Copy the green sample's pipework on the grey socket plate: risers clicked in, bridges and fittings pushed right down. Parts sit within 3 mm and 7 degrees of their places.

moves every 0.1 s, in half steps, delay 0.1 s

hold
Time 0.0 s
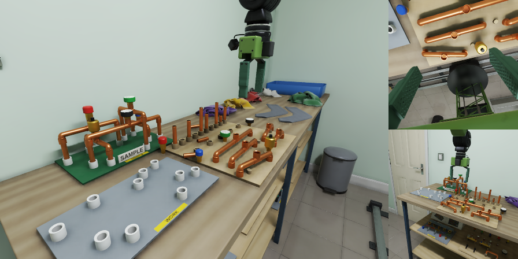C520 R542524392500600500562500579104e613389336

B500500503
B500500509
B500500512
hold
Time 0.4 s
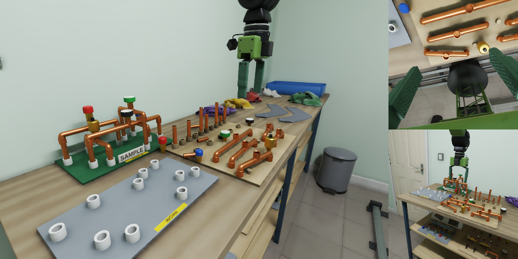C520 R540525389500600500560500580104e612389334

hold
hold
hold
R500500506500500500460
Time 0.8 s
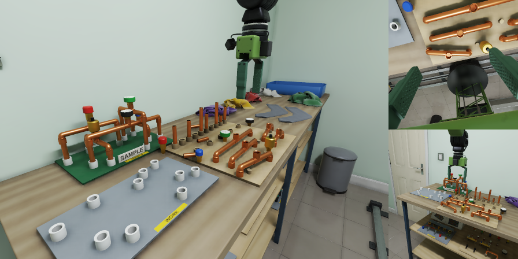C520 R540525389500600500560500580104e612389334

R494502537500502500460
R486504572500506500460
R482508596500508500460
R482510604500508500460
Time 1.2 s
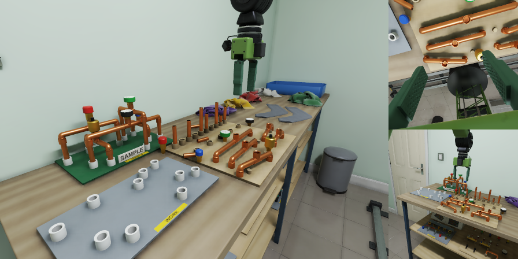C520 R537525402500600500563500578070e608393342

R480512609500510500461
R480514609500512500500
R480514606501514501500
R482516607503514500500
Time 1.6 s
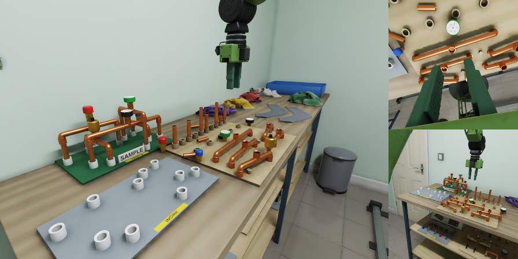C520 R533528425500600499569501572031e602401357

R482520607503512500500
R482524604500512500500
R482528604500512500500
R480534603501512501500
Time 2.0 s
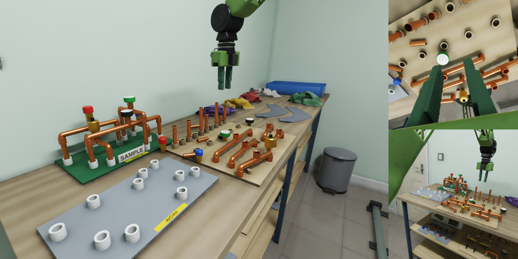C520 R529533448500600499575500566031e596413373

R482544593501510501500
R485552582503508500500
R489550555503506500500
R495540527
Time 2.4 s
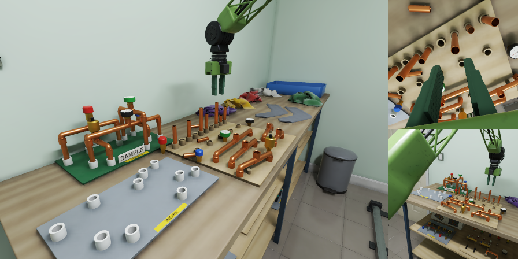C520 R526542464500600500579500561031e592423384

R500520508501502501500
hold
hold
hold
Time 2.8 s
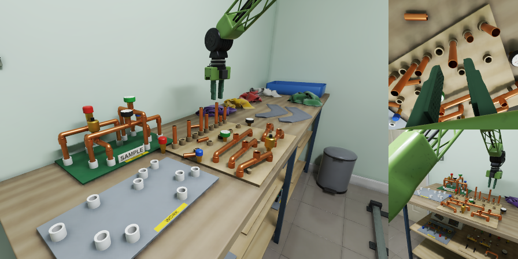C520 R526545466500600500580500560031e590426387

R499516499
R500530500
R499540501
R500538500
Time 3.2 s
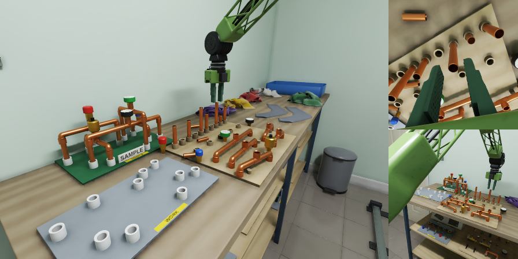C520 R526550466500600500580500560031e589428388

R501530499
R500520500
hold
hold
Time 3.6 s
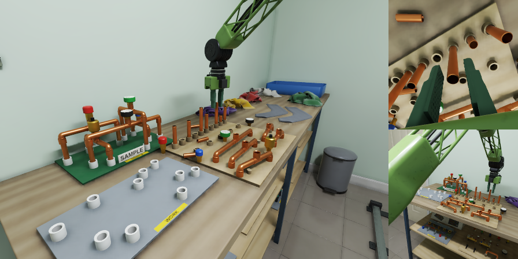C520 R526555466500600500580500560031e588430390

hold
R500500500500500500469
hold
hold
hold
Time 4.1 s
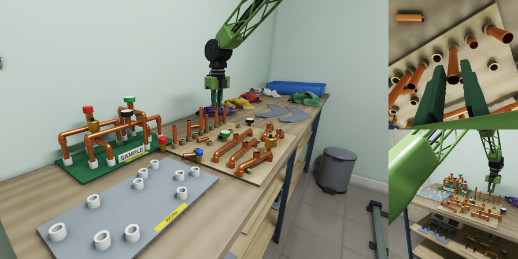C520 R526555466500600500580500560014e588430390

R500498500
R500480500
R499456499
R497426494500498500500
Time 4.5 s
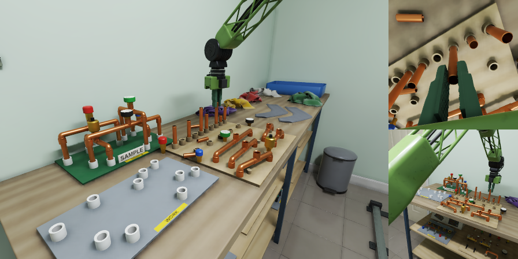C520 R526553466500600500580500560014e589429388

R493408487500496500500
R482400470500494500500
R469406452500492500500
R458422432499490499500
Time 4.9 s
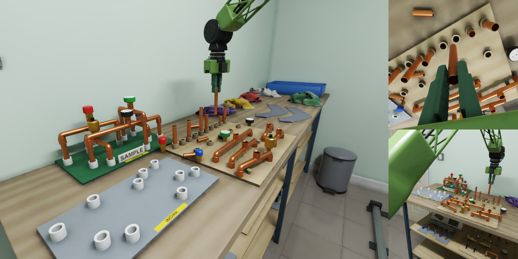C520 R523533461500600500578500563014e591420380

R451434422499488499500
R447448415500488500500
R445456409500488500500
R443466405500488500500
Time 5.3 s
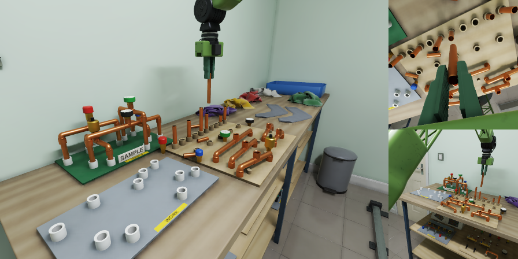C520 R513520444500600501572500569014e589413367

R440476405499486501500
R442482403499486501500
R442490403499486499500
R440496402499486499500
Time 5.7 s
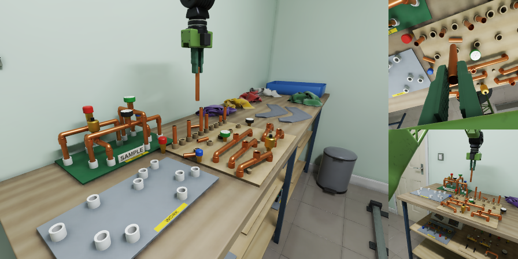C520 R502515426500600500566500575014e586410358

R440500402500484500500
R440506402499484501500
R440514402499486501500
R440522405500488500500
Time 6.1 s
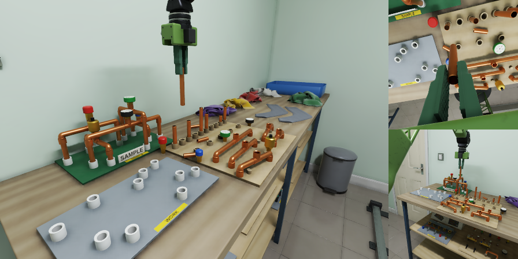C520 R489515405500600500557500582014e580409347

R442528403500486500500
R443536407499486501500
R446544410499488501500
R449558416500490500500
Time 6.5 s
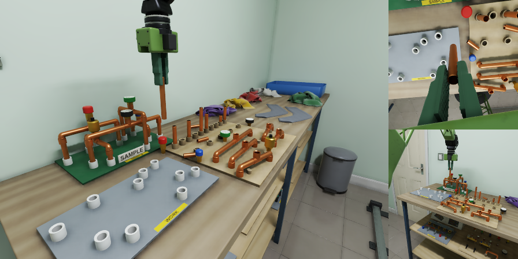C520 R475522382500600500548500588014e569412336

R453572423500490500500
R464582440500490500500
R474586456499492501500
R483574474499494501500
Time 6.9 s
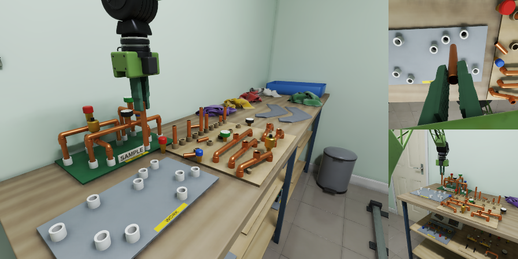C520 R467536368500600500542499591014e561417332

R494550489
R499524499
hold
hold
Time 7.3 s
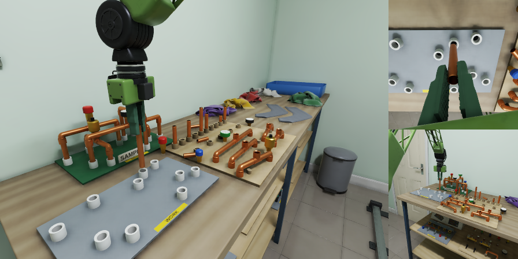C520 R465548365500600500539500592014e556422332

hold
R500506500
R500514500501500501500
R499522501
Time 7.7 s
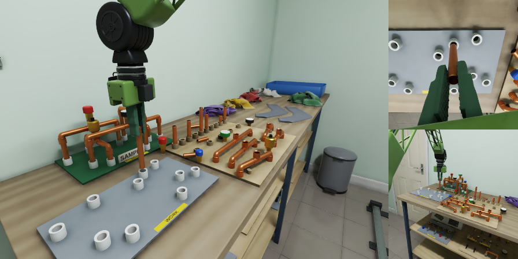C520 R465549365500600500539500592014e556422332

R500526500
R500528500
R500526500
R500520500
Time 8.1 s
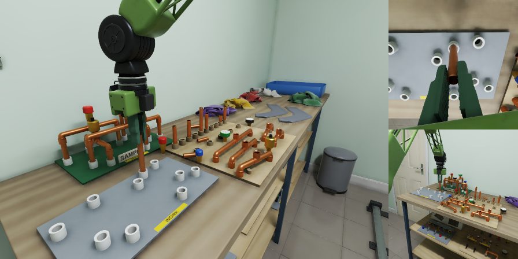C520 R465554365499600501539500592014e554424332

R500518500
R500518500
hold
R500512500
R500502500
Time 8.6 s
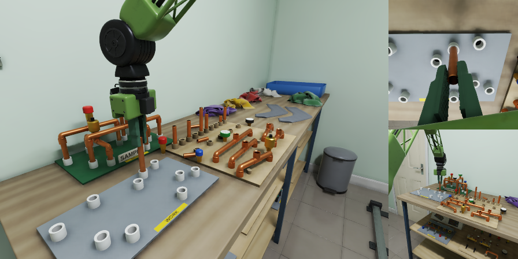C520 R465555365499600501539500592014e553425333

R500500500
hold
hold
R500500500500500500517
hold
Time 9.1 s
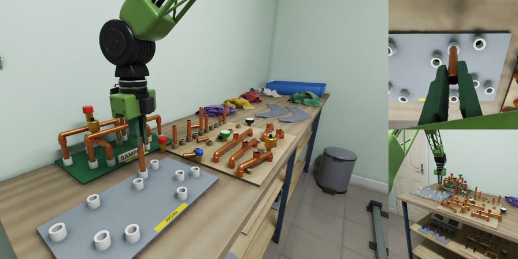C520 R465555365499600500539500592014e553425332

hold
hold
hold
hold
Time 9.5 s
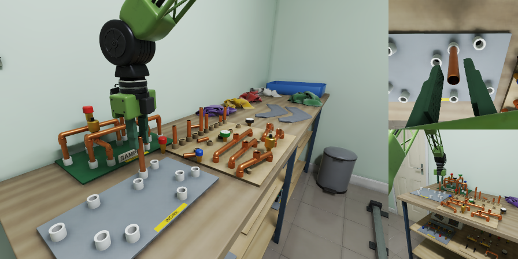C520 R465555365499600500539500592031e553425332

R500490500
R500470500
R503444506
R505424514500502500500
R515428538500506500500
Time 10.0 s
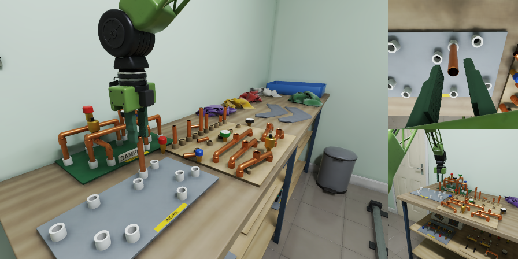C520 R465549365499600501539500592031e556422332

R529448570499510499500
R538476597499514499500
R543498607499518499500
R543514607500518500500
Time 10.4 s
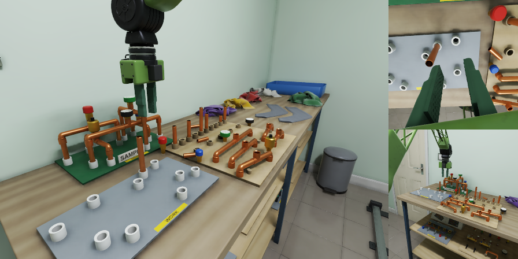C520 R470538379499600500546500589031e563418338

R541528605501518499500
R538542597501516499500
R534556587500514500500
R526558564500510500500
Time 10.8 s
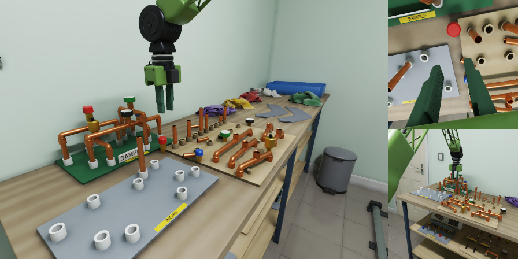C520 R479543401500600500557500582031e565422351

R514552537501506499500
R505534514501504499500
hold
R501504501
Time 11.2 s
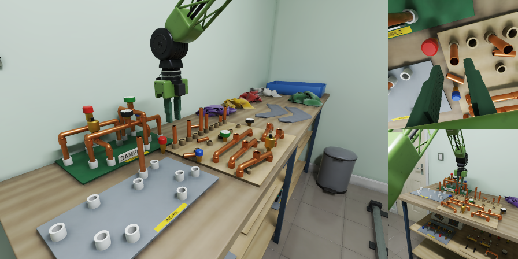C520 R483554410501600500561500579031e564427358

hold
hold
R500514500
R500530500
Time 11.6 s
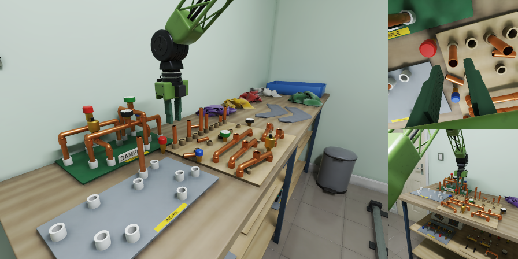C520 R483554410501600500562500579031e563427358

R500542500
R500540500
R500530500
R500520500
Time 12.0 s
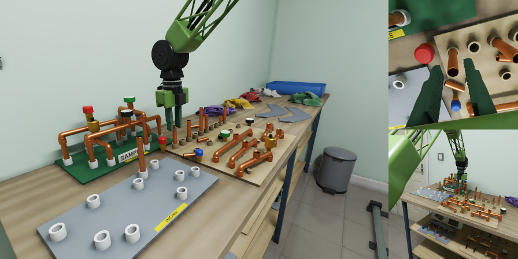C520 R483562410501600500562500579031e561431360

R500508500
hold
hold
hold
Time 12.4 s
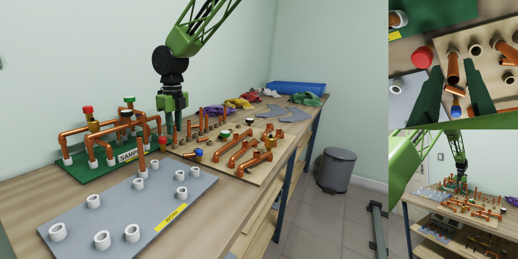C520 R483564410501600500562500579031e560431360

R500500500501500501469
hold
hold
R500500500
hold
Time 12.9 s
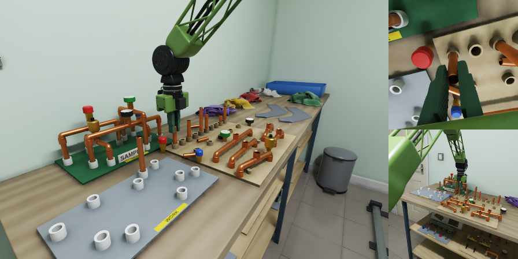C520 R483564410500600501562500579014e560431360

hold
R500496500
R500480500
R500460500499500499500
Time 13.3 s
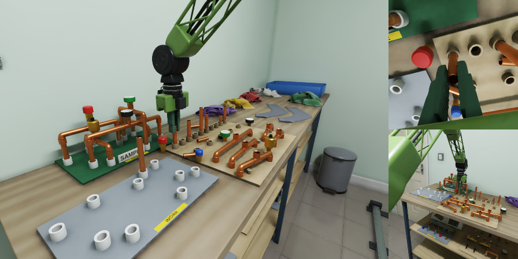C520 R483562410500600501562500579014e561430360

R500432497499498499500
R499412496
R497396489500496500500
R495396483500494500500
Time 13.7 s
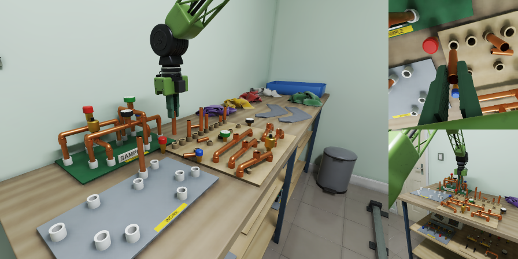C520 R483548410500600500561500580014e565425357

R492396472500494500500
R488400459500494500500
R482408445499492499500
R477420433499492499500
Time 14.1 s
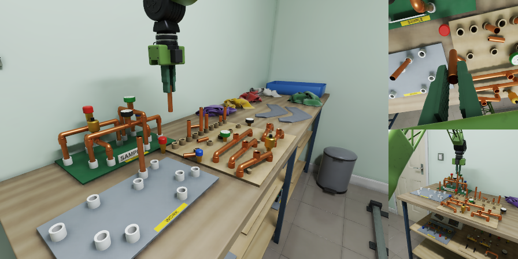C520 R480524401500600500556500583014e572415347

R474436422500492500500
R471454408500492500500
R469478402500492500500
R467504401499492499500
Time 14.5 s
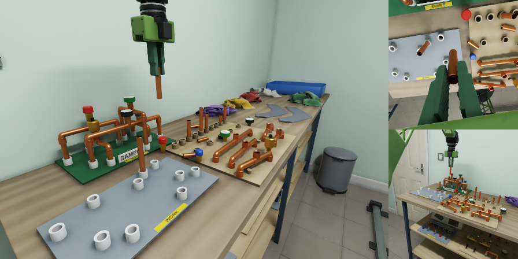C520 R474513382500600501551499586014e572410336

R469530402499490499500
R471550408499490501500
R475570423499492501500
R480584436499494501500
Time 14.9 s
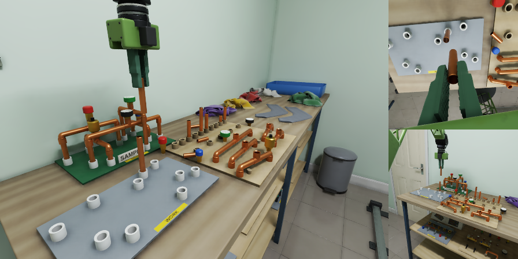C520 R468523363501600500545500589014e566412327

R482596450500494500500
R488598462500492500500
R492602474
R495598483499496501500
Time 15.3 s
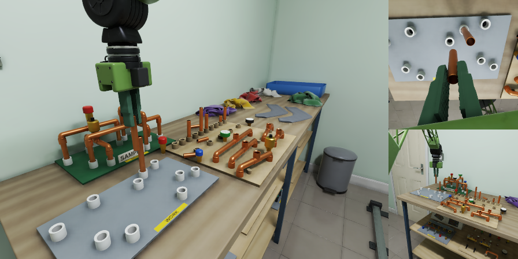C520 R465542355501600500541500591014e560417325

R496576490499496501500
R499550496
R500524500
hold
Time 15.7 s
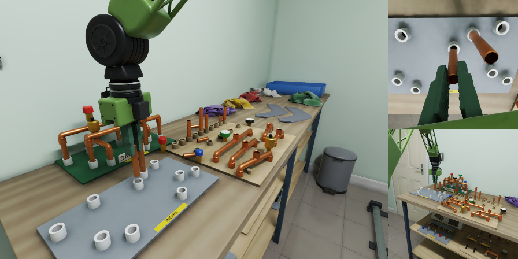C520 R464556353500600499539500592014e552424326

hold
hold
hold
R500506500501500501500
R500514500
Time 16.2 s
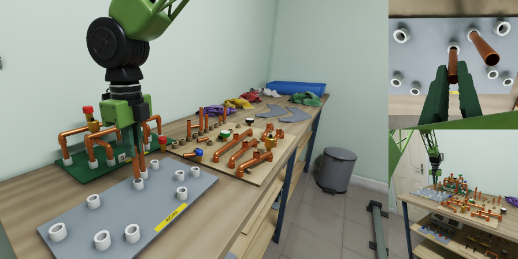C520 R464556353500600499539500592014e552424326

R500522500501500501500
R500528500
R500526500
R500524500
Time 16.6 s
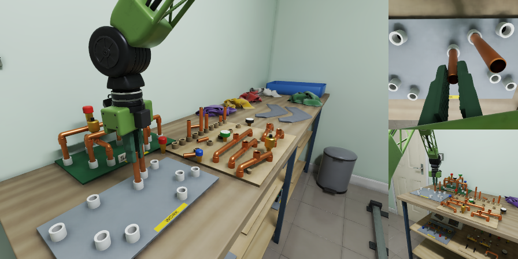C520 R464561353499600500539500592014e551425327

R500522500
R500520500
R500518500
R500520500
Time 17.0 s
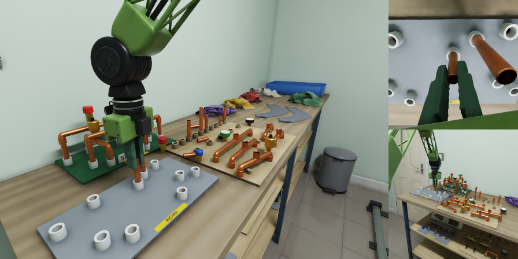C520 R465564353499600500539500592014e550427327

R500512500
R500504500
R500502500
R500500500
hold
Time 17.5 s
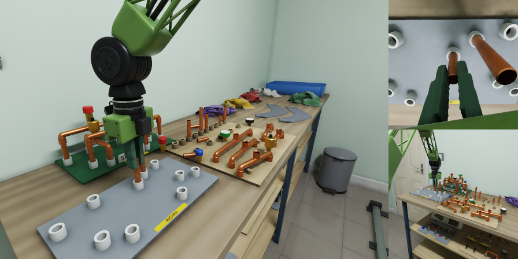C520 R464564353499600500539500592014e550427327

hold
R500500500501500499517
hold
hold
hold
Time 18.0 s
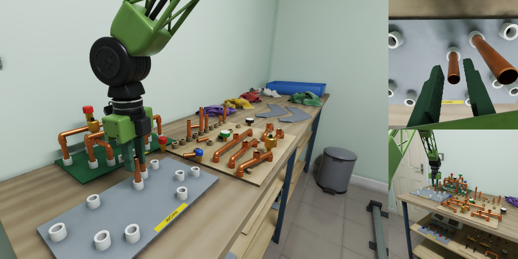C520 R464564353500600501539499592031e549427327

R500490500
R500470500
R501444501499500501500
R501424501499502501500
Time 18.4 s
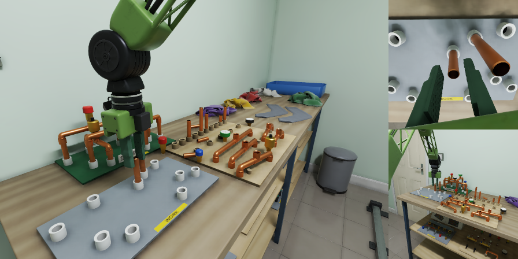C520 R465560353500600501539499592031e551425326

R506410511500504500500
R512404524500506500500
R519404543500510500500
R529412558500512500500
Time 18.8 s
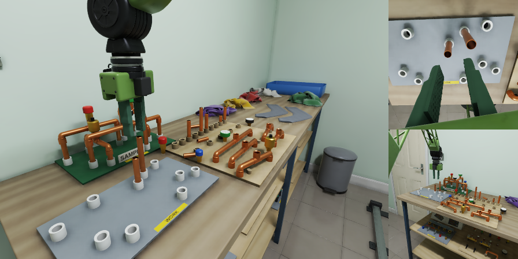C520 R467538358499600501544500590031e562415326

R533426571500512500500
R540438581499514499500
R544450588499514499500
R544462594500514500500
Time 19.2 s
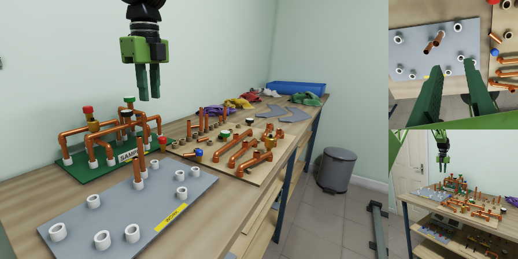C520 R474525373499600500551500586031e569411331

R547472597501516499500
R548480598501516499500
R547490600500516500500
R547496600500516500500
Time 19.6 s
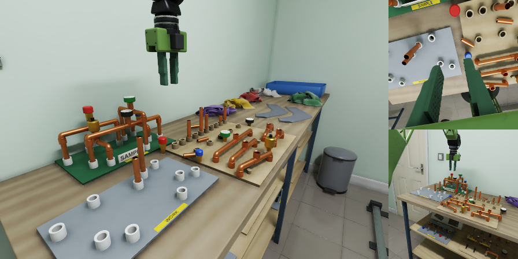C520 R484519393500600500561500579031e576409340

R548504601500516500500
R550512600501516499500
R548520598501516499500
R546530595500514500500
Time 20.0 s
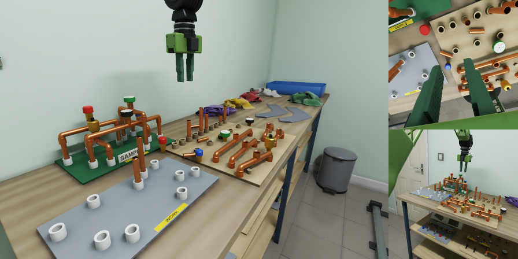C520 R495521415500600500570500572031e581411352

R544540594500514500500
R543550590501512499500
R536564577501510499500
R529578561500510500500
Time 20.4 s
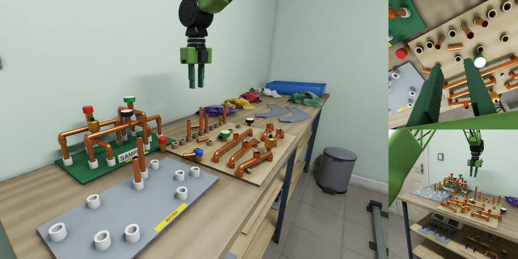C520 R505532436500600500577500564031e582418367

R521574541500508500500
R511560520500506500500
R504536507
hold
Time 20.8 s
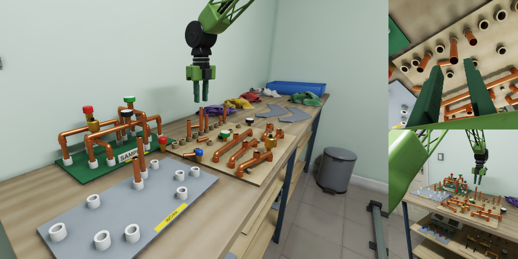C520 R507545442500600500580500560031e580423374

hold
hold
hold
R500516500
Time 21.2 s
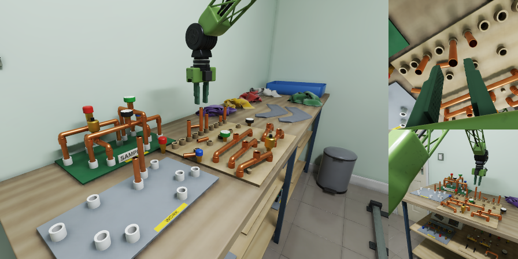C520 R508545442500600500580500560031e580423374

R500530500
R499540501
R500538500
R500530500
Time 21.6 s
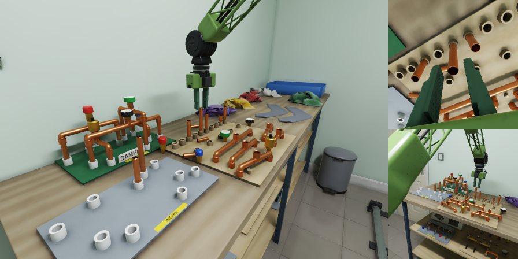C520 R507551442500600500580500560031e579426375

R500520500
R500510500
hold
hold
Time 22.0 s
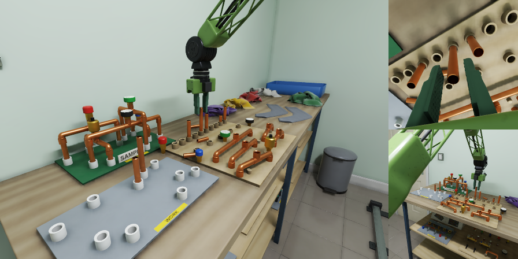C520 R507555442500600500580500560031e577428376

hold
R500500500500500500469
hold
hold
hold
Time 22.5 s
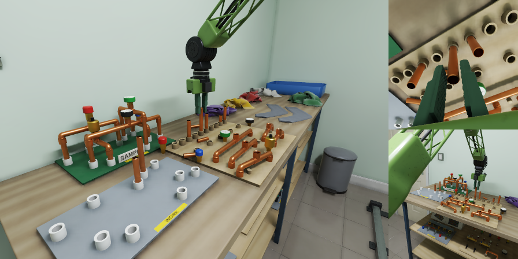C520 R507555442500600500580500560014e577427376

hold
hold
R500488500
R500470500
R500448494500498500500
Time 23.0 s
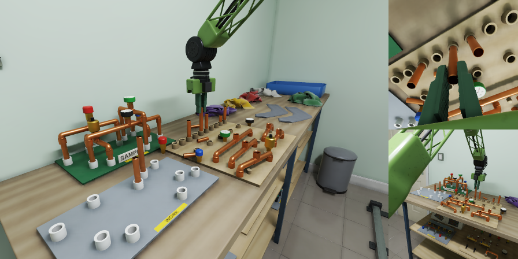C520 R507554442500600500580500560014e578426376

R497428486500496500500
R495420466500494500500
R491426436500492500500
R487444415500490500500
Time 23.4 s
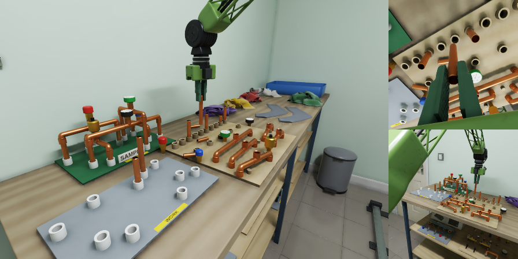C520 R507541439500600500578500562014e581421370

R484458404500486500500
R486470399500486500500
R484478395499486499500
R484484395499484499500
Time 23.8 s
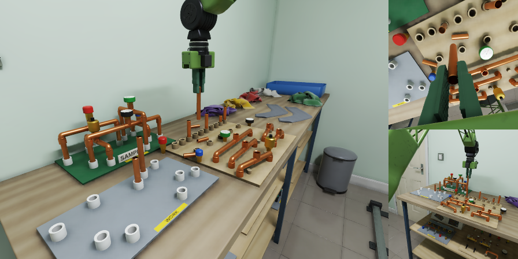C520 R504531419500600501572500569014e584411356

R483490397499482499500
R484494395500482500500
R483496394500482500500
R484500392500484500500
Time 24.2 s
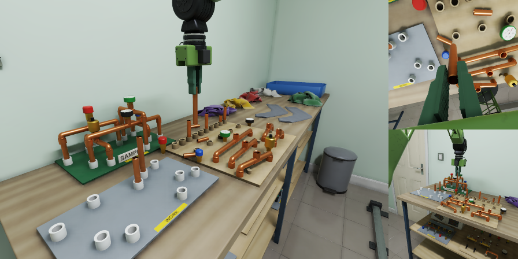C520 R501529396500600501563499578014e584405343

R484508395497484500500
R486512397497484500500
R483516397500484500500
R483524397500484500500
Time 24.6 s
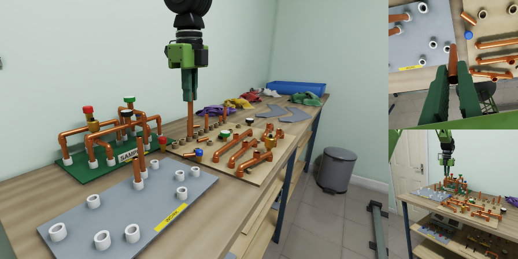C520 R497530371500600500552500586014e583401329

R486532399500486500500
R486544408497488500500
R487556418499488501500
R492558441500490500500
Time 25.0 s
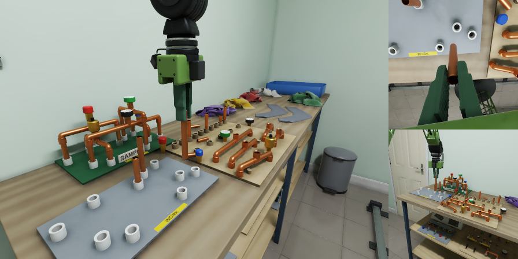C520 R494537352500600500544499590014e579402322

R496548467
R499532487
hold
hold
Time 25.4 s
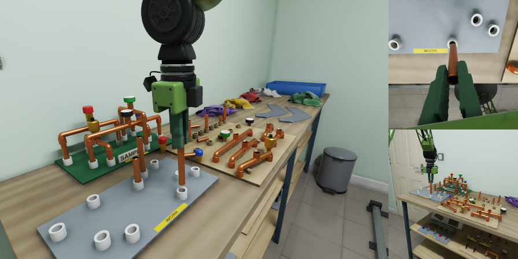C520 R493548344500600500540499592014e573405319

R500500500500498500500
hold
R500500500
R500502500
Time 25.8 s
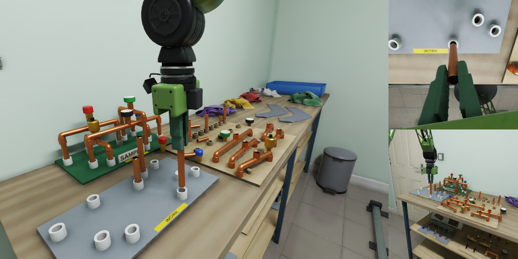C520 R493548344500600501539499592014e573405319

R499510501
R499520501
R500526500
R500526500
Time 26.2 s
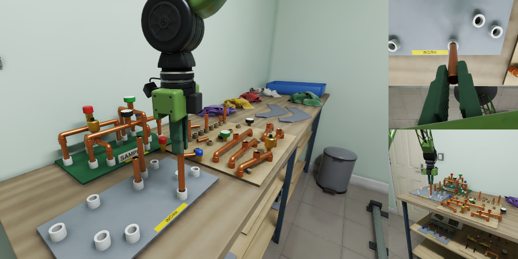C520 R493551344500600500539499592014e571407320

R500524500
R500524500
R500522500
R500518500
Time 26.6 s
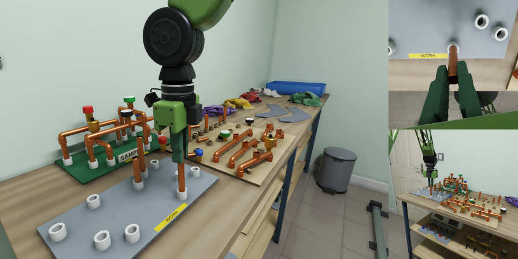C520 R493555344500600500539500592014e569408320

R500518500
R500514500
R500506500
R500500500500500500500
hold
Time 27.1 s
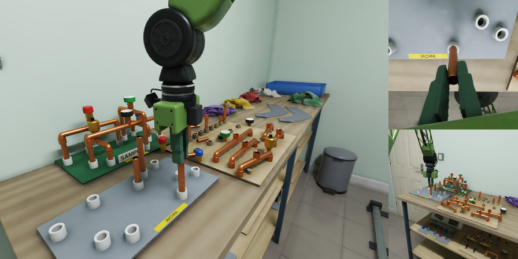C520 R492556344500600500539500592014e569408320

hold
R500500500500500500517
hold
hold
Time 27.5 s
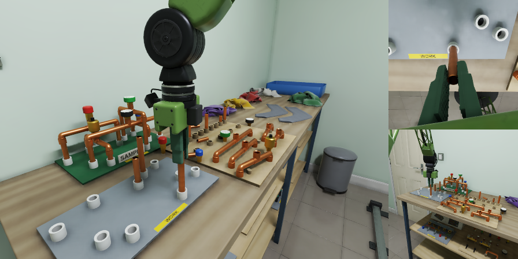C520 R493556344500600500539500592016e569408320

hold
hold
hold
R500488500
R500470500
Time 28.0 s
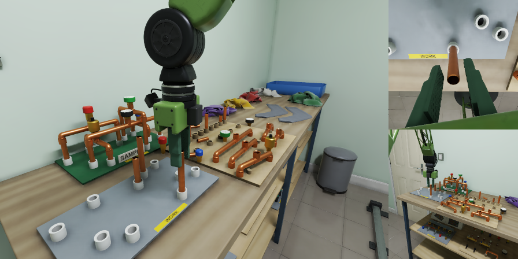C520 R493555344500600500539500592031e569408320

R501446504
R504428513500502500500
R514426537500504500500
R523438570500506500500
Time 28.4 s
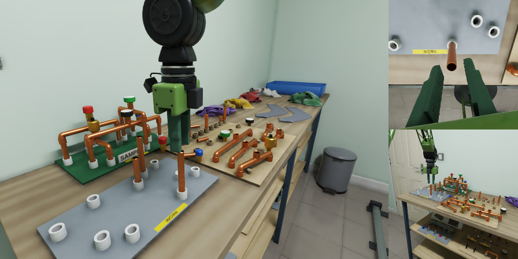C520 R493545345500600500539500592031e575404319

R531458595500508500500
R534470604500510500500
R536480605500510500500
R534486606500510500500
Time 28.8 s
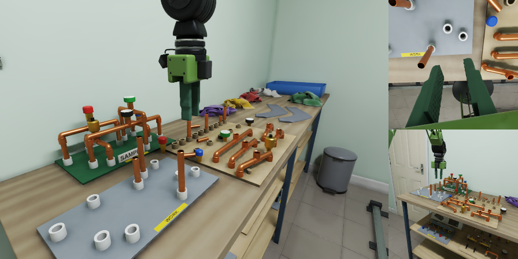C520 R499535363499600500544500590031e583400327

R536490608501512499500
R536494608501512499500
R537498607500512500500
R536500608500514500500
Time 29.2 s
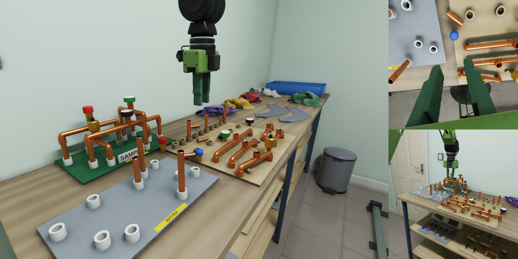C520 R507532386500600500552500586031e588401338

R536502608501514499500
R536504608501514499500
R536506608500514500500
R537508607501514501500
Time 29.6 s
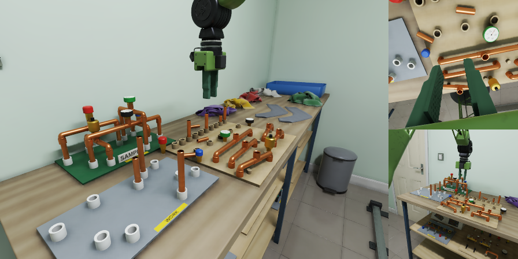C520 R515533412500600500561500579031e591406354

R536512605501512501500
R534510606501512499500
R536514608501514499500
R536518608500514500500
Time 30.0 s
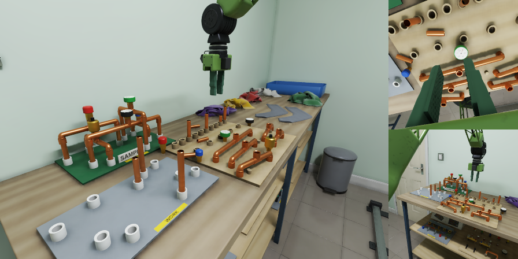C520 R522534432500600500568500574031e593410364

R537518607501512501500
R534524606500512500500
R534528604501510499500
R534532604501510499500
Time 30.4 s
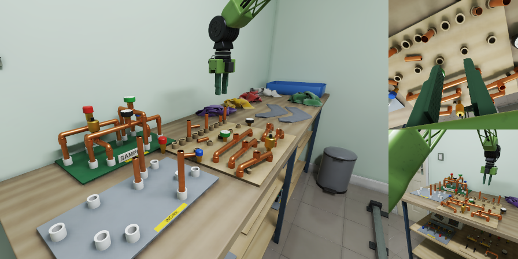C520 R530538455500600500574500567031e594418378

R533540597501510501500
R531550589501508501500
R523552570500506500500
R514546543501504499500
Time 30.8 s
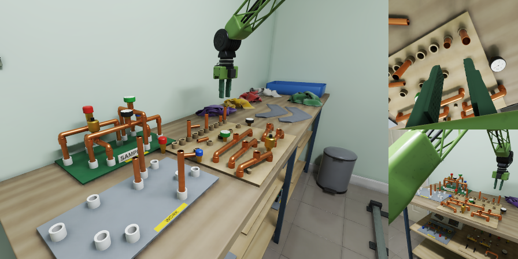C520 R537548478500600500579500561031e596431396

R505532517
R501514504
hold
hold
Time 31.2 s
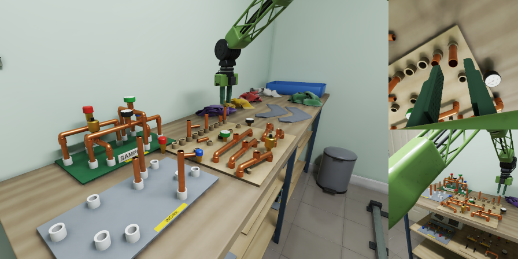C520 R538554481500600500580500560031e595433398

hold
R500514500
R500530500
R499542499
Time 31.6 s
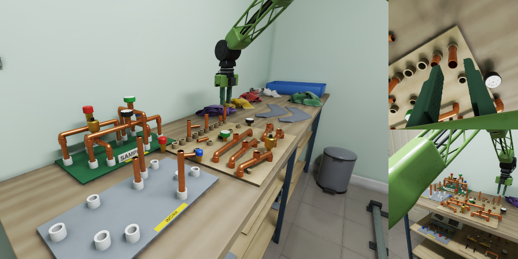C520 R538556481500600500580500560031e595434399

R499540499
R500530500
R500520500
hold
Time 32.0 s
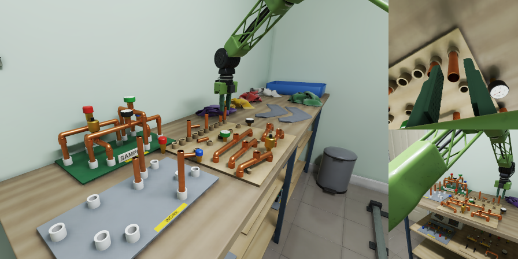C520 R538564481500600500580500560031e593437401

R500502500
hold
hold
R500500500499500501469
hold
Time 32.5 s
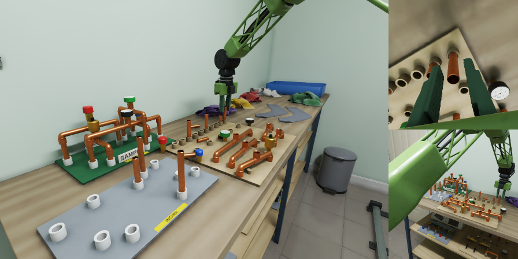C520 R538564481500600500580500560031e593437401

hold
hold
hold
hold
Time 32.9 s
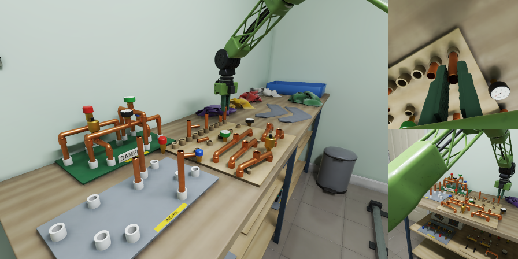C520 R538564481500600500580500560014e593438401

R500498500
R500480500501500499500
R499460499
R497434491
R495420480500496500500
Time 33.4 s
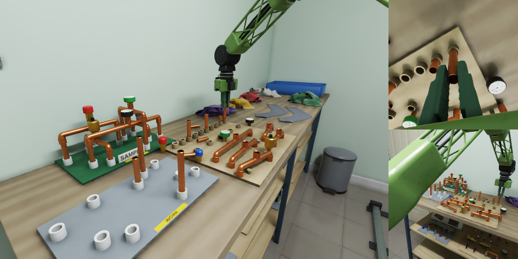C520 R538558481500600500580500560014e594436400

R486420455500494500500
R477430430500492500500
R470446415500490500500
R469458408499490499500
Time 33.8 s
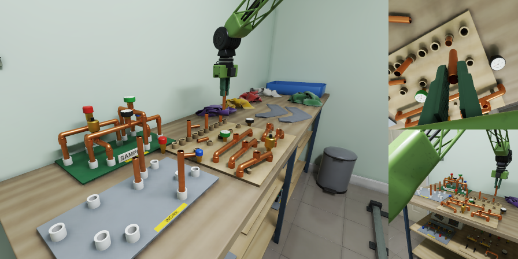C520 R534541468500600501576499565014e596422386

R469470402499488499500
R467476401499488501500
R467480401499486501500
R466484399499486499500
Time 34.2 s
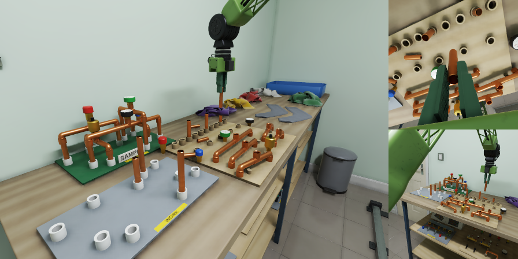C520 R528536449500600501571500570014e595416376

R466490399499486499500
R467492398499486501500
R467498398499486501500
R466500396500486500500
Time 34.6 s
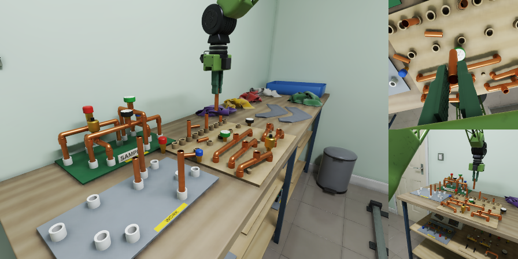C520 R520534425500600501562500578014e592408359

R464504398499486499500
R466506399499486499500
R467510401499486501500
R469514399499486501500
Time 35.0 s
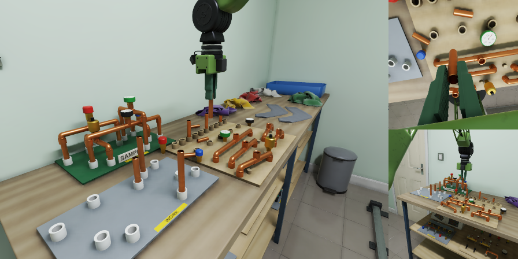C520 R512535403500600501553500585014e589404348

R467520401499486501500
R467526401500488500500
R469534402500488500500
R469542408500490500500
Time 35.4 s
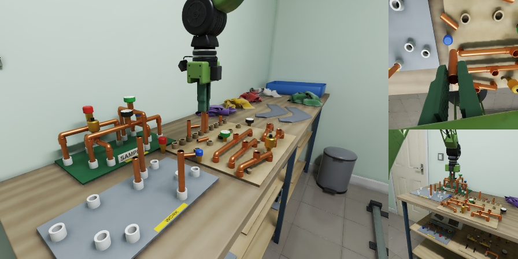C520 R505541382500600501545499589014e583404338

R473554418497492500500
R477562433497492500500
R486558457499494501500
R493544482500496500500
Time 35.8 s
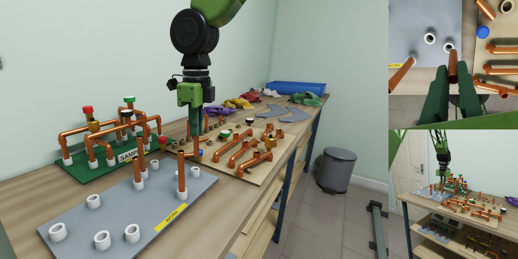C520 R501553367500600500540500592014e575408333

R500522494
hold
hold
hold
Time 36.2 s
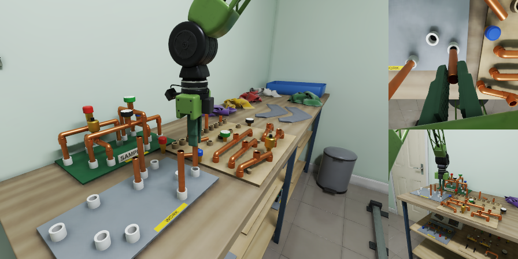C520 R501556367500600500539500592014e573409334

R500508500
R500516500
R499524501
R500526500
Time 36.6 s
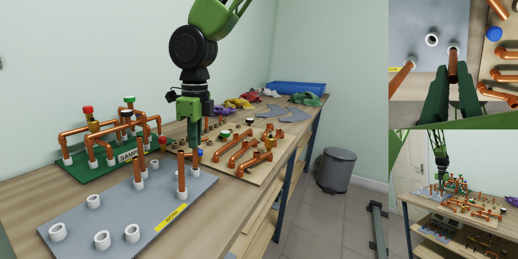C520 R500559367500600500539500592014e571410334

R500524500
R500524500501500501500
R500522500
R500520500
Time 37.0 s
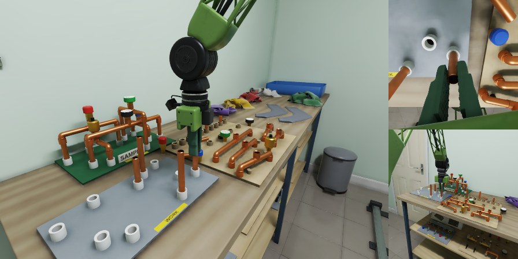C520 R500564367500600500539500592014e569412335

R500518500
hold
R500510500
R500502500
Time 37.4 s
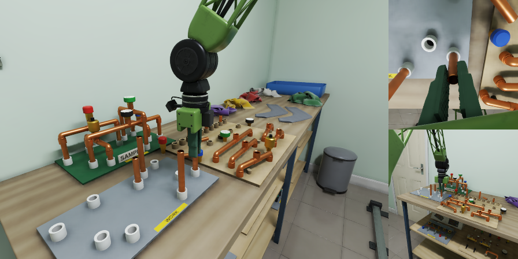C520 R500564367499600501539500592014e569413336

R500500500
hold
hold
R500500500499500499517
hold
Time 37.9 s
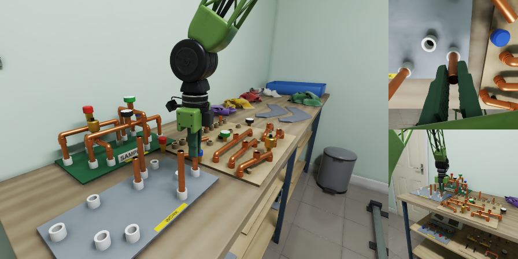C520 R500564367499600500539500592014e569413335

R500500500500500500500
hold
R500488500
R500470500
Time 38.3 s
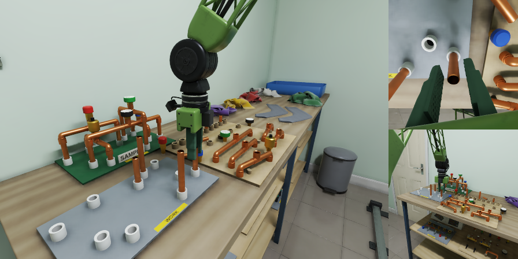C520 R500564367500600500539500592031e569413336

R503448503
R503432509500502500500
R507428530500504500500
R518436558500508500500
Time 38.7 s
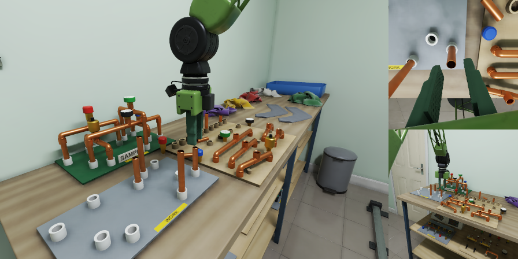C520 R501552368499600500540500592031e575408334

R524452585500510500500
R530466597500510500500
R529480601500512500500
R530488602500514500500
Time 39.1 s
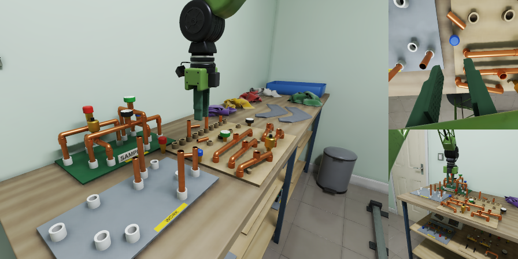C520 R507542389499600500548500588031e584405342

R531492604500514500500
R531498604501516499500
R531500604501516499500
R530504602500516500500
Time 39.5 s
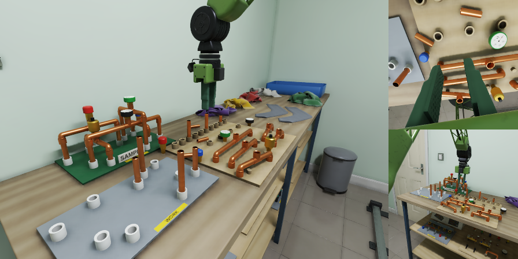C520 R514541411500600500557500582031e587408354

R530506602500516500500
R530512602500516500500
R531512601501516499500
R531516604501516499500
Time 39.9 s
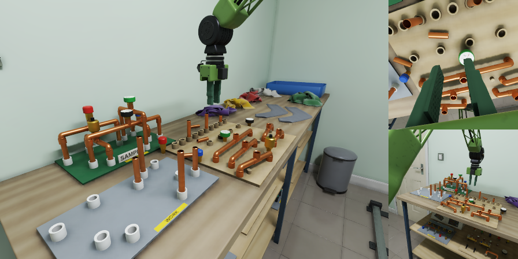C520 R520543433500600500567500574031e589414367

R529520601501516501500
R530524599501514501500
R530528599501514499500
R529536598501512499500
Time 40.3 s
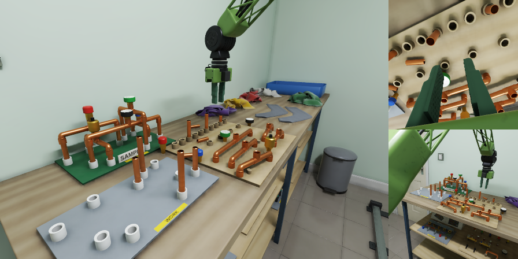C520 R527548454500600500575500567031e590422381

R527546591500512500500
R526554581500510500500
R518556564500508500500
R509548535
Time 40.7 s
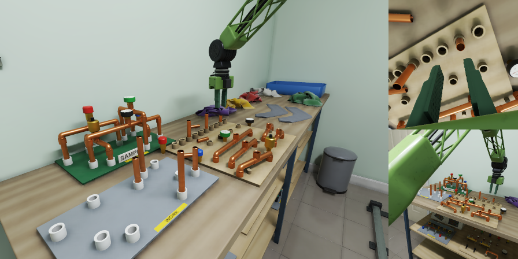C520 R532559472500600499579500561031e590433394

R504530513503502500500
hold
hold
R500500500
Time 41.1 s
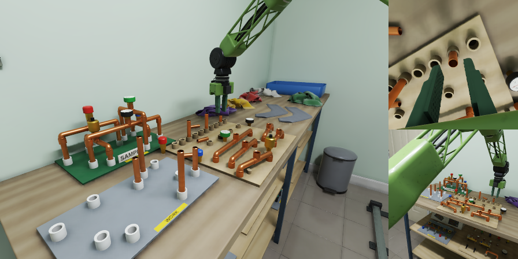C520 R532563473500600500580500560031e590435396

hold
hold
R500514500
R500530500
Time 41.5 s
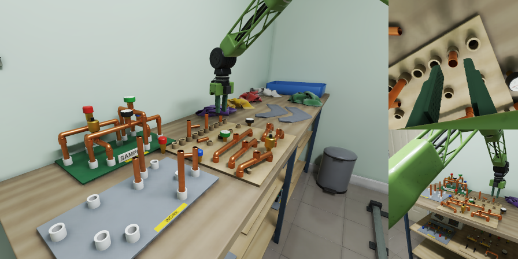C520 R532563474500600500580500560031e590435396

R500542500
R500540500
R500530500
R500520500
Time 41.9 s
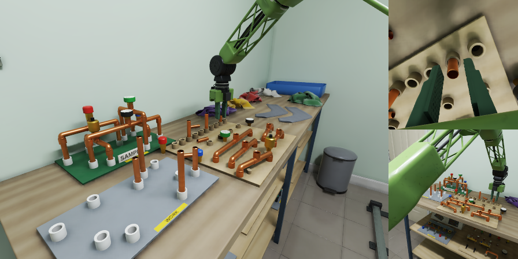C520 R532572474500600500580500560031e588439399

R499508499
hold
R500500500
hold
R500500500500500500469
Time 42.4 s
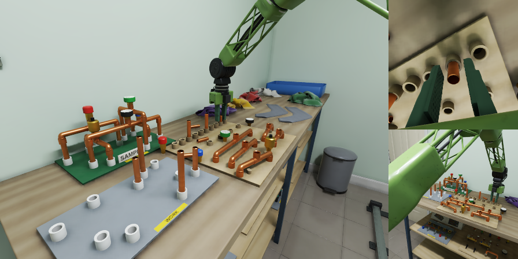C520 R532573473500600500580500560031e587440399

hold
hold
hold
hold
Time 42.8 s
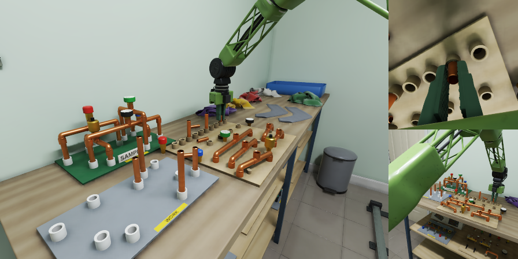C520 R532573473500600500580500560014e587440399

hold
R500496500
R500480500
R499456499
R497426494
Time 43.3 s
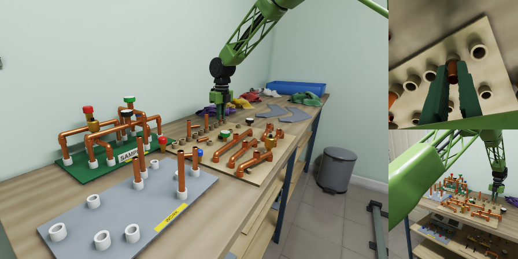C520 R532571473500600500580500560014e588439399

R495408486500498500500
R488400464500496500500
R479408445500496500500
R473420426499496499500
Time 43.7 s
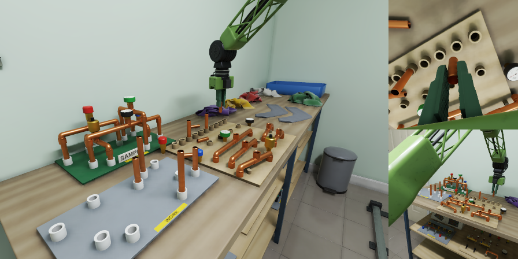C520 R531553470500600501579500561014e591429391

R467434415499494499500
R463448405500494500500
R463458399499494501500
R462466395499494501500
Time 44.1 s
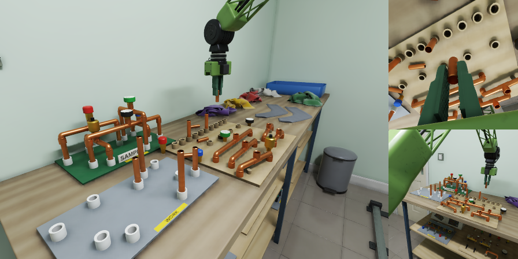C520 R523537449500600501576499565014e591416373

R459476395499494499500
R459482392499492499500
R460490393499492501500
R460494393499494501500
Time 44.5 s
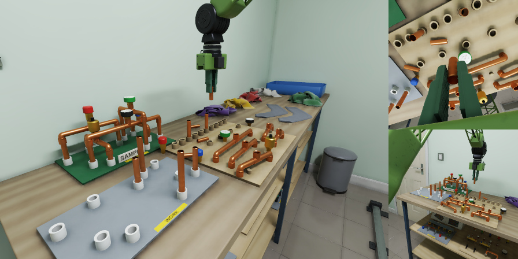C520 R515533429500600501573499568014e589411362

R459500392500494500500
R459510392499492499500
R459514392499492501500
R459520395499494501500
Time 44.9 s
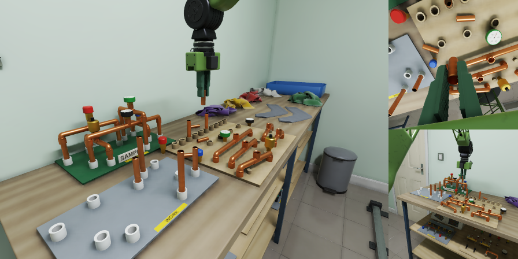C520 R507533406500600501570500572014e586407350

R462526395500494500500
R462536398500494500500
R464544401499494501500
R464556409499494501500
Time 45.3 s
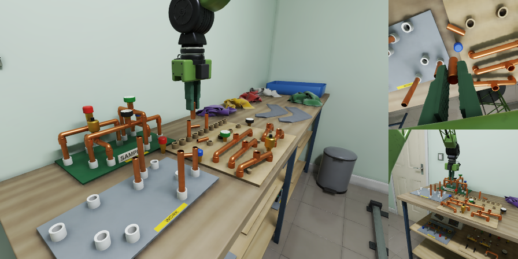C520 R498539384500600501566500575014e580406339

R467570418500494500500
R473584432500494500500
R482588447
R490572473499498501500
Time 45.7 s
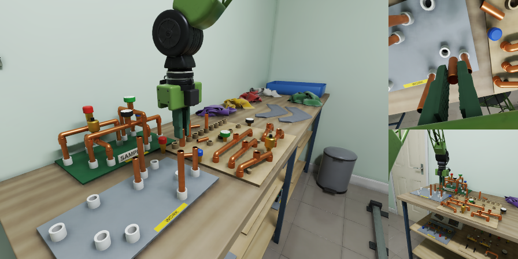C520 R491556365500600501563500578014e567413332

R496550487
R500524497
hold
R500500500
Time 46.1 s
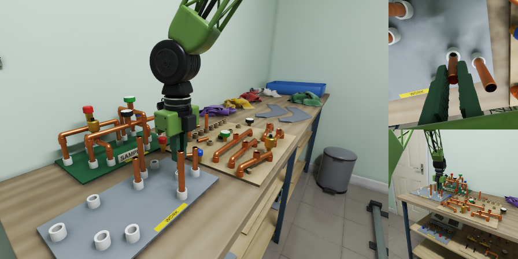C520 R490565362499600500562500578014e563416333

hold
R500502500
R501506501
R500514500499498499500
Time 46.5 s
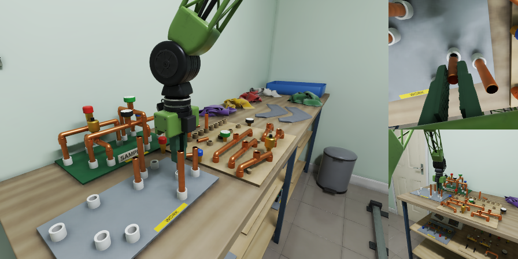C520 R490565362499600500562500578014e563417333

R500522500
R500526500500500500500
R500526500
R500526500
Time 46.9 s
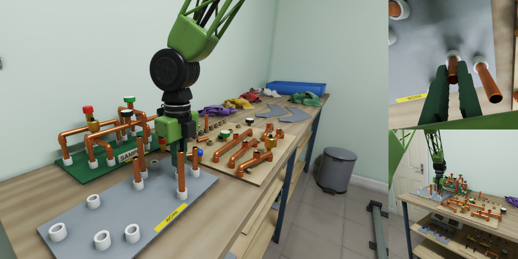C520 R490570362499600500562501579014e560419334

R500524500
R500520500
R500518500
hold
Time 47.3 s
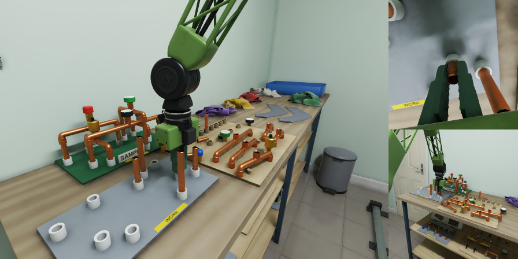C520 R490573362499600500562500579014e559421335

R500510500
R500502500
R500500500
hold
hold
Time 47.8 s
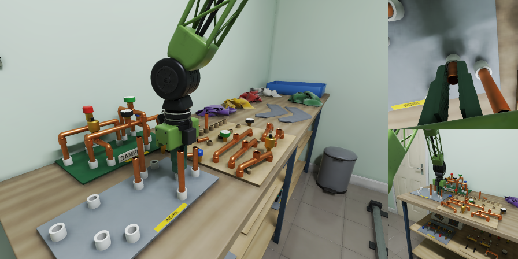C520 R490573362499600500562500579014e559421335

R500500500500500500510
hold
hold
hold
R500488500
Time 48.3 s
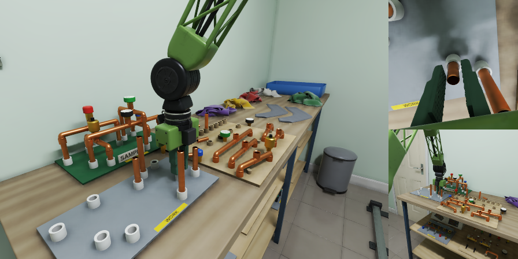C520 R490573362499600500562500579024e559421335

R500470500
R500446503499498501500
R500428508499496504500
R501422530499492507500
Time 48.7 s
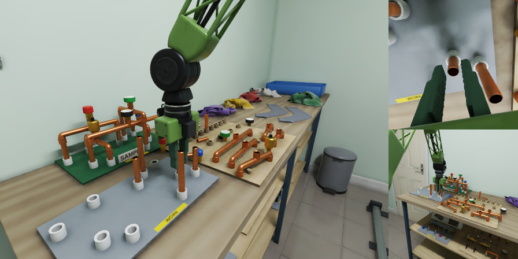C520 R490565362499600499561501579024e565415333

R505428559497490511500
R507446585496486513500
R512462598494484511500
R510476602493480513500
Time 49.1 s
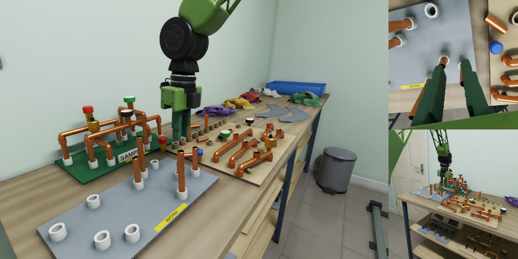C520 R491552374492600497555507583024e573411338

R511486606493478513500
R511490606494476517500
R510496605496472518500
R511500606497470520500
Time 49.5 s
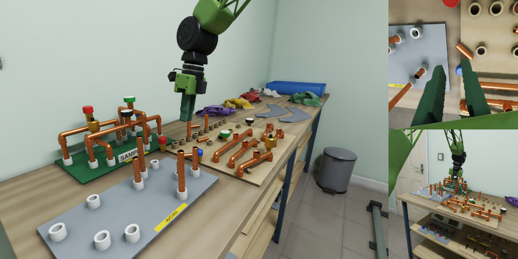C520 R493548396483598490540516590024e578412352

R510504605497470523500
R510508605498468524500
R509510606503468525500
R509514606504470527500
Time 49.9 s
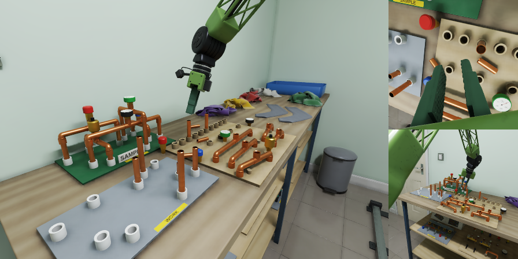C520 R496549421469593482511523597024e583420372

R510518605505470528500
R509522606510472530500
R509524603512474530500
R509532603512476527500
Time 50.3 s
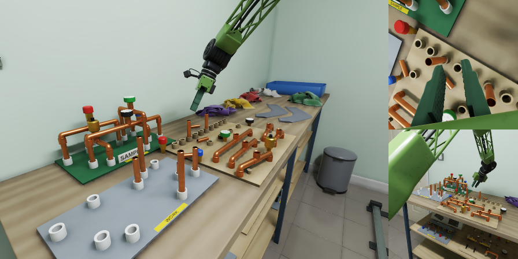C520 R498552441457587478489519598024e586428385

R509540601514478526500
R509550592512482524500
R509560581511486520500
R505564559508488514500
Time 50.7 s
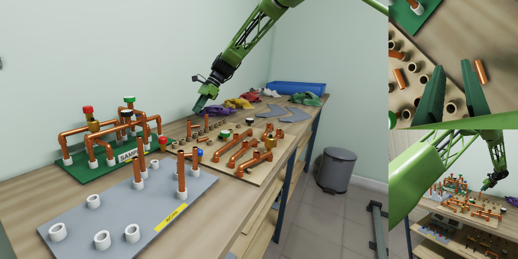C520 R500560462445580478470506595024e589440401

R502554531504492510500
R500532511501496504500
R500514503
hold
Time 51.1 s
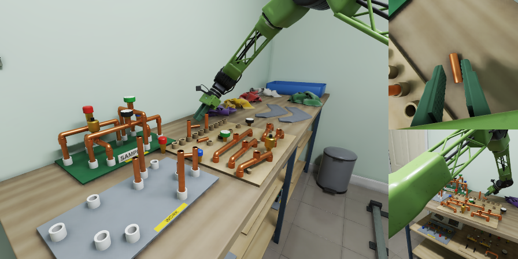C520 R500572471440577476463500593024e588451410

hold
hold
R499514499
R499528499
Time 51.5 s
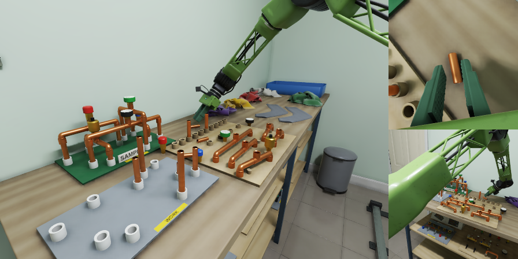C520 R500572471440577476464500593024e589451410

R499532499
R500524500
R500516500
R500516500
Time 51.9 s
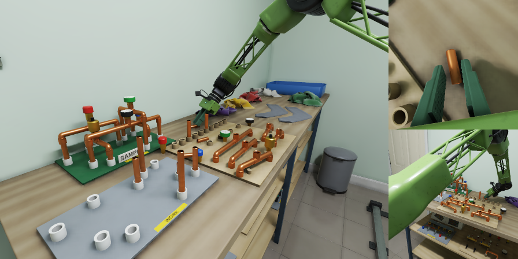C520 R500577470440577476464500593024e587454412

hold
hold
hold
R500500500500500500476
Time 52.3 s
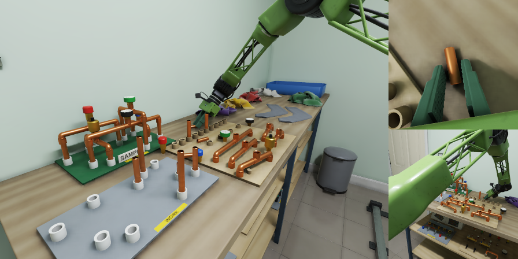C520 R500579470440577476464500593024e587455412

hold
hold
hold
R500496500
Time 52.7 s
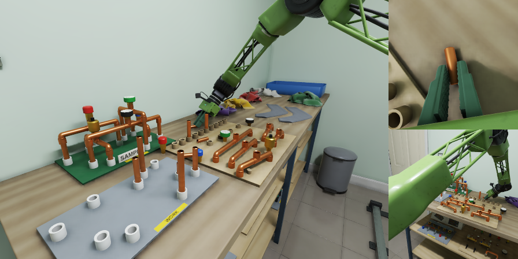C520 R500579470440577476464500593014e587455412

R500472497
R497446491499498499500
R490424470496494493500
R482422447490492487500
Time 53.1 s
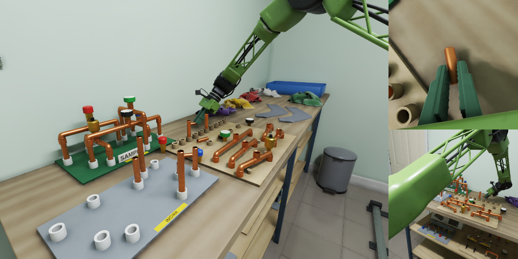C520 R500573470441577476463501593014e588452410

R477426425487490481500
R474438413488488476500
R471450408488488470500
R473460404488488464500
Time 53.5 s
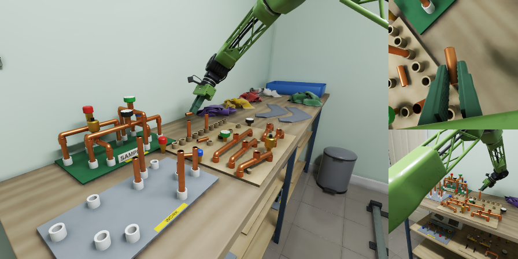C520 R495558455453582467458512590014e584443400

R471468402491490459500
R473472401495490455500
R473478401499492450500
R474484402503494446500
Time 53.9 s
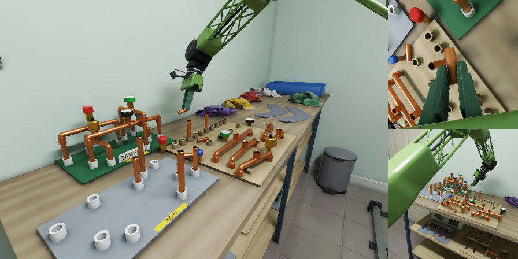C520 R489550432484590459459532585014e570440384

R474488402511498445500
R474490402518498444500
R474494405523500444500
R471500408528500445500
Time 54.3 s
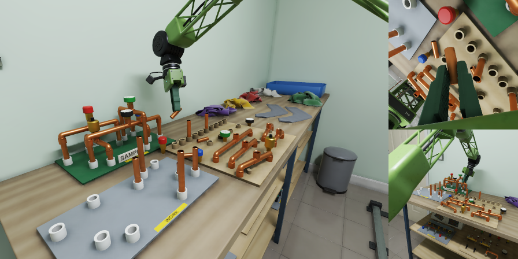C520 R485547414517592465470538587014e559442373

R471506408530500448500
R471512408533500451500
R470520412537500455500
R471532416539500459500
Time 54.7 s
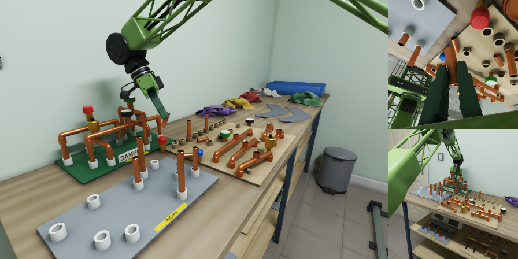C520 R478548392554583488484524596014e538452351

R475548429536500462500
R481560443530498468500
R489556466521500476500
R496540484513500485500
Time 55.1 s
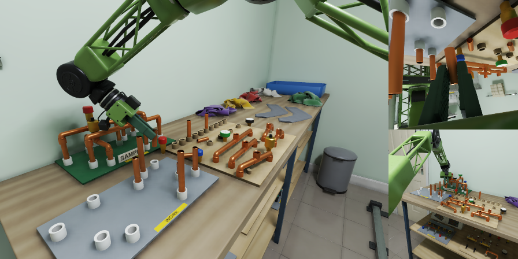C520 R473558378573568507487503599014e524466340

R500522497
R500510497501500499500
hold
R500500500
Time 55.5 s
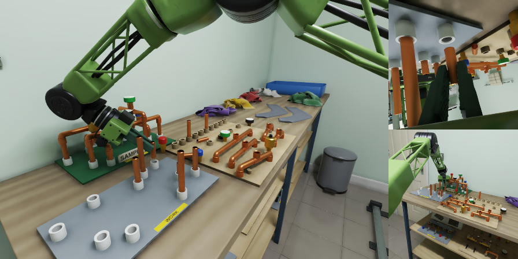C520 R473562377576564509488500599014e522469339

hold
R500504500
R500510500
R500512500
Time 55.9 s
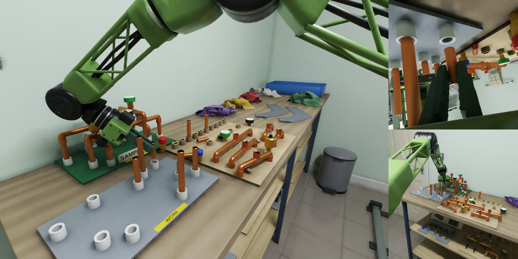C520 R473563377576564509488500599014e522469339

R500512500
R500512500
R500512500
R500512500
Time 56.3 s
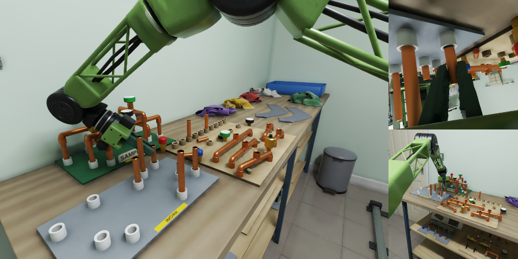C520 R473566377576564509488500599014e522470339

R500512500
R500512500
R500512500
R500510500
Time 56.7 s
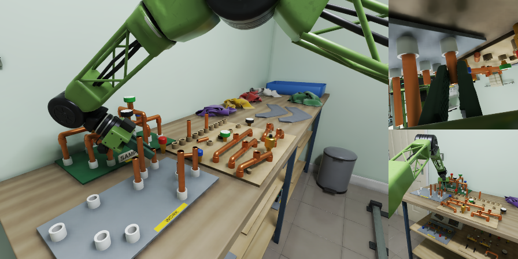C520 R473568377576564509488500599014e521472340

R500512500
R500512500
R501512501
R503510500
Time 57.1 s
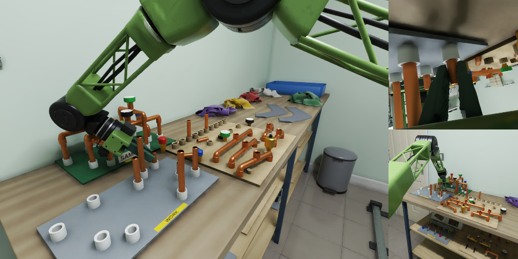C520 R473571377576564509488500599014e520473340

R504514501
R506518500
R500500500
hold
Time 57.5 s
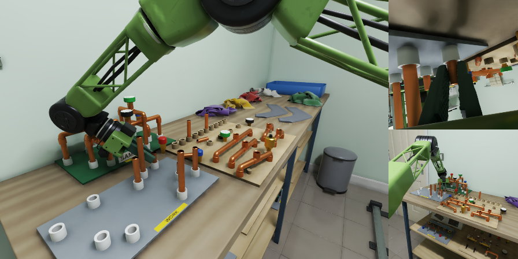C520 R473571377577564510488500599014e520473340

R500500500
R500500500500500500500
hold
hold
R500500500500500500510
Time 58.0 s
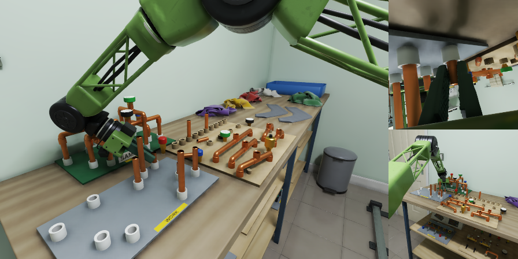C520 R473571377576564509488500599014e520473340

hold
hold
hold
hold
R500486500
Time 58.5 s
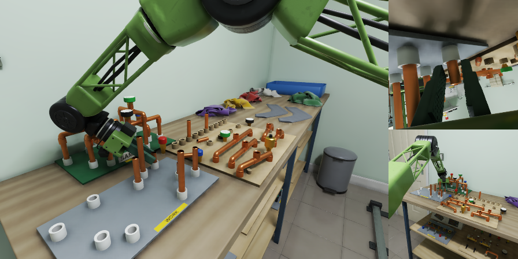C520 R473571377576564509488500599024e520473340

R500468500
R500448500499500501500
R501436501493500504500
R513432513476498515500
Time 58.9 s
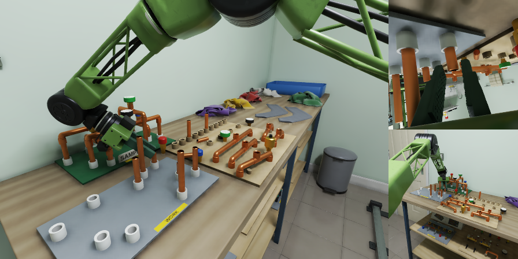C520 R473565377576564509488500599024e522470339

R527434527457496528500
R539446540446494539500
R543464544442494543500
R543478547444494549500
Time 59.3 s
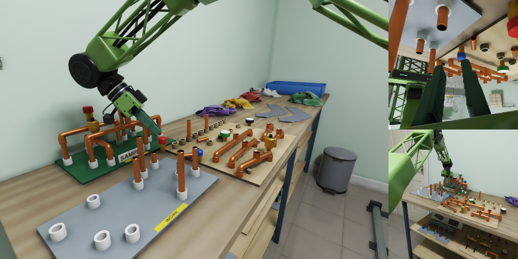C520 R479550384560579488481528594024e539449351

R540486547446496553500
R540490547451496559500
R538496550458498563500
R540500553467500566500
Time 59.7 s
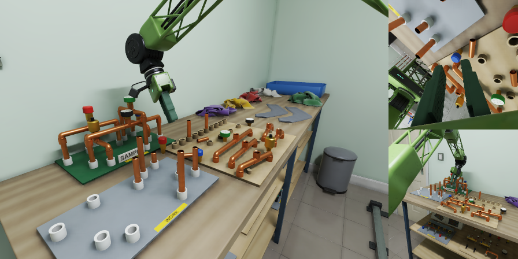C520 R488548393527587458461550578024e558437366

R540504558474504570500
R542510563484508569500
R543516567494512568500
R543526570502516562500
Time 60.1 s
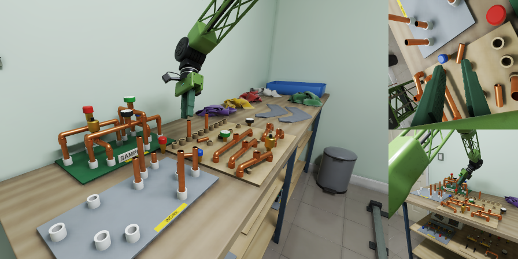C520 R495548404489583445442540571024e573430376

R546540573509518555500
R543558567515518544500
R536572557517518531500
R524572538514514520500
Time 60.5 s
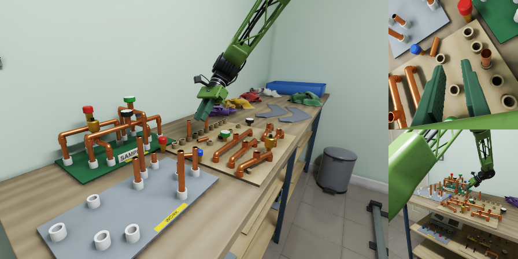C520 R504556419451573452440511579024e588428387

R514558520510508510500
R506536506
R501516501
hold
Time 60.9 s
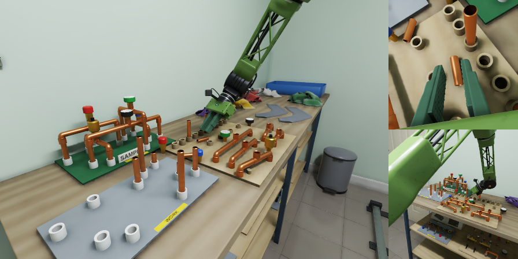C520 R508569424441571461445500583024e589433393

hold
hold
R499514499
R499528499
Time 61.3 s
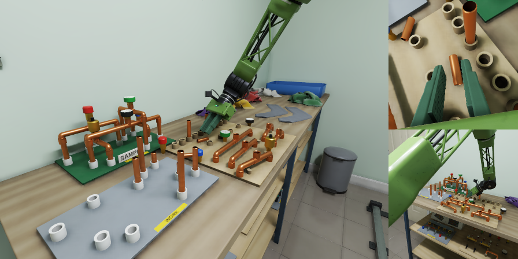C520 R508569424441571461445500584024e589433393

R497532500
R500524500
R500518500
R500514500
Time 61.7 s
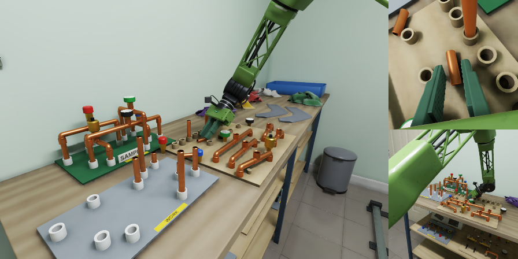C520 R507575424441571461445500583024e587436395

hold
hold
R500500500
hold
R500500500500500500476
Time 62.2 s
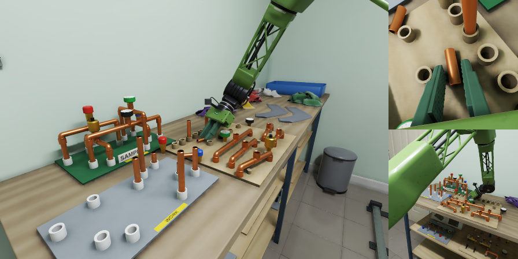C520 R507576424441571461445500584024e586437396

hold
hold
hold
R500496500
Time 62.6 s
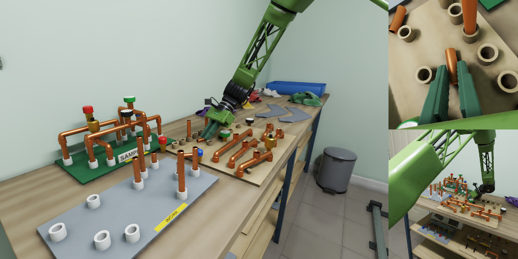C520 R507576424441571461445500584014e586437396

R500476500
R499450496499502499500
R493426479492508494500
R484418457485512490500
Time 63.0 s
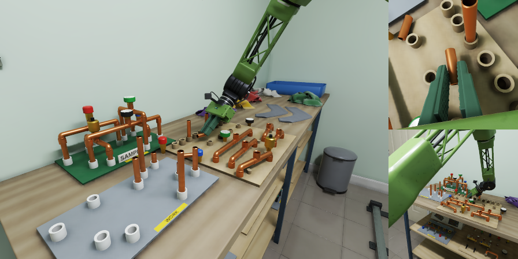C520 R507567422442571461447503585014e589431391

R474424433476514484500
R470436418471516478500
R467450406465518473500
R469458402464520468500
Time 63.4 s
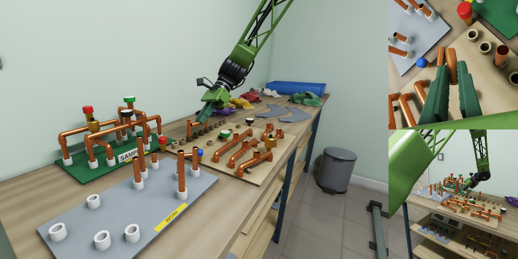C520 R501553406447571453461528588014e587422378

R466468399462522461500
R467474398462522459500
R467478398464524454500
R469484402467524452500
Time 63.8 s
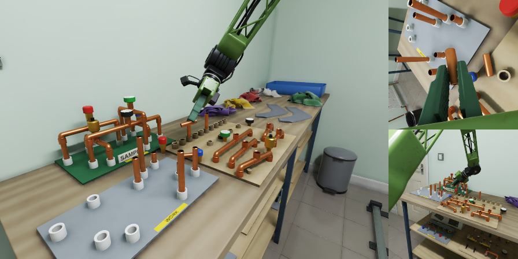C520 R494547384460571442489559580014e580419367

R469488402471524447500
R471490405474524447500
R471494405478524446500
R470498403482524442500
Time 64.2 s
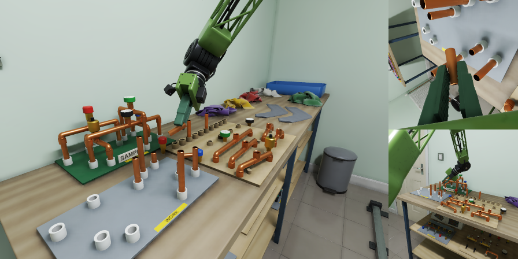C520 R488545366475572435523570568014e574420360

R467502401485524439500
R469502399489524440500
R470508401495524441500
R469516399499522442500
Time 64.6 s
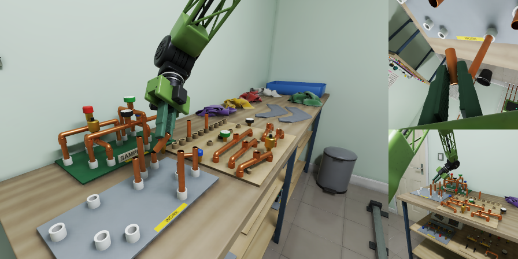C520 R481545342497573431567552553014e560424346

R469524402502520445500
R470530406505518448500
R473544415506516452500
R477558425508514456500
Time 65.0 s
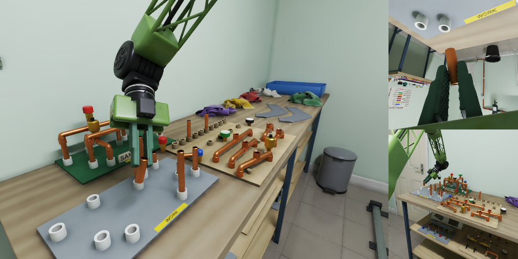C520 R475551324515572433586524544014e550429337

R485560447506512463500
R492548472505510476500
R497530491502506487500
hold
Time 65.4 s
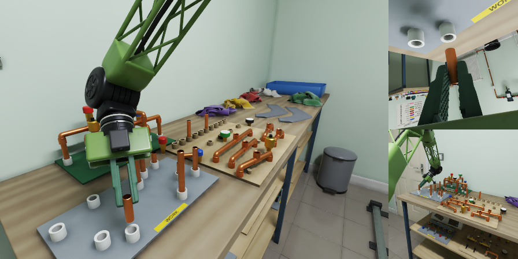C520 R472562314526570434593500537014e538441331

R500502500
hold
hold
R500504500
R500508500
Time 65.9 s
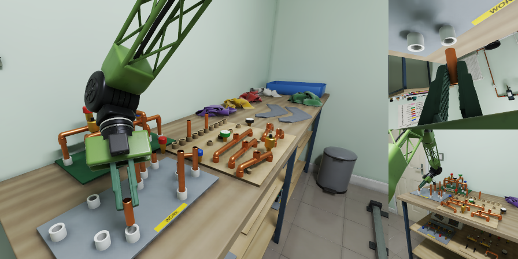C520 R472563314527570434593500537014e538441331

R500510500
R501510499
R501512499
R500512500
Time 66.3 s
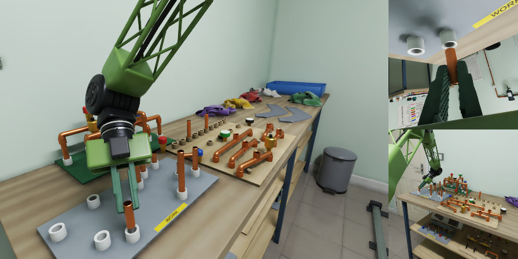C520 R473565314526570434593500537014e537442331

R499512501
R500512500
R500512500
R500512500
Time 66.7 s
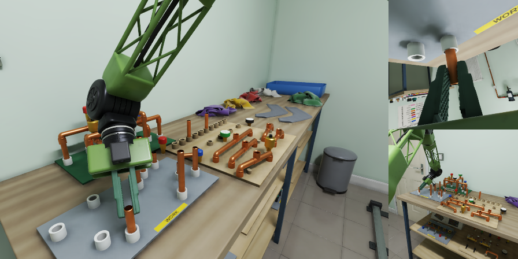C520 R473568314527570434593500537014e536444331

R500512500
R500512500
R500510500
R500510500
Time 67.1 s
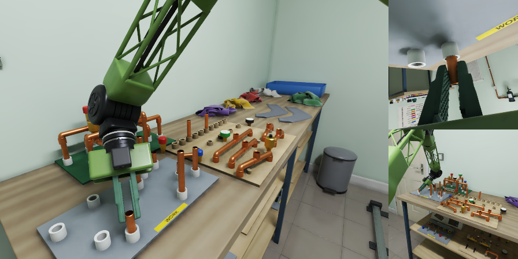C520 R472570314527570434593500537014e535445332

R501510499
R501512496
R503516494
R503520494
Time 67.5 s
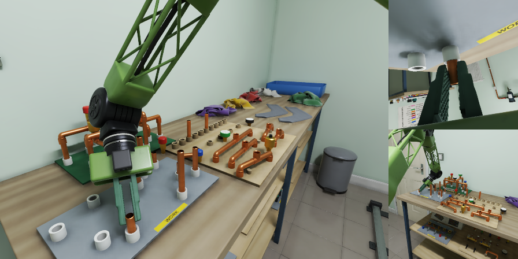C520 R473571314526570433593501537014e534446332

R500500500
hold
hold
hold
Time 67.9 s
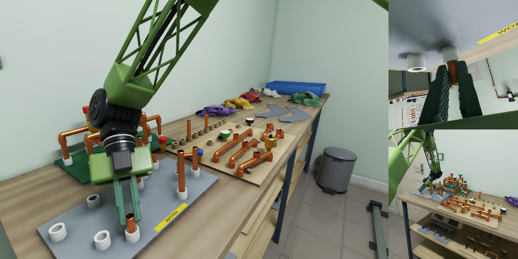C520 R473571314526570434593500537014e535446332

hold
hold
R500500500500500500510
R500500500500500500509
hold
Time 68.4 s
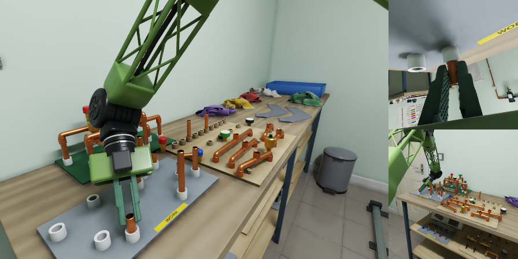C520 R473571314527570434593500537016e534446332

hold
R500490500
R500472500
R503448503
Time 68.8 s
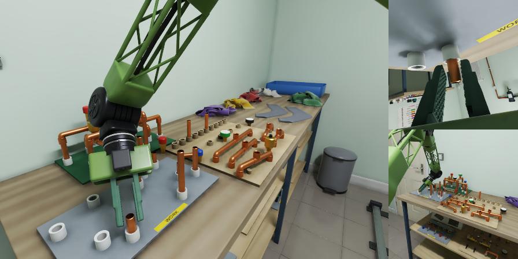C520 R473569314527570434593500537023e536444331

R508428509
R522418520
R543420539
R560432556
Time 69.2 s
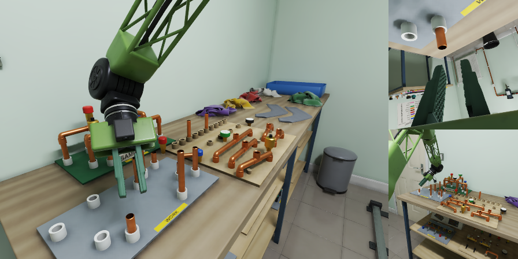C520 R477552318526570434593500537023e545433332

R570446566
R574456570503502497500
R578466572506510494500
R578474574511516494500
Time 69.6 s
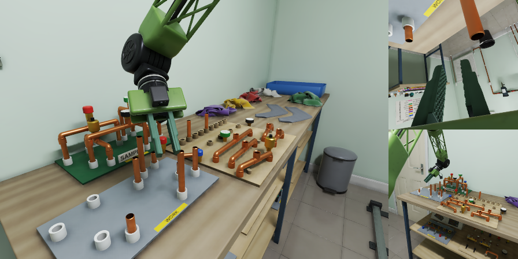C520 R493542333525571434594498534023e558423339

R577482579520522495500
R578486580528526492500
R580490582531528492500
R578494583535528493500
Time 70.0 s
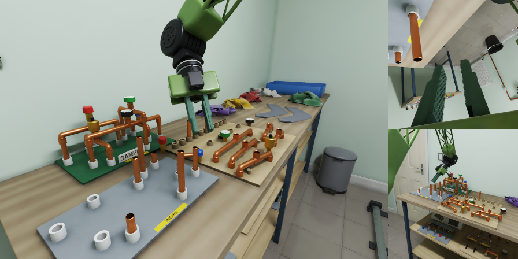C520 R508539348518579442598491518023e570414343

R578496586538530493500
R578498586538532496500
R578502586538532496500
R580504587537532498500
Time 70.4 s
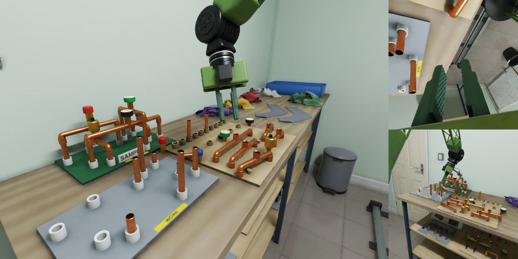C520 R525539366510592461599486491023e587403344

R578506586535532499500
R580508587534532500500
R578510586531532500500
R578512586527532502500
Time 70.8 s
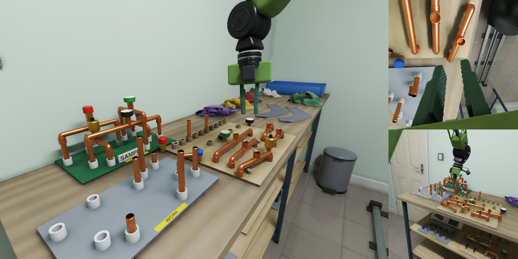C520 R542540384503598483593491465023e601396344

R580516584524530502500
R582518582518528502500
R581522580514526500500
R580530579510522499500
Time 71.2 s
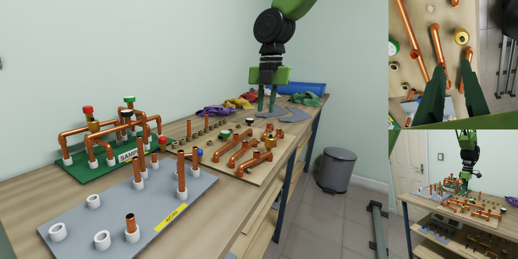C520 R559544402500600497583498445023e612394348

R576536574504512499500
R573546569501506499500
R566558562
R550562549
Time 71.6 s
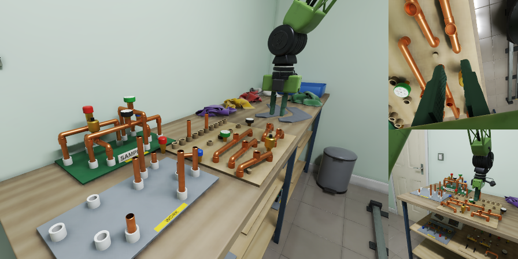C520 R575552417500600499578500438023e617396359

R528554529
R513536510
R504516501
hold
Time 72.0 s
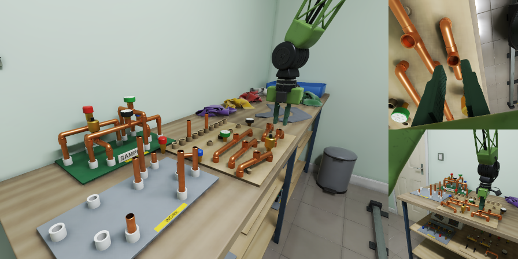C520 R581562422500600499578500438023e616402369

hold
hold
R499500501500500500514
hold
hold
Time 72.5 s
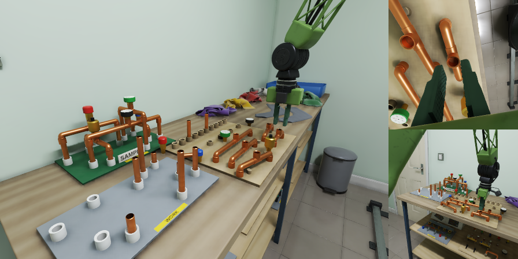C520 R581562422500600500578500438026e616402370

hold
R500506500
R500520500
R499534499500498500500
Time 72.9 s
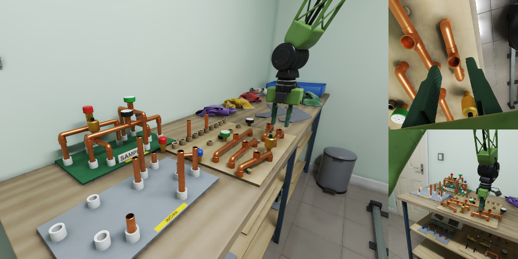C520 R581562422500600500578500438037e616402370

R500544497
R500542500
R501530501
R500516500
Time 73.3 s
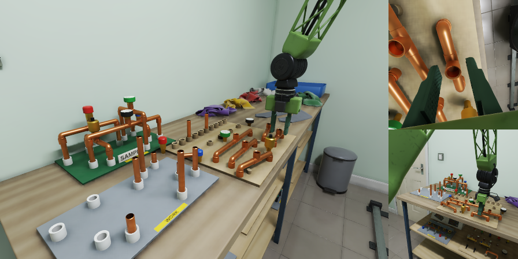C520 R581571422500600500579499439037e612407375

hold
hold
hold
R500500500500500500463
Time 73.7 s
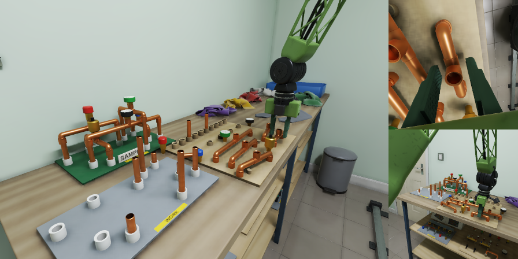C520 R581573422500600500579500438037e611408376

hold
hold
hold
hold
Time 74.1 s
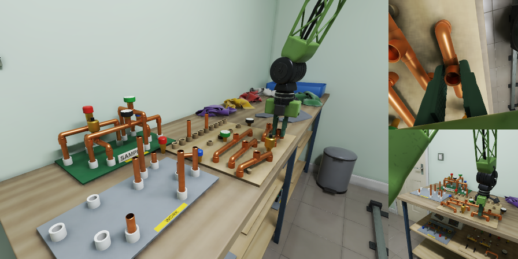C520 R581573422500600500579500438019e611408376

hold
R500498500
R500480500
R499458499
R493430496500494500500
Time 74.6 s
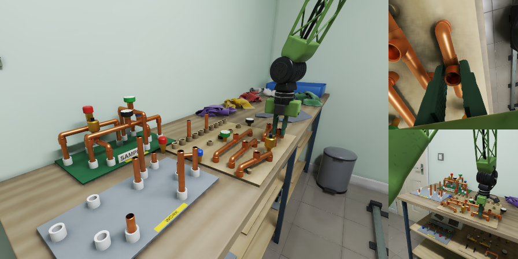C520 R581572422500600500579500438019e612407376

R483412491500488500500
R462408481500480500500
R441416468500474500500
R421432459500468500500
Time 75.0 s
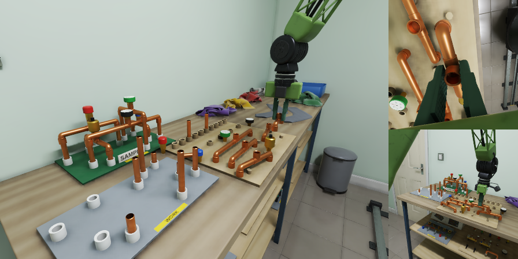C520 R577554420500600500584500445019e617399364

R413444454500464500500
R406456452500460500500
R404464451499458501500
R404472448499456501500
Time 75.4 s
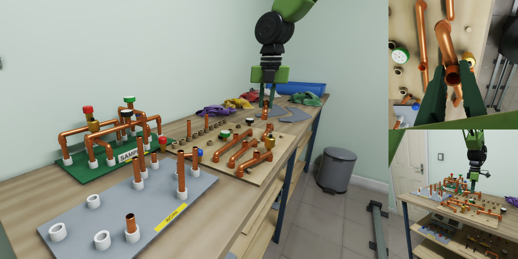C520 R556541409501600500596499473019e611395350

R400478449499454501500
R399484448500452500500
R400488447500452500500
R399492448499452501500
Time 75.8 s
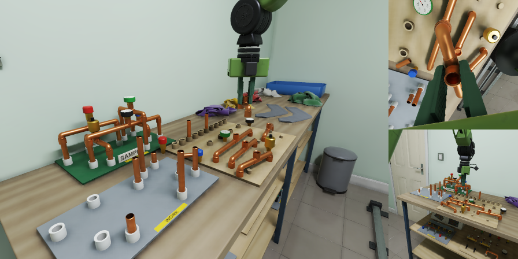C520 R535536398501600500600499507019e601396343

R399498448499454501500
R399504448499454501500
R399510445500454500500
R399516448500456500500
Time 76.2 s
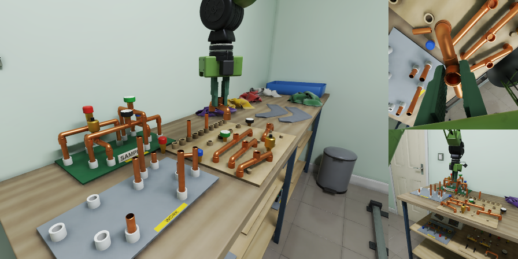C520 R516536388501600500593500537019e591400340

R402522448499458501500
R404532451500462503500
R409544452500464503500
R420560458500468500500
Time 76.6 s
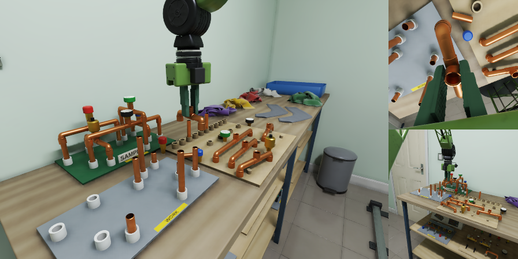C520 R492542376500600500575500567019e573410335

R435572465500474500500
R459566478499482501500
R483550491500488503500
R496526499
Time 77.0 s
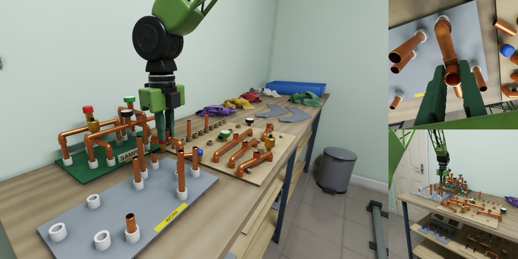C520 R480556369501600500562500579019e562418335

R500510500500498500500
hold
hold
hold
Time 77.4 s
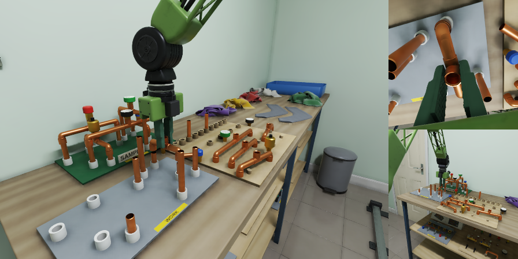C520 R480558369500600500560500580019e561419336

R500504500
R500508500
R500512500
R500510500
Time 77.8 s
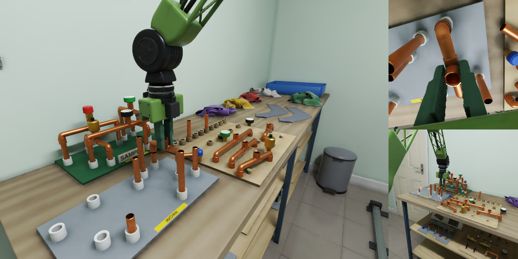C520 R480559369500600500560500580019e560419336

R500510500
R500510500
R500510500
R500510500
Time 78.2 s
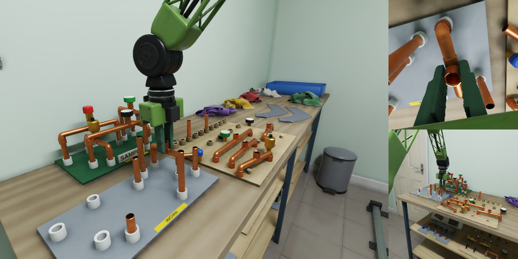C520 R480562369500600500560500580019e559421336

R500512500
R500512500
R500512500
R500510500
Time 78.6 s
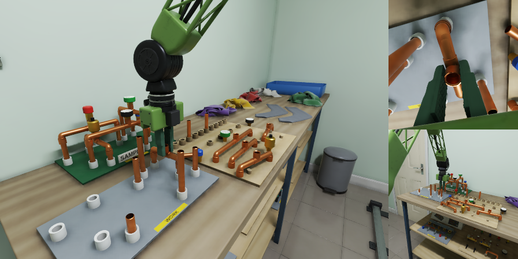C520 R480564369500600500560500580019e558422337

R500514500
R500500500
hold
hold
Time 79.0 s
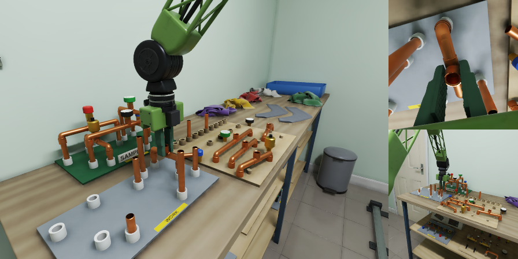C520 R480564369500600500560500580019e558422337

hold
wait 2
R500500500500500500512
hold
hold
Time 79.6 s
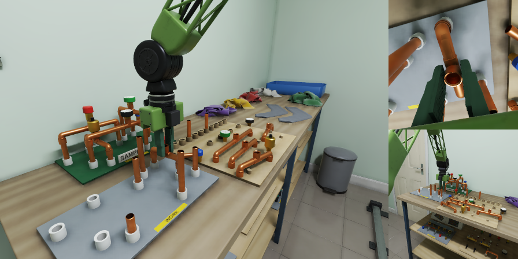C520 R480564369500600500560500580031e558422337

hold
R500492500
R500474500
R501452501500502500500
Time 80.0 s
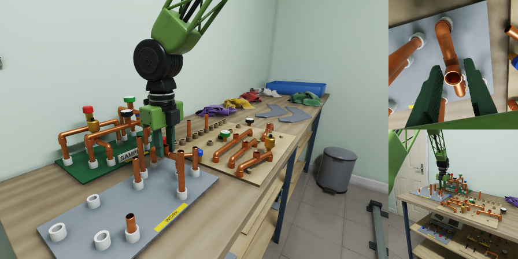C520 R480562369500600500560500580031e559421336

R501434504
R508428520500502500500
R522432548500504500500
R532442575500506500500
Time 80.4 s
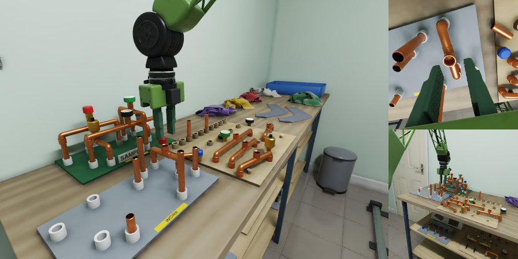C520 R482547374500600500562500578031e567415336

R536458588500508500500
R537472592500510500500
R540480595500510500500
R541486597500510500500
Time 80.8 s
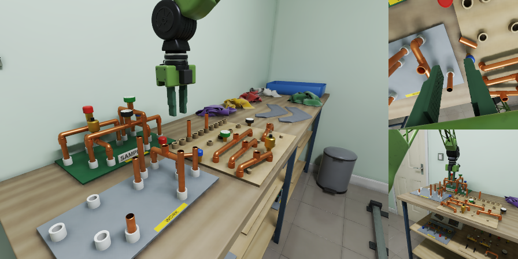C520 R491540394500600500567500574031e574413346

R540492598500510500500
R540496598501510499500
R540502598501510499500
R541506597500510500500
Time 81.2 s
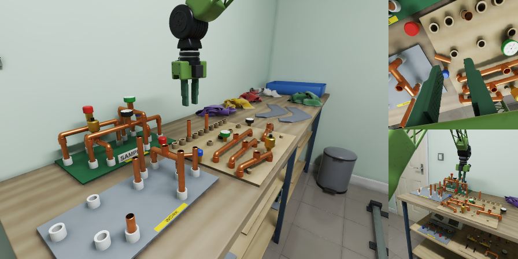C520 R498539412500600500572500570031e577414354

R540510598500510500500
R540516595500510500500
R539524594501510499500
R539532591501508499500
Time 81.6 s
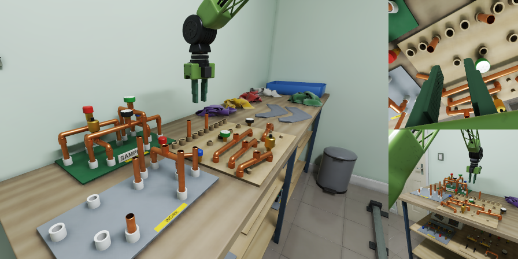C520 R508542435500600499577500563031e581420369

R534544584501506501500
R528550565501506501500
R517546537
R504532516
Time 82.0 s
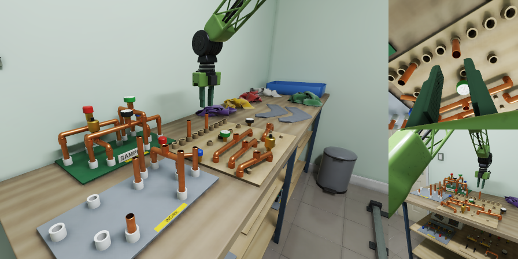C520 R514552449500600500580500560031e582427380

R501514504
hold
R500500500500502500500
hold
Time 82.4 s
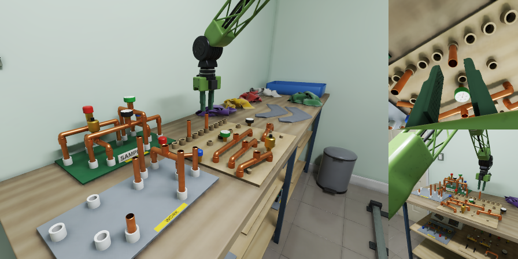C520 R514554450500600500580500560031e581428380

hold
R499514499
R499530499
R500540500
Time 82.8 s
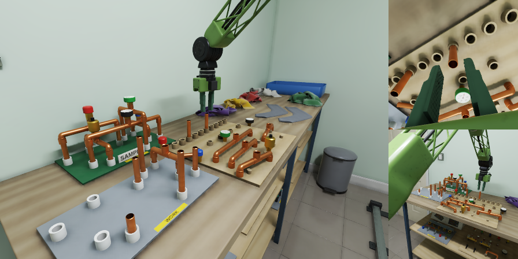C520 R514556450500600500580500559031e581428381

R500538500
R500530500
R500522500
hold
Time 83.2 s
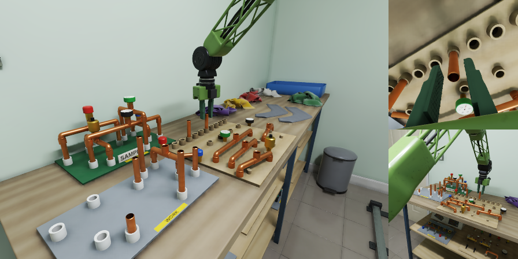C520 R514563450500600500580500559031e579431383

R500502500
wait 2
R500500500500498500469
hold
R500500500500500500500
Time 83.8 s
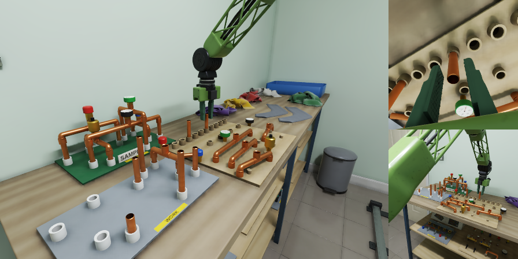C520 R514564450500600500580500560031e579432383

hold
hold
hold
R500490500
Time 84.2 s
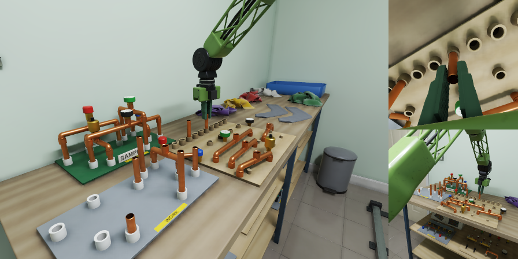C520 R514564450500600500580500560014e578432383

R500472500
R500448497
R499430496
R492420483500496500500
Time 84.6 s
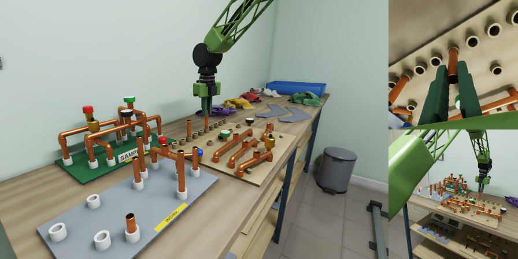C520 R514558450500600500580500560014e580429381

R483416466500492500500
R475422446500490500500
R470434432500488500500
R463448422499486499500
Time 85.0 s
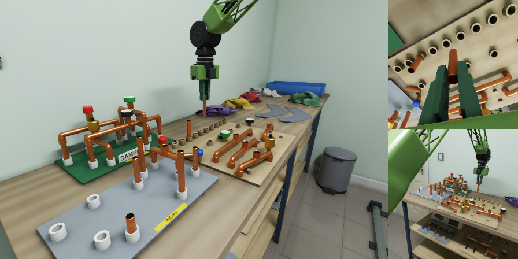C520 R510541443500600500577500564014e583421373

R461458418499486499500
R460468413500486500500
R460474410500486500500
R457484410500484500500
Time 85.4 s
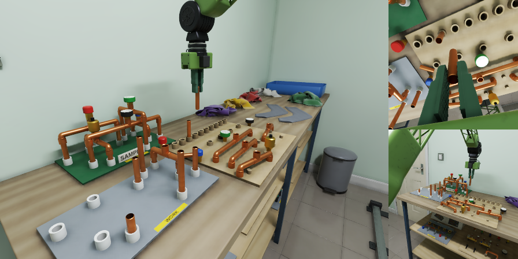C520 R502532425500600500570500571014e582414361

R457490413500484500500
R466492425499486501500
R477496445497490500500
R486500469
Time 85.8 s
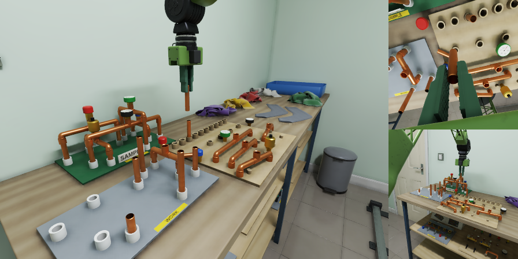C520 R493529406500600500561500579014e579411349

R493500487500498500500
R499500499
hold
hold
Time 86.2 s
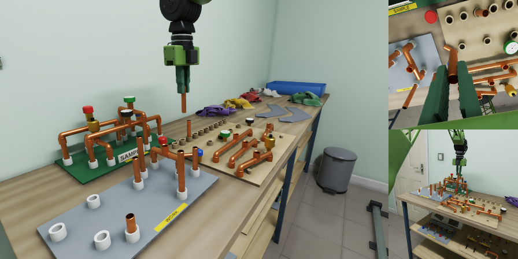C520 R492529403500600500560500580014e578411348

B500500505
B500500519
B500500537
B500500551
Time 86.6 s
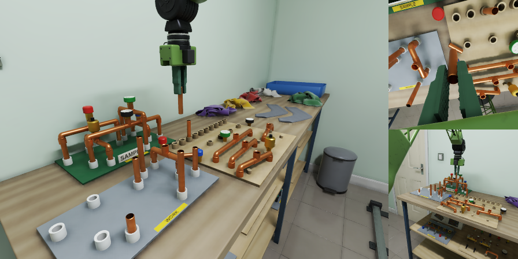C520 R488529396500600500557500582014e577411346

B500500555
B500500549
B500500535
B500500516
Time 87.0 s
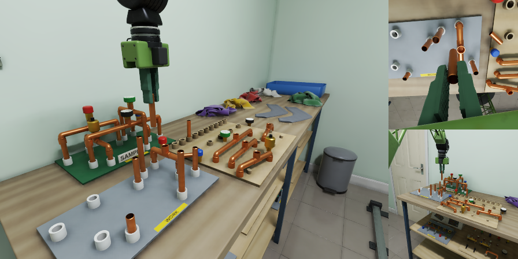C520 R473529366500600500544500590014e568411329

hold
hold
hold
hold
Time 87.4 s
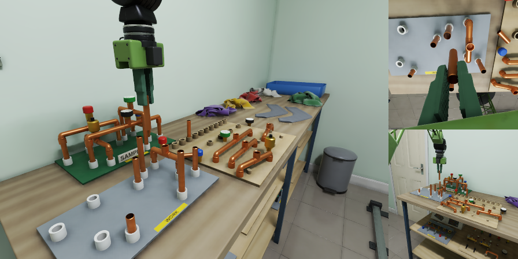C520 R472529363500600500543500590014e567411326

R491508463500496500500
R483514425500492500500
R476522401500488500500
R477526398500484500500
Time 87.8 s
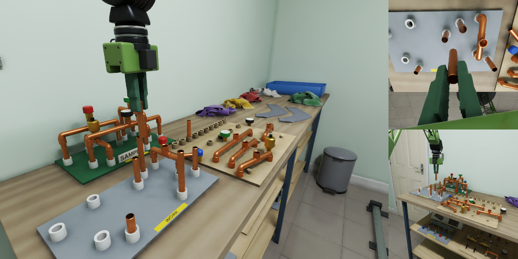C520 R469531353500600500539500592014e566411323

R476532396500482500500
R475536395500482500500
R475544399500482500500
R477554405497482499500
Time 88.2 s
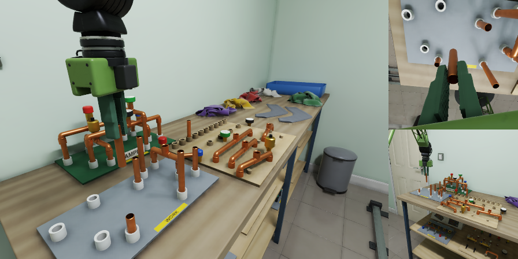C520 R463539328500600501525499597014e559413309

R480564418497484499500
R483570433500486500500
R488562455500490500500
R496544479498494501500
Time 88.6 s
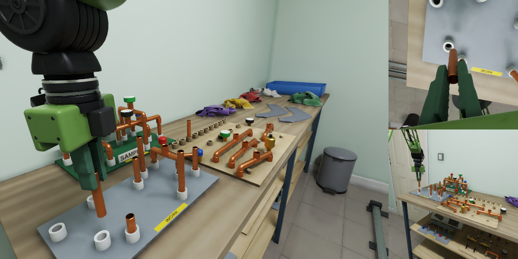C520 R460553313501600500515500599014e550420302

R500524496
hold
hold
hold
R500500500
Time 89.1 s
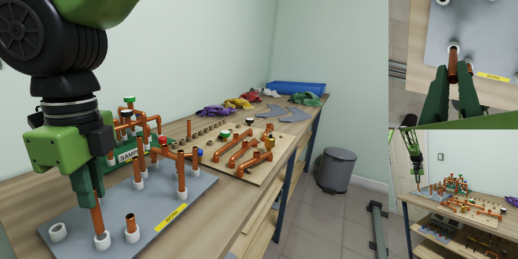C520 R460556313500600499514501599014e549421302

R500504500
R500510500
R500518500501500502500
R500526500
R500528500
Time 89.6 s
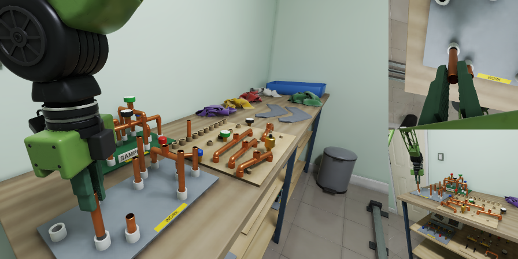C520 R460558313500600500514500599014e548422302

R500526500
R500524500
R500522500
R500518500
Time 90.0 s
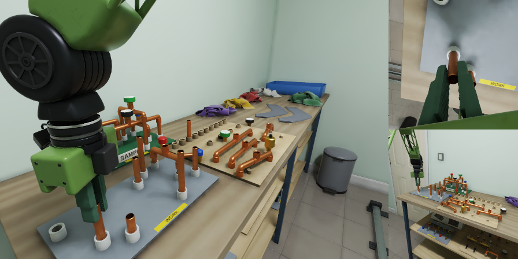C520 R460564313500600500514500599014e546424302

R500518500
R500514500
R500506500
R500500500
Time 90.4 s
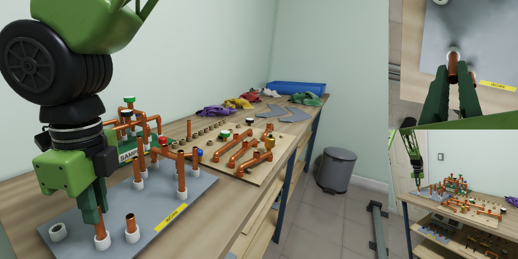C520 R460564313499600500514500599014e546424302

hold
hold
R500500500500500500526
hold
hold
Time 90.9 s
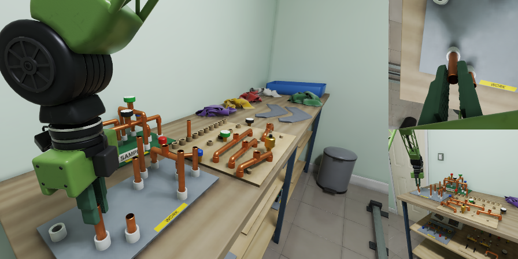C520 R460564313499600500514500599017e546424302

hold
hold
hold
R500490500
R500472500
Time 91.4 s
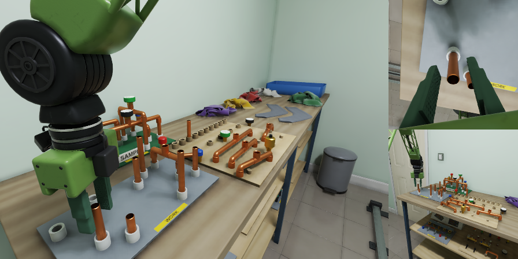C520 R460564313499600500514500599040e546424302

R501450502
R503436505500502500500
R515434524500504500500
R532440553500508500500
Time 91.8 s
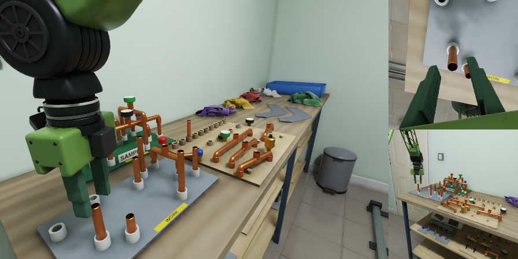C520 R460553314499600500515500599040e553418303

R546454575499512498500
R553468585499516498500
R555482588500516500500
R554488591502518499500
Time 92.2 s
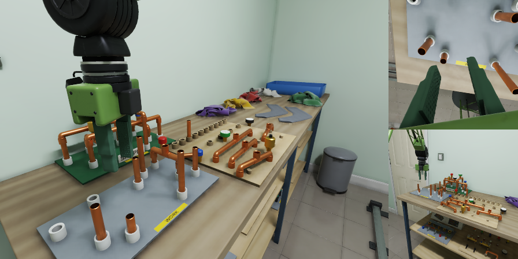C520 R470544330499600500524501597040e562411312

R555494593502520499500
R554498591500520500500
R557502592499520498500
R554508591501520497500
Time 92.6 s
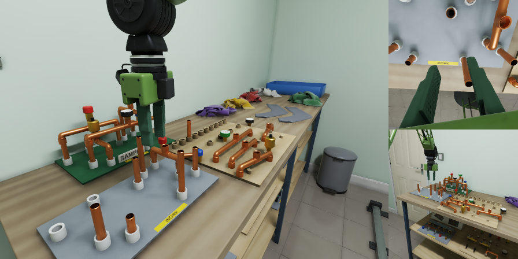C520 R482543349499600500538501593040e569408322

R555516588502520499500
R555520588500518500500
R554530587500518500500
R550542585502518499500
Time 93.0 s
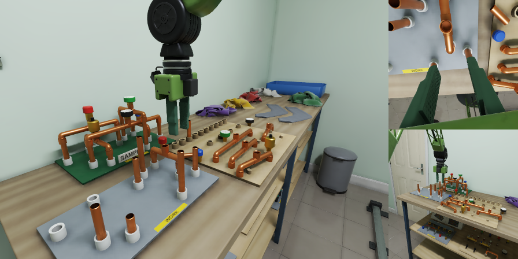C520 R492546366500600500549500587040e573408330

R545552573502516499500
R538566563500512500500
R528566544500510500500
R514554522502506499500
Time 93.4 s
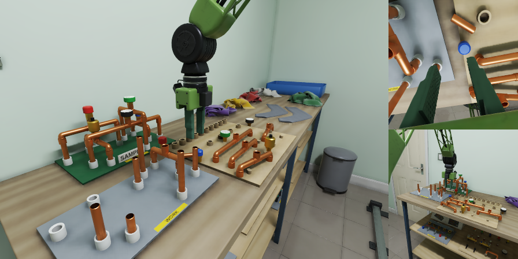C520 R502557382500600500559500581040e573412342

R504534507502504499500
hold
hold
hold
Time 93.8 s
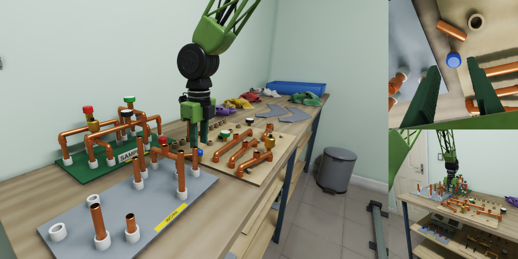C520 R504565385500600500562500579040e570416346

hold
R500514500
R500528500
R498538501
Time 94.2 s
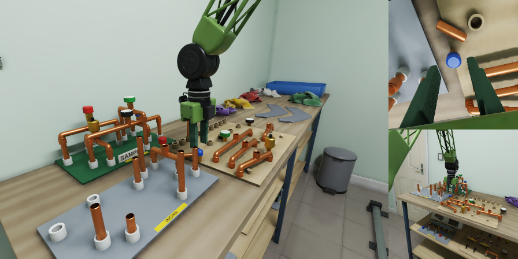C520 R504566385500600500562500579040e570416346

R500534500
R500526500
R500518500
hold
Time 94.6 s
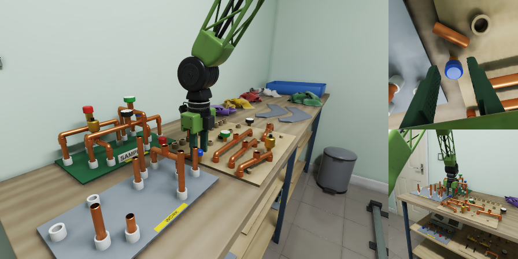C520 R504573385501600500562500579040e566420348

hold
hold
hold
R500500500500500500460
hold
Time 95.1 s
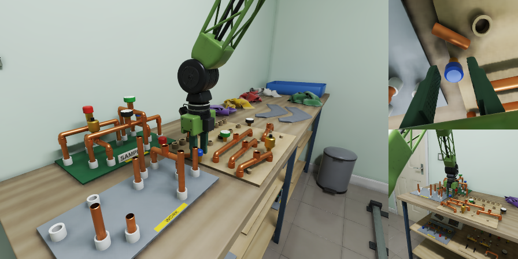C520 R504574385500600500562500579040e566420348

hold
hold
hold
hold
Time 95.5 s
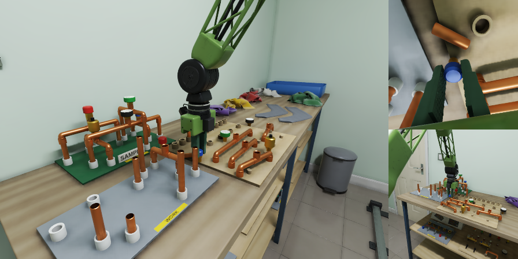C520 R504574385500600500562500579023e566420348

R500498500
R500484500
R499464498
R496444498500498500500
R488434493500494500500
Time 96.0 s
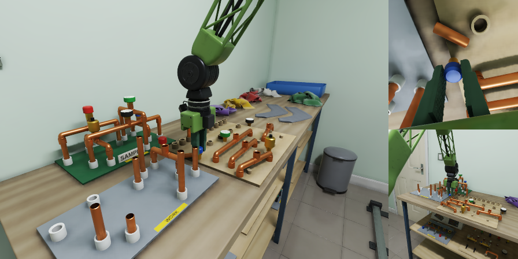C520 R504570385500600500562500579023e568418347

R472430482500488500500
R456432469500484500500
R442442461500480500500
R434452457500478500500
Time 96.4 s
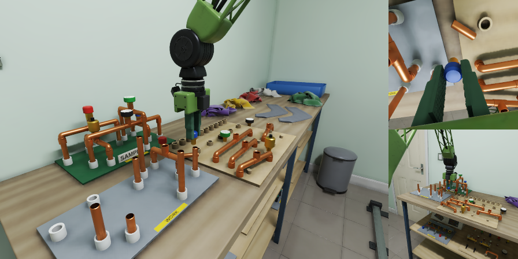C520 R498556382500600500555500583023e571413341

R430466455500478500500
R432480454500482500500
R449500466498488501500
R472516482498494501500
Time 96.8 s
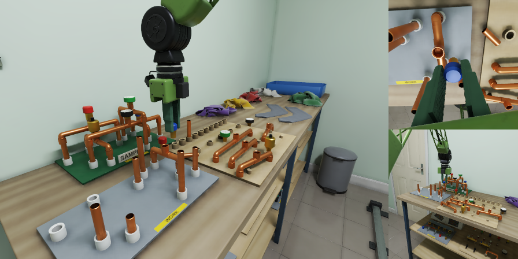C520 R484548372501600500542499591023e567413334

R490514495
R496504498500498500500
hold
hold
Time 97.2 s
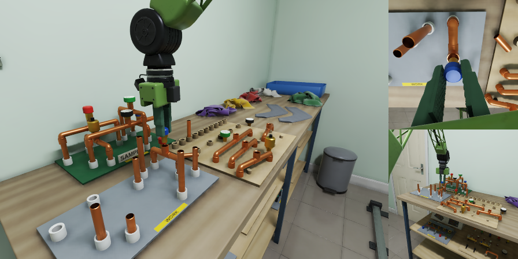C520 R480550370500600500539500592023e564416333

R502502499
R502504499
R500508500
R498512501501502502500
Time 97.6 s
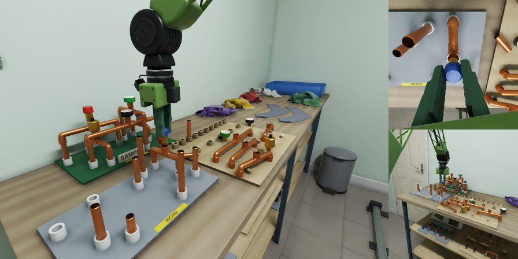C520 R480550370500600500539500592023e563416333

R500512500
R500510500
R500510500
R500512500
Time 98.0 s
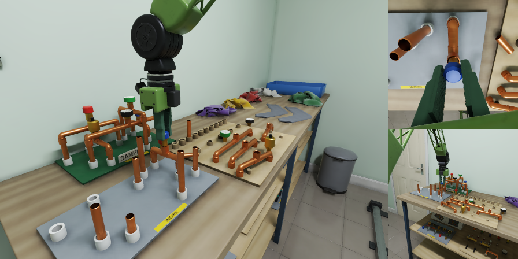C520 R480553370500600500540500592023e563416333

R500512500
R500512500
R500512500
R500512500
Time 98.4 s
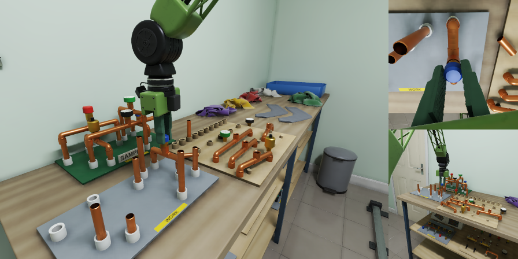C520 R480555370500600500540500592023e561418334

R500512500
R500516500
R500500500
hold
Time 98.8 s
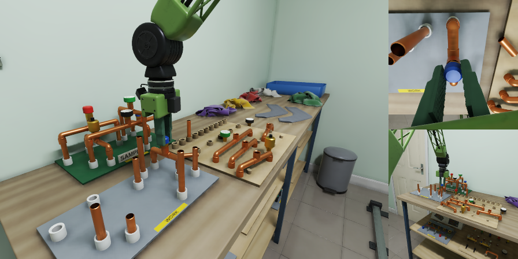C520 R480556370499600500540500592023e561418334

hold
hold
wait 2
R500502500500500500510
hold
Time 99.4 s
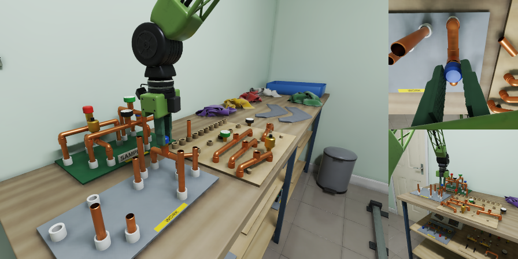C520 R480556370500600500540500592023e561418334

hold
hold
R500496500
R500482500
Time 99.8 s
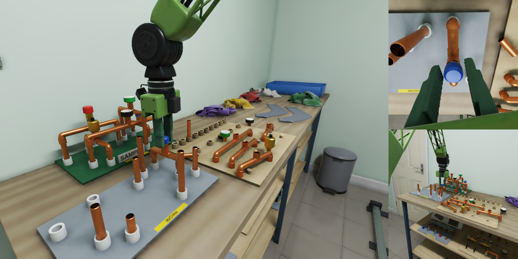C520 R480556370500600500540500592033e561418334

R501462502
R503436512
R507422526500504500500
R514430555500508500500
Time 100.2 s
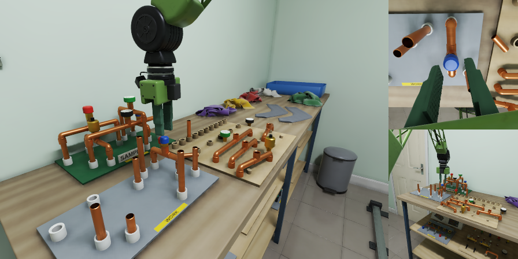C520 R481544372499600500541500591033e567413333

R523452583499510498500
R527476601499512498500
R528492606500512500500
R529502607500514500500
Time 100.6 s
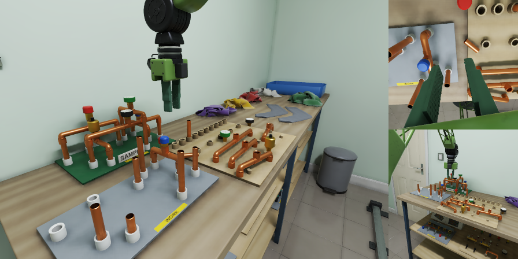C520 R485537389500600500547500588033e571413340

R529512607500514500500
R528524603500514500500
R526536600500512500500
R523548590500512500500
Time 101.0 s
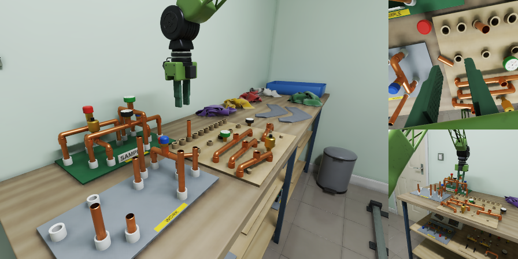C520 R492542414500600499557501582033e573419356

R521560577502510499500
R514556551502506499500
R506546525501504502500
R503524508
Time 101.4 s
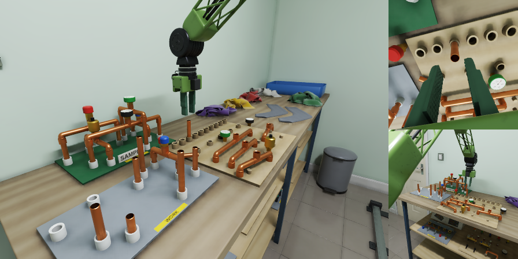C520 R495552426500600499561500579033e571425365

hold
hold
hold
R500516500
R498530501
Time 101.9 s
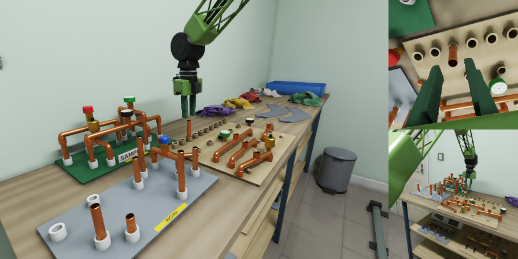C520 R495554426500600500561501579033e570426366

R498540501
R500540500
R500530500
R500520500
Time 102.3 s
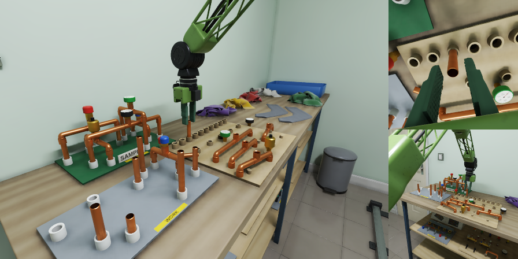C520 R495561426500600500561501579033e568430368

hold
hold
hold
R500500500500500500467
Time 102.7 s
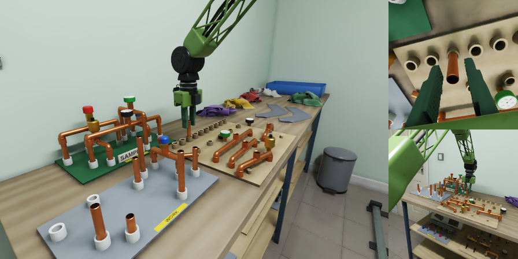C520 R495564426500600500561501579033e567431369

hold
hold
hold
hold
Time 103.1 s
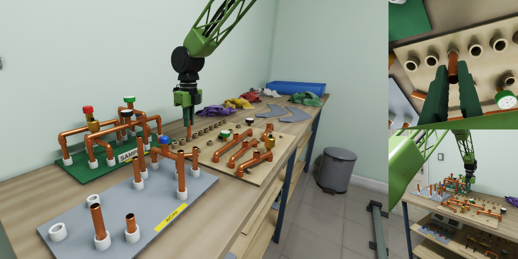C520 R495564426500600500561501579014e567431369

hold
R500490500
R500472500
R499446498500498500500
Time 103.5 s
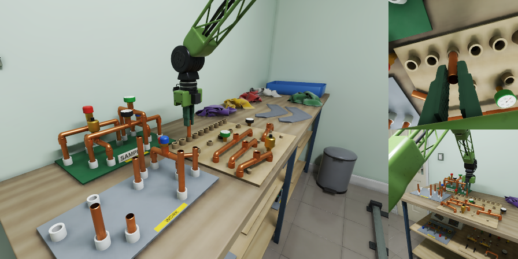C520 R495563426500600500561501579014e567431368

R496424493
R489410479500496500500
R478410459500494500500
R469422441499492498500
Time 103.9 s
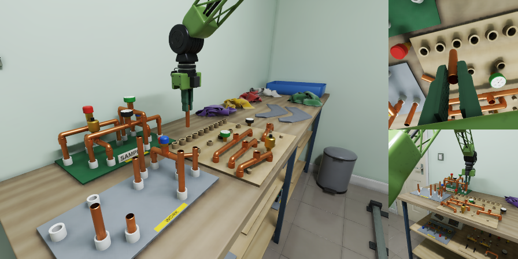C520 R494546423499600500559501580014e571424364

R462434427499490498500
R457446418500490500500
R454456413500490500500
R451466410500488500500
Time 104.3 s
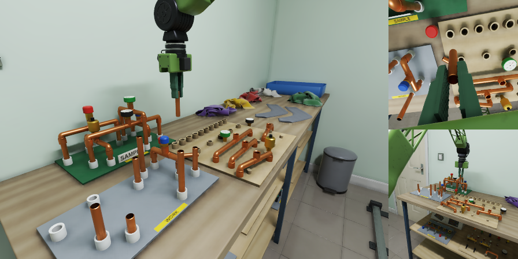C520 R484532405500600500553500585014e571417349

R450474408500488500500
R451478406500488500500
R449486407498488501500
R449490407498486501500
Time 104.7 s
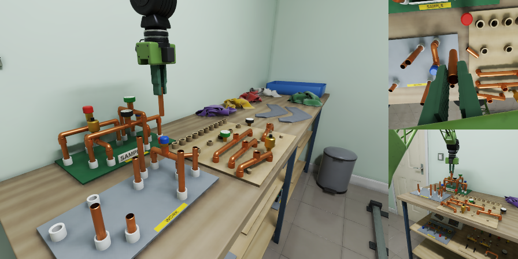C520 R473527385500600500545500589014e567415338

R449492407500486500500
R448498405500488500500
R450504404500488500500
R451508406500486500500
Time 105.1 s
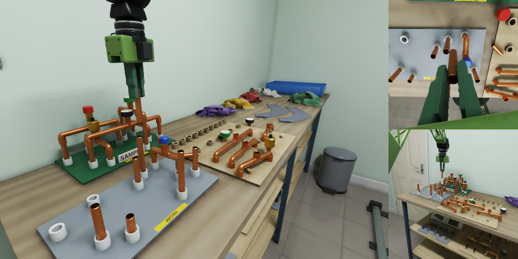C520 R462526365500600500536500593014e561416327

R449512407500486500500
R449516407498488501500
R449522407498488501500
R452530407500488500500
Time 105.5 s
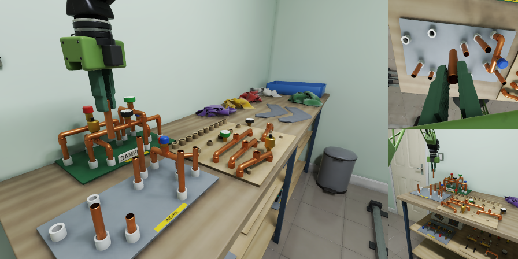C520 R453529347500600500528500596014e556418320

R451538410500488500500
R455546415500490500500
R458556420498490501500
R463568431498490501500
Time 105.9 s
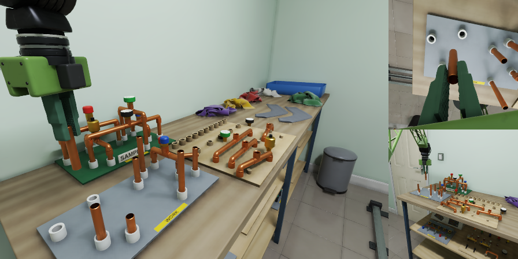C520 R442540326500600500519500598014e545426308

R471578445500492500500
R481574463
R491558482500496500500
R497534495
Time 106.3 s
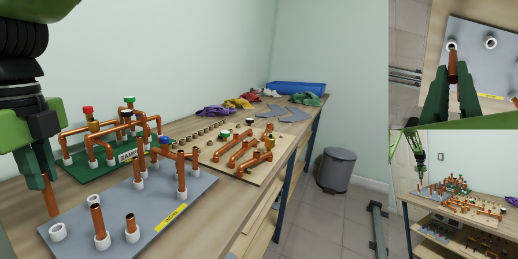C520 R437553318501600500515500599014e538433305

hold
hold
R500500500
hold
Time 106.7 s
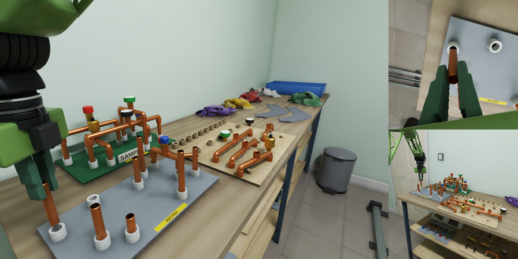C520 R437556317500600500514500599014e536435305

hold
R502506499501500502500
R500514500
R500522500
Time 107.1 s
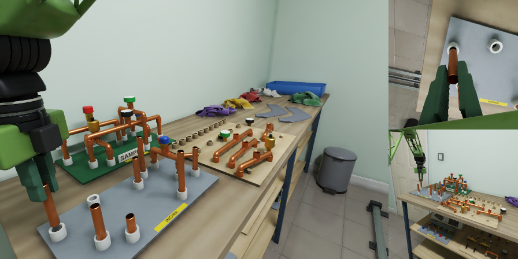C520 R437558317500600501514499599014e536435304

R500526500
R500526500
R500524500
R500522500
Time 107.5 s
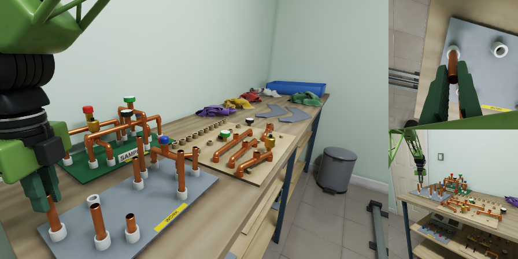C520 R437563317500600501514499599014e534437305

R500520500
R500518500
hold
R500512500
R500504500
R500502500
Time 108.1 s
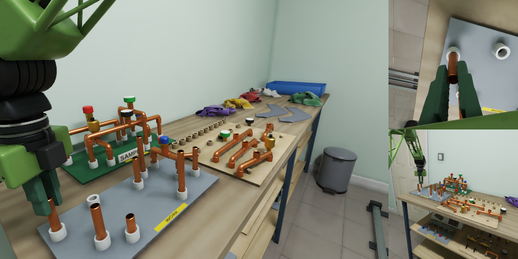C520 R437564317500600500514500599014e534438305

hold
hold
R500500500500500500510
hold
hold
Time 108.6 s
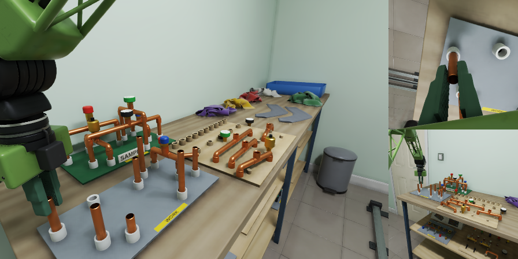C520 R437564317500600500514500599017e534438305

hold
R500490500
R500472500
R501446502
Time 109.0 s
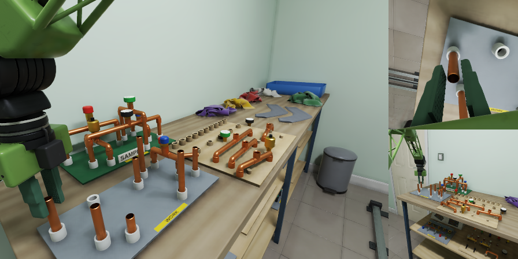C520 R437562317500600500514500599024e535437305

R502424503
R508410512
R519406526
R533412543
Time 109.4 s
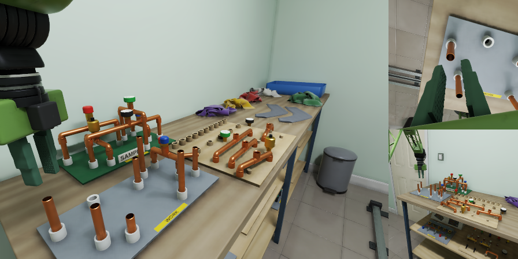C520 R439544320499600501514500599024e542428305

R542422558
R550436570501516497500
R555448574504544495500
R555464574507564493500
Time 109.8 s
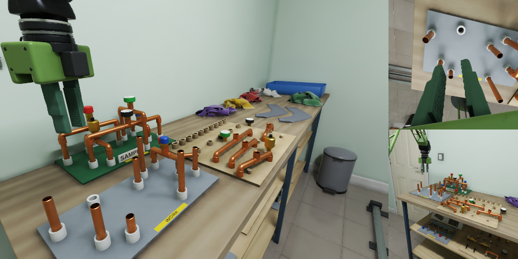C520 R450529334501600501528498596024e553419312

R554476570510572489500
R551484565511574488500
R545490559512574490500
R543494556515574490500
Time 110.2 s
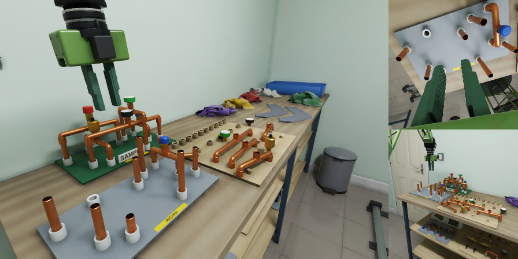C520 R459525346509599506568490572024e556417316

R542500554515574490500
R544502553517574489500
R543504551520572490500
R540508548522572490500
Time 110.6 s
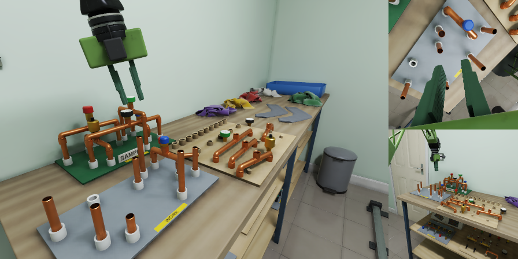C520 R469525358520598509595478524024e557417321

R540510548524572489500
R540514551525572491500
R539518549527570490500
R542520547530568490500
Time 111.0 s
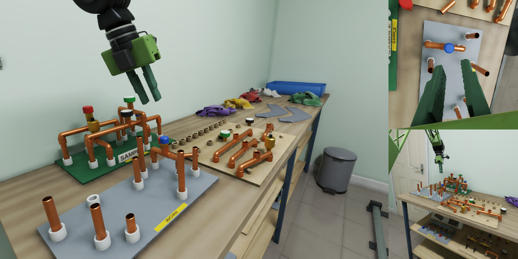C520 R477528369532594512591473469024e556419326

R540526548533568488500
R539530546536568489500
R539538546536566489500
R543546548537564488500
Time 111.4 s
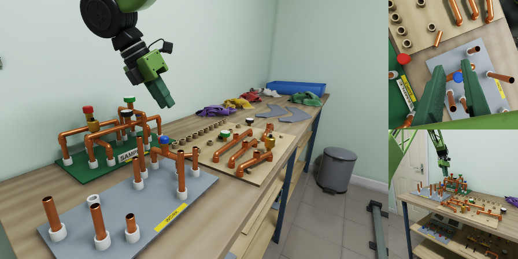C520 R487535380548587514556482419024e552426333

R543558548540564484500
R538574544532552484500
R535586539520532487500
R529592534509516492500
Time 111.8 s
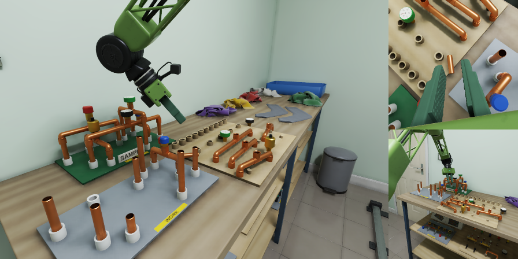C520 R495549389562578512521499402024e545437342

R517600522
R509588513
R504562507
R501536502
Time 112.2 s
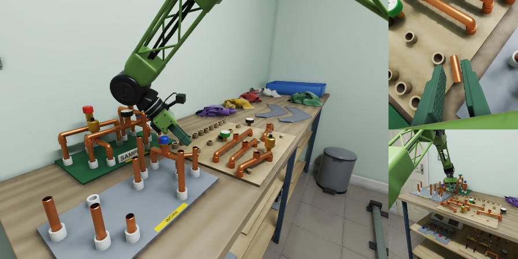C520 R498566393564576511518499402024e540445347

R500514500
hold
R500500500
hold
R500508500
R500522500
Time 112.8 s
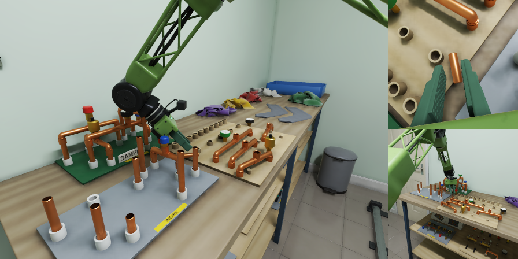C520 R498569393563577512519500402024e539448348

R500530500
R500526500
R500518500
R500516500
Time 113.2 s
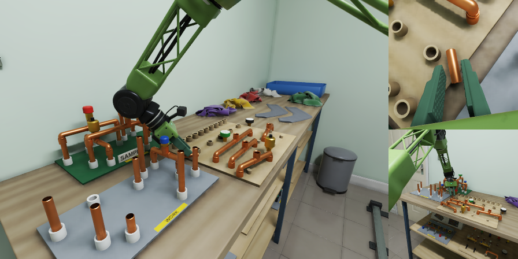C520 R498575393563577512519500402024e537450349

R500512500
hold
hold
hold
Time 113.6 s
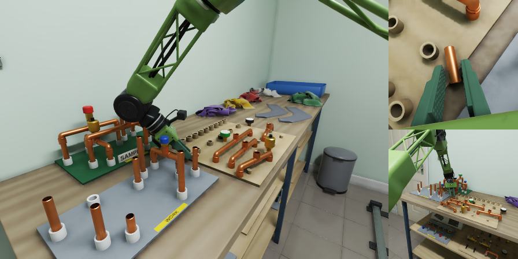C520 R498577393563577512519500402024e536451349

R500500500500502500476
hold
hold
hold
hold
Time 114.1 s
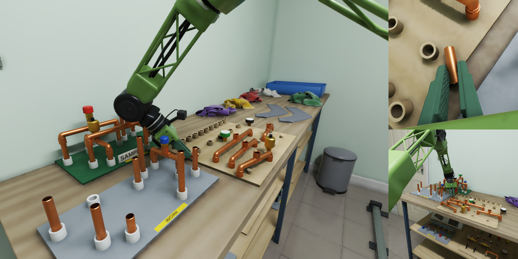C520 R498577393563577511518500402014e536452349

hold
R500488500
R500466500500498500500
R495438496493496504500
R488414489482492512500
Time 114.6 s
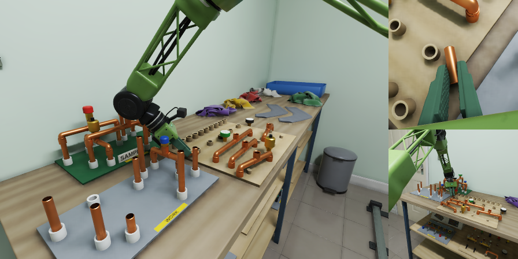C520 R498574393563577511518500402014e537450349

R479404478470486520500
R467406464462482522500
R454416451459476524500
R443426441455470527500
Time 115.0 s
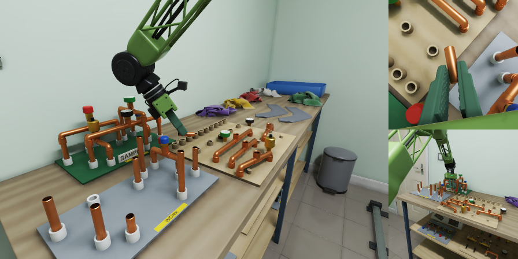C520 R494555388553585501529484406014e547437346

R435436432453464530500
R429450427450460533500
R426462422448458534500
R424474418449456535500
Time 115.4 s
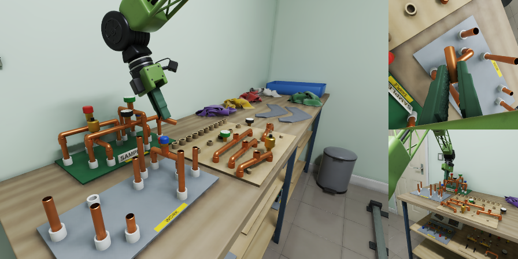C520 R478539373534592480561462430014e551430341

R422488417451456539500
R422498417452456540500
R422514417452458540500
R422528417454458539500
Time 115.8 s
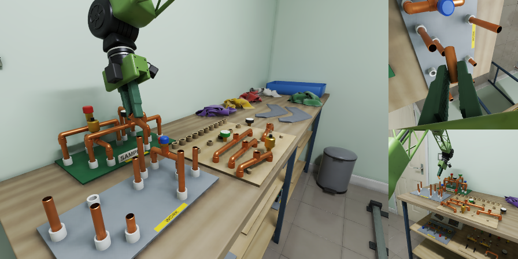C520 R464537357521589460586464464014e548433340

R431546423456462538500
R439562432459468536500
R452578448463474531500
R465588461466480524500
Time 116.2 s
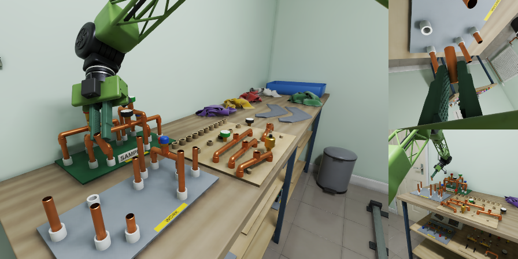C520 R450545341512578438599484499014e538445341

R478582474471488518500
R491562487482494512500
R498536494492498505500
R499516498
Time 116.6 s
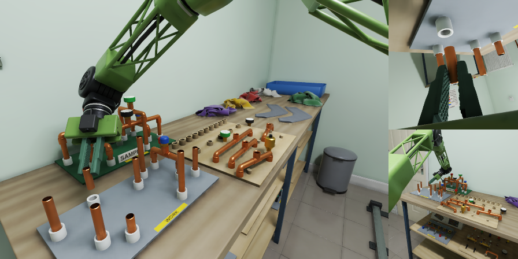C520 R444561335509565425599499511014e530459345

hold
hold
R501502502
R501506502498500501500
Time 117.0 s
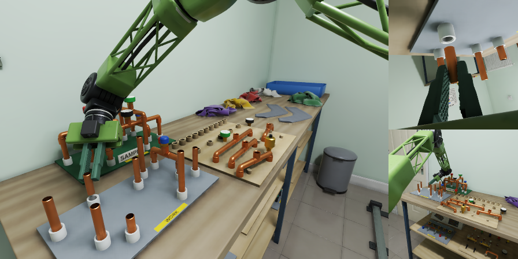C520 R444563335509565424599500512014e529460345

R500510500
R500512500497498499500
R500512500
R501512502500500500500
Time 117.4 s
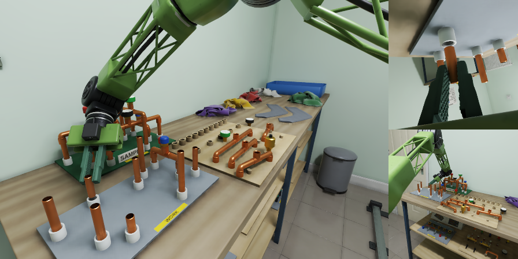C520 R444565335510563423599500512014e528462346

R500510500
R500510500
R500514500
R500512500
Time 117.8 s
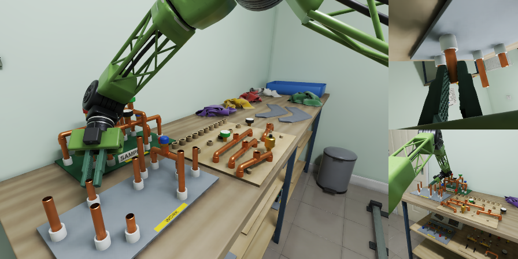C520 R444567335509564423599500512014e528463346

R500510500
R500512500
R500512500
R500512500
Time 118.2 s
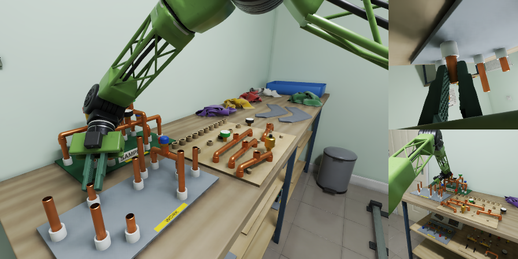C520 R444570335509564424599500512014e527464346

R501510497
R501514497
R501518494
R500522493
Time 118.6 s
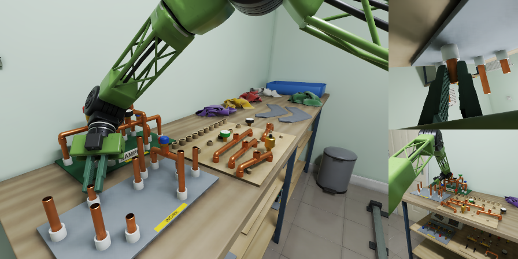C520 R444570335509563423599501512014e527465347

R500500500
hold
hold
hold
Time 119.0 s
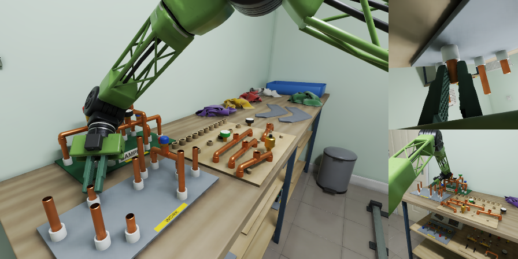C520 R444571335509564423599500512014e527465347

hold
hold
R500500500500500500510
R500500500500500500509
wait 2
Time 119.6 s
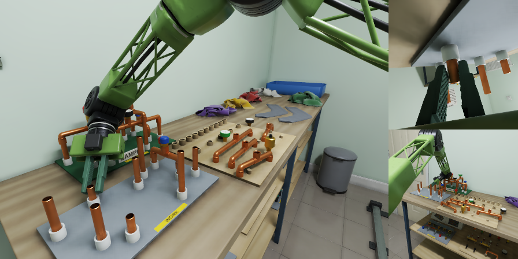C520 R444570335509564423599500512023e527465346

R500494500
R500474500
R503452501
R507432503504502500500
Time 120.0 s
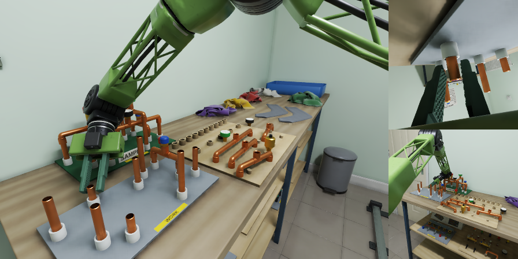C520 R444568335509564423599500512023e527464346

R521426510511508498500
R551430520516514492500
R580444532522520486500
R596462538527524483500
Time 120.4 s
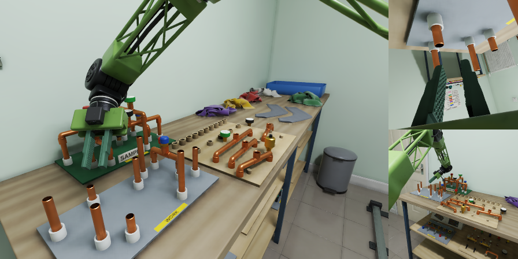C520 R450554337507569427600497506023e536449344

R603474541531528482500
R605482544533530481500
R608488545536530482500
R608494545537530483500
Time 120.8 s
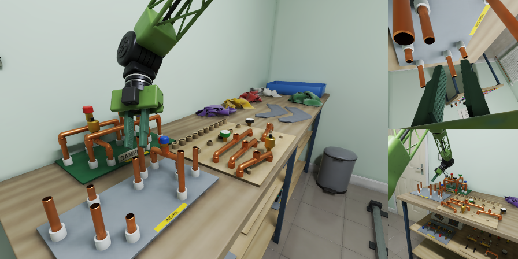C520 R471547346503582442598485484023e554428342

R608498545536530486500
R607500548536530489500
R607504548535530492500
R607506548534530494500
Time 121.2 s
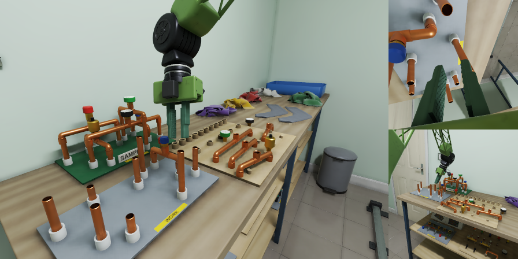C520 R494547355501593464589484458023e571412338

R607510548531530497500
R608512545528530496500
R606516543525528498500
R605522541521526499500
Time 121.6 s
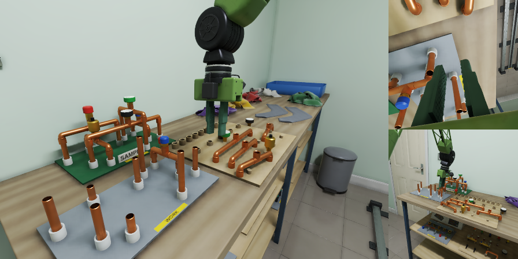C520 R519549366497599488575494434023e589399334

R604530540517524496500
R597542535511522495500
R579548530507518496500
R551546520504512495500
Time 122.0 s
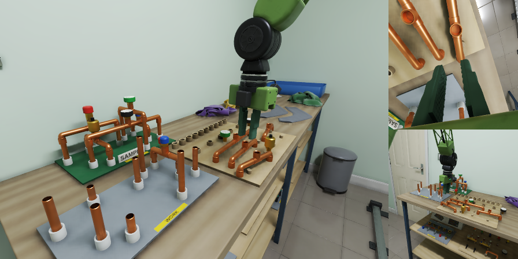C520 R538555373497600498564500423023e595397337

R524536508501506494500
R508518502
hold
R500500500
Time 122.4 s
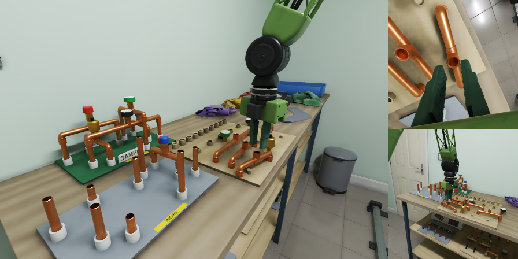C520 R546562376500600500560500420023e594399341

hold
R500502500500500500514
hold
hold
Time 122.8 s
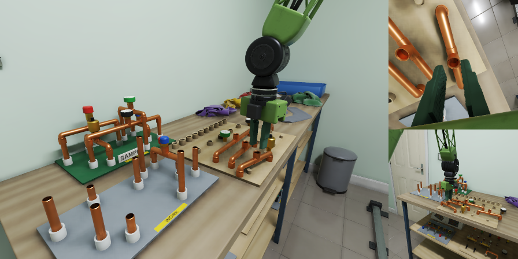C520 R546562376500600500560500420026e593399341

hold
R499504498
R499518498
R497532499
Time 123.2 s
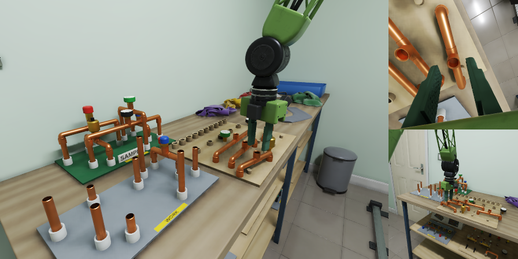C520 R546563376500600500560500420037e592400342

R498544501
R500544500
R500532500
R502516499
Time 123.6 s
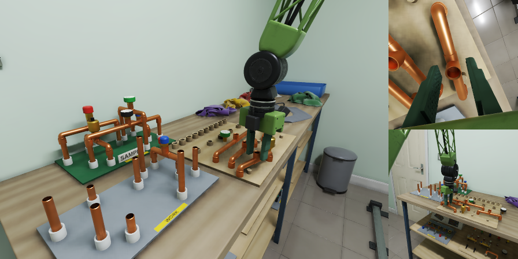C520 R545571376500600500560500420037e587404345

hold
hold
hold
R500500500500500500463
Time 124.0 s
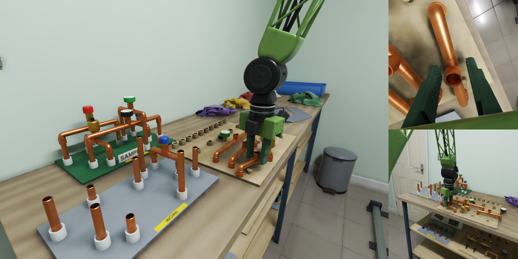C520 R546573376500600500560500420037e586405346

hold
hold
hold
hold
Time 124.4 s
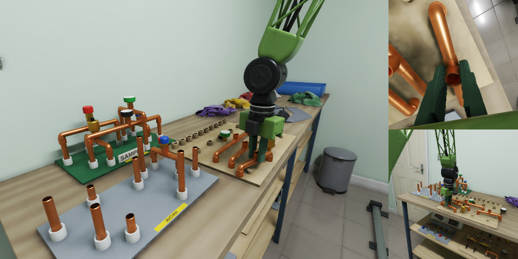C520 R546573376500600500560500420019e586405346

hold
R498498501
R500484500
R500464500
R495438496500494500500
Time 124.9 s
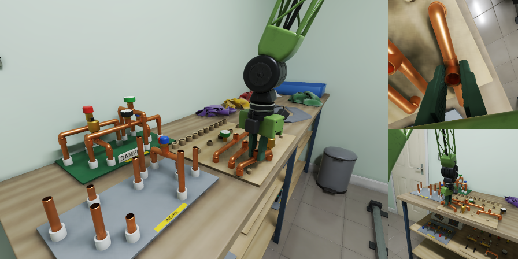C520 R545571376500600500560500420019e587405346

R485420491500486500500
R464418478500476500500
R441426467500466500500
R421442458500458500500
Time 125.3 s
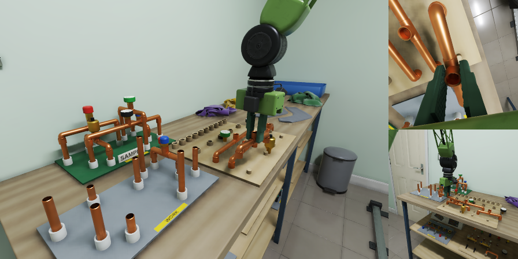C520 R538553371500600500572500431019e595396334

R415452453500452500500
R411464450500448500500
R410470449500446500500
R407478448498442501500
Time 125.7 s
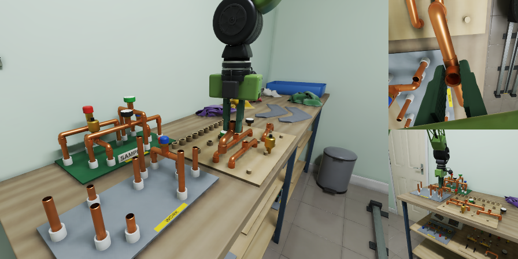C520 R519544361501600501593500463019e590396326

R407484448498440501500
R405488449498440501500
R406490446500438500500
R404498448500438500500
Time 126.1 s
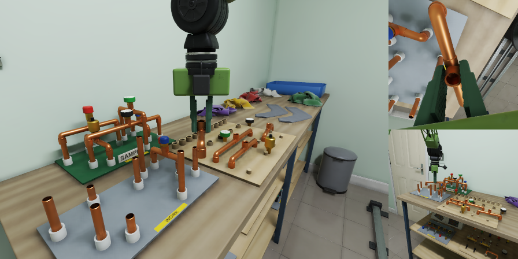C520 R499541350501600500600499508019e579401320

R403502446499440503500
R404506448499442503500
R406512446500444500500
R407522448500448500500
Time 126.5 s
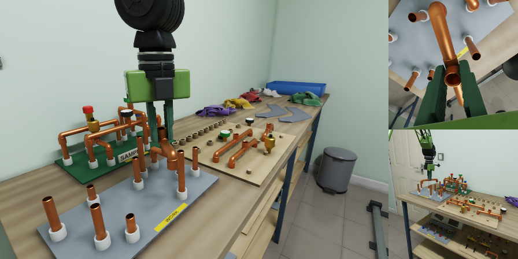C520 R479543338501600500587499549019e566408315

R411530450498452501500
R419542455499458503500
R429558460499464503500
R452558474500474500500
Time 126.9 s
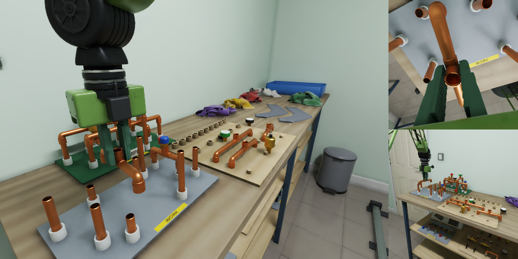C520 R461552328500600500567500574019e552419310

R478546488500484500500
R493526497499492503500
hold
R500500500500500500500
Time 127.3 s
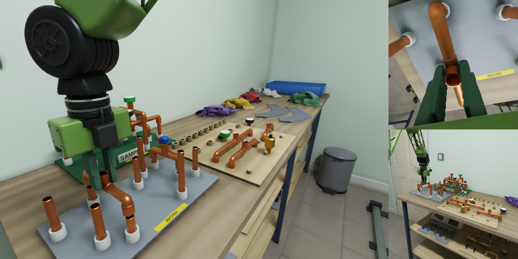C520 R458558327500600500561500580019e548424310

R500498500
hold
R501504502
R500508500
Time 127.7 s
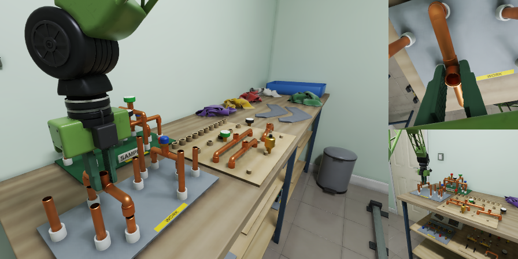C520 R458558327500600500561500580019e547424310

R500510500
R500510500
R500510500
R500512500
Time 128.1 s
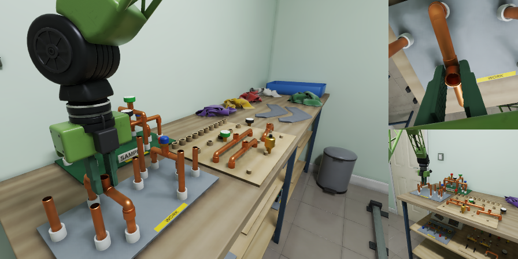C520 R458561327500600500561500579019e546425310

R500512500
R500510500
R500512500
R500512500
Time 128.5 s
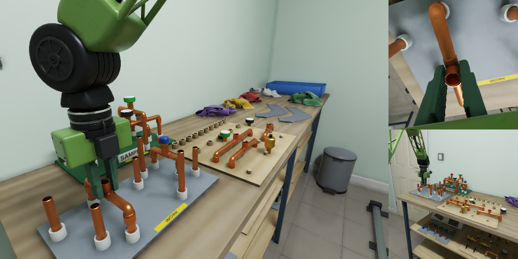C520 R458563327500600500561500580019e545426311

R500512500
R500510500
R500516500
R500500500
hold
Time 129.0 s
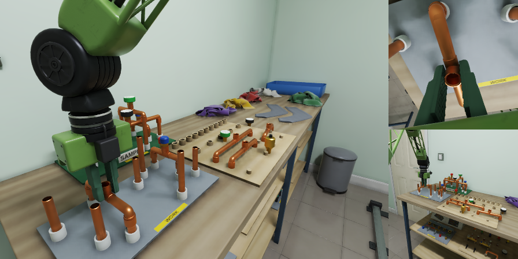C520 R458564327500600500561500580019e545426311

hold
hold
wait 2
R500500500500500500517
hold
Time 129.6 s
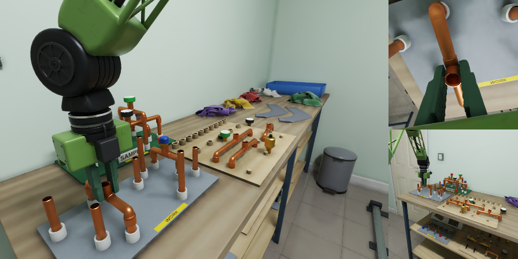C520 R458564327500600500561500579019e545426311

hold
hold
R500496500
R500480500
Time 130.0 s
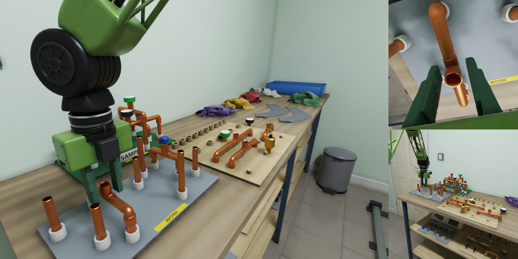C520 R458564327500600500561500579036e545426311

R501458502
R506440506500502500500
R514432515500508500500
R537442538499516498500
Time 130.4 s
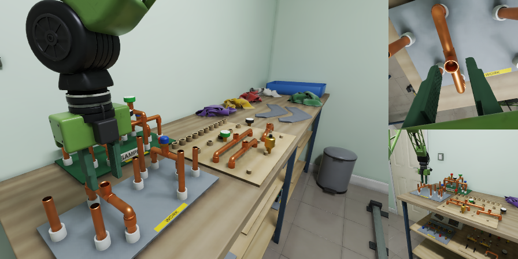C520 R459555328500600500562500579036e549423310

R559458562499524498500
R570474576500532500500
R573484577500536500500
R574492578500540500500
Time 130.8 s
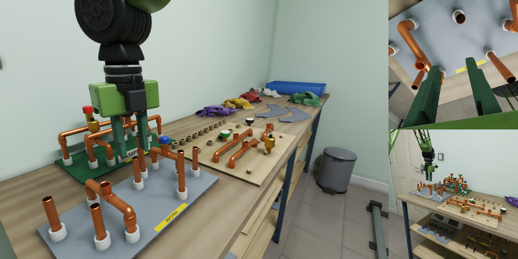C520 R471546341500600500576500565036e559414316

R574496581502542499500
R575498580501544497500
R574502578499546498500
R574504578500548500500
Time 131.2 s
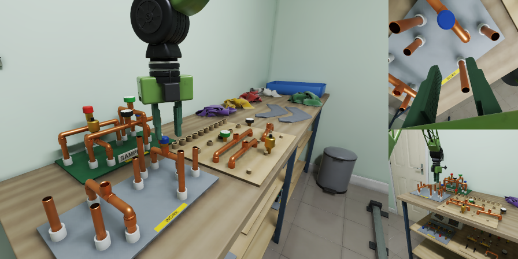C520 R487546358500600499593500538036e569409325

R574504578502550499500
R573508579502550499500
R574510578500550500500
R574510578500548500500
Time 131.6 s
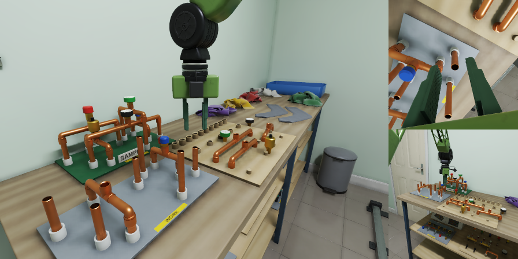C520 R505547377500600499600500497036e579405336

R574514578500546500500
R574516578502544499500
R573520577502544499500
R572522578500540500500
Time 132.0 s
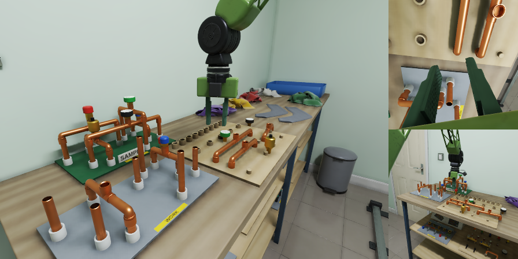C520 R519550391500600500595500468036e585405344

R570528576500538500500
R568536573501532497500
R559540562501526497500
R540538543500518500500
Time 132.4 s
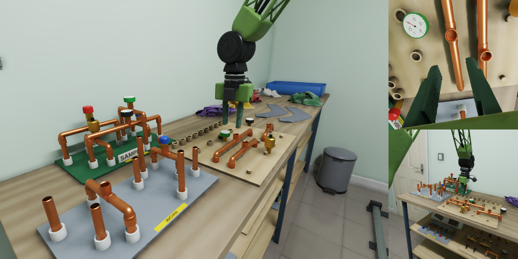C520 R534557407500600499583499444036e590407355

R521532522500512500500
R508520509
hold
hold
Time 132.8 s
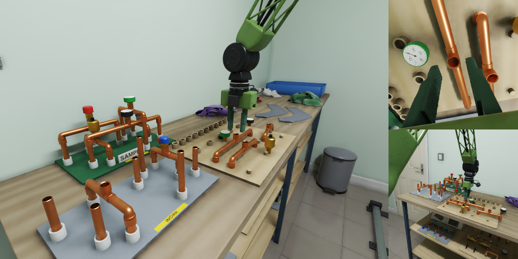C520 R538563412500600499579499438036e591410361

hold
R499514498
R499530498
R500544500
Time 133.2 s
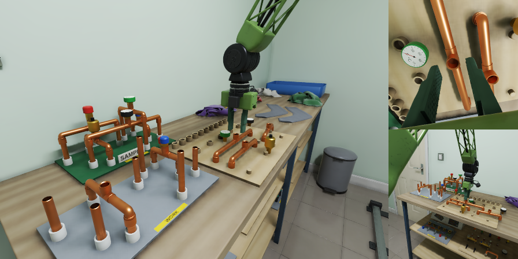C520 R538565412500600499579499438036e589411363

R500544500
R500534500
R498520501
R500508500
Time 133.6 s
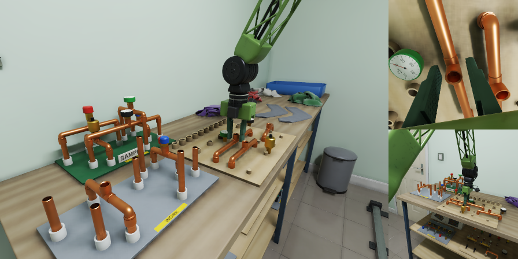C520 R538573412500600499579499438036e586415366

hold
hold
hold
R500500500501500502464
hold
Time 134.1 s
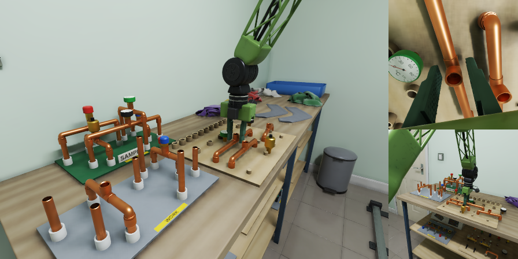C520 R538573412500600499579500438036e586415366

hold
hold
hold
hold
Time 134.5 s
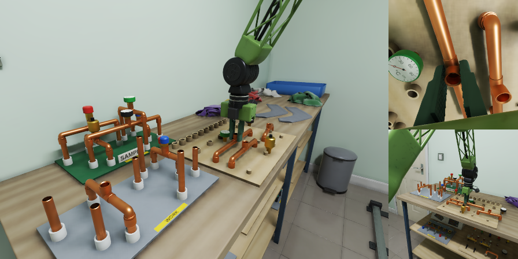C520 R538573412499600500579500438020e586415366

R500490500
R500470500499500498500
R498444497
R493418493
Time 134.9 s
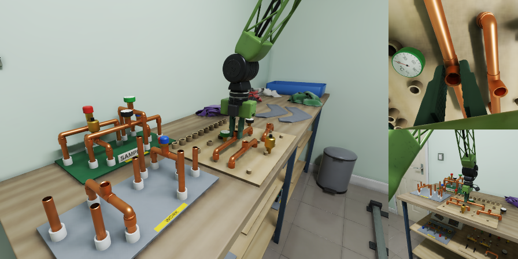C520 R538567411500600499579500438019e589412363

R484406479
R470408460
R453424442
R443438430
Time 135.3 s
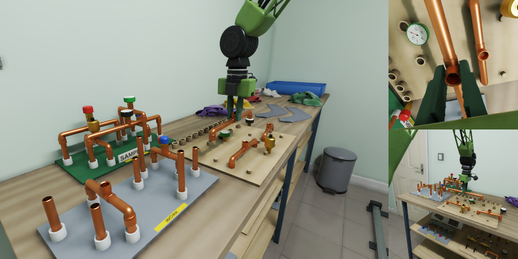C520 R531548404500600500579500438019e593403351

R437452421
R434464416
R431474416
R430480414498498501500
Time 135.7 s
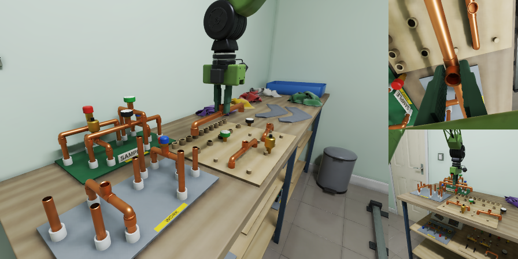C520 R519541389500600500579500438019e591401341

R429486412
R429494412
R430500414
R432502413
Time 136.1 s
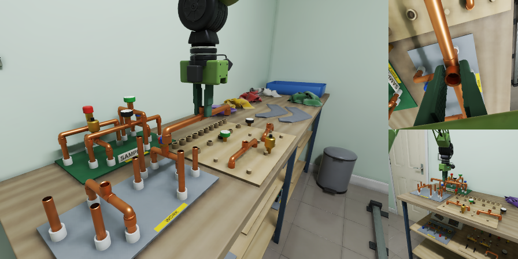C520 R502538368500600499579499439019e582401329

R432508413
R430516414501498502500
R432526417
R436532420
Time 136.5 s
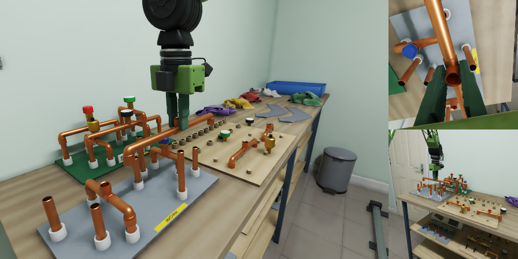C520 R489541351500600500580500439019e575404322

R450538437
R471538462
R486528483
hold
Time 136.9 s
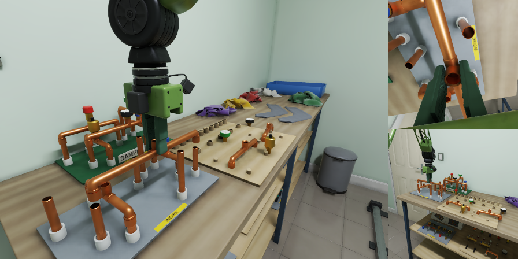C520 R480549340500600500580500440019e566409316

hold
hold
hold
R500500500
R500504500
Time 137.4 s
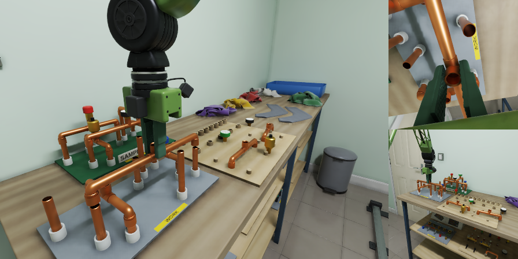C520 R480549339499600500580500440019e565410316

R501510502
R501512502
R500510500498500501500
R500510500
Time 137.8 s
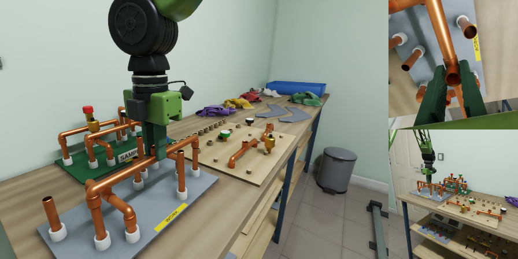C520 R480551340499600500580500440019e564411317

R500512500
R500512500
R500510500
R500510500
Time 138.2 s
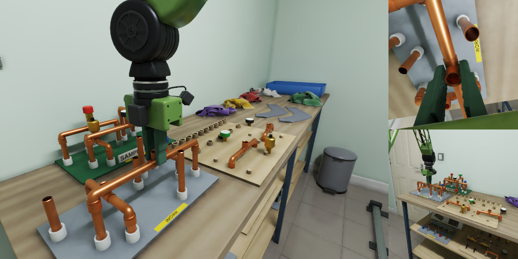C520 R480554340499600499580500440019e563412317

R500512500
R500512500
R500500500
hold
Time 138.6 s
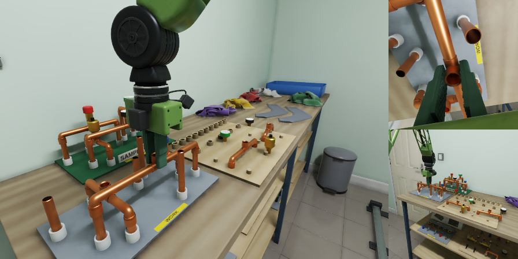C520 R480555340499600499580500440019e562413317

hold
hold
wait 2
R500500500500500500517
hold
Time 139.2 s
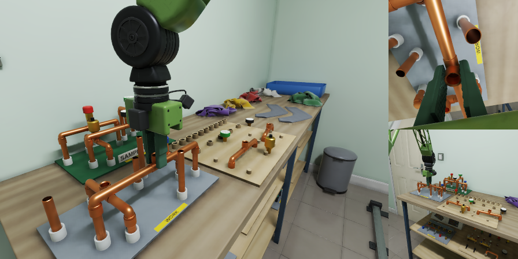C520 R480555340499600499580500440019e562413317

hold
hold
R500498500
R500484500
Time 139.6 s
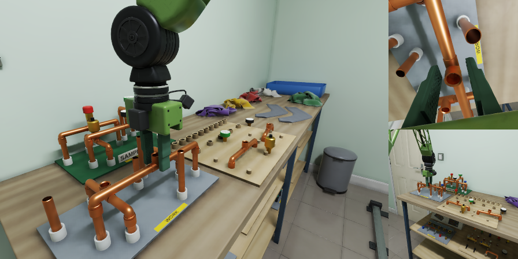C520 R480555340499600499580500440037e562413317

R500466500
R506446506
R515438512
R538450533
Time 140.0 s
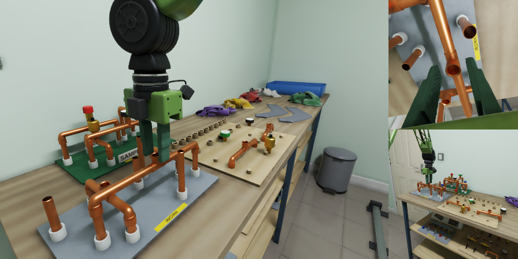C520 R480549340499600499580500440037e565410317

R562476555
R577496572499502498500
R582504571
R582510571502500499500
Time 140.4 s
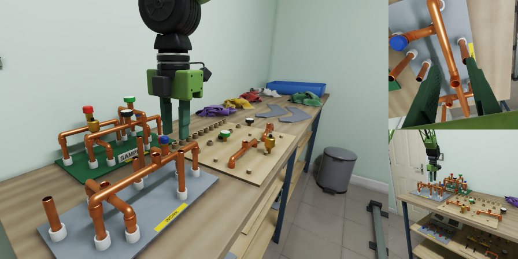C520 R492542350499600499579500439037e575404321

R582514571
R580518572502502499500
R579520571
R579520571
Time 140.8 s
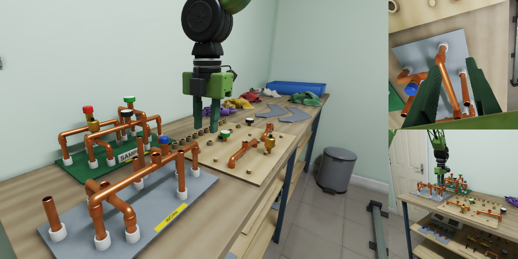C520 R511546368499600499579500438037e586400332

R579524571
R578530569
R577532567
R573538565501500497500
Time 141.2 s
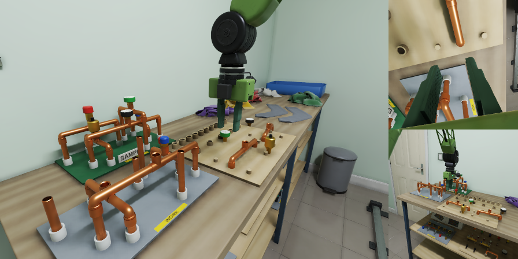C520 R526550381499600499579500438037e590400339

R568544561
R550544544502502499500
R530538524
R511524510
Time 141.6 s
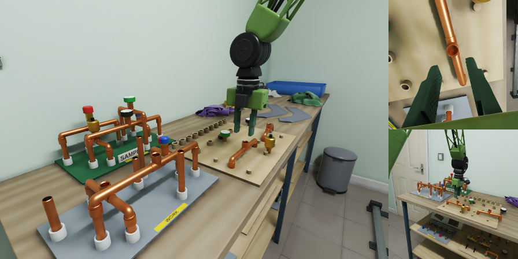C520 R541560394500600500578500438037e593404351

hold
hold
hold
R500514500
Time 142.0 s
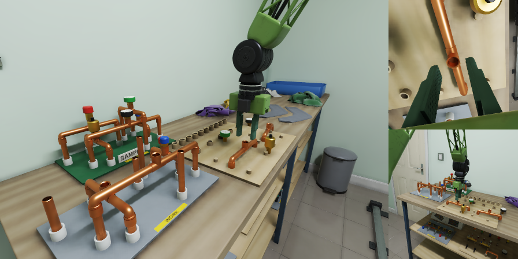C520 R542562394500600500578500438037e592404351

R500530500
R498544501
R500546500
R502534499
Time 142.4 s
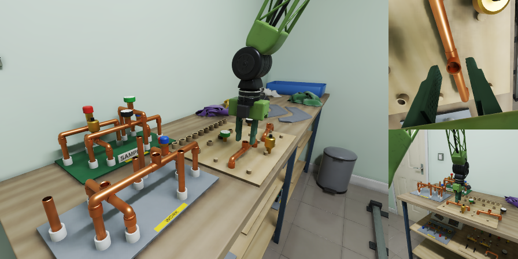C520 R542568394500600500578500438037e589407354

R502520499
R500508500
hold
hold
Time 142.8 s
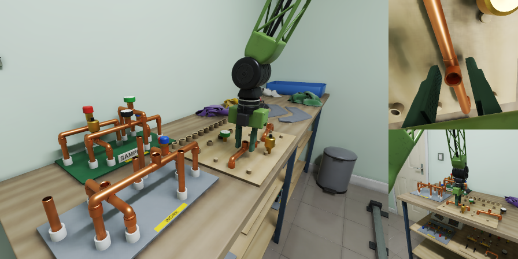C520 R542573394500600500578500438037e586410356

hold
R500500500500500500464
hold
hold
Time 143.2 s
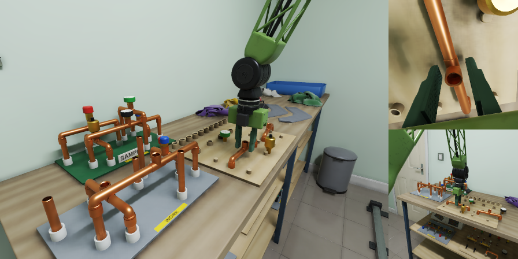C520 R542573394500600500578500438027e586410356

hold
hold
hold
R500490500
R500472500
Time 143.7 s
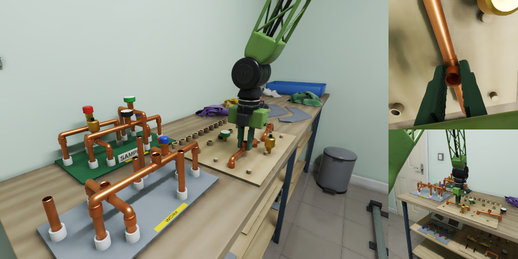C520 R542573394500600500578500438019e586410356

R496446498
R491424494
R476414485
R454418470
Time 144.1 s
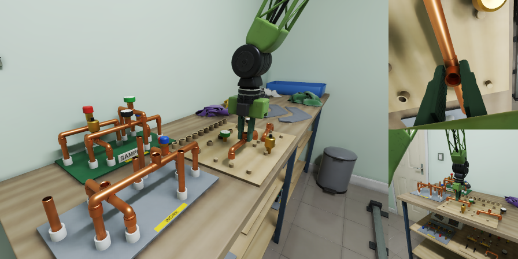C520 R541563394500600500578500438019e592404351

R435430459
R426440452
R421450448
R418460446
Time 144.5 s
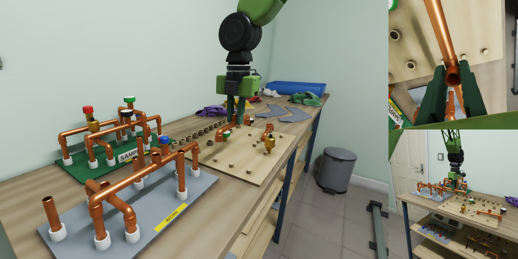C520 R529547386500600500578500438019e593399340

R415466445
R412468445
R411474443
R413478442500498500500
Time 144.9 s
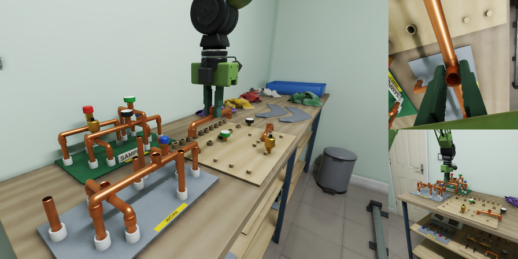C520 R510539374501600500578500438019e587400332

R413482442
R410486442
R408492443
R410494442
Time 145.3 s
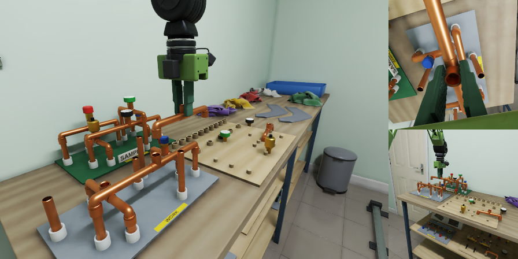C520 R489535360501600500579499438019e574405324

R410498442
R410506442
R411514443
R413522442
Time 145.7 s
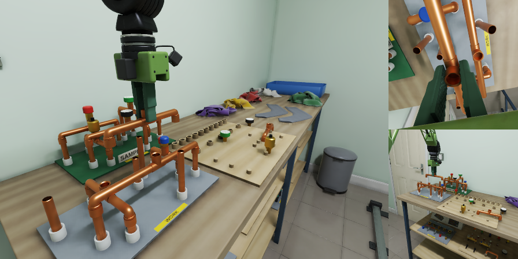C520 R470535348501600500579499438019e562413318

R419536445
R427552454
R448556467
R472550482
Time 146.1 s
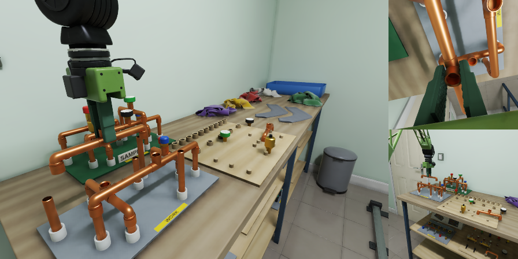C520 R453544337501600500579499438019e549423314

R491532494499498503500
hold
hold
R500498500
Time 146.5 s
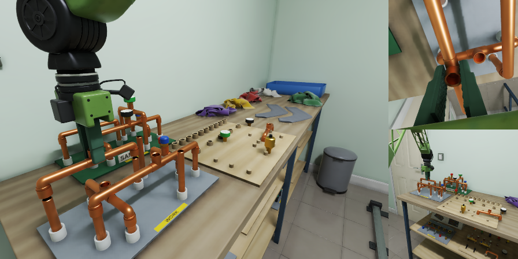C520 R451550335500600500579500439019e547425314

hold
R500502500
R500506500
R500510500
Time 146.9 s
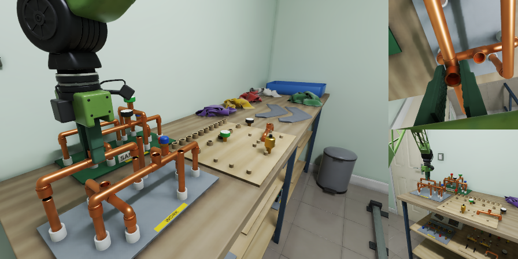C520 R451550335500600500579500439019e547425314

R502512499
R502512499
R500512500
R500512500
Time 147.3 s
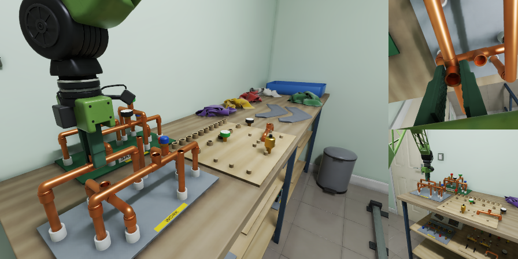C520 R451553335500600500579500439019e546426314

R500510500
R500510500
R500512500
R500512500
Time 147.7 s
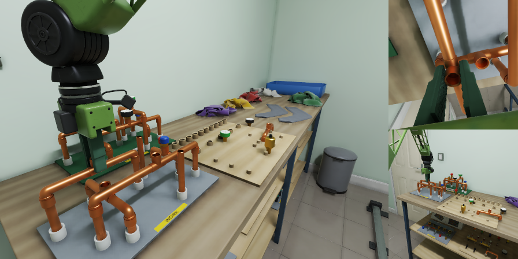C520 R451555335500600500579500439019e545427314

R500510500
R500500500
hold
hold
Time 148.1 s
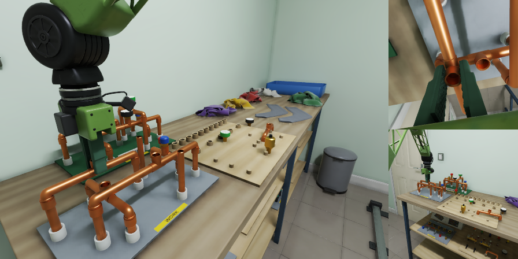C520 R451555335500600500579500439019e545427315

hold
hold
hold
R500500500500500500517
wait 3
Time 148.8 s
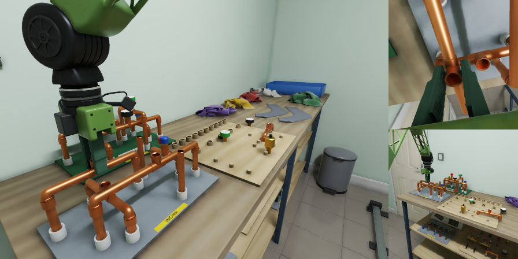C520 R451555335500600500579500439028e545427315

hold
hold
R500490500
R500472500
R505452504
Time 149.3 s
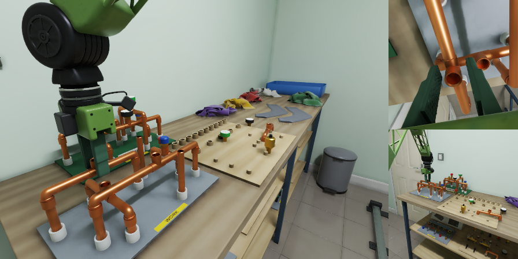C520 R451555335500600500579500439037e545427315

R514442510
R531446525500498500500
R556464547500496500500
R566486555499496498500
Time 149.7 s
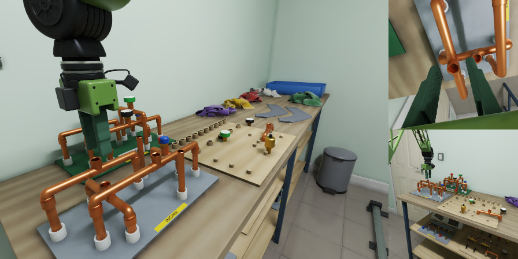C520 R454544338500600500580500439037e551421315

R553494545499496498500
R531500525
R515500512
hold
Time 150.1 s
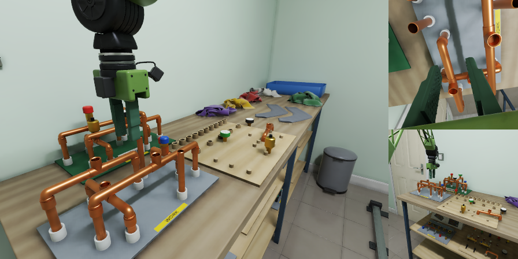C520 R466542347500600500581500442037e559416320

hold
B500500499
B500500491
B500500474
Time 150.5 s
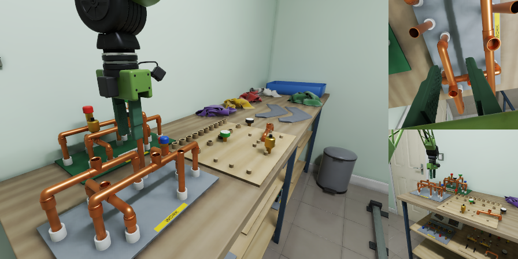C520 R466542348501600500581499441037e559416320

B500500456
B500500445
B500500443
B500500449
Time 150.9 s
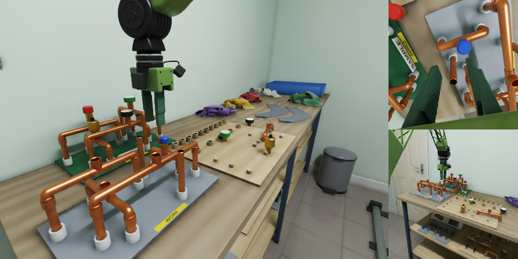C520 R479542380501600500571499430037e566416339

B500500463
B500500483
hold
hold
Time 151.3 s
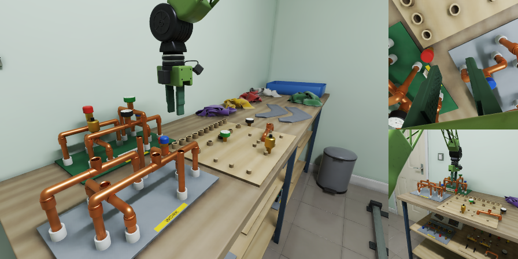C520 R486542394500600499566499425037e570416346

R500500500
hold
hold
R534502517500498500500
R568504533500496500500
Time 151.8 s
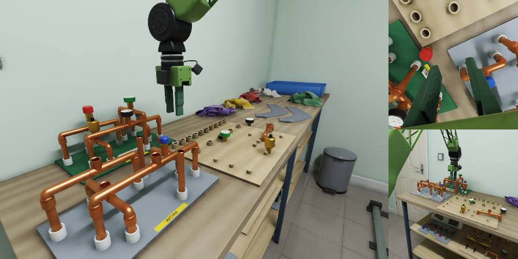C520 R486542393501600500567499425037e571415346

R591502547500494500500
R595506548500494500500
R598508548500492500500
R600508550500490500500
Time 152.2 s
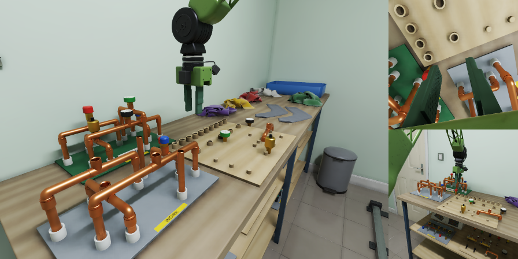C520 R503543402500600500569500428037e580411350

R597508550500490500500
R598508548500490500500
R598510548501490499500
R598512548501490499500
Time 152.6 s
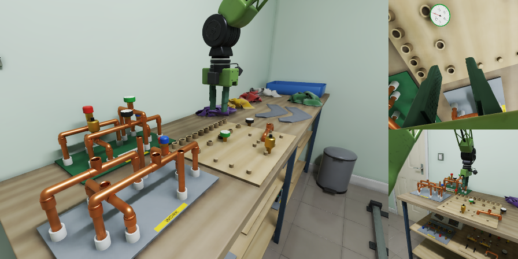C520 R524545412500600499574500433037e591406356

R598514548500490500500
R597516550500490500500
R597516550501490499500
R598518548501490499500
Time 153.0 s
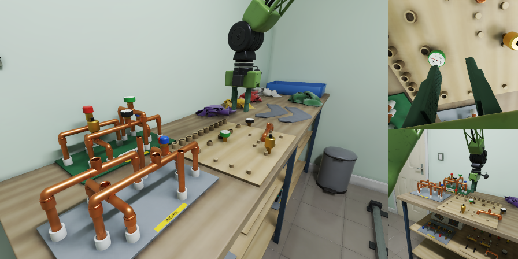C520 R545548423499600500579500439037e602404362

R597522547499490499500
R594528547500492500500
R590538546500492500500
R581542540501494499500
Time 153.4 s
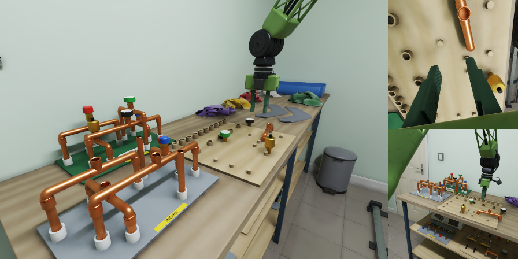C520 R565553433499600500583500445037e611404370

R554544528501496499500
R528538514
R510520504
hold
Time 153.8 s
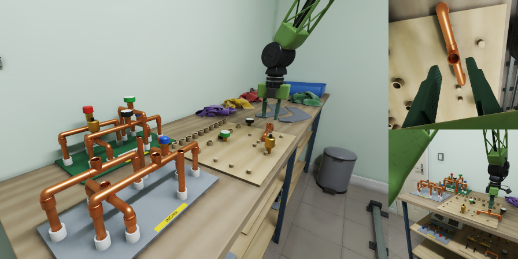C520 R578562439500600500585500448037e615408379

R500500500
hold
hold
hold
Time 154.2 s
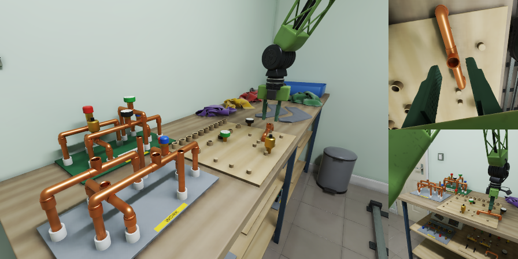C520 R578562440500600500585500447037e615408379

R499514499
R499530499
R499544501
R500546500
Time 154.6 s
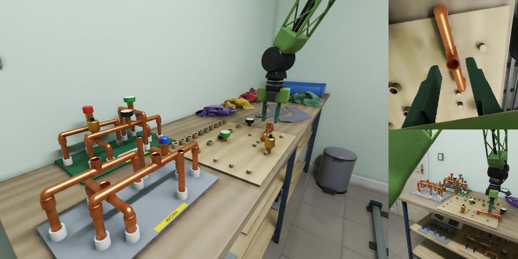C520 R578567439500600500585500447037e613411382

R500534500
R500520500
hold
R500502500
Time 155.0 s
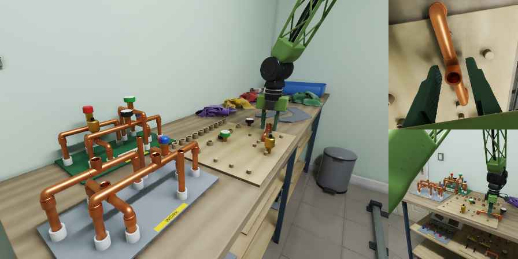C520 R578573439500600500585500447037e611413385

hold
hold
R500500500500500500464
hold
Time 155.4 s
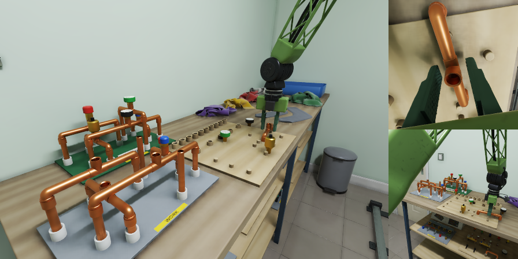C520 R578573439500600500585500447035e611413385

hold
hold
hold
hold
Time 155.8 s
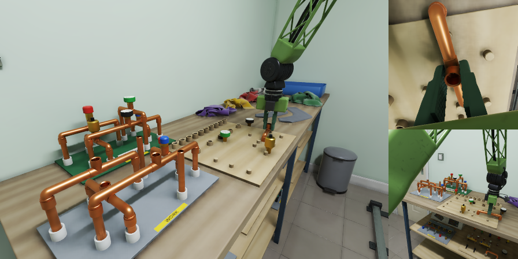C520 R578573439500600500585500447019e611413385

R500496500
R500478500
R497456497500498500500
R481432482500490500500
R459420465500482500500
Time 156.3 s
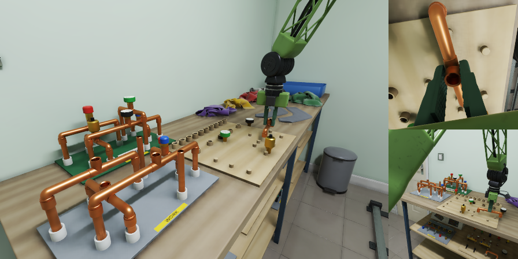C520 R577567439500600500586500449019e613411382

R440424447500476500500
R427438437499472499500
R420454433499468499500
R417460430500466500500
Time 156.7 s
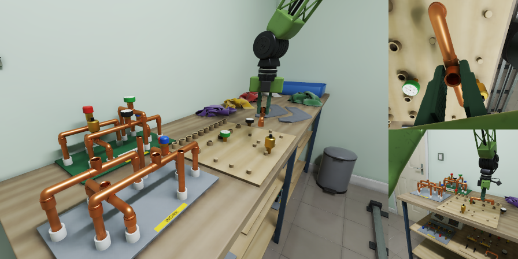C520 R561551425500600500595500469019e610402364

R417466427499464501500
R416468426499462501500
R414472427500460500500
R414476427500458500500
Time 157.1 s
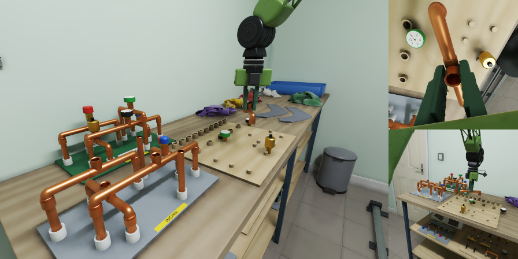C520 R544544410500600501600500496019e603399353

R414480427499456501500
R416480426499456501500
R413482426500458500500
R412484425500458500500
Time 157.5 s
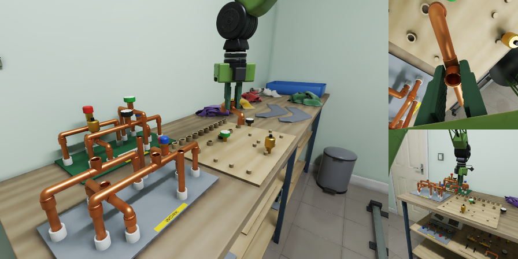C520 R525539394500600501596500528019e595399343

R413488426499458501500
R413488426499460501500
R413492426500462500500
R413492423500464500500
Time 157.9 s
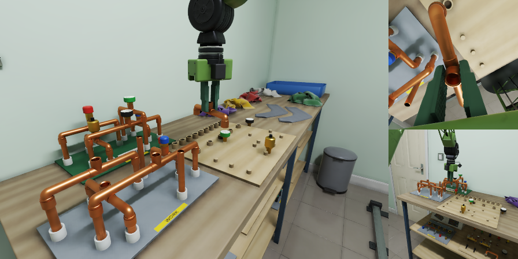C520 R506537378500600501583500556019e586401335

R412496425500466500500
R413500426499468501500
R414506427499472501500
R423510433500476500500
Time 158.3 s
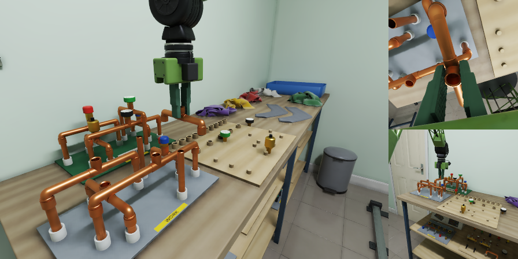C520 R490537364500600500569500572019e578405329

R441518451500484500500
R464520471499490501500
R484514487
hold
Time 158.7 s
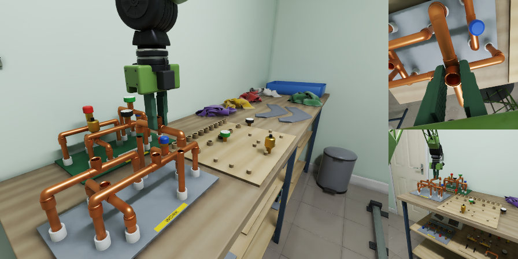C520 R479541354500600500561500579019e568410324

hold
hold
hold
R500504500
R500508500
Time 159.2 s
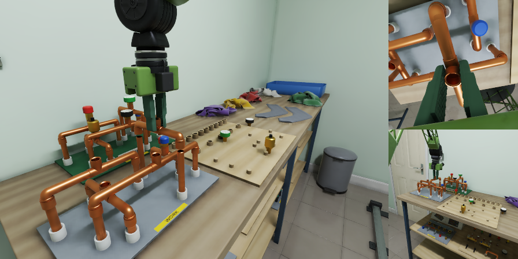C520 R479541354500600500561500579019e568410324

R500512500
R501512499
R500512500
R500510500
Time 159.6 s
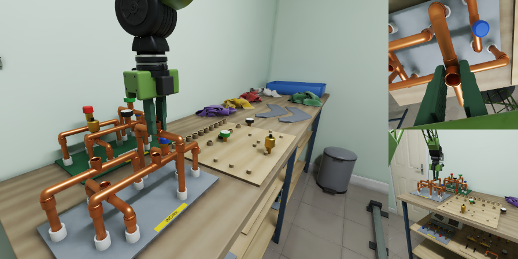C520 R479543354500600500561500579019e567411325

R500510500
R500512500
R500512500
R500512500
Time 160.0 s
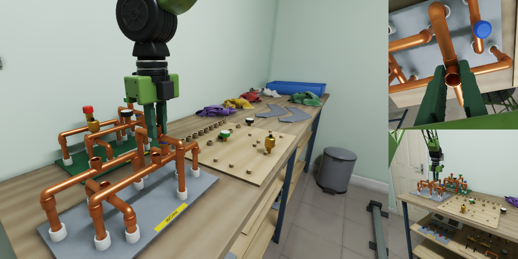C520 R479546354500600500561500579019e566412325

R500510500
R500510500
R500500500
hold
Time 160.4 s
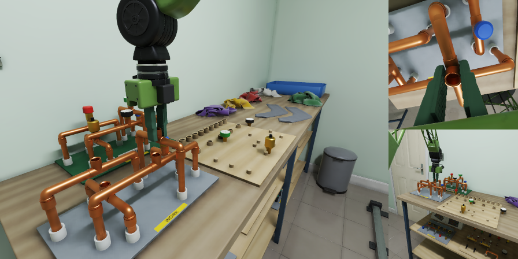C520 R479547354500600500561500579019e565412325

hold
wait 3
R500500500500500500537
hold
hold
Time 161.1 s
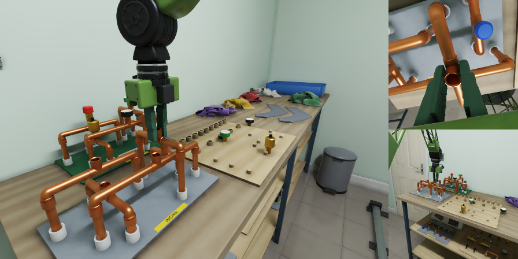C520 R479547354500600500561500579023e565412325

hold
hold
hold
R500492500
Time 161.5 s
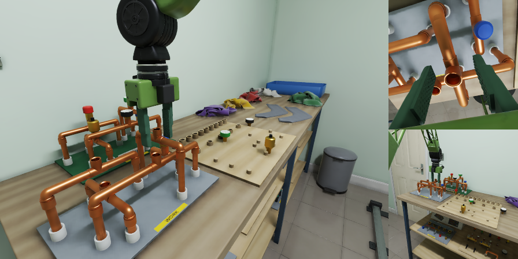C520 R479547354500600500561500579056e565412325

R500472500
R501452501
R504438504
R516442521499504499500
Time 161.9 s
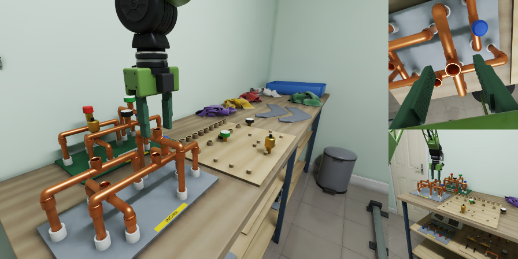C520 R479538355500600500561500579056e570409324

R537458553500508500500
R556482580500512500500
R565494588500514500500
R565504588501516499500
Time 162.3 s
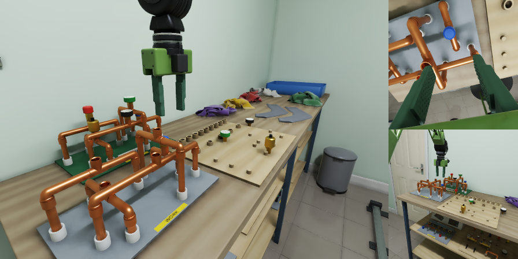C520 R488532367500600500566500575056e576406328

R565512588501518499500
R565516588499520499500
R566520587500520500500
R563524587501520499500
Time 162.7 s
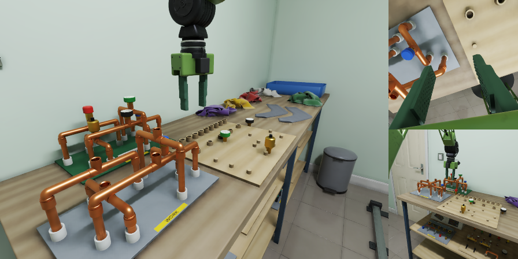C520 R503535388500600499577500564056e584404341

R563528584501520499500
R562534586500520500500
R562538583500520500500
R560544581501520499500
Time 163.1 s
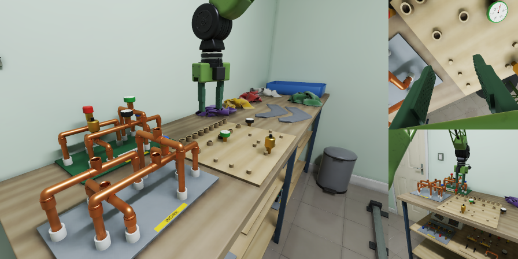C520 R515541404500600499585500553056e587406349

R556552577501518499500
R552560570500516500500
R543572559500514500500
R532572545500510500500
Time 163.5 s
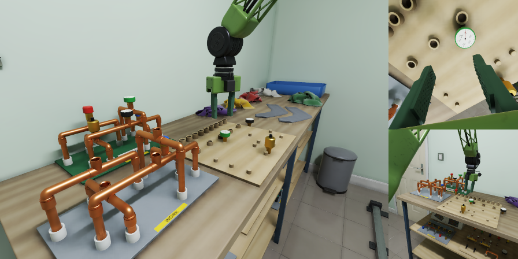C520 R527553420500600499591500542056e589410362

R517558525501506499500
R507536510503504500500
R501516499
hold
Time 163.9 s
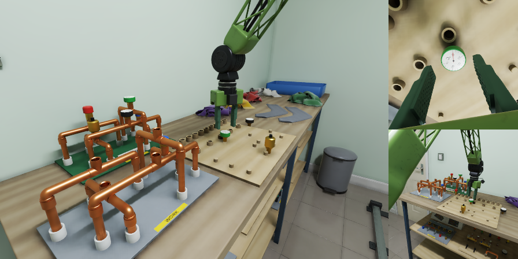C520 R530564424500600500593500538056e587416370

R500498500500500500500
hold
R500508500
R500520500
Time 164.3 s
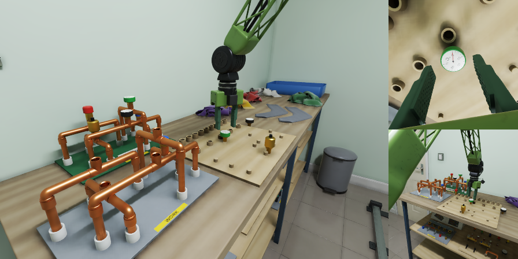C520 R530564424500600500593500538056e587417370

R499532501
R499536501
R500532500
R500524500
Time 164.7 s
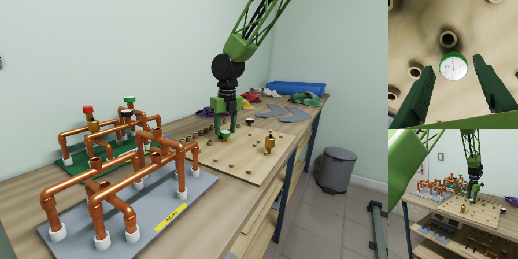C520 R530572425501600500593500538056e584420373

R500514500
hold
hold
hold
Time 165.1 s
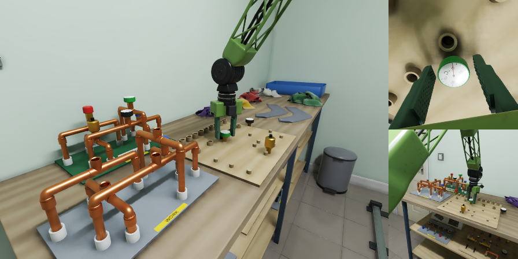C520 R530573425500600500593500538056e583421373

R500500500500500500460
R500500500500500500460
R500500500500500500460
R500500500500500500460
R500500500500500500490
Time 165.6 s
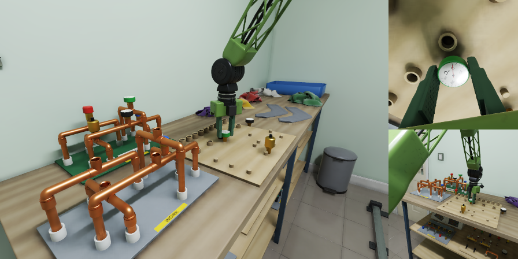C520 R530573425500600500593500538040e583421373

R500500500500500500490
R500490500500500500490
R500472500
R499448499500494500500
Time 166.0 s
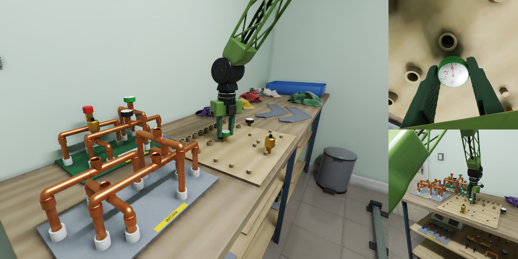C520 R530571425500600500593500538039e584420372

R494424494500482500500
R489412483499464499500
R477408466499444499500
R467420454500432500500
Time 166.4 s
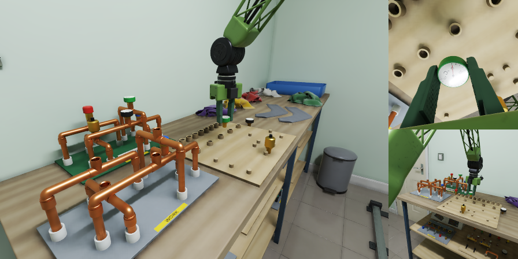C520 R528556422501600500584500555039e588414367

R460432447500428500500
R457444444500426500500
R457456444499424499500
R458462442500424500500
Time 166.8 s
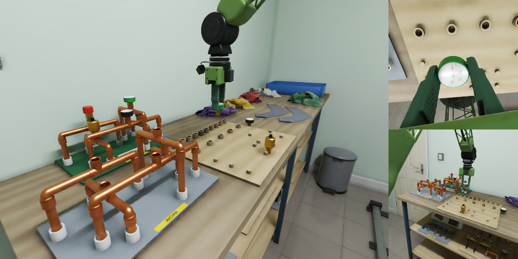C520 R519541409501600500536499593039e590406353

R458468442500424500500
R460470444500424500500
R458474445500424500500
R458478442500426500500
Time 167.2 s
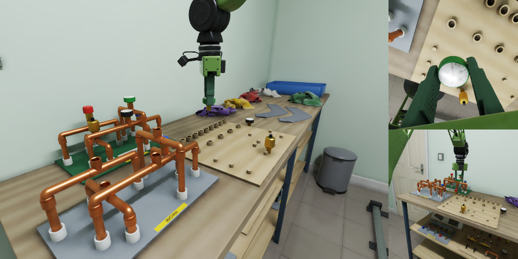C520 R510534397501600501481499598039e588404344

R457480441499426499500
R456482442499424499500
R456482442499424501500
R455484437499424501500
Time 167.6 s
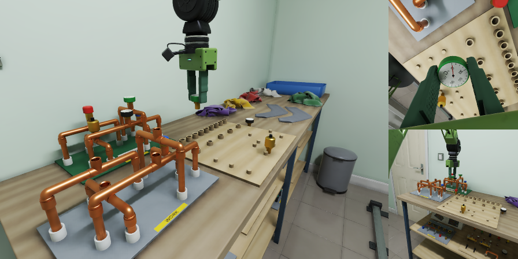C520 R500530384501600501431500573039e584403337

R453486434500424500500
R448492433500424500500
R447492428500426500500
R445498424500428500500
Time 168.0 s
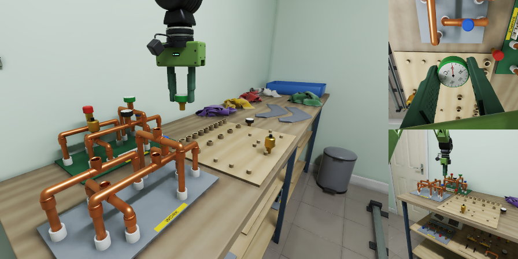C520 R491528372500600501405500531039e581403332

R441506420499432501500
R448514430499444501500
R466522452500462500500
R483520475500480500500
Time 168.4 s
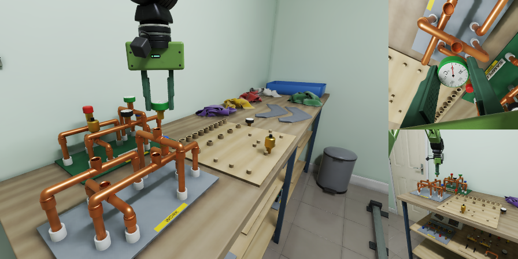C520 R480530356500600501401500486039e574406324

R493512493
R499502499499498501500
hold
hold
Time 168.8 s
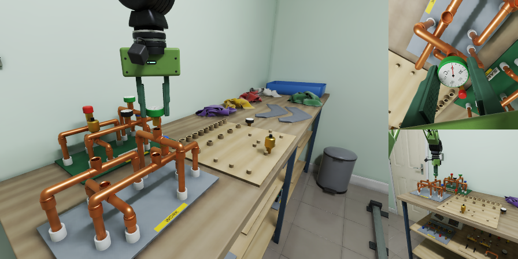C520 R478532355499600501402499480039e572407323

R501500499
R500506500499500499500
R500510500
R500512500499500499500
R501510499
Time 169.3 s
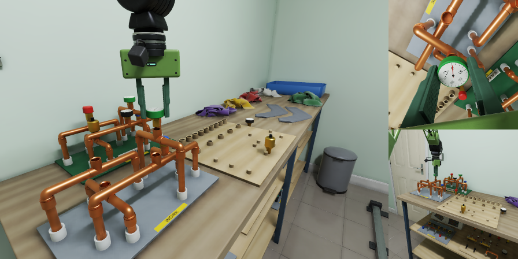C520 R478533355500600500402500480039e571408323

R500512500
R500514500
R500512500
R500510500
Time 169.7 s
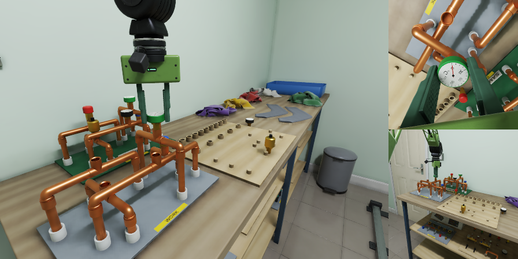C520 R479536354500600500402500480039e570409324

R500510500
R500510500
R500512500
R500500500
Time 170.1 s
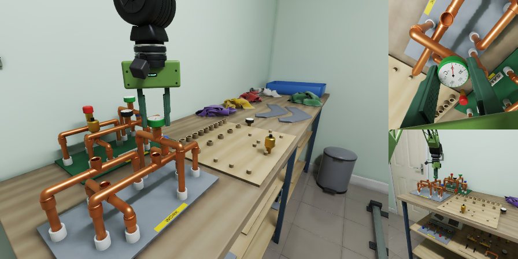C520 R479538354500600500402500480039e569409324

hold
hold
hold
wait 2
R500500500500500500517
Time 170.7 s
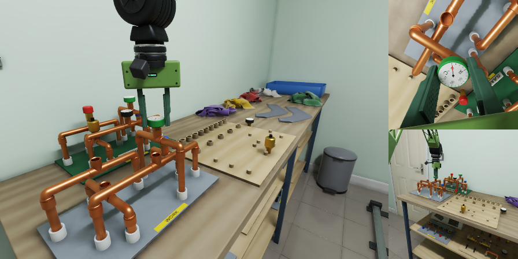C520 R479538354500600500402500480039e569409324

hold
hold
hold
R500498500
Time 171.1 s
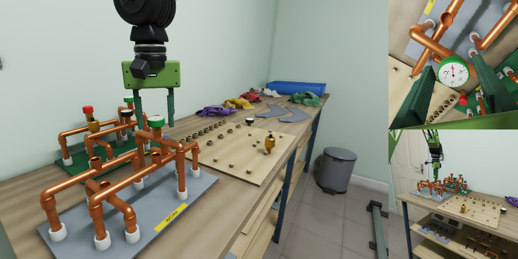C520 R479538354500600500402500480056e569409324

R500486500
R500470500
R501454504
R504448510500502500500
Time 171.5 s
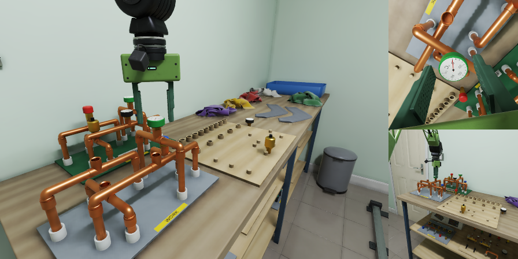C520 R479532355500600500402500480056e571407323

R513456532500504500500
R522470555500506500500
R523488556500508500500
R517498539500506500500
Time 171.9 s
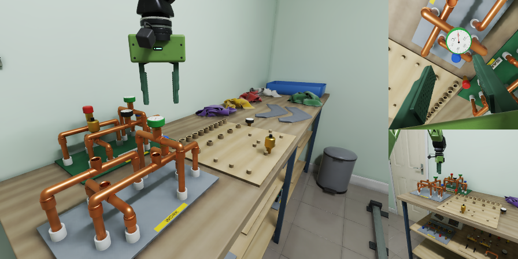C520 R482526363500600500401500483056e575405326

R509500520
hold
hold
hold
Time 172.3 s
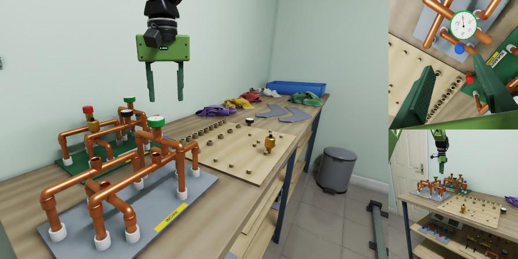C520 R484525366500600500401500485056e577405328

B500500492
B500500477
B500500460
B500500447
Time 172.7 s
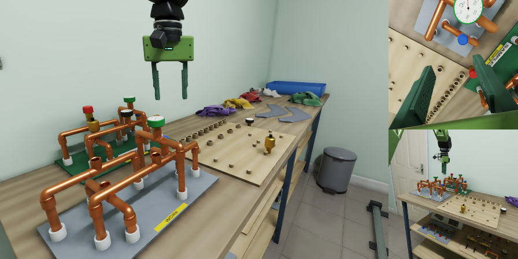C520 R489525378500600500400500491056e580405335

B500500437
B500500432
B500500433
B500500439
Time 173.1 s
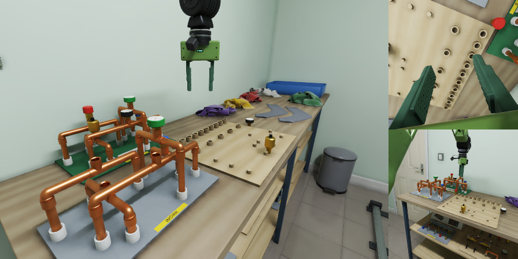C520 R512525414500600500401500511056e592405353

B500500449
B500500462
B500500479
hold
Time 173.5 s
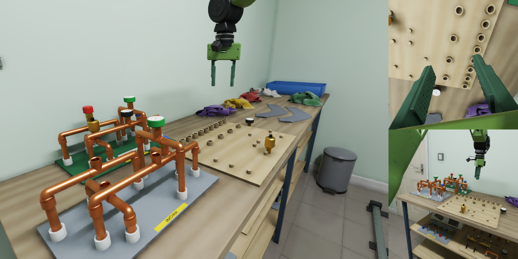C520 R528525433500600499403500522056e601405363

hold
hold
hold
hold
R524514525500504500500
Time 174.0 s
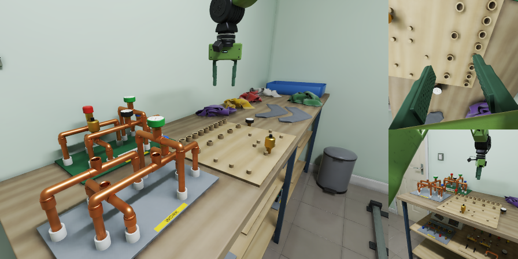C520 R528525432500600500402500522056e601405363

R548528551500510500500
R565540567500514500500
R567544568500518500500
R570546571500520500500
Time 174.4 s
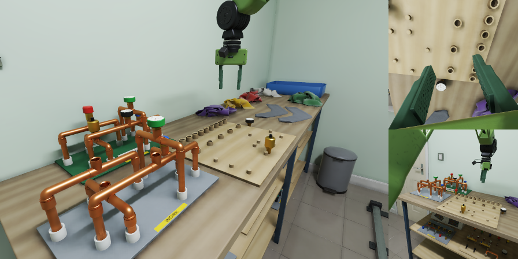C520 R538532443500600500405500530056e605408372

R570550571500522500500
R566554569500524500500
R565556567501524498500
R561562565503522499500
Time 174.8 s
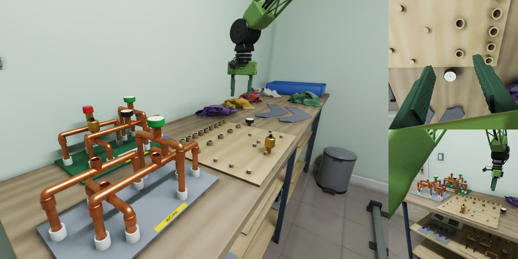C520 R553543458500600499411500545056e609413384

R559568560502522501500
R553576553500520500500
R544578545501516498500
R525564528503510499500
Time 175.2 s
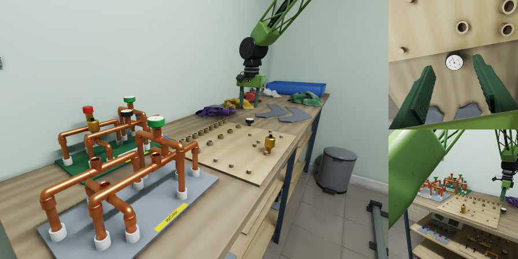C520 R564556469500600499418500557056e611419394

R512544514502506501500
R503524503
hold
hold
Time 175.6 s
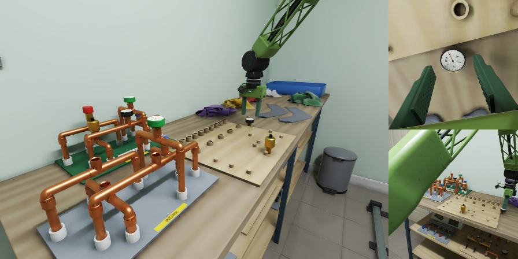C520 R567566473500600500421500562056e611425400

hold
R501514498
R501528498
R501538498
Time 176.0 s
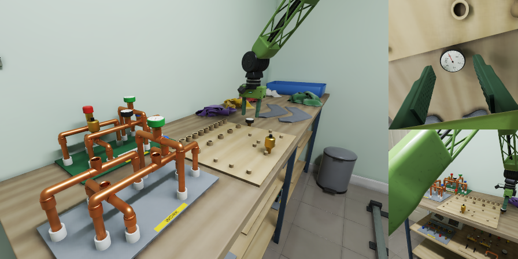C520 R568568473500600500421500562056e610426401

R498536499
R500528500
R500518500
hold
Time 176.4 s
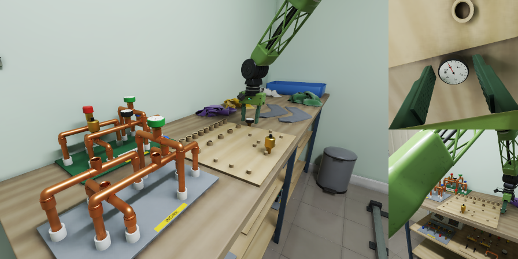C520 R567575473500600500421500562056e609429403

hold
hold
R500500500500500500460
R500500500500500500460
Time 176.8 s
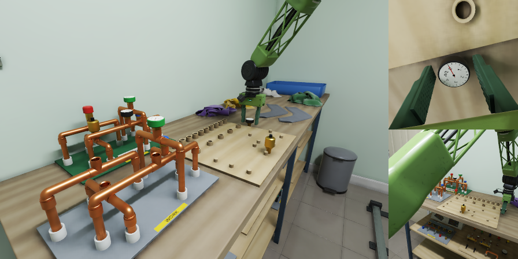C520 R567576473500600500421500562054e609429403

R500500500500500500460
R500500500500500500460
R500500500500500500490
R500500500500500500490
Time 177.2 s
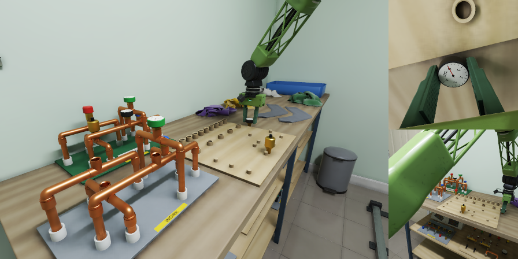C520 R567576473500600500421500562039e609429403

R500496500500500500490
R500480500
R500456500
R497422497
R493398491
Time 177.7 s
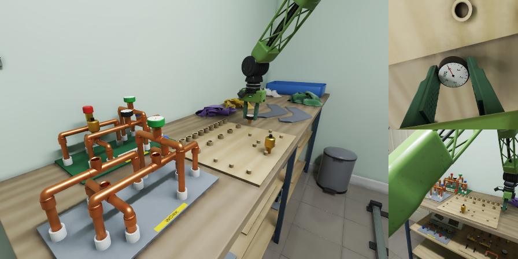C520 R567569473500600500421500562039e610427402

R488390482
R481392472498502499500
R474398465
R467400455500502500500
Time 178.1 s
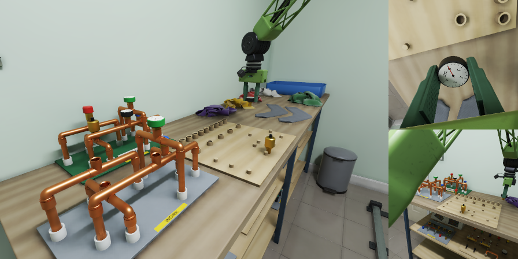C520 R564546468500600500422500562039e614416391

R459408448
R455416442
R449430435
R448444432498502499500
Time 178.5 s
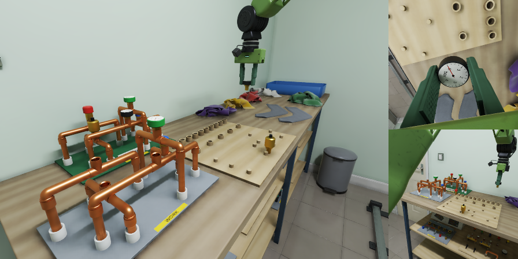C520 R554525455500600501422500563039e614405374

R457466443
R471484461
R487496479
R495498491
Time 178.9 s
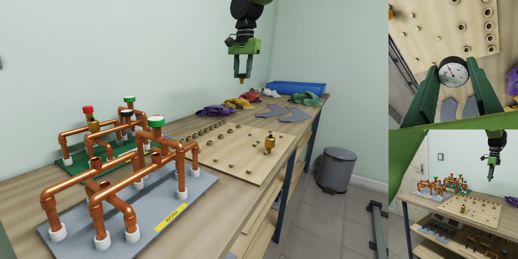C520 R547520446500600500423500563039e612402367

hold
hold
B500500501
B500500508
B500500520
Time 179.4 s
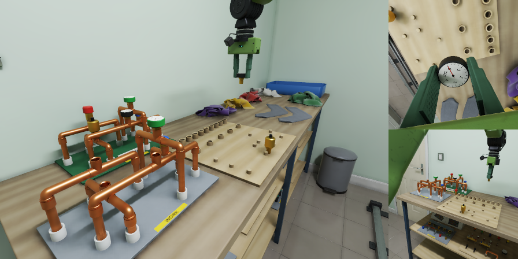C520 R547520445500600500423500563039e611402367

B500500535
B500500548
B500500559
B500500567
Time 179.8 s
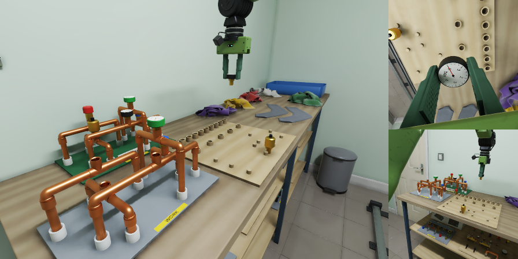C520 R532520432500600500417500556039e604402361

B500500572
B500500574
B500500573
B500500569
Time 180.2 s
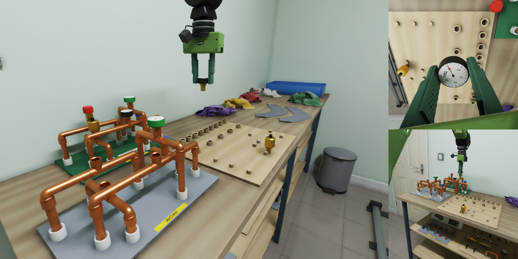C520 R501520393501600500406501535039e586402338

B500500562
B500500552
B500500540
B500500526
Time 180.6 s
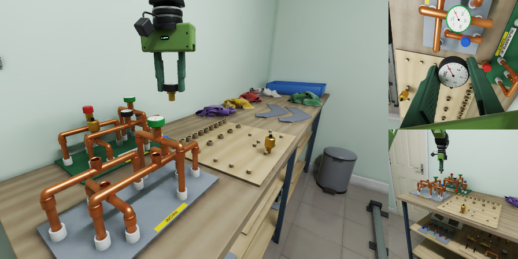C520 R485520363501600500402501519039e580402325

B500500512
hold
hold
hold
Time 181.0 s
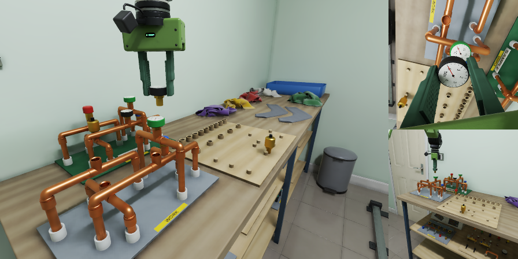C520 R482520353500600500401500515039e578402320

hold
R496506474
R494518448
R494536440
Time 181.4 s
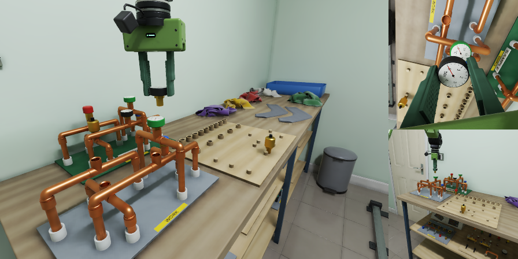C520 R482521352500600500401500515039e577402319

R495554452
R495568466
R496570478
R497556490
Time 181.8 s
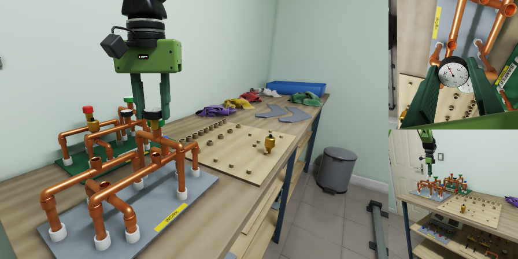C520 R480532341501600500401501515039e573404315

R500538497
R502518499
hold
hold
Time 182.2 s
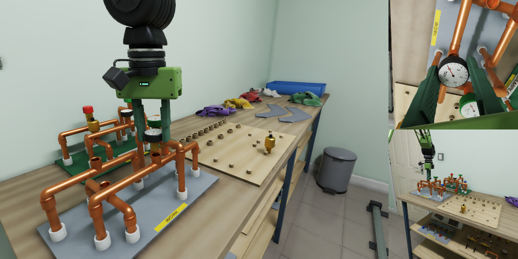C520 R480541340500600500401500515039e569407315

hold
R501502502
R501506502
R501510502498502501500
R500510500
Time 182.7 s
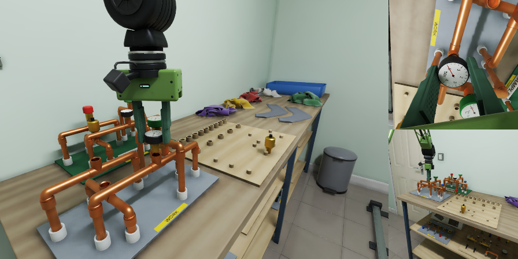C520 R480542340500600500401500515039e568407316

R502512499
R502512499
R500512500
R498510501
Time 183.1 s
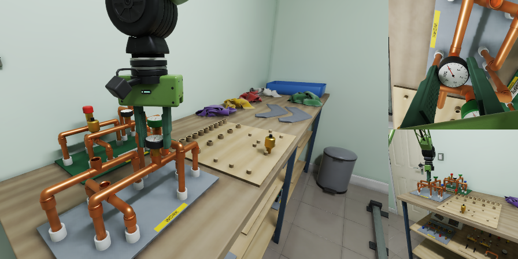C520 R480544340500600499401500516039e567408316

R500512500
R500512500
R500510500
R500510500
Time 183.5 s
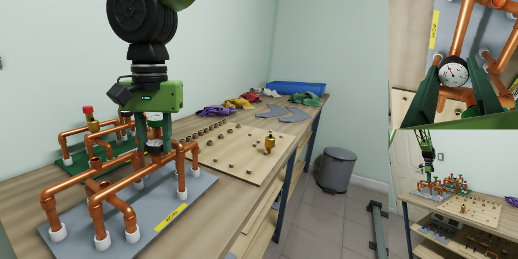C520 R480547340500600499401500516039e566409317

R500514500
R500500500
hold
hold
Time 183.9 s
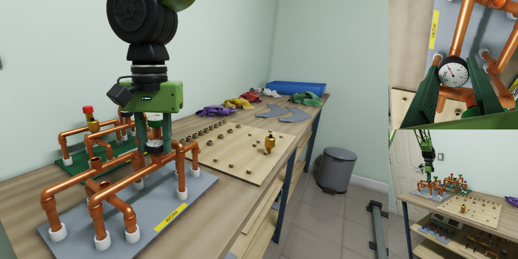C520 R480547340500600499401500516039e566409317

hold
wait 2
R500500500500500500510
R500502500500500500509
hold
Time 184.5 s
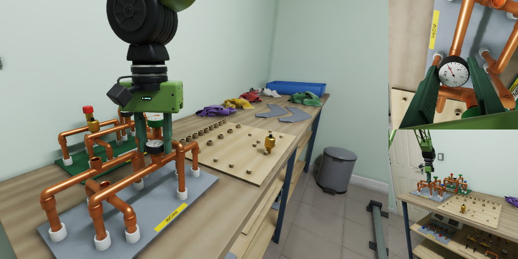C520 R480547340500600499401500516045e566409317

hold
hold
R500486500
R501466502
R506440505500504500500
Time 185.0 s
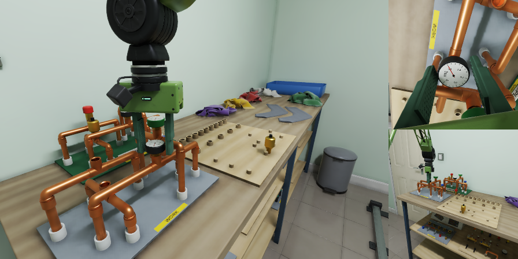C520 R480546340500600499401500516048e566409316

R514422509500510500500
R535420524500518500500
R561432542499528498500
R580456558499536498500
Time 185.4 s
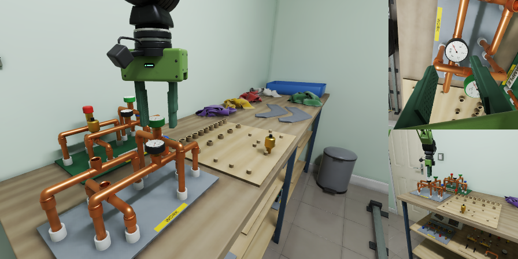C520 R484531342500600499403500523048e576402316

R590474563500540500500
R592488564502542499500
R593496566500544497500
R591506567499548498500
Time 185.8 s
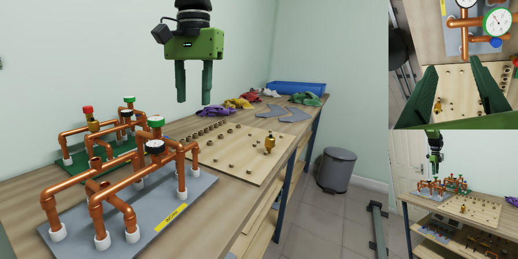C520 R502524355499600499413500549048e590395320

R593510566500550500500
R592516564502552499500
R590520563500552497500
R590526563500550497500
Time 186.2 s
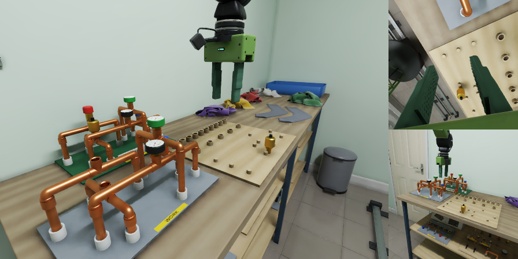C520 R522526369499600499437500578048e601391326

R589532564502550499500
R588536562502550499500
R586540561500548500500
R584548558500544500500
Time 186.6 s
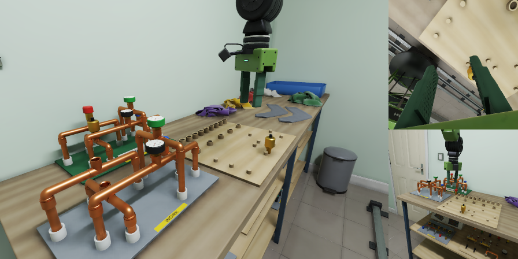C520 R541533383500600499470500595048e608390333

R580556556502540499500
R569568551500536497500
R561576542500532497500
R542570531502524499500
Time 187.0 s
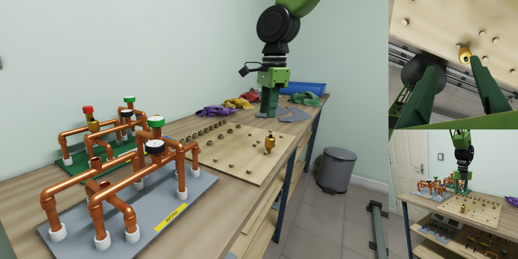C520 R559547396500600499504501600048e610394347

R522556516502516499500
R508534504500508500500
hold
hold
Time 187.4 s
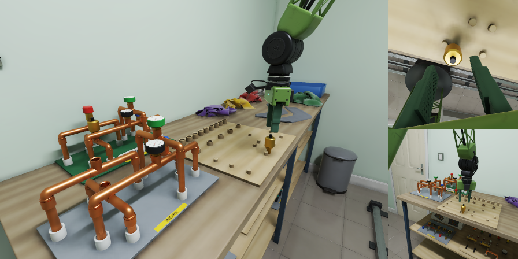C520 R564558399500600499514501599048e607398353

hold
R500504500
R498516501
R497528500
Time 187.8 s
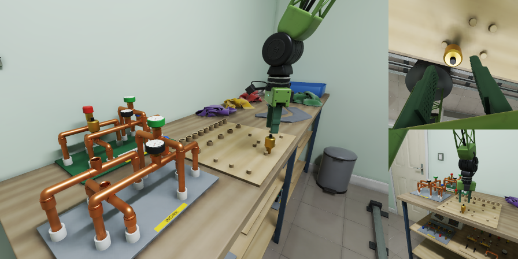C520 R564558399500600499514501599048e607398354

R497536500
R500538500
R500540500
R500538500
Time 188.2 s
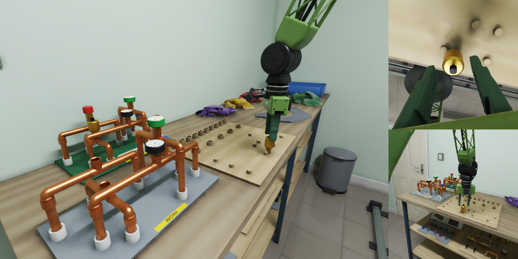C520 R563565399500600499514501599048e603401357

R500528500
R500518500
hold
hold
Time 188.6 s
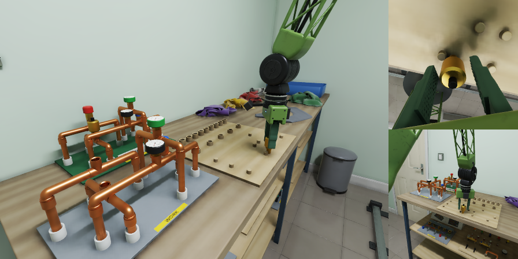C520 R564571399500600499514501599048e600405361

R500500500
hold
R500500500502500499460
R500500500502500499460
R500500500500500500460
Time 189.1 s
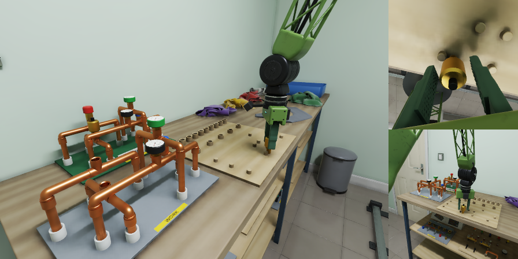C520 R564571399500600500514500599042e599405361

R500500500500500500464
hold
hold
R500498500
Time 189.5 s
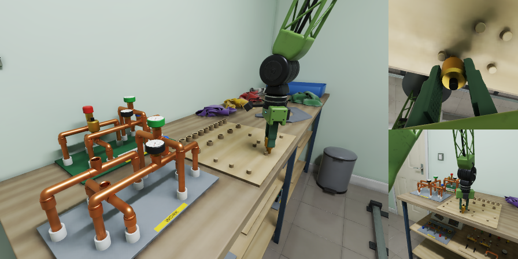C520 R563571399500600500514500599031e599405361

R500480500
R500456500498500501500
R496428498
R488410494
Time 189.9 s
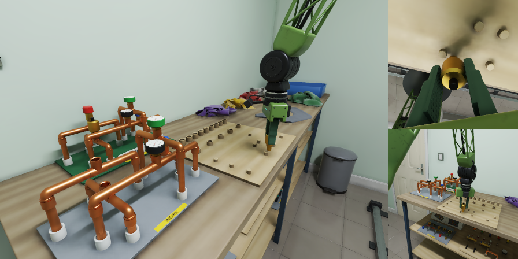C520 R564565399500600500514500599031e604400356

R473402480
R455404469
R441416459
R430428452
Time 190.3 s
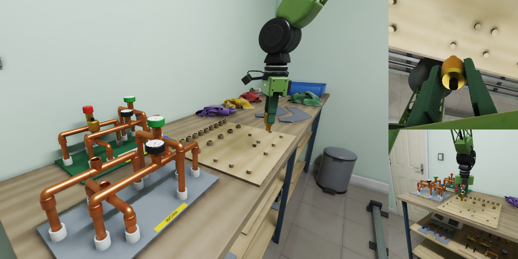C520 R558547395500600500514500599031e610393345

R422438448
R417446444
R414454444
R413460442
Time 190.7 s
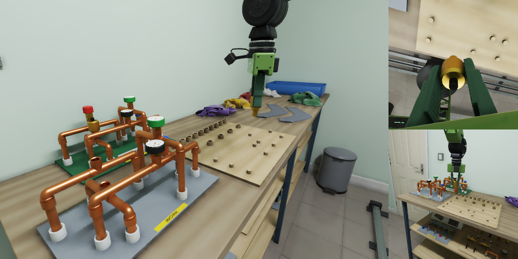C520 R542533384500600500514500599031e609390333

R411466439
R408470438
R408476438
R408480438
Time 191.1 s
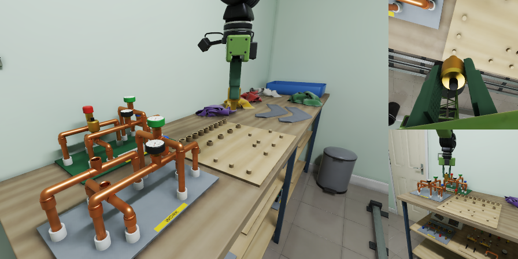C520 R520525370500600500514500599031e600391325

R407486437
R407490437
R407496437
R407500437
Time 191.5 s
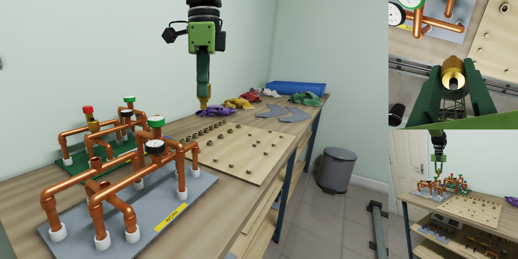C520 R501522356500600500514500599031e588396319

R406506435
R407514437
R408522438
R411530439
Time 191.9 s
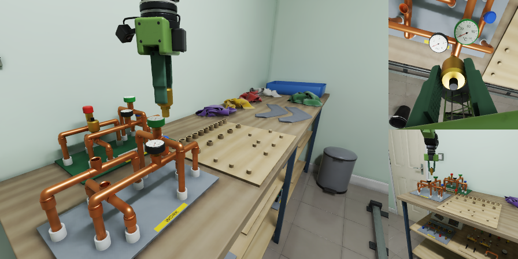C520 R480524342500600500514500599031e574403314

R415544441
R421558446501500502500
R435572458
R452580468
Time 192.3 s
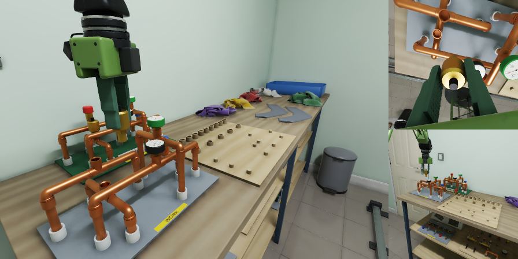C520 R463534330500600500514500599031e559414310

R473570483
R490550493
R499524498
hold
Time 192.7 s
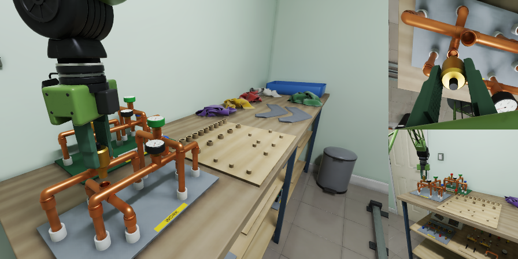C520 R458547327500600500514500599031e552419310

hold
hold
hold
hold
R502504499499500496500
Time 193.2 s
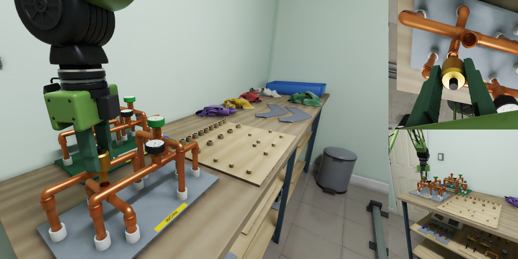C520 R458548327500600500514500599031e552419310

R502508499498500494500
R500512500
R500510500
R502510499
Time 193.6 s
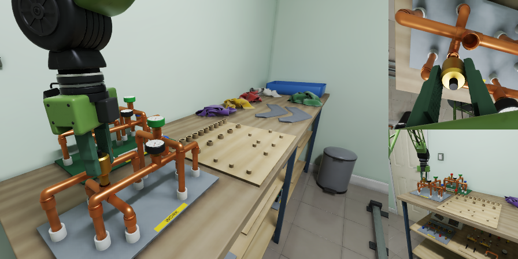C520 R458550327502600499514500599031e550421310

R500512500
R500512500
R500512500
R500510500
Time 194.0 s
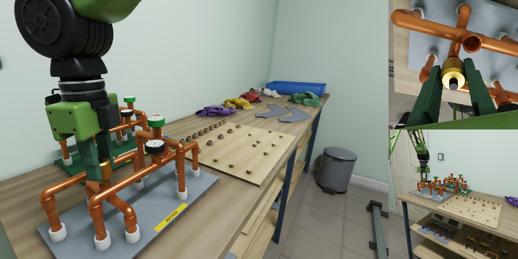C520 R458552327502600499514500599031e549422310

R500510500
R500512500
R500500500
hold
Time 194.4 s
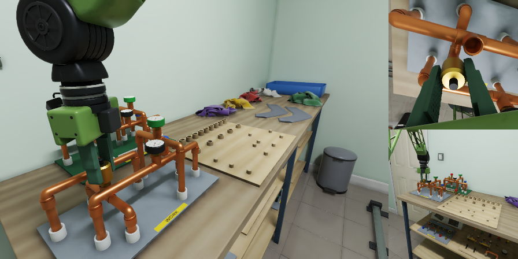C520 R458553327502600499514500599031e549423310

hold
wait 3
R500500500500500500515
hold
hold
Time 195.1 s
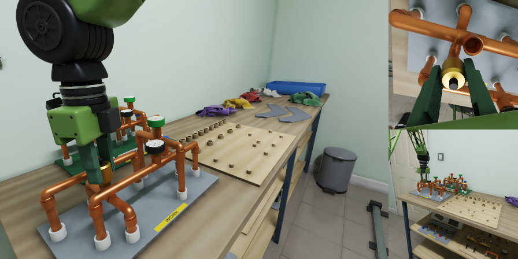C520 R458553327502600499514500599037e549423310

hold
hold
R500488500
R500470500
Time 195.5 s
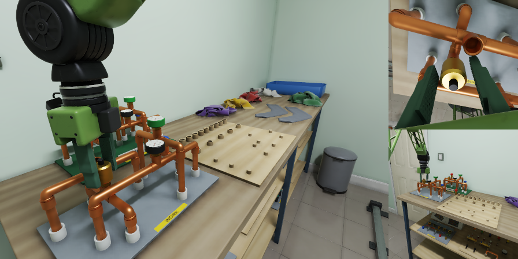C520 R458553327502600499514500599046e549423310

R502454499
R500448500
R503442518500502500500
R509440546500504500500
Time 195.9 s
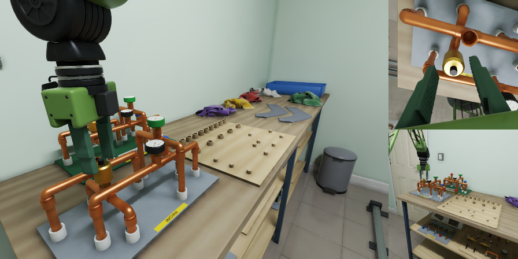C520 R458545327502600499514500599046e552419310

R516454573500506500500
R517476591500506500500
R517492601500508500500
R519500605500510500500
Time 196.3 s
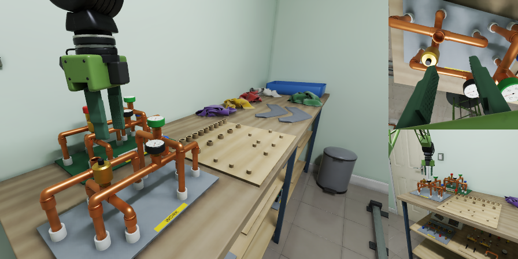C520 R461535341502600499517500598046e557416316

R521504603501510502500
R519510605503510500500
R519516605503510500500
R518520603500510500500
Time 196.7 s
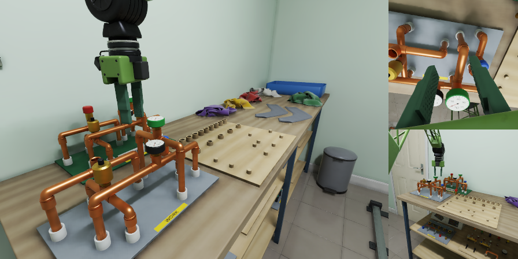C520 R465537366502600500525500597046e559419331

R520524602500510500500
R519532600501510502500
R520540595501510502500
R517548591501510502500
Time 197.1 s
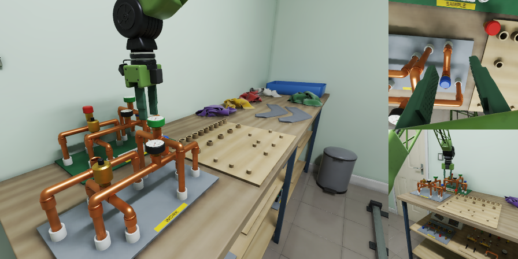C520 R469542387501600499533500595046e559424344

R514562581501508502500
R514572567501508502500
R509568543
R502554523502504499500
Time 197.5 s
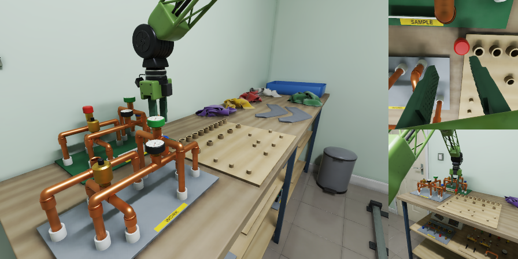C520 R472554402500600499538500593046e557430353

R500530507
hold
R502502499
hold
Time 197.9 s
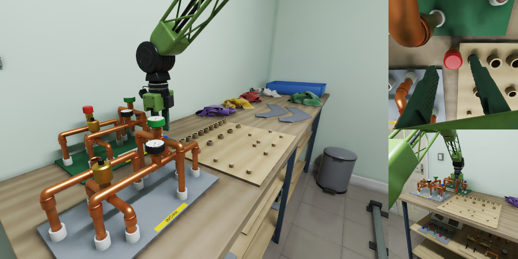C520 R473562405501600500540500592046e555434356

hold
R500510500
R500524500
R500536500
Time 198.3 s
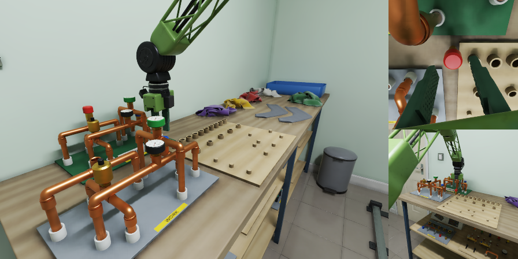C520 R473563405500600500540500592046e554435356

R500540500
R500534500
R500524500
R500512500
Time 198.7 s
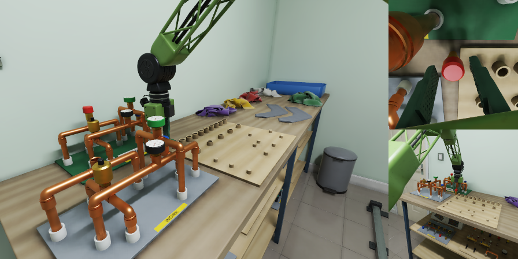C520 R473571405501600500540500592046e552438358

hold
hold
hold
R500500500498500501460
R500500500498500501460
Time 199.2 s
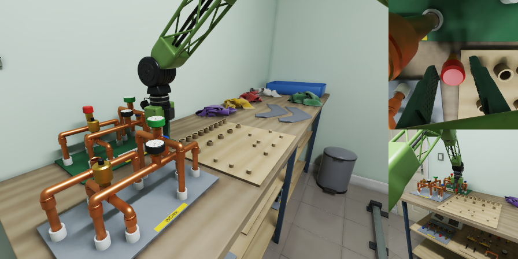C520 R473572405501600500540500592046e551439358

R500500500500500500460
R500500500500500500465
hold
R500500500
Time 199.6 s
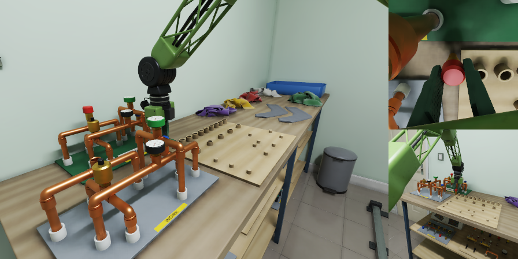C520 R473572405500600500539500592029e552439358

R500496500
R500480500502500499500
R500456500
R499428496
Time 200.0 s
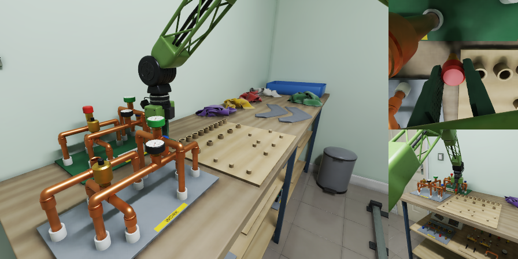C520 R473570405500600500539500592029e552438358

R497410490500496500500
R493402473500494500500
R487406458500494500500
R481416440500492500500
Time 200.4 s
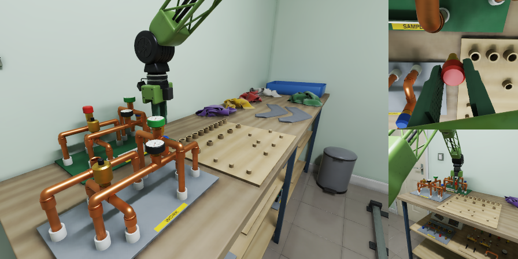C520 R472553403500600500537500593029e557430352

R476428426499490498500
R474442413499490498500
R472452407500490500500
R471462402500488500500
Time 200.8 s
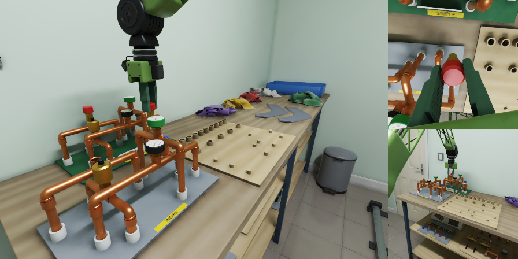C520 R466536385501600500530499595029e560421338

R467472400498488501500
R469482399498490501500
R469488396500490500500
R468498395499490498500
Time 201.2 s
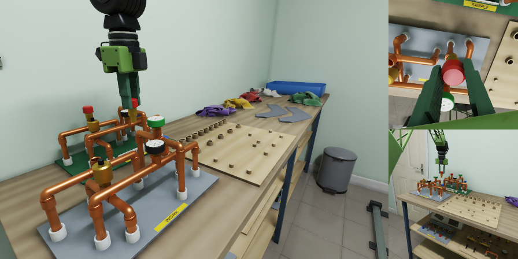C520 R461531366500600500523500597029e559418329

R467506398499490498500
R469516404498492501500
R472524411498494501500
R482530439500496500500
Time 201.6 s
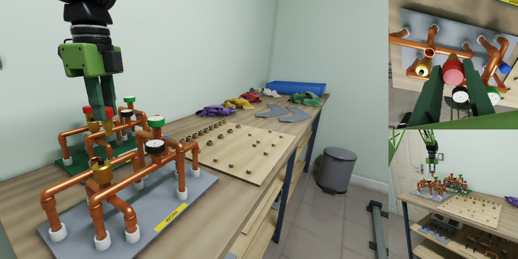C520 R454532344501600500517500599029e555419318

R490530465
R496516488498498501500
hold
hold
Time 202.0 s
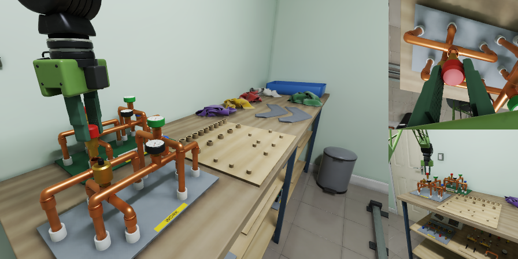C520 R451537335500600500514500599029e551421314

hold
R500500500
R500504500502500499500
R500510500
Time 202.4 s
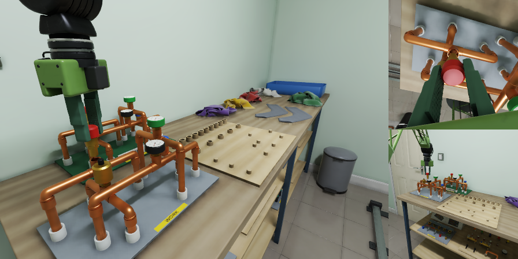C520 R451537335501600500514500599029e551421314

R500512500
R500510500
R500510500
R500512500
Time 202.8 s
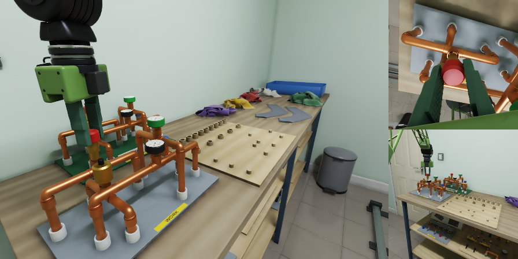C520 R451540335501600500514500599029e550422314

R500512500
R500510500
R500512500
R500512500
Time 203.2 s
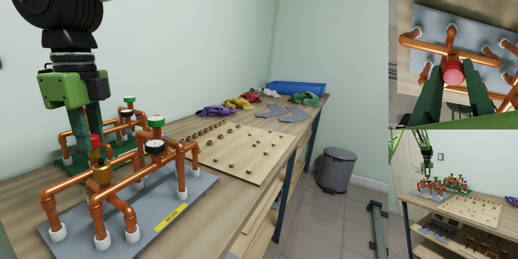C520 R451543335501600500514500599029e549423314

R500512500
R500500500
hold
hold
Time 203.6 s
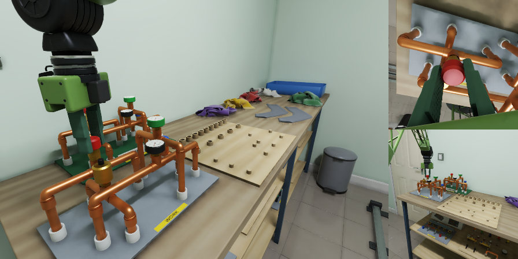C520 R451543335501600500514500599029e549423314

hold
hold
hold
R500500500500500500540
R500500500499500498540
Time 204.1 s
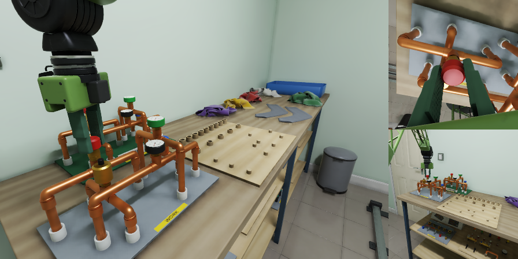C520 R451543335501600500514500599029e549423314

R500500500499500498539
hold
hold
hold
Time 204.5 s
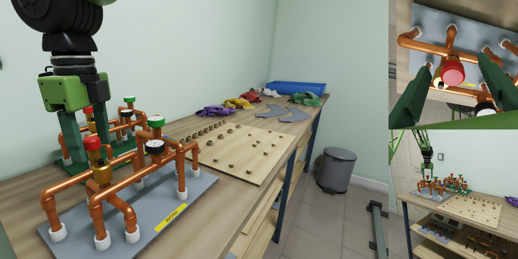C520 R451543335501600500514500599070e549423314

R500498500
R502478499
R500454500
R500434500
R504430499
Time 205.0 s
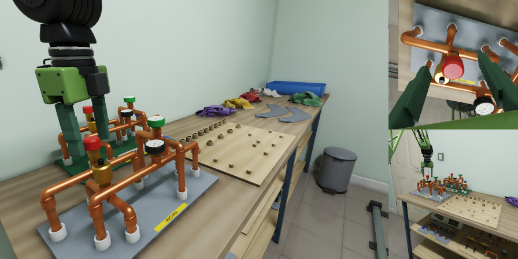C520 R451538335501600500514500599070e551421314

R519434496
R534442492
R549460489
R557474486
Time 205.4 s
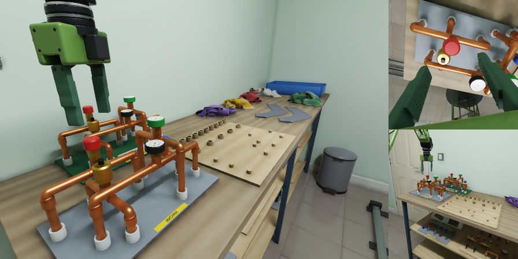C520 R456523334501600500514500599070e560413311

R551488488
R536496491
R518500497
R506500498
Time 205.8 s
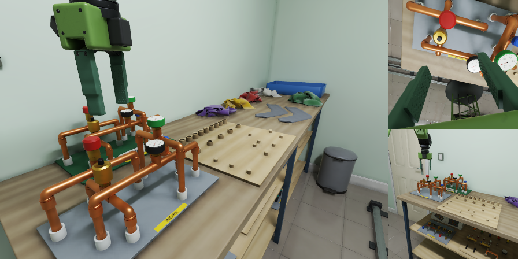C520 R465521332501600500514500599070e566408310

hold
hold
hold
hold
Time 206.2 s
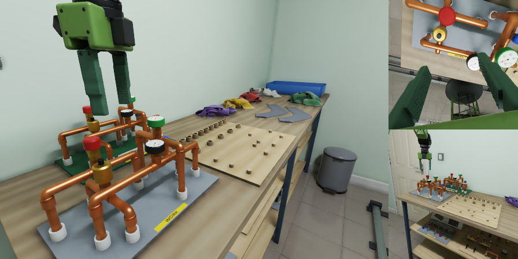C520 R466521332501600500514500599070e567407310

hold
hold
hold
hold
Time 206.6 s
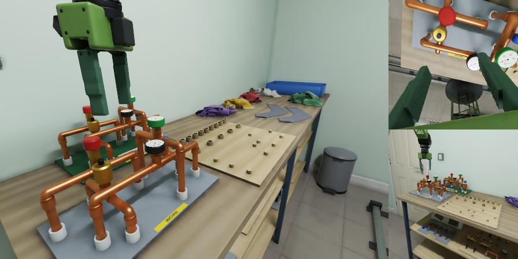C520 R466521332501600500514500599070e567407310

done
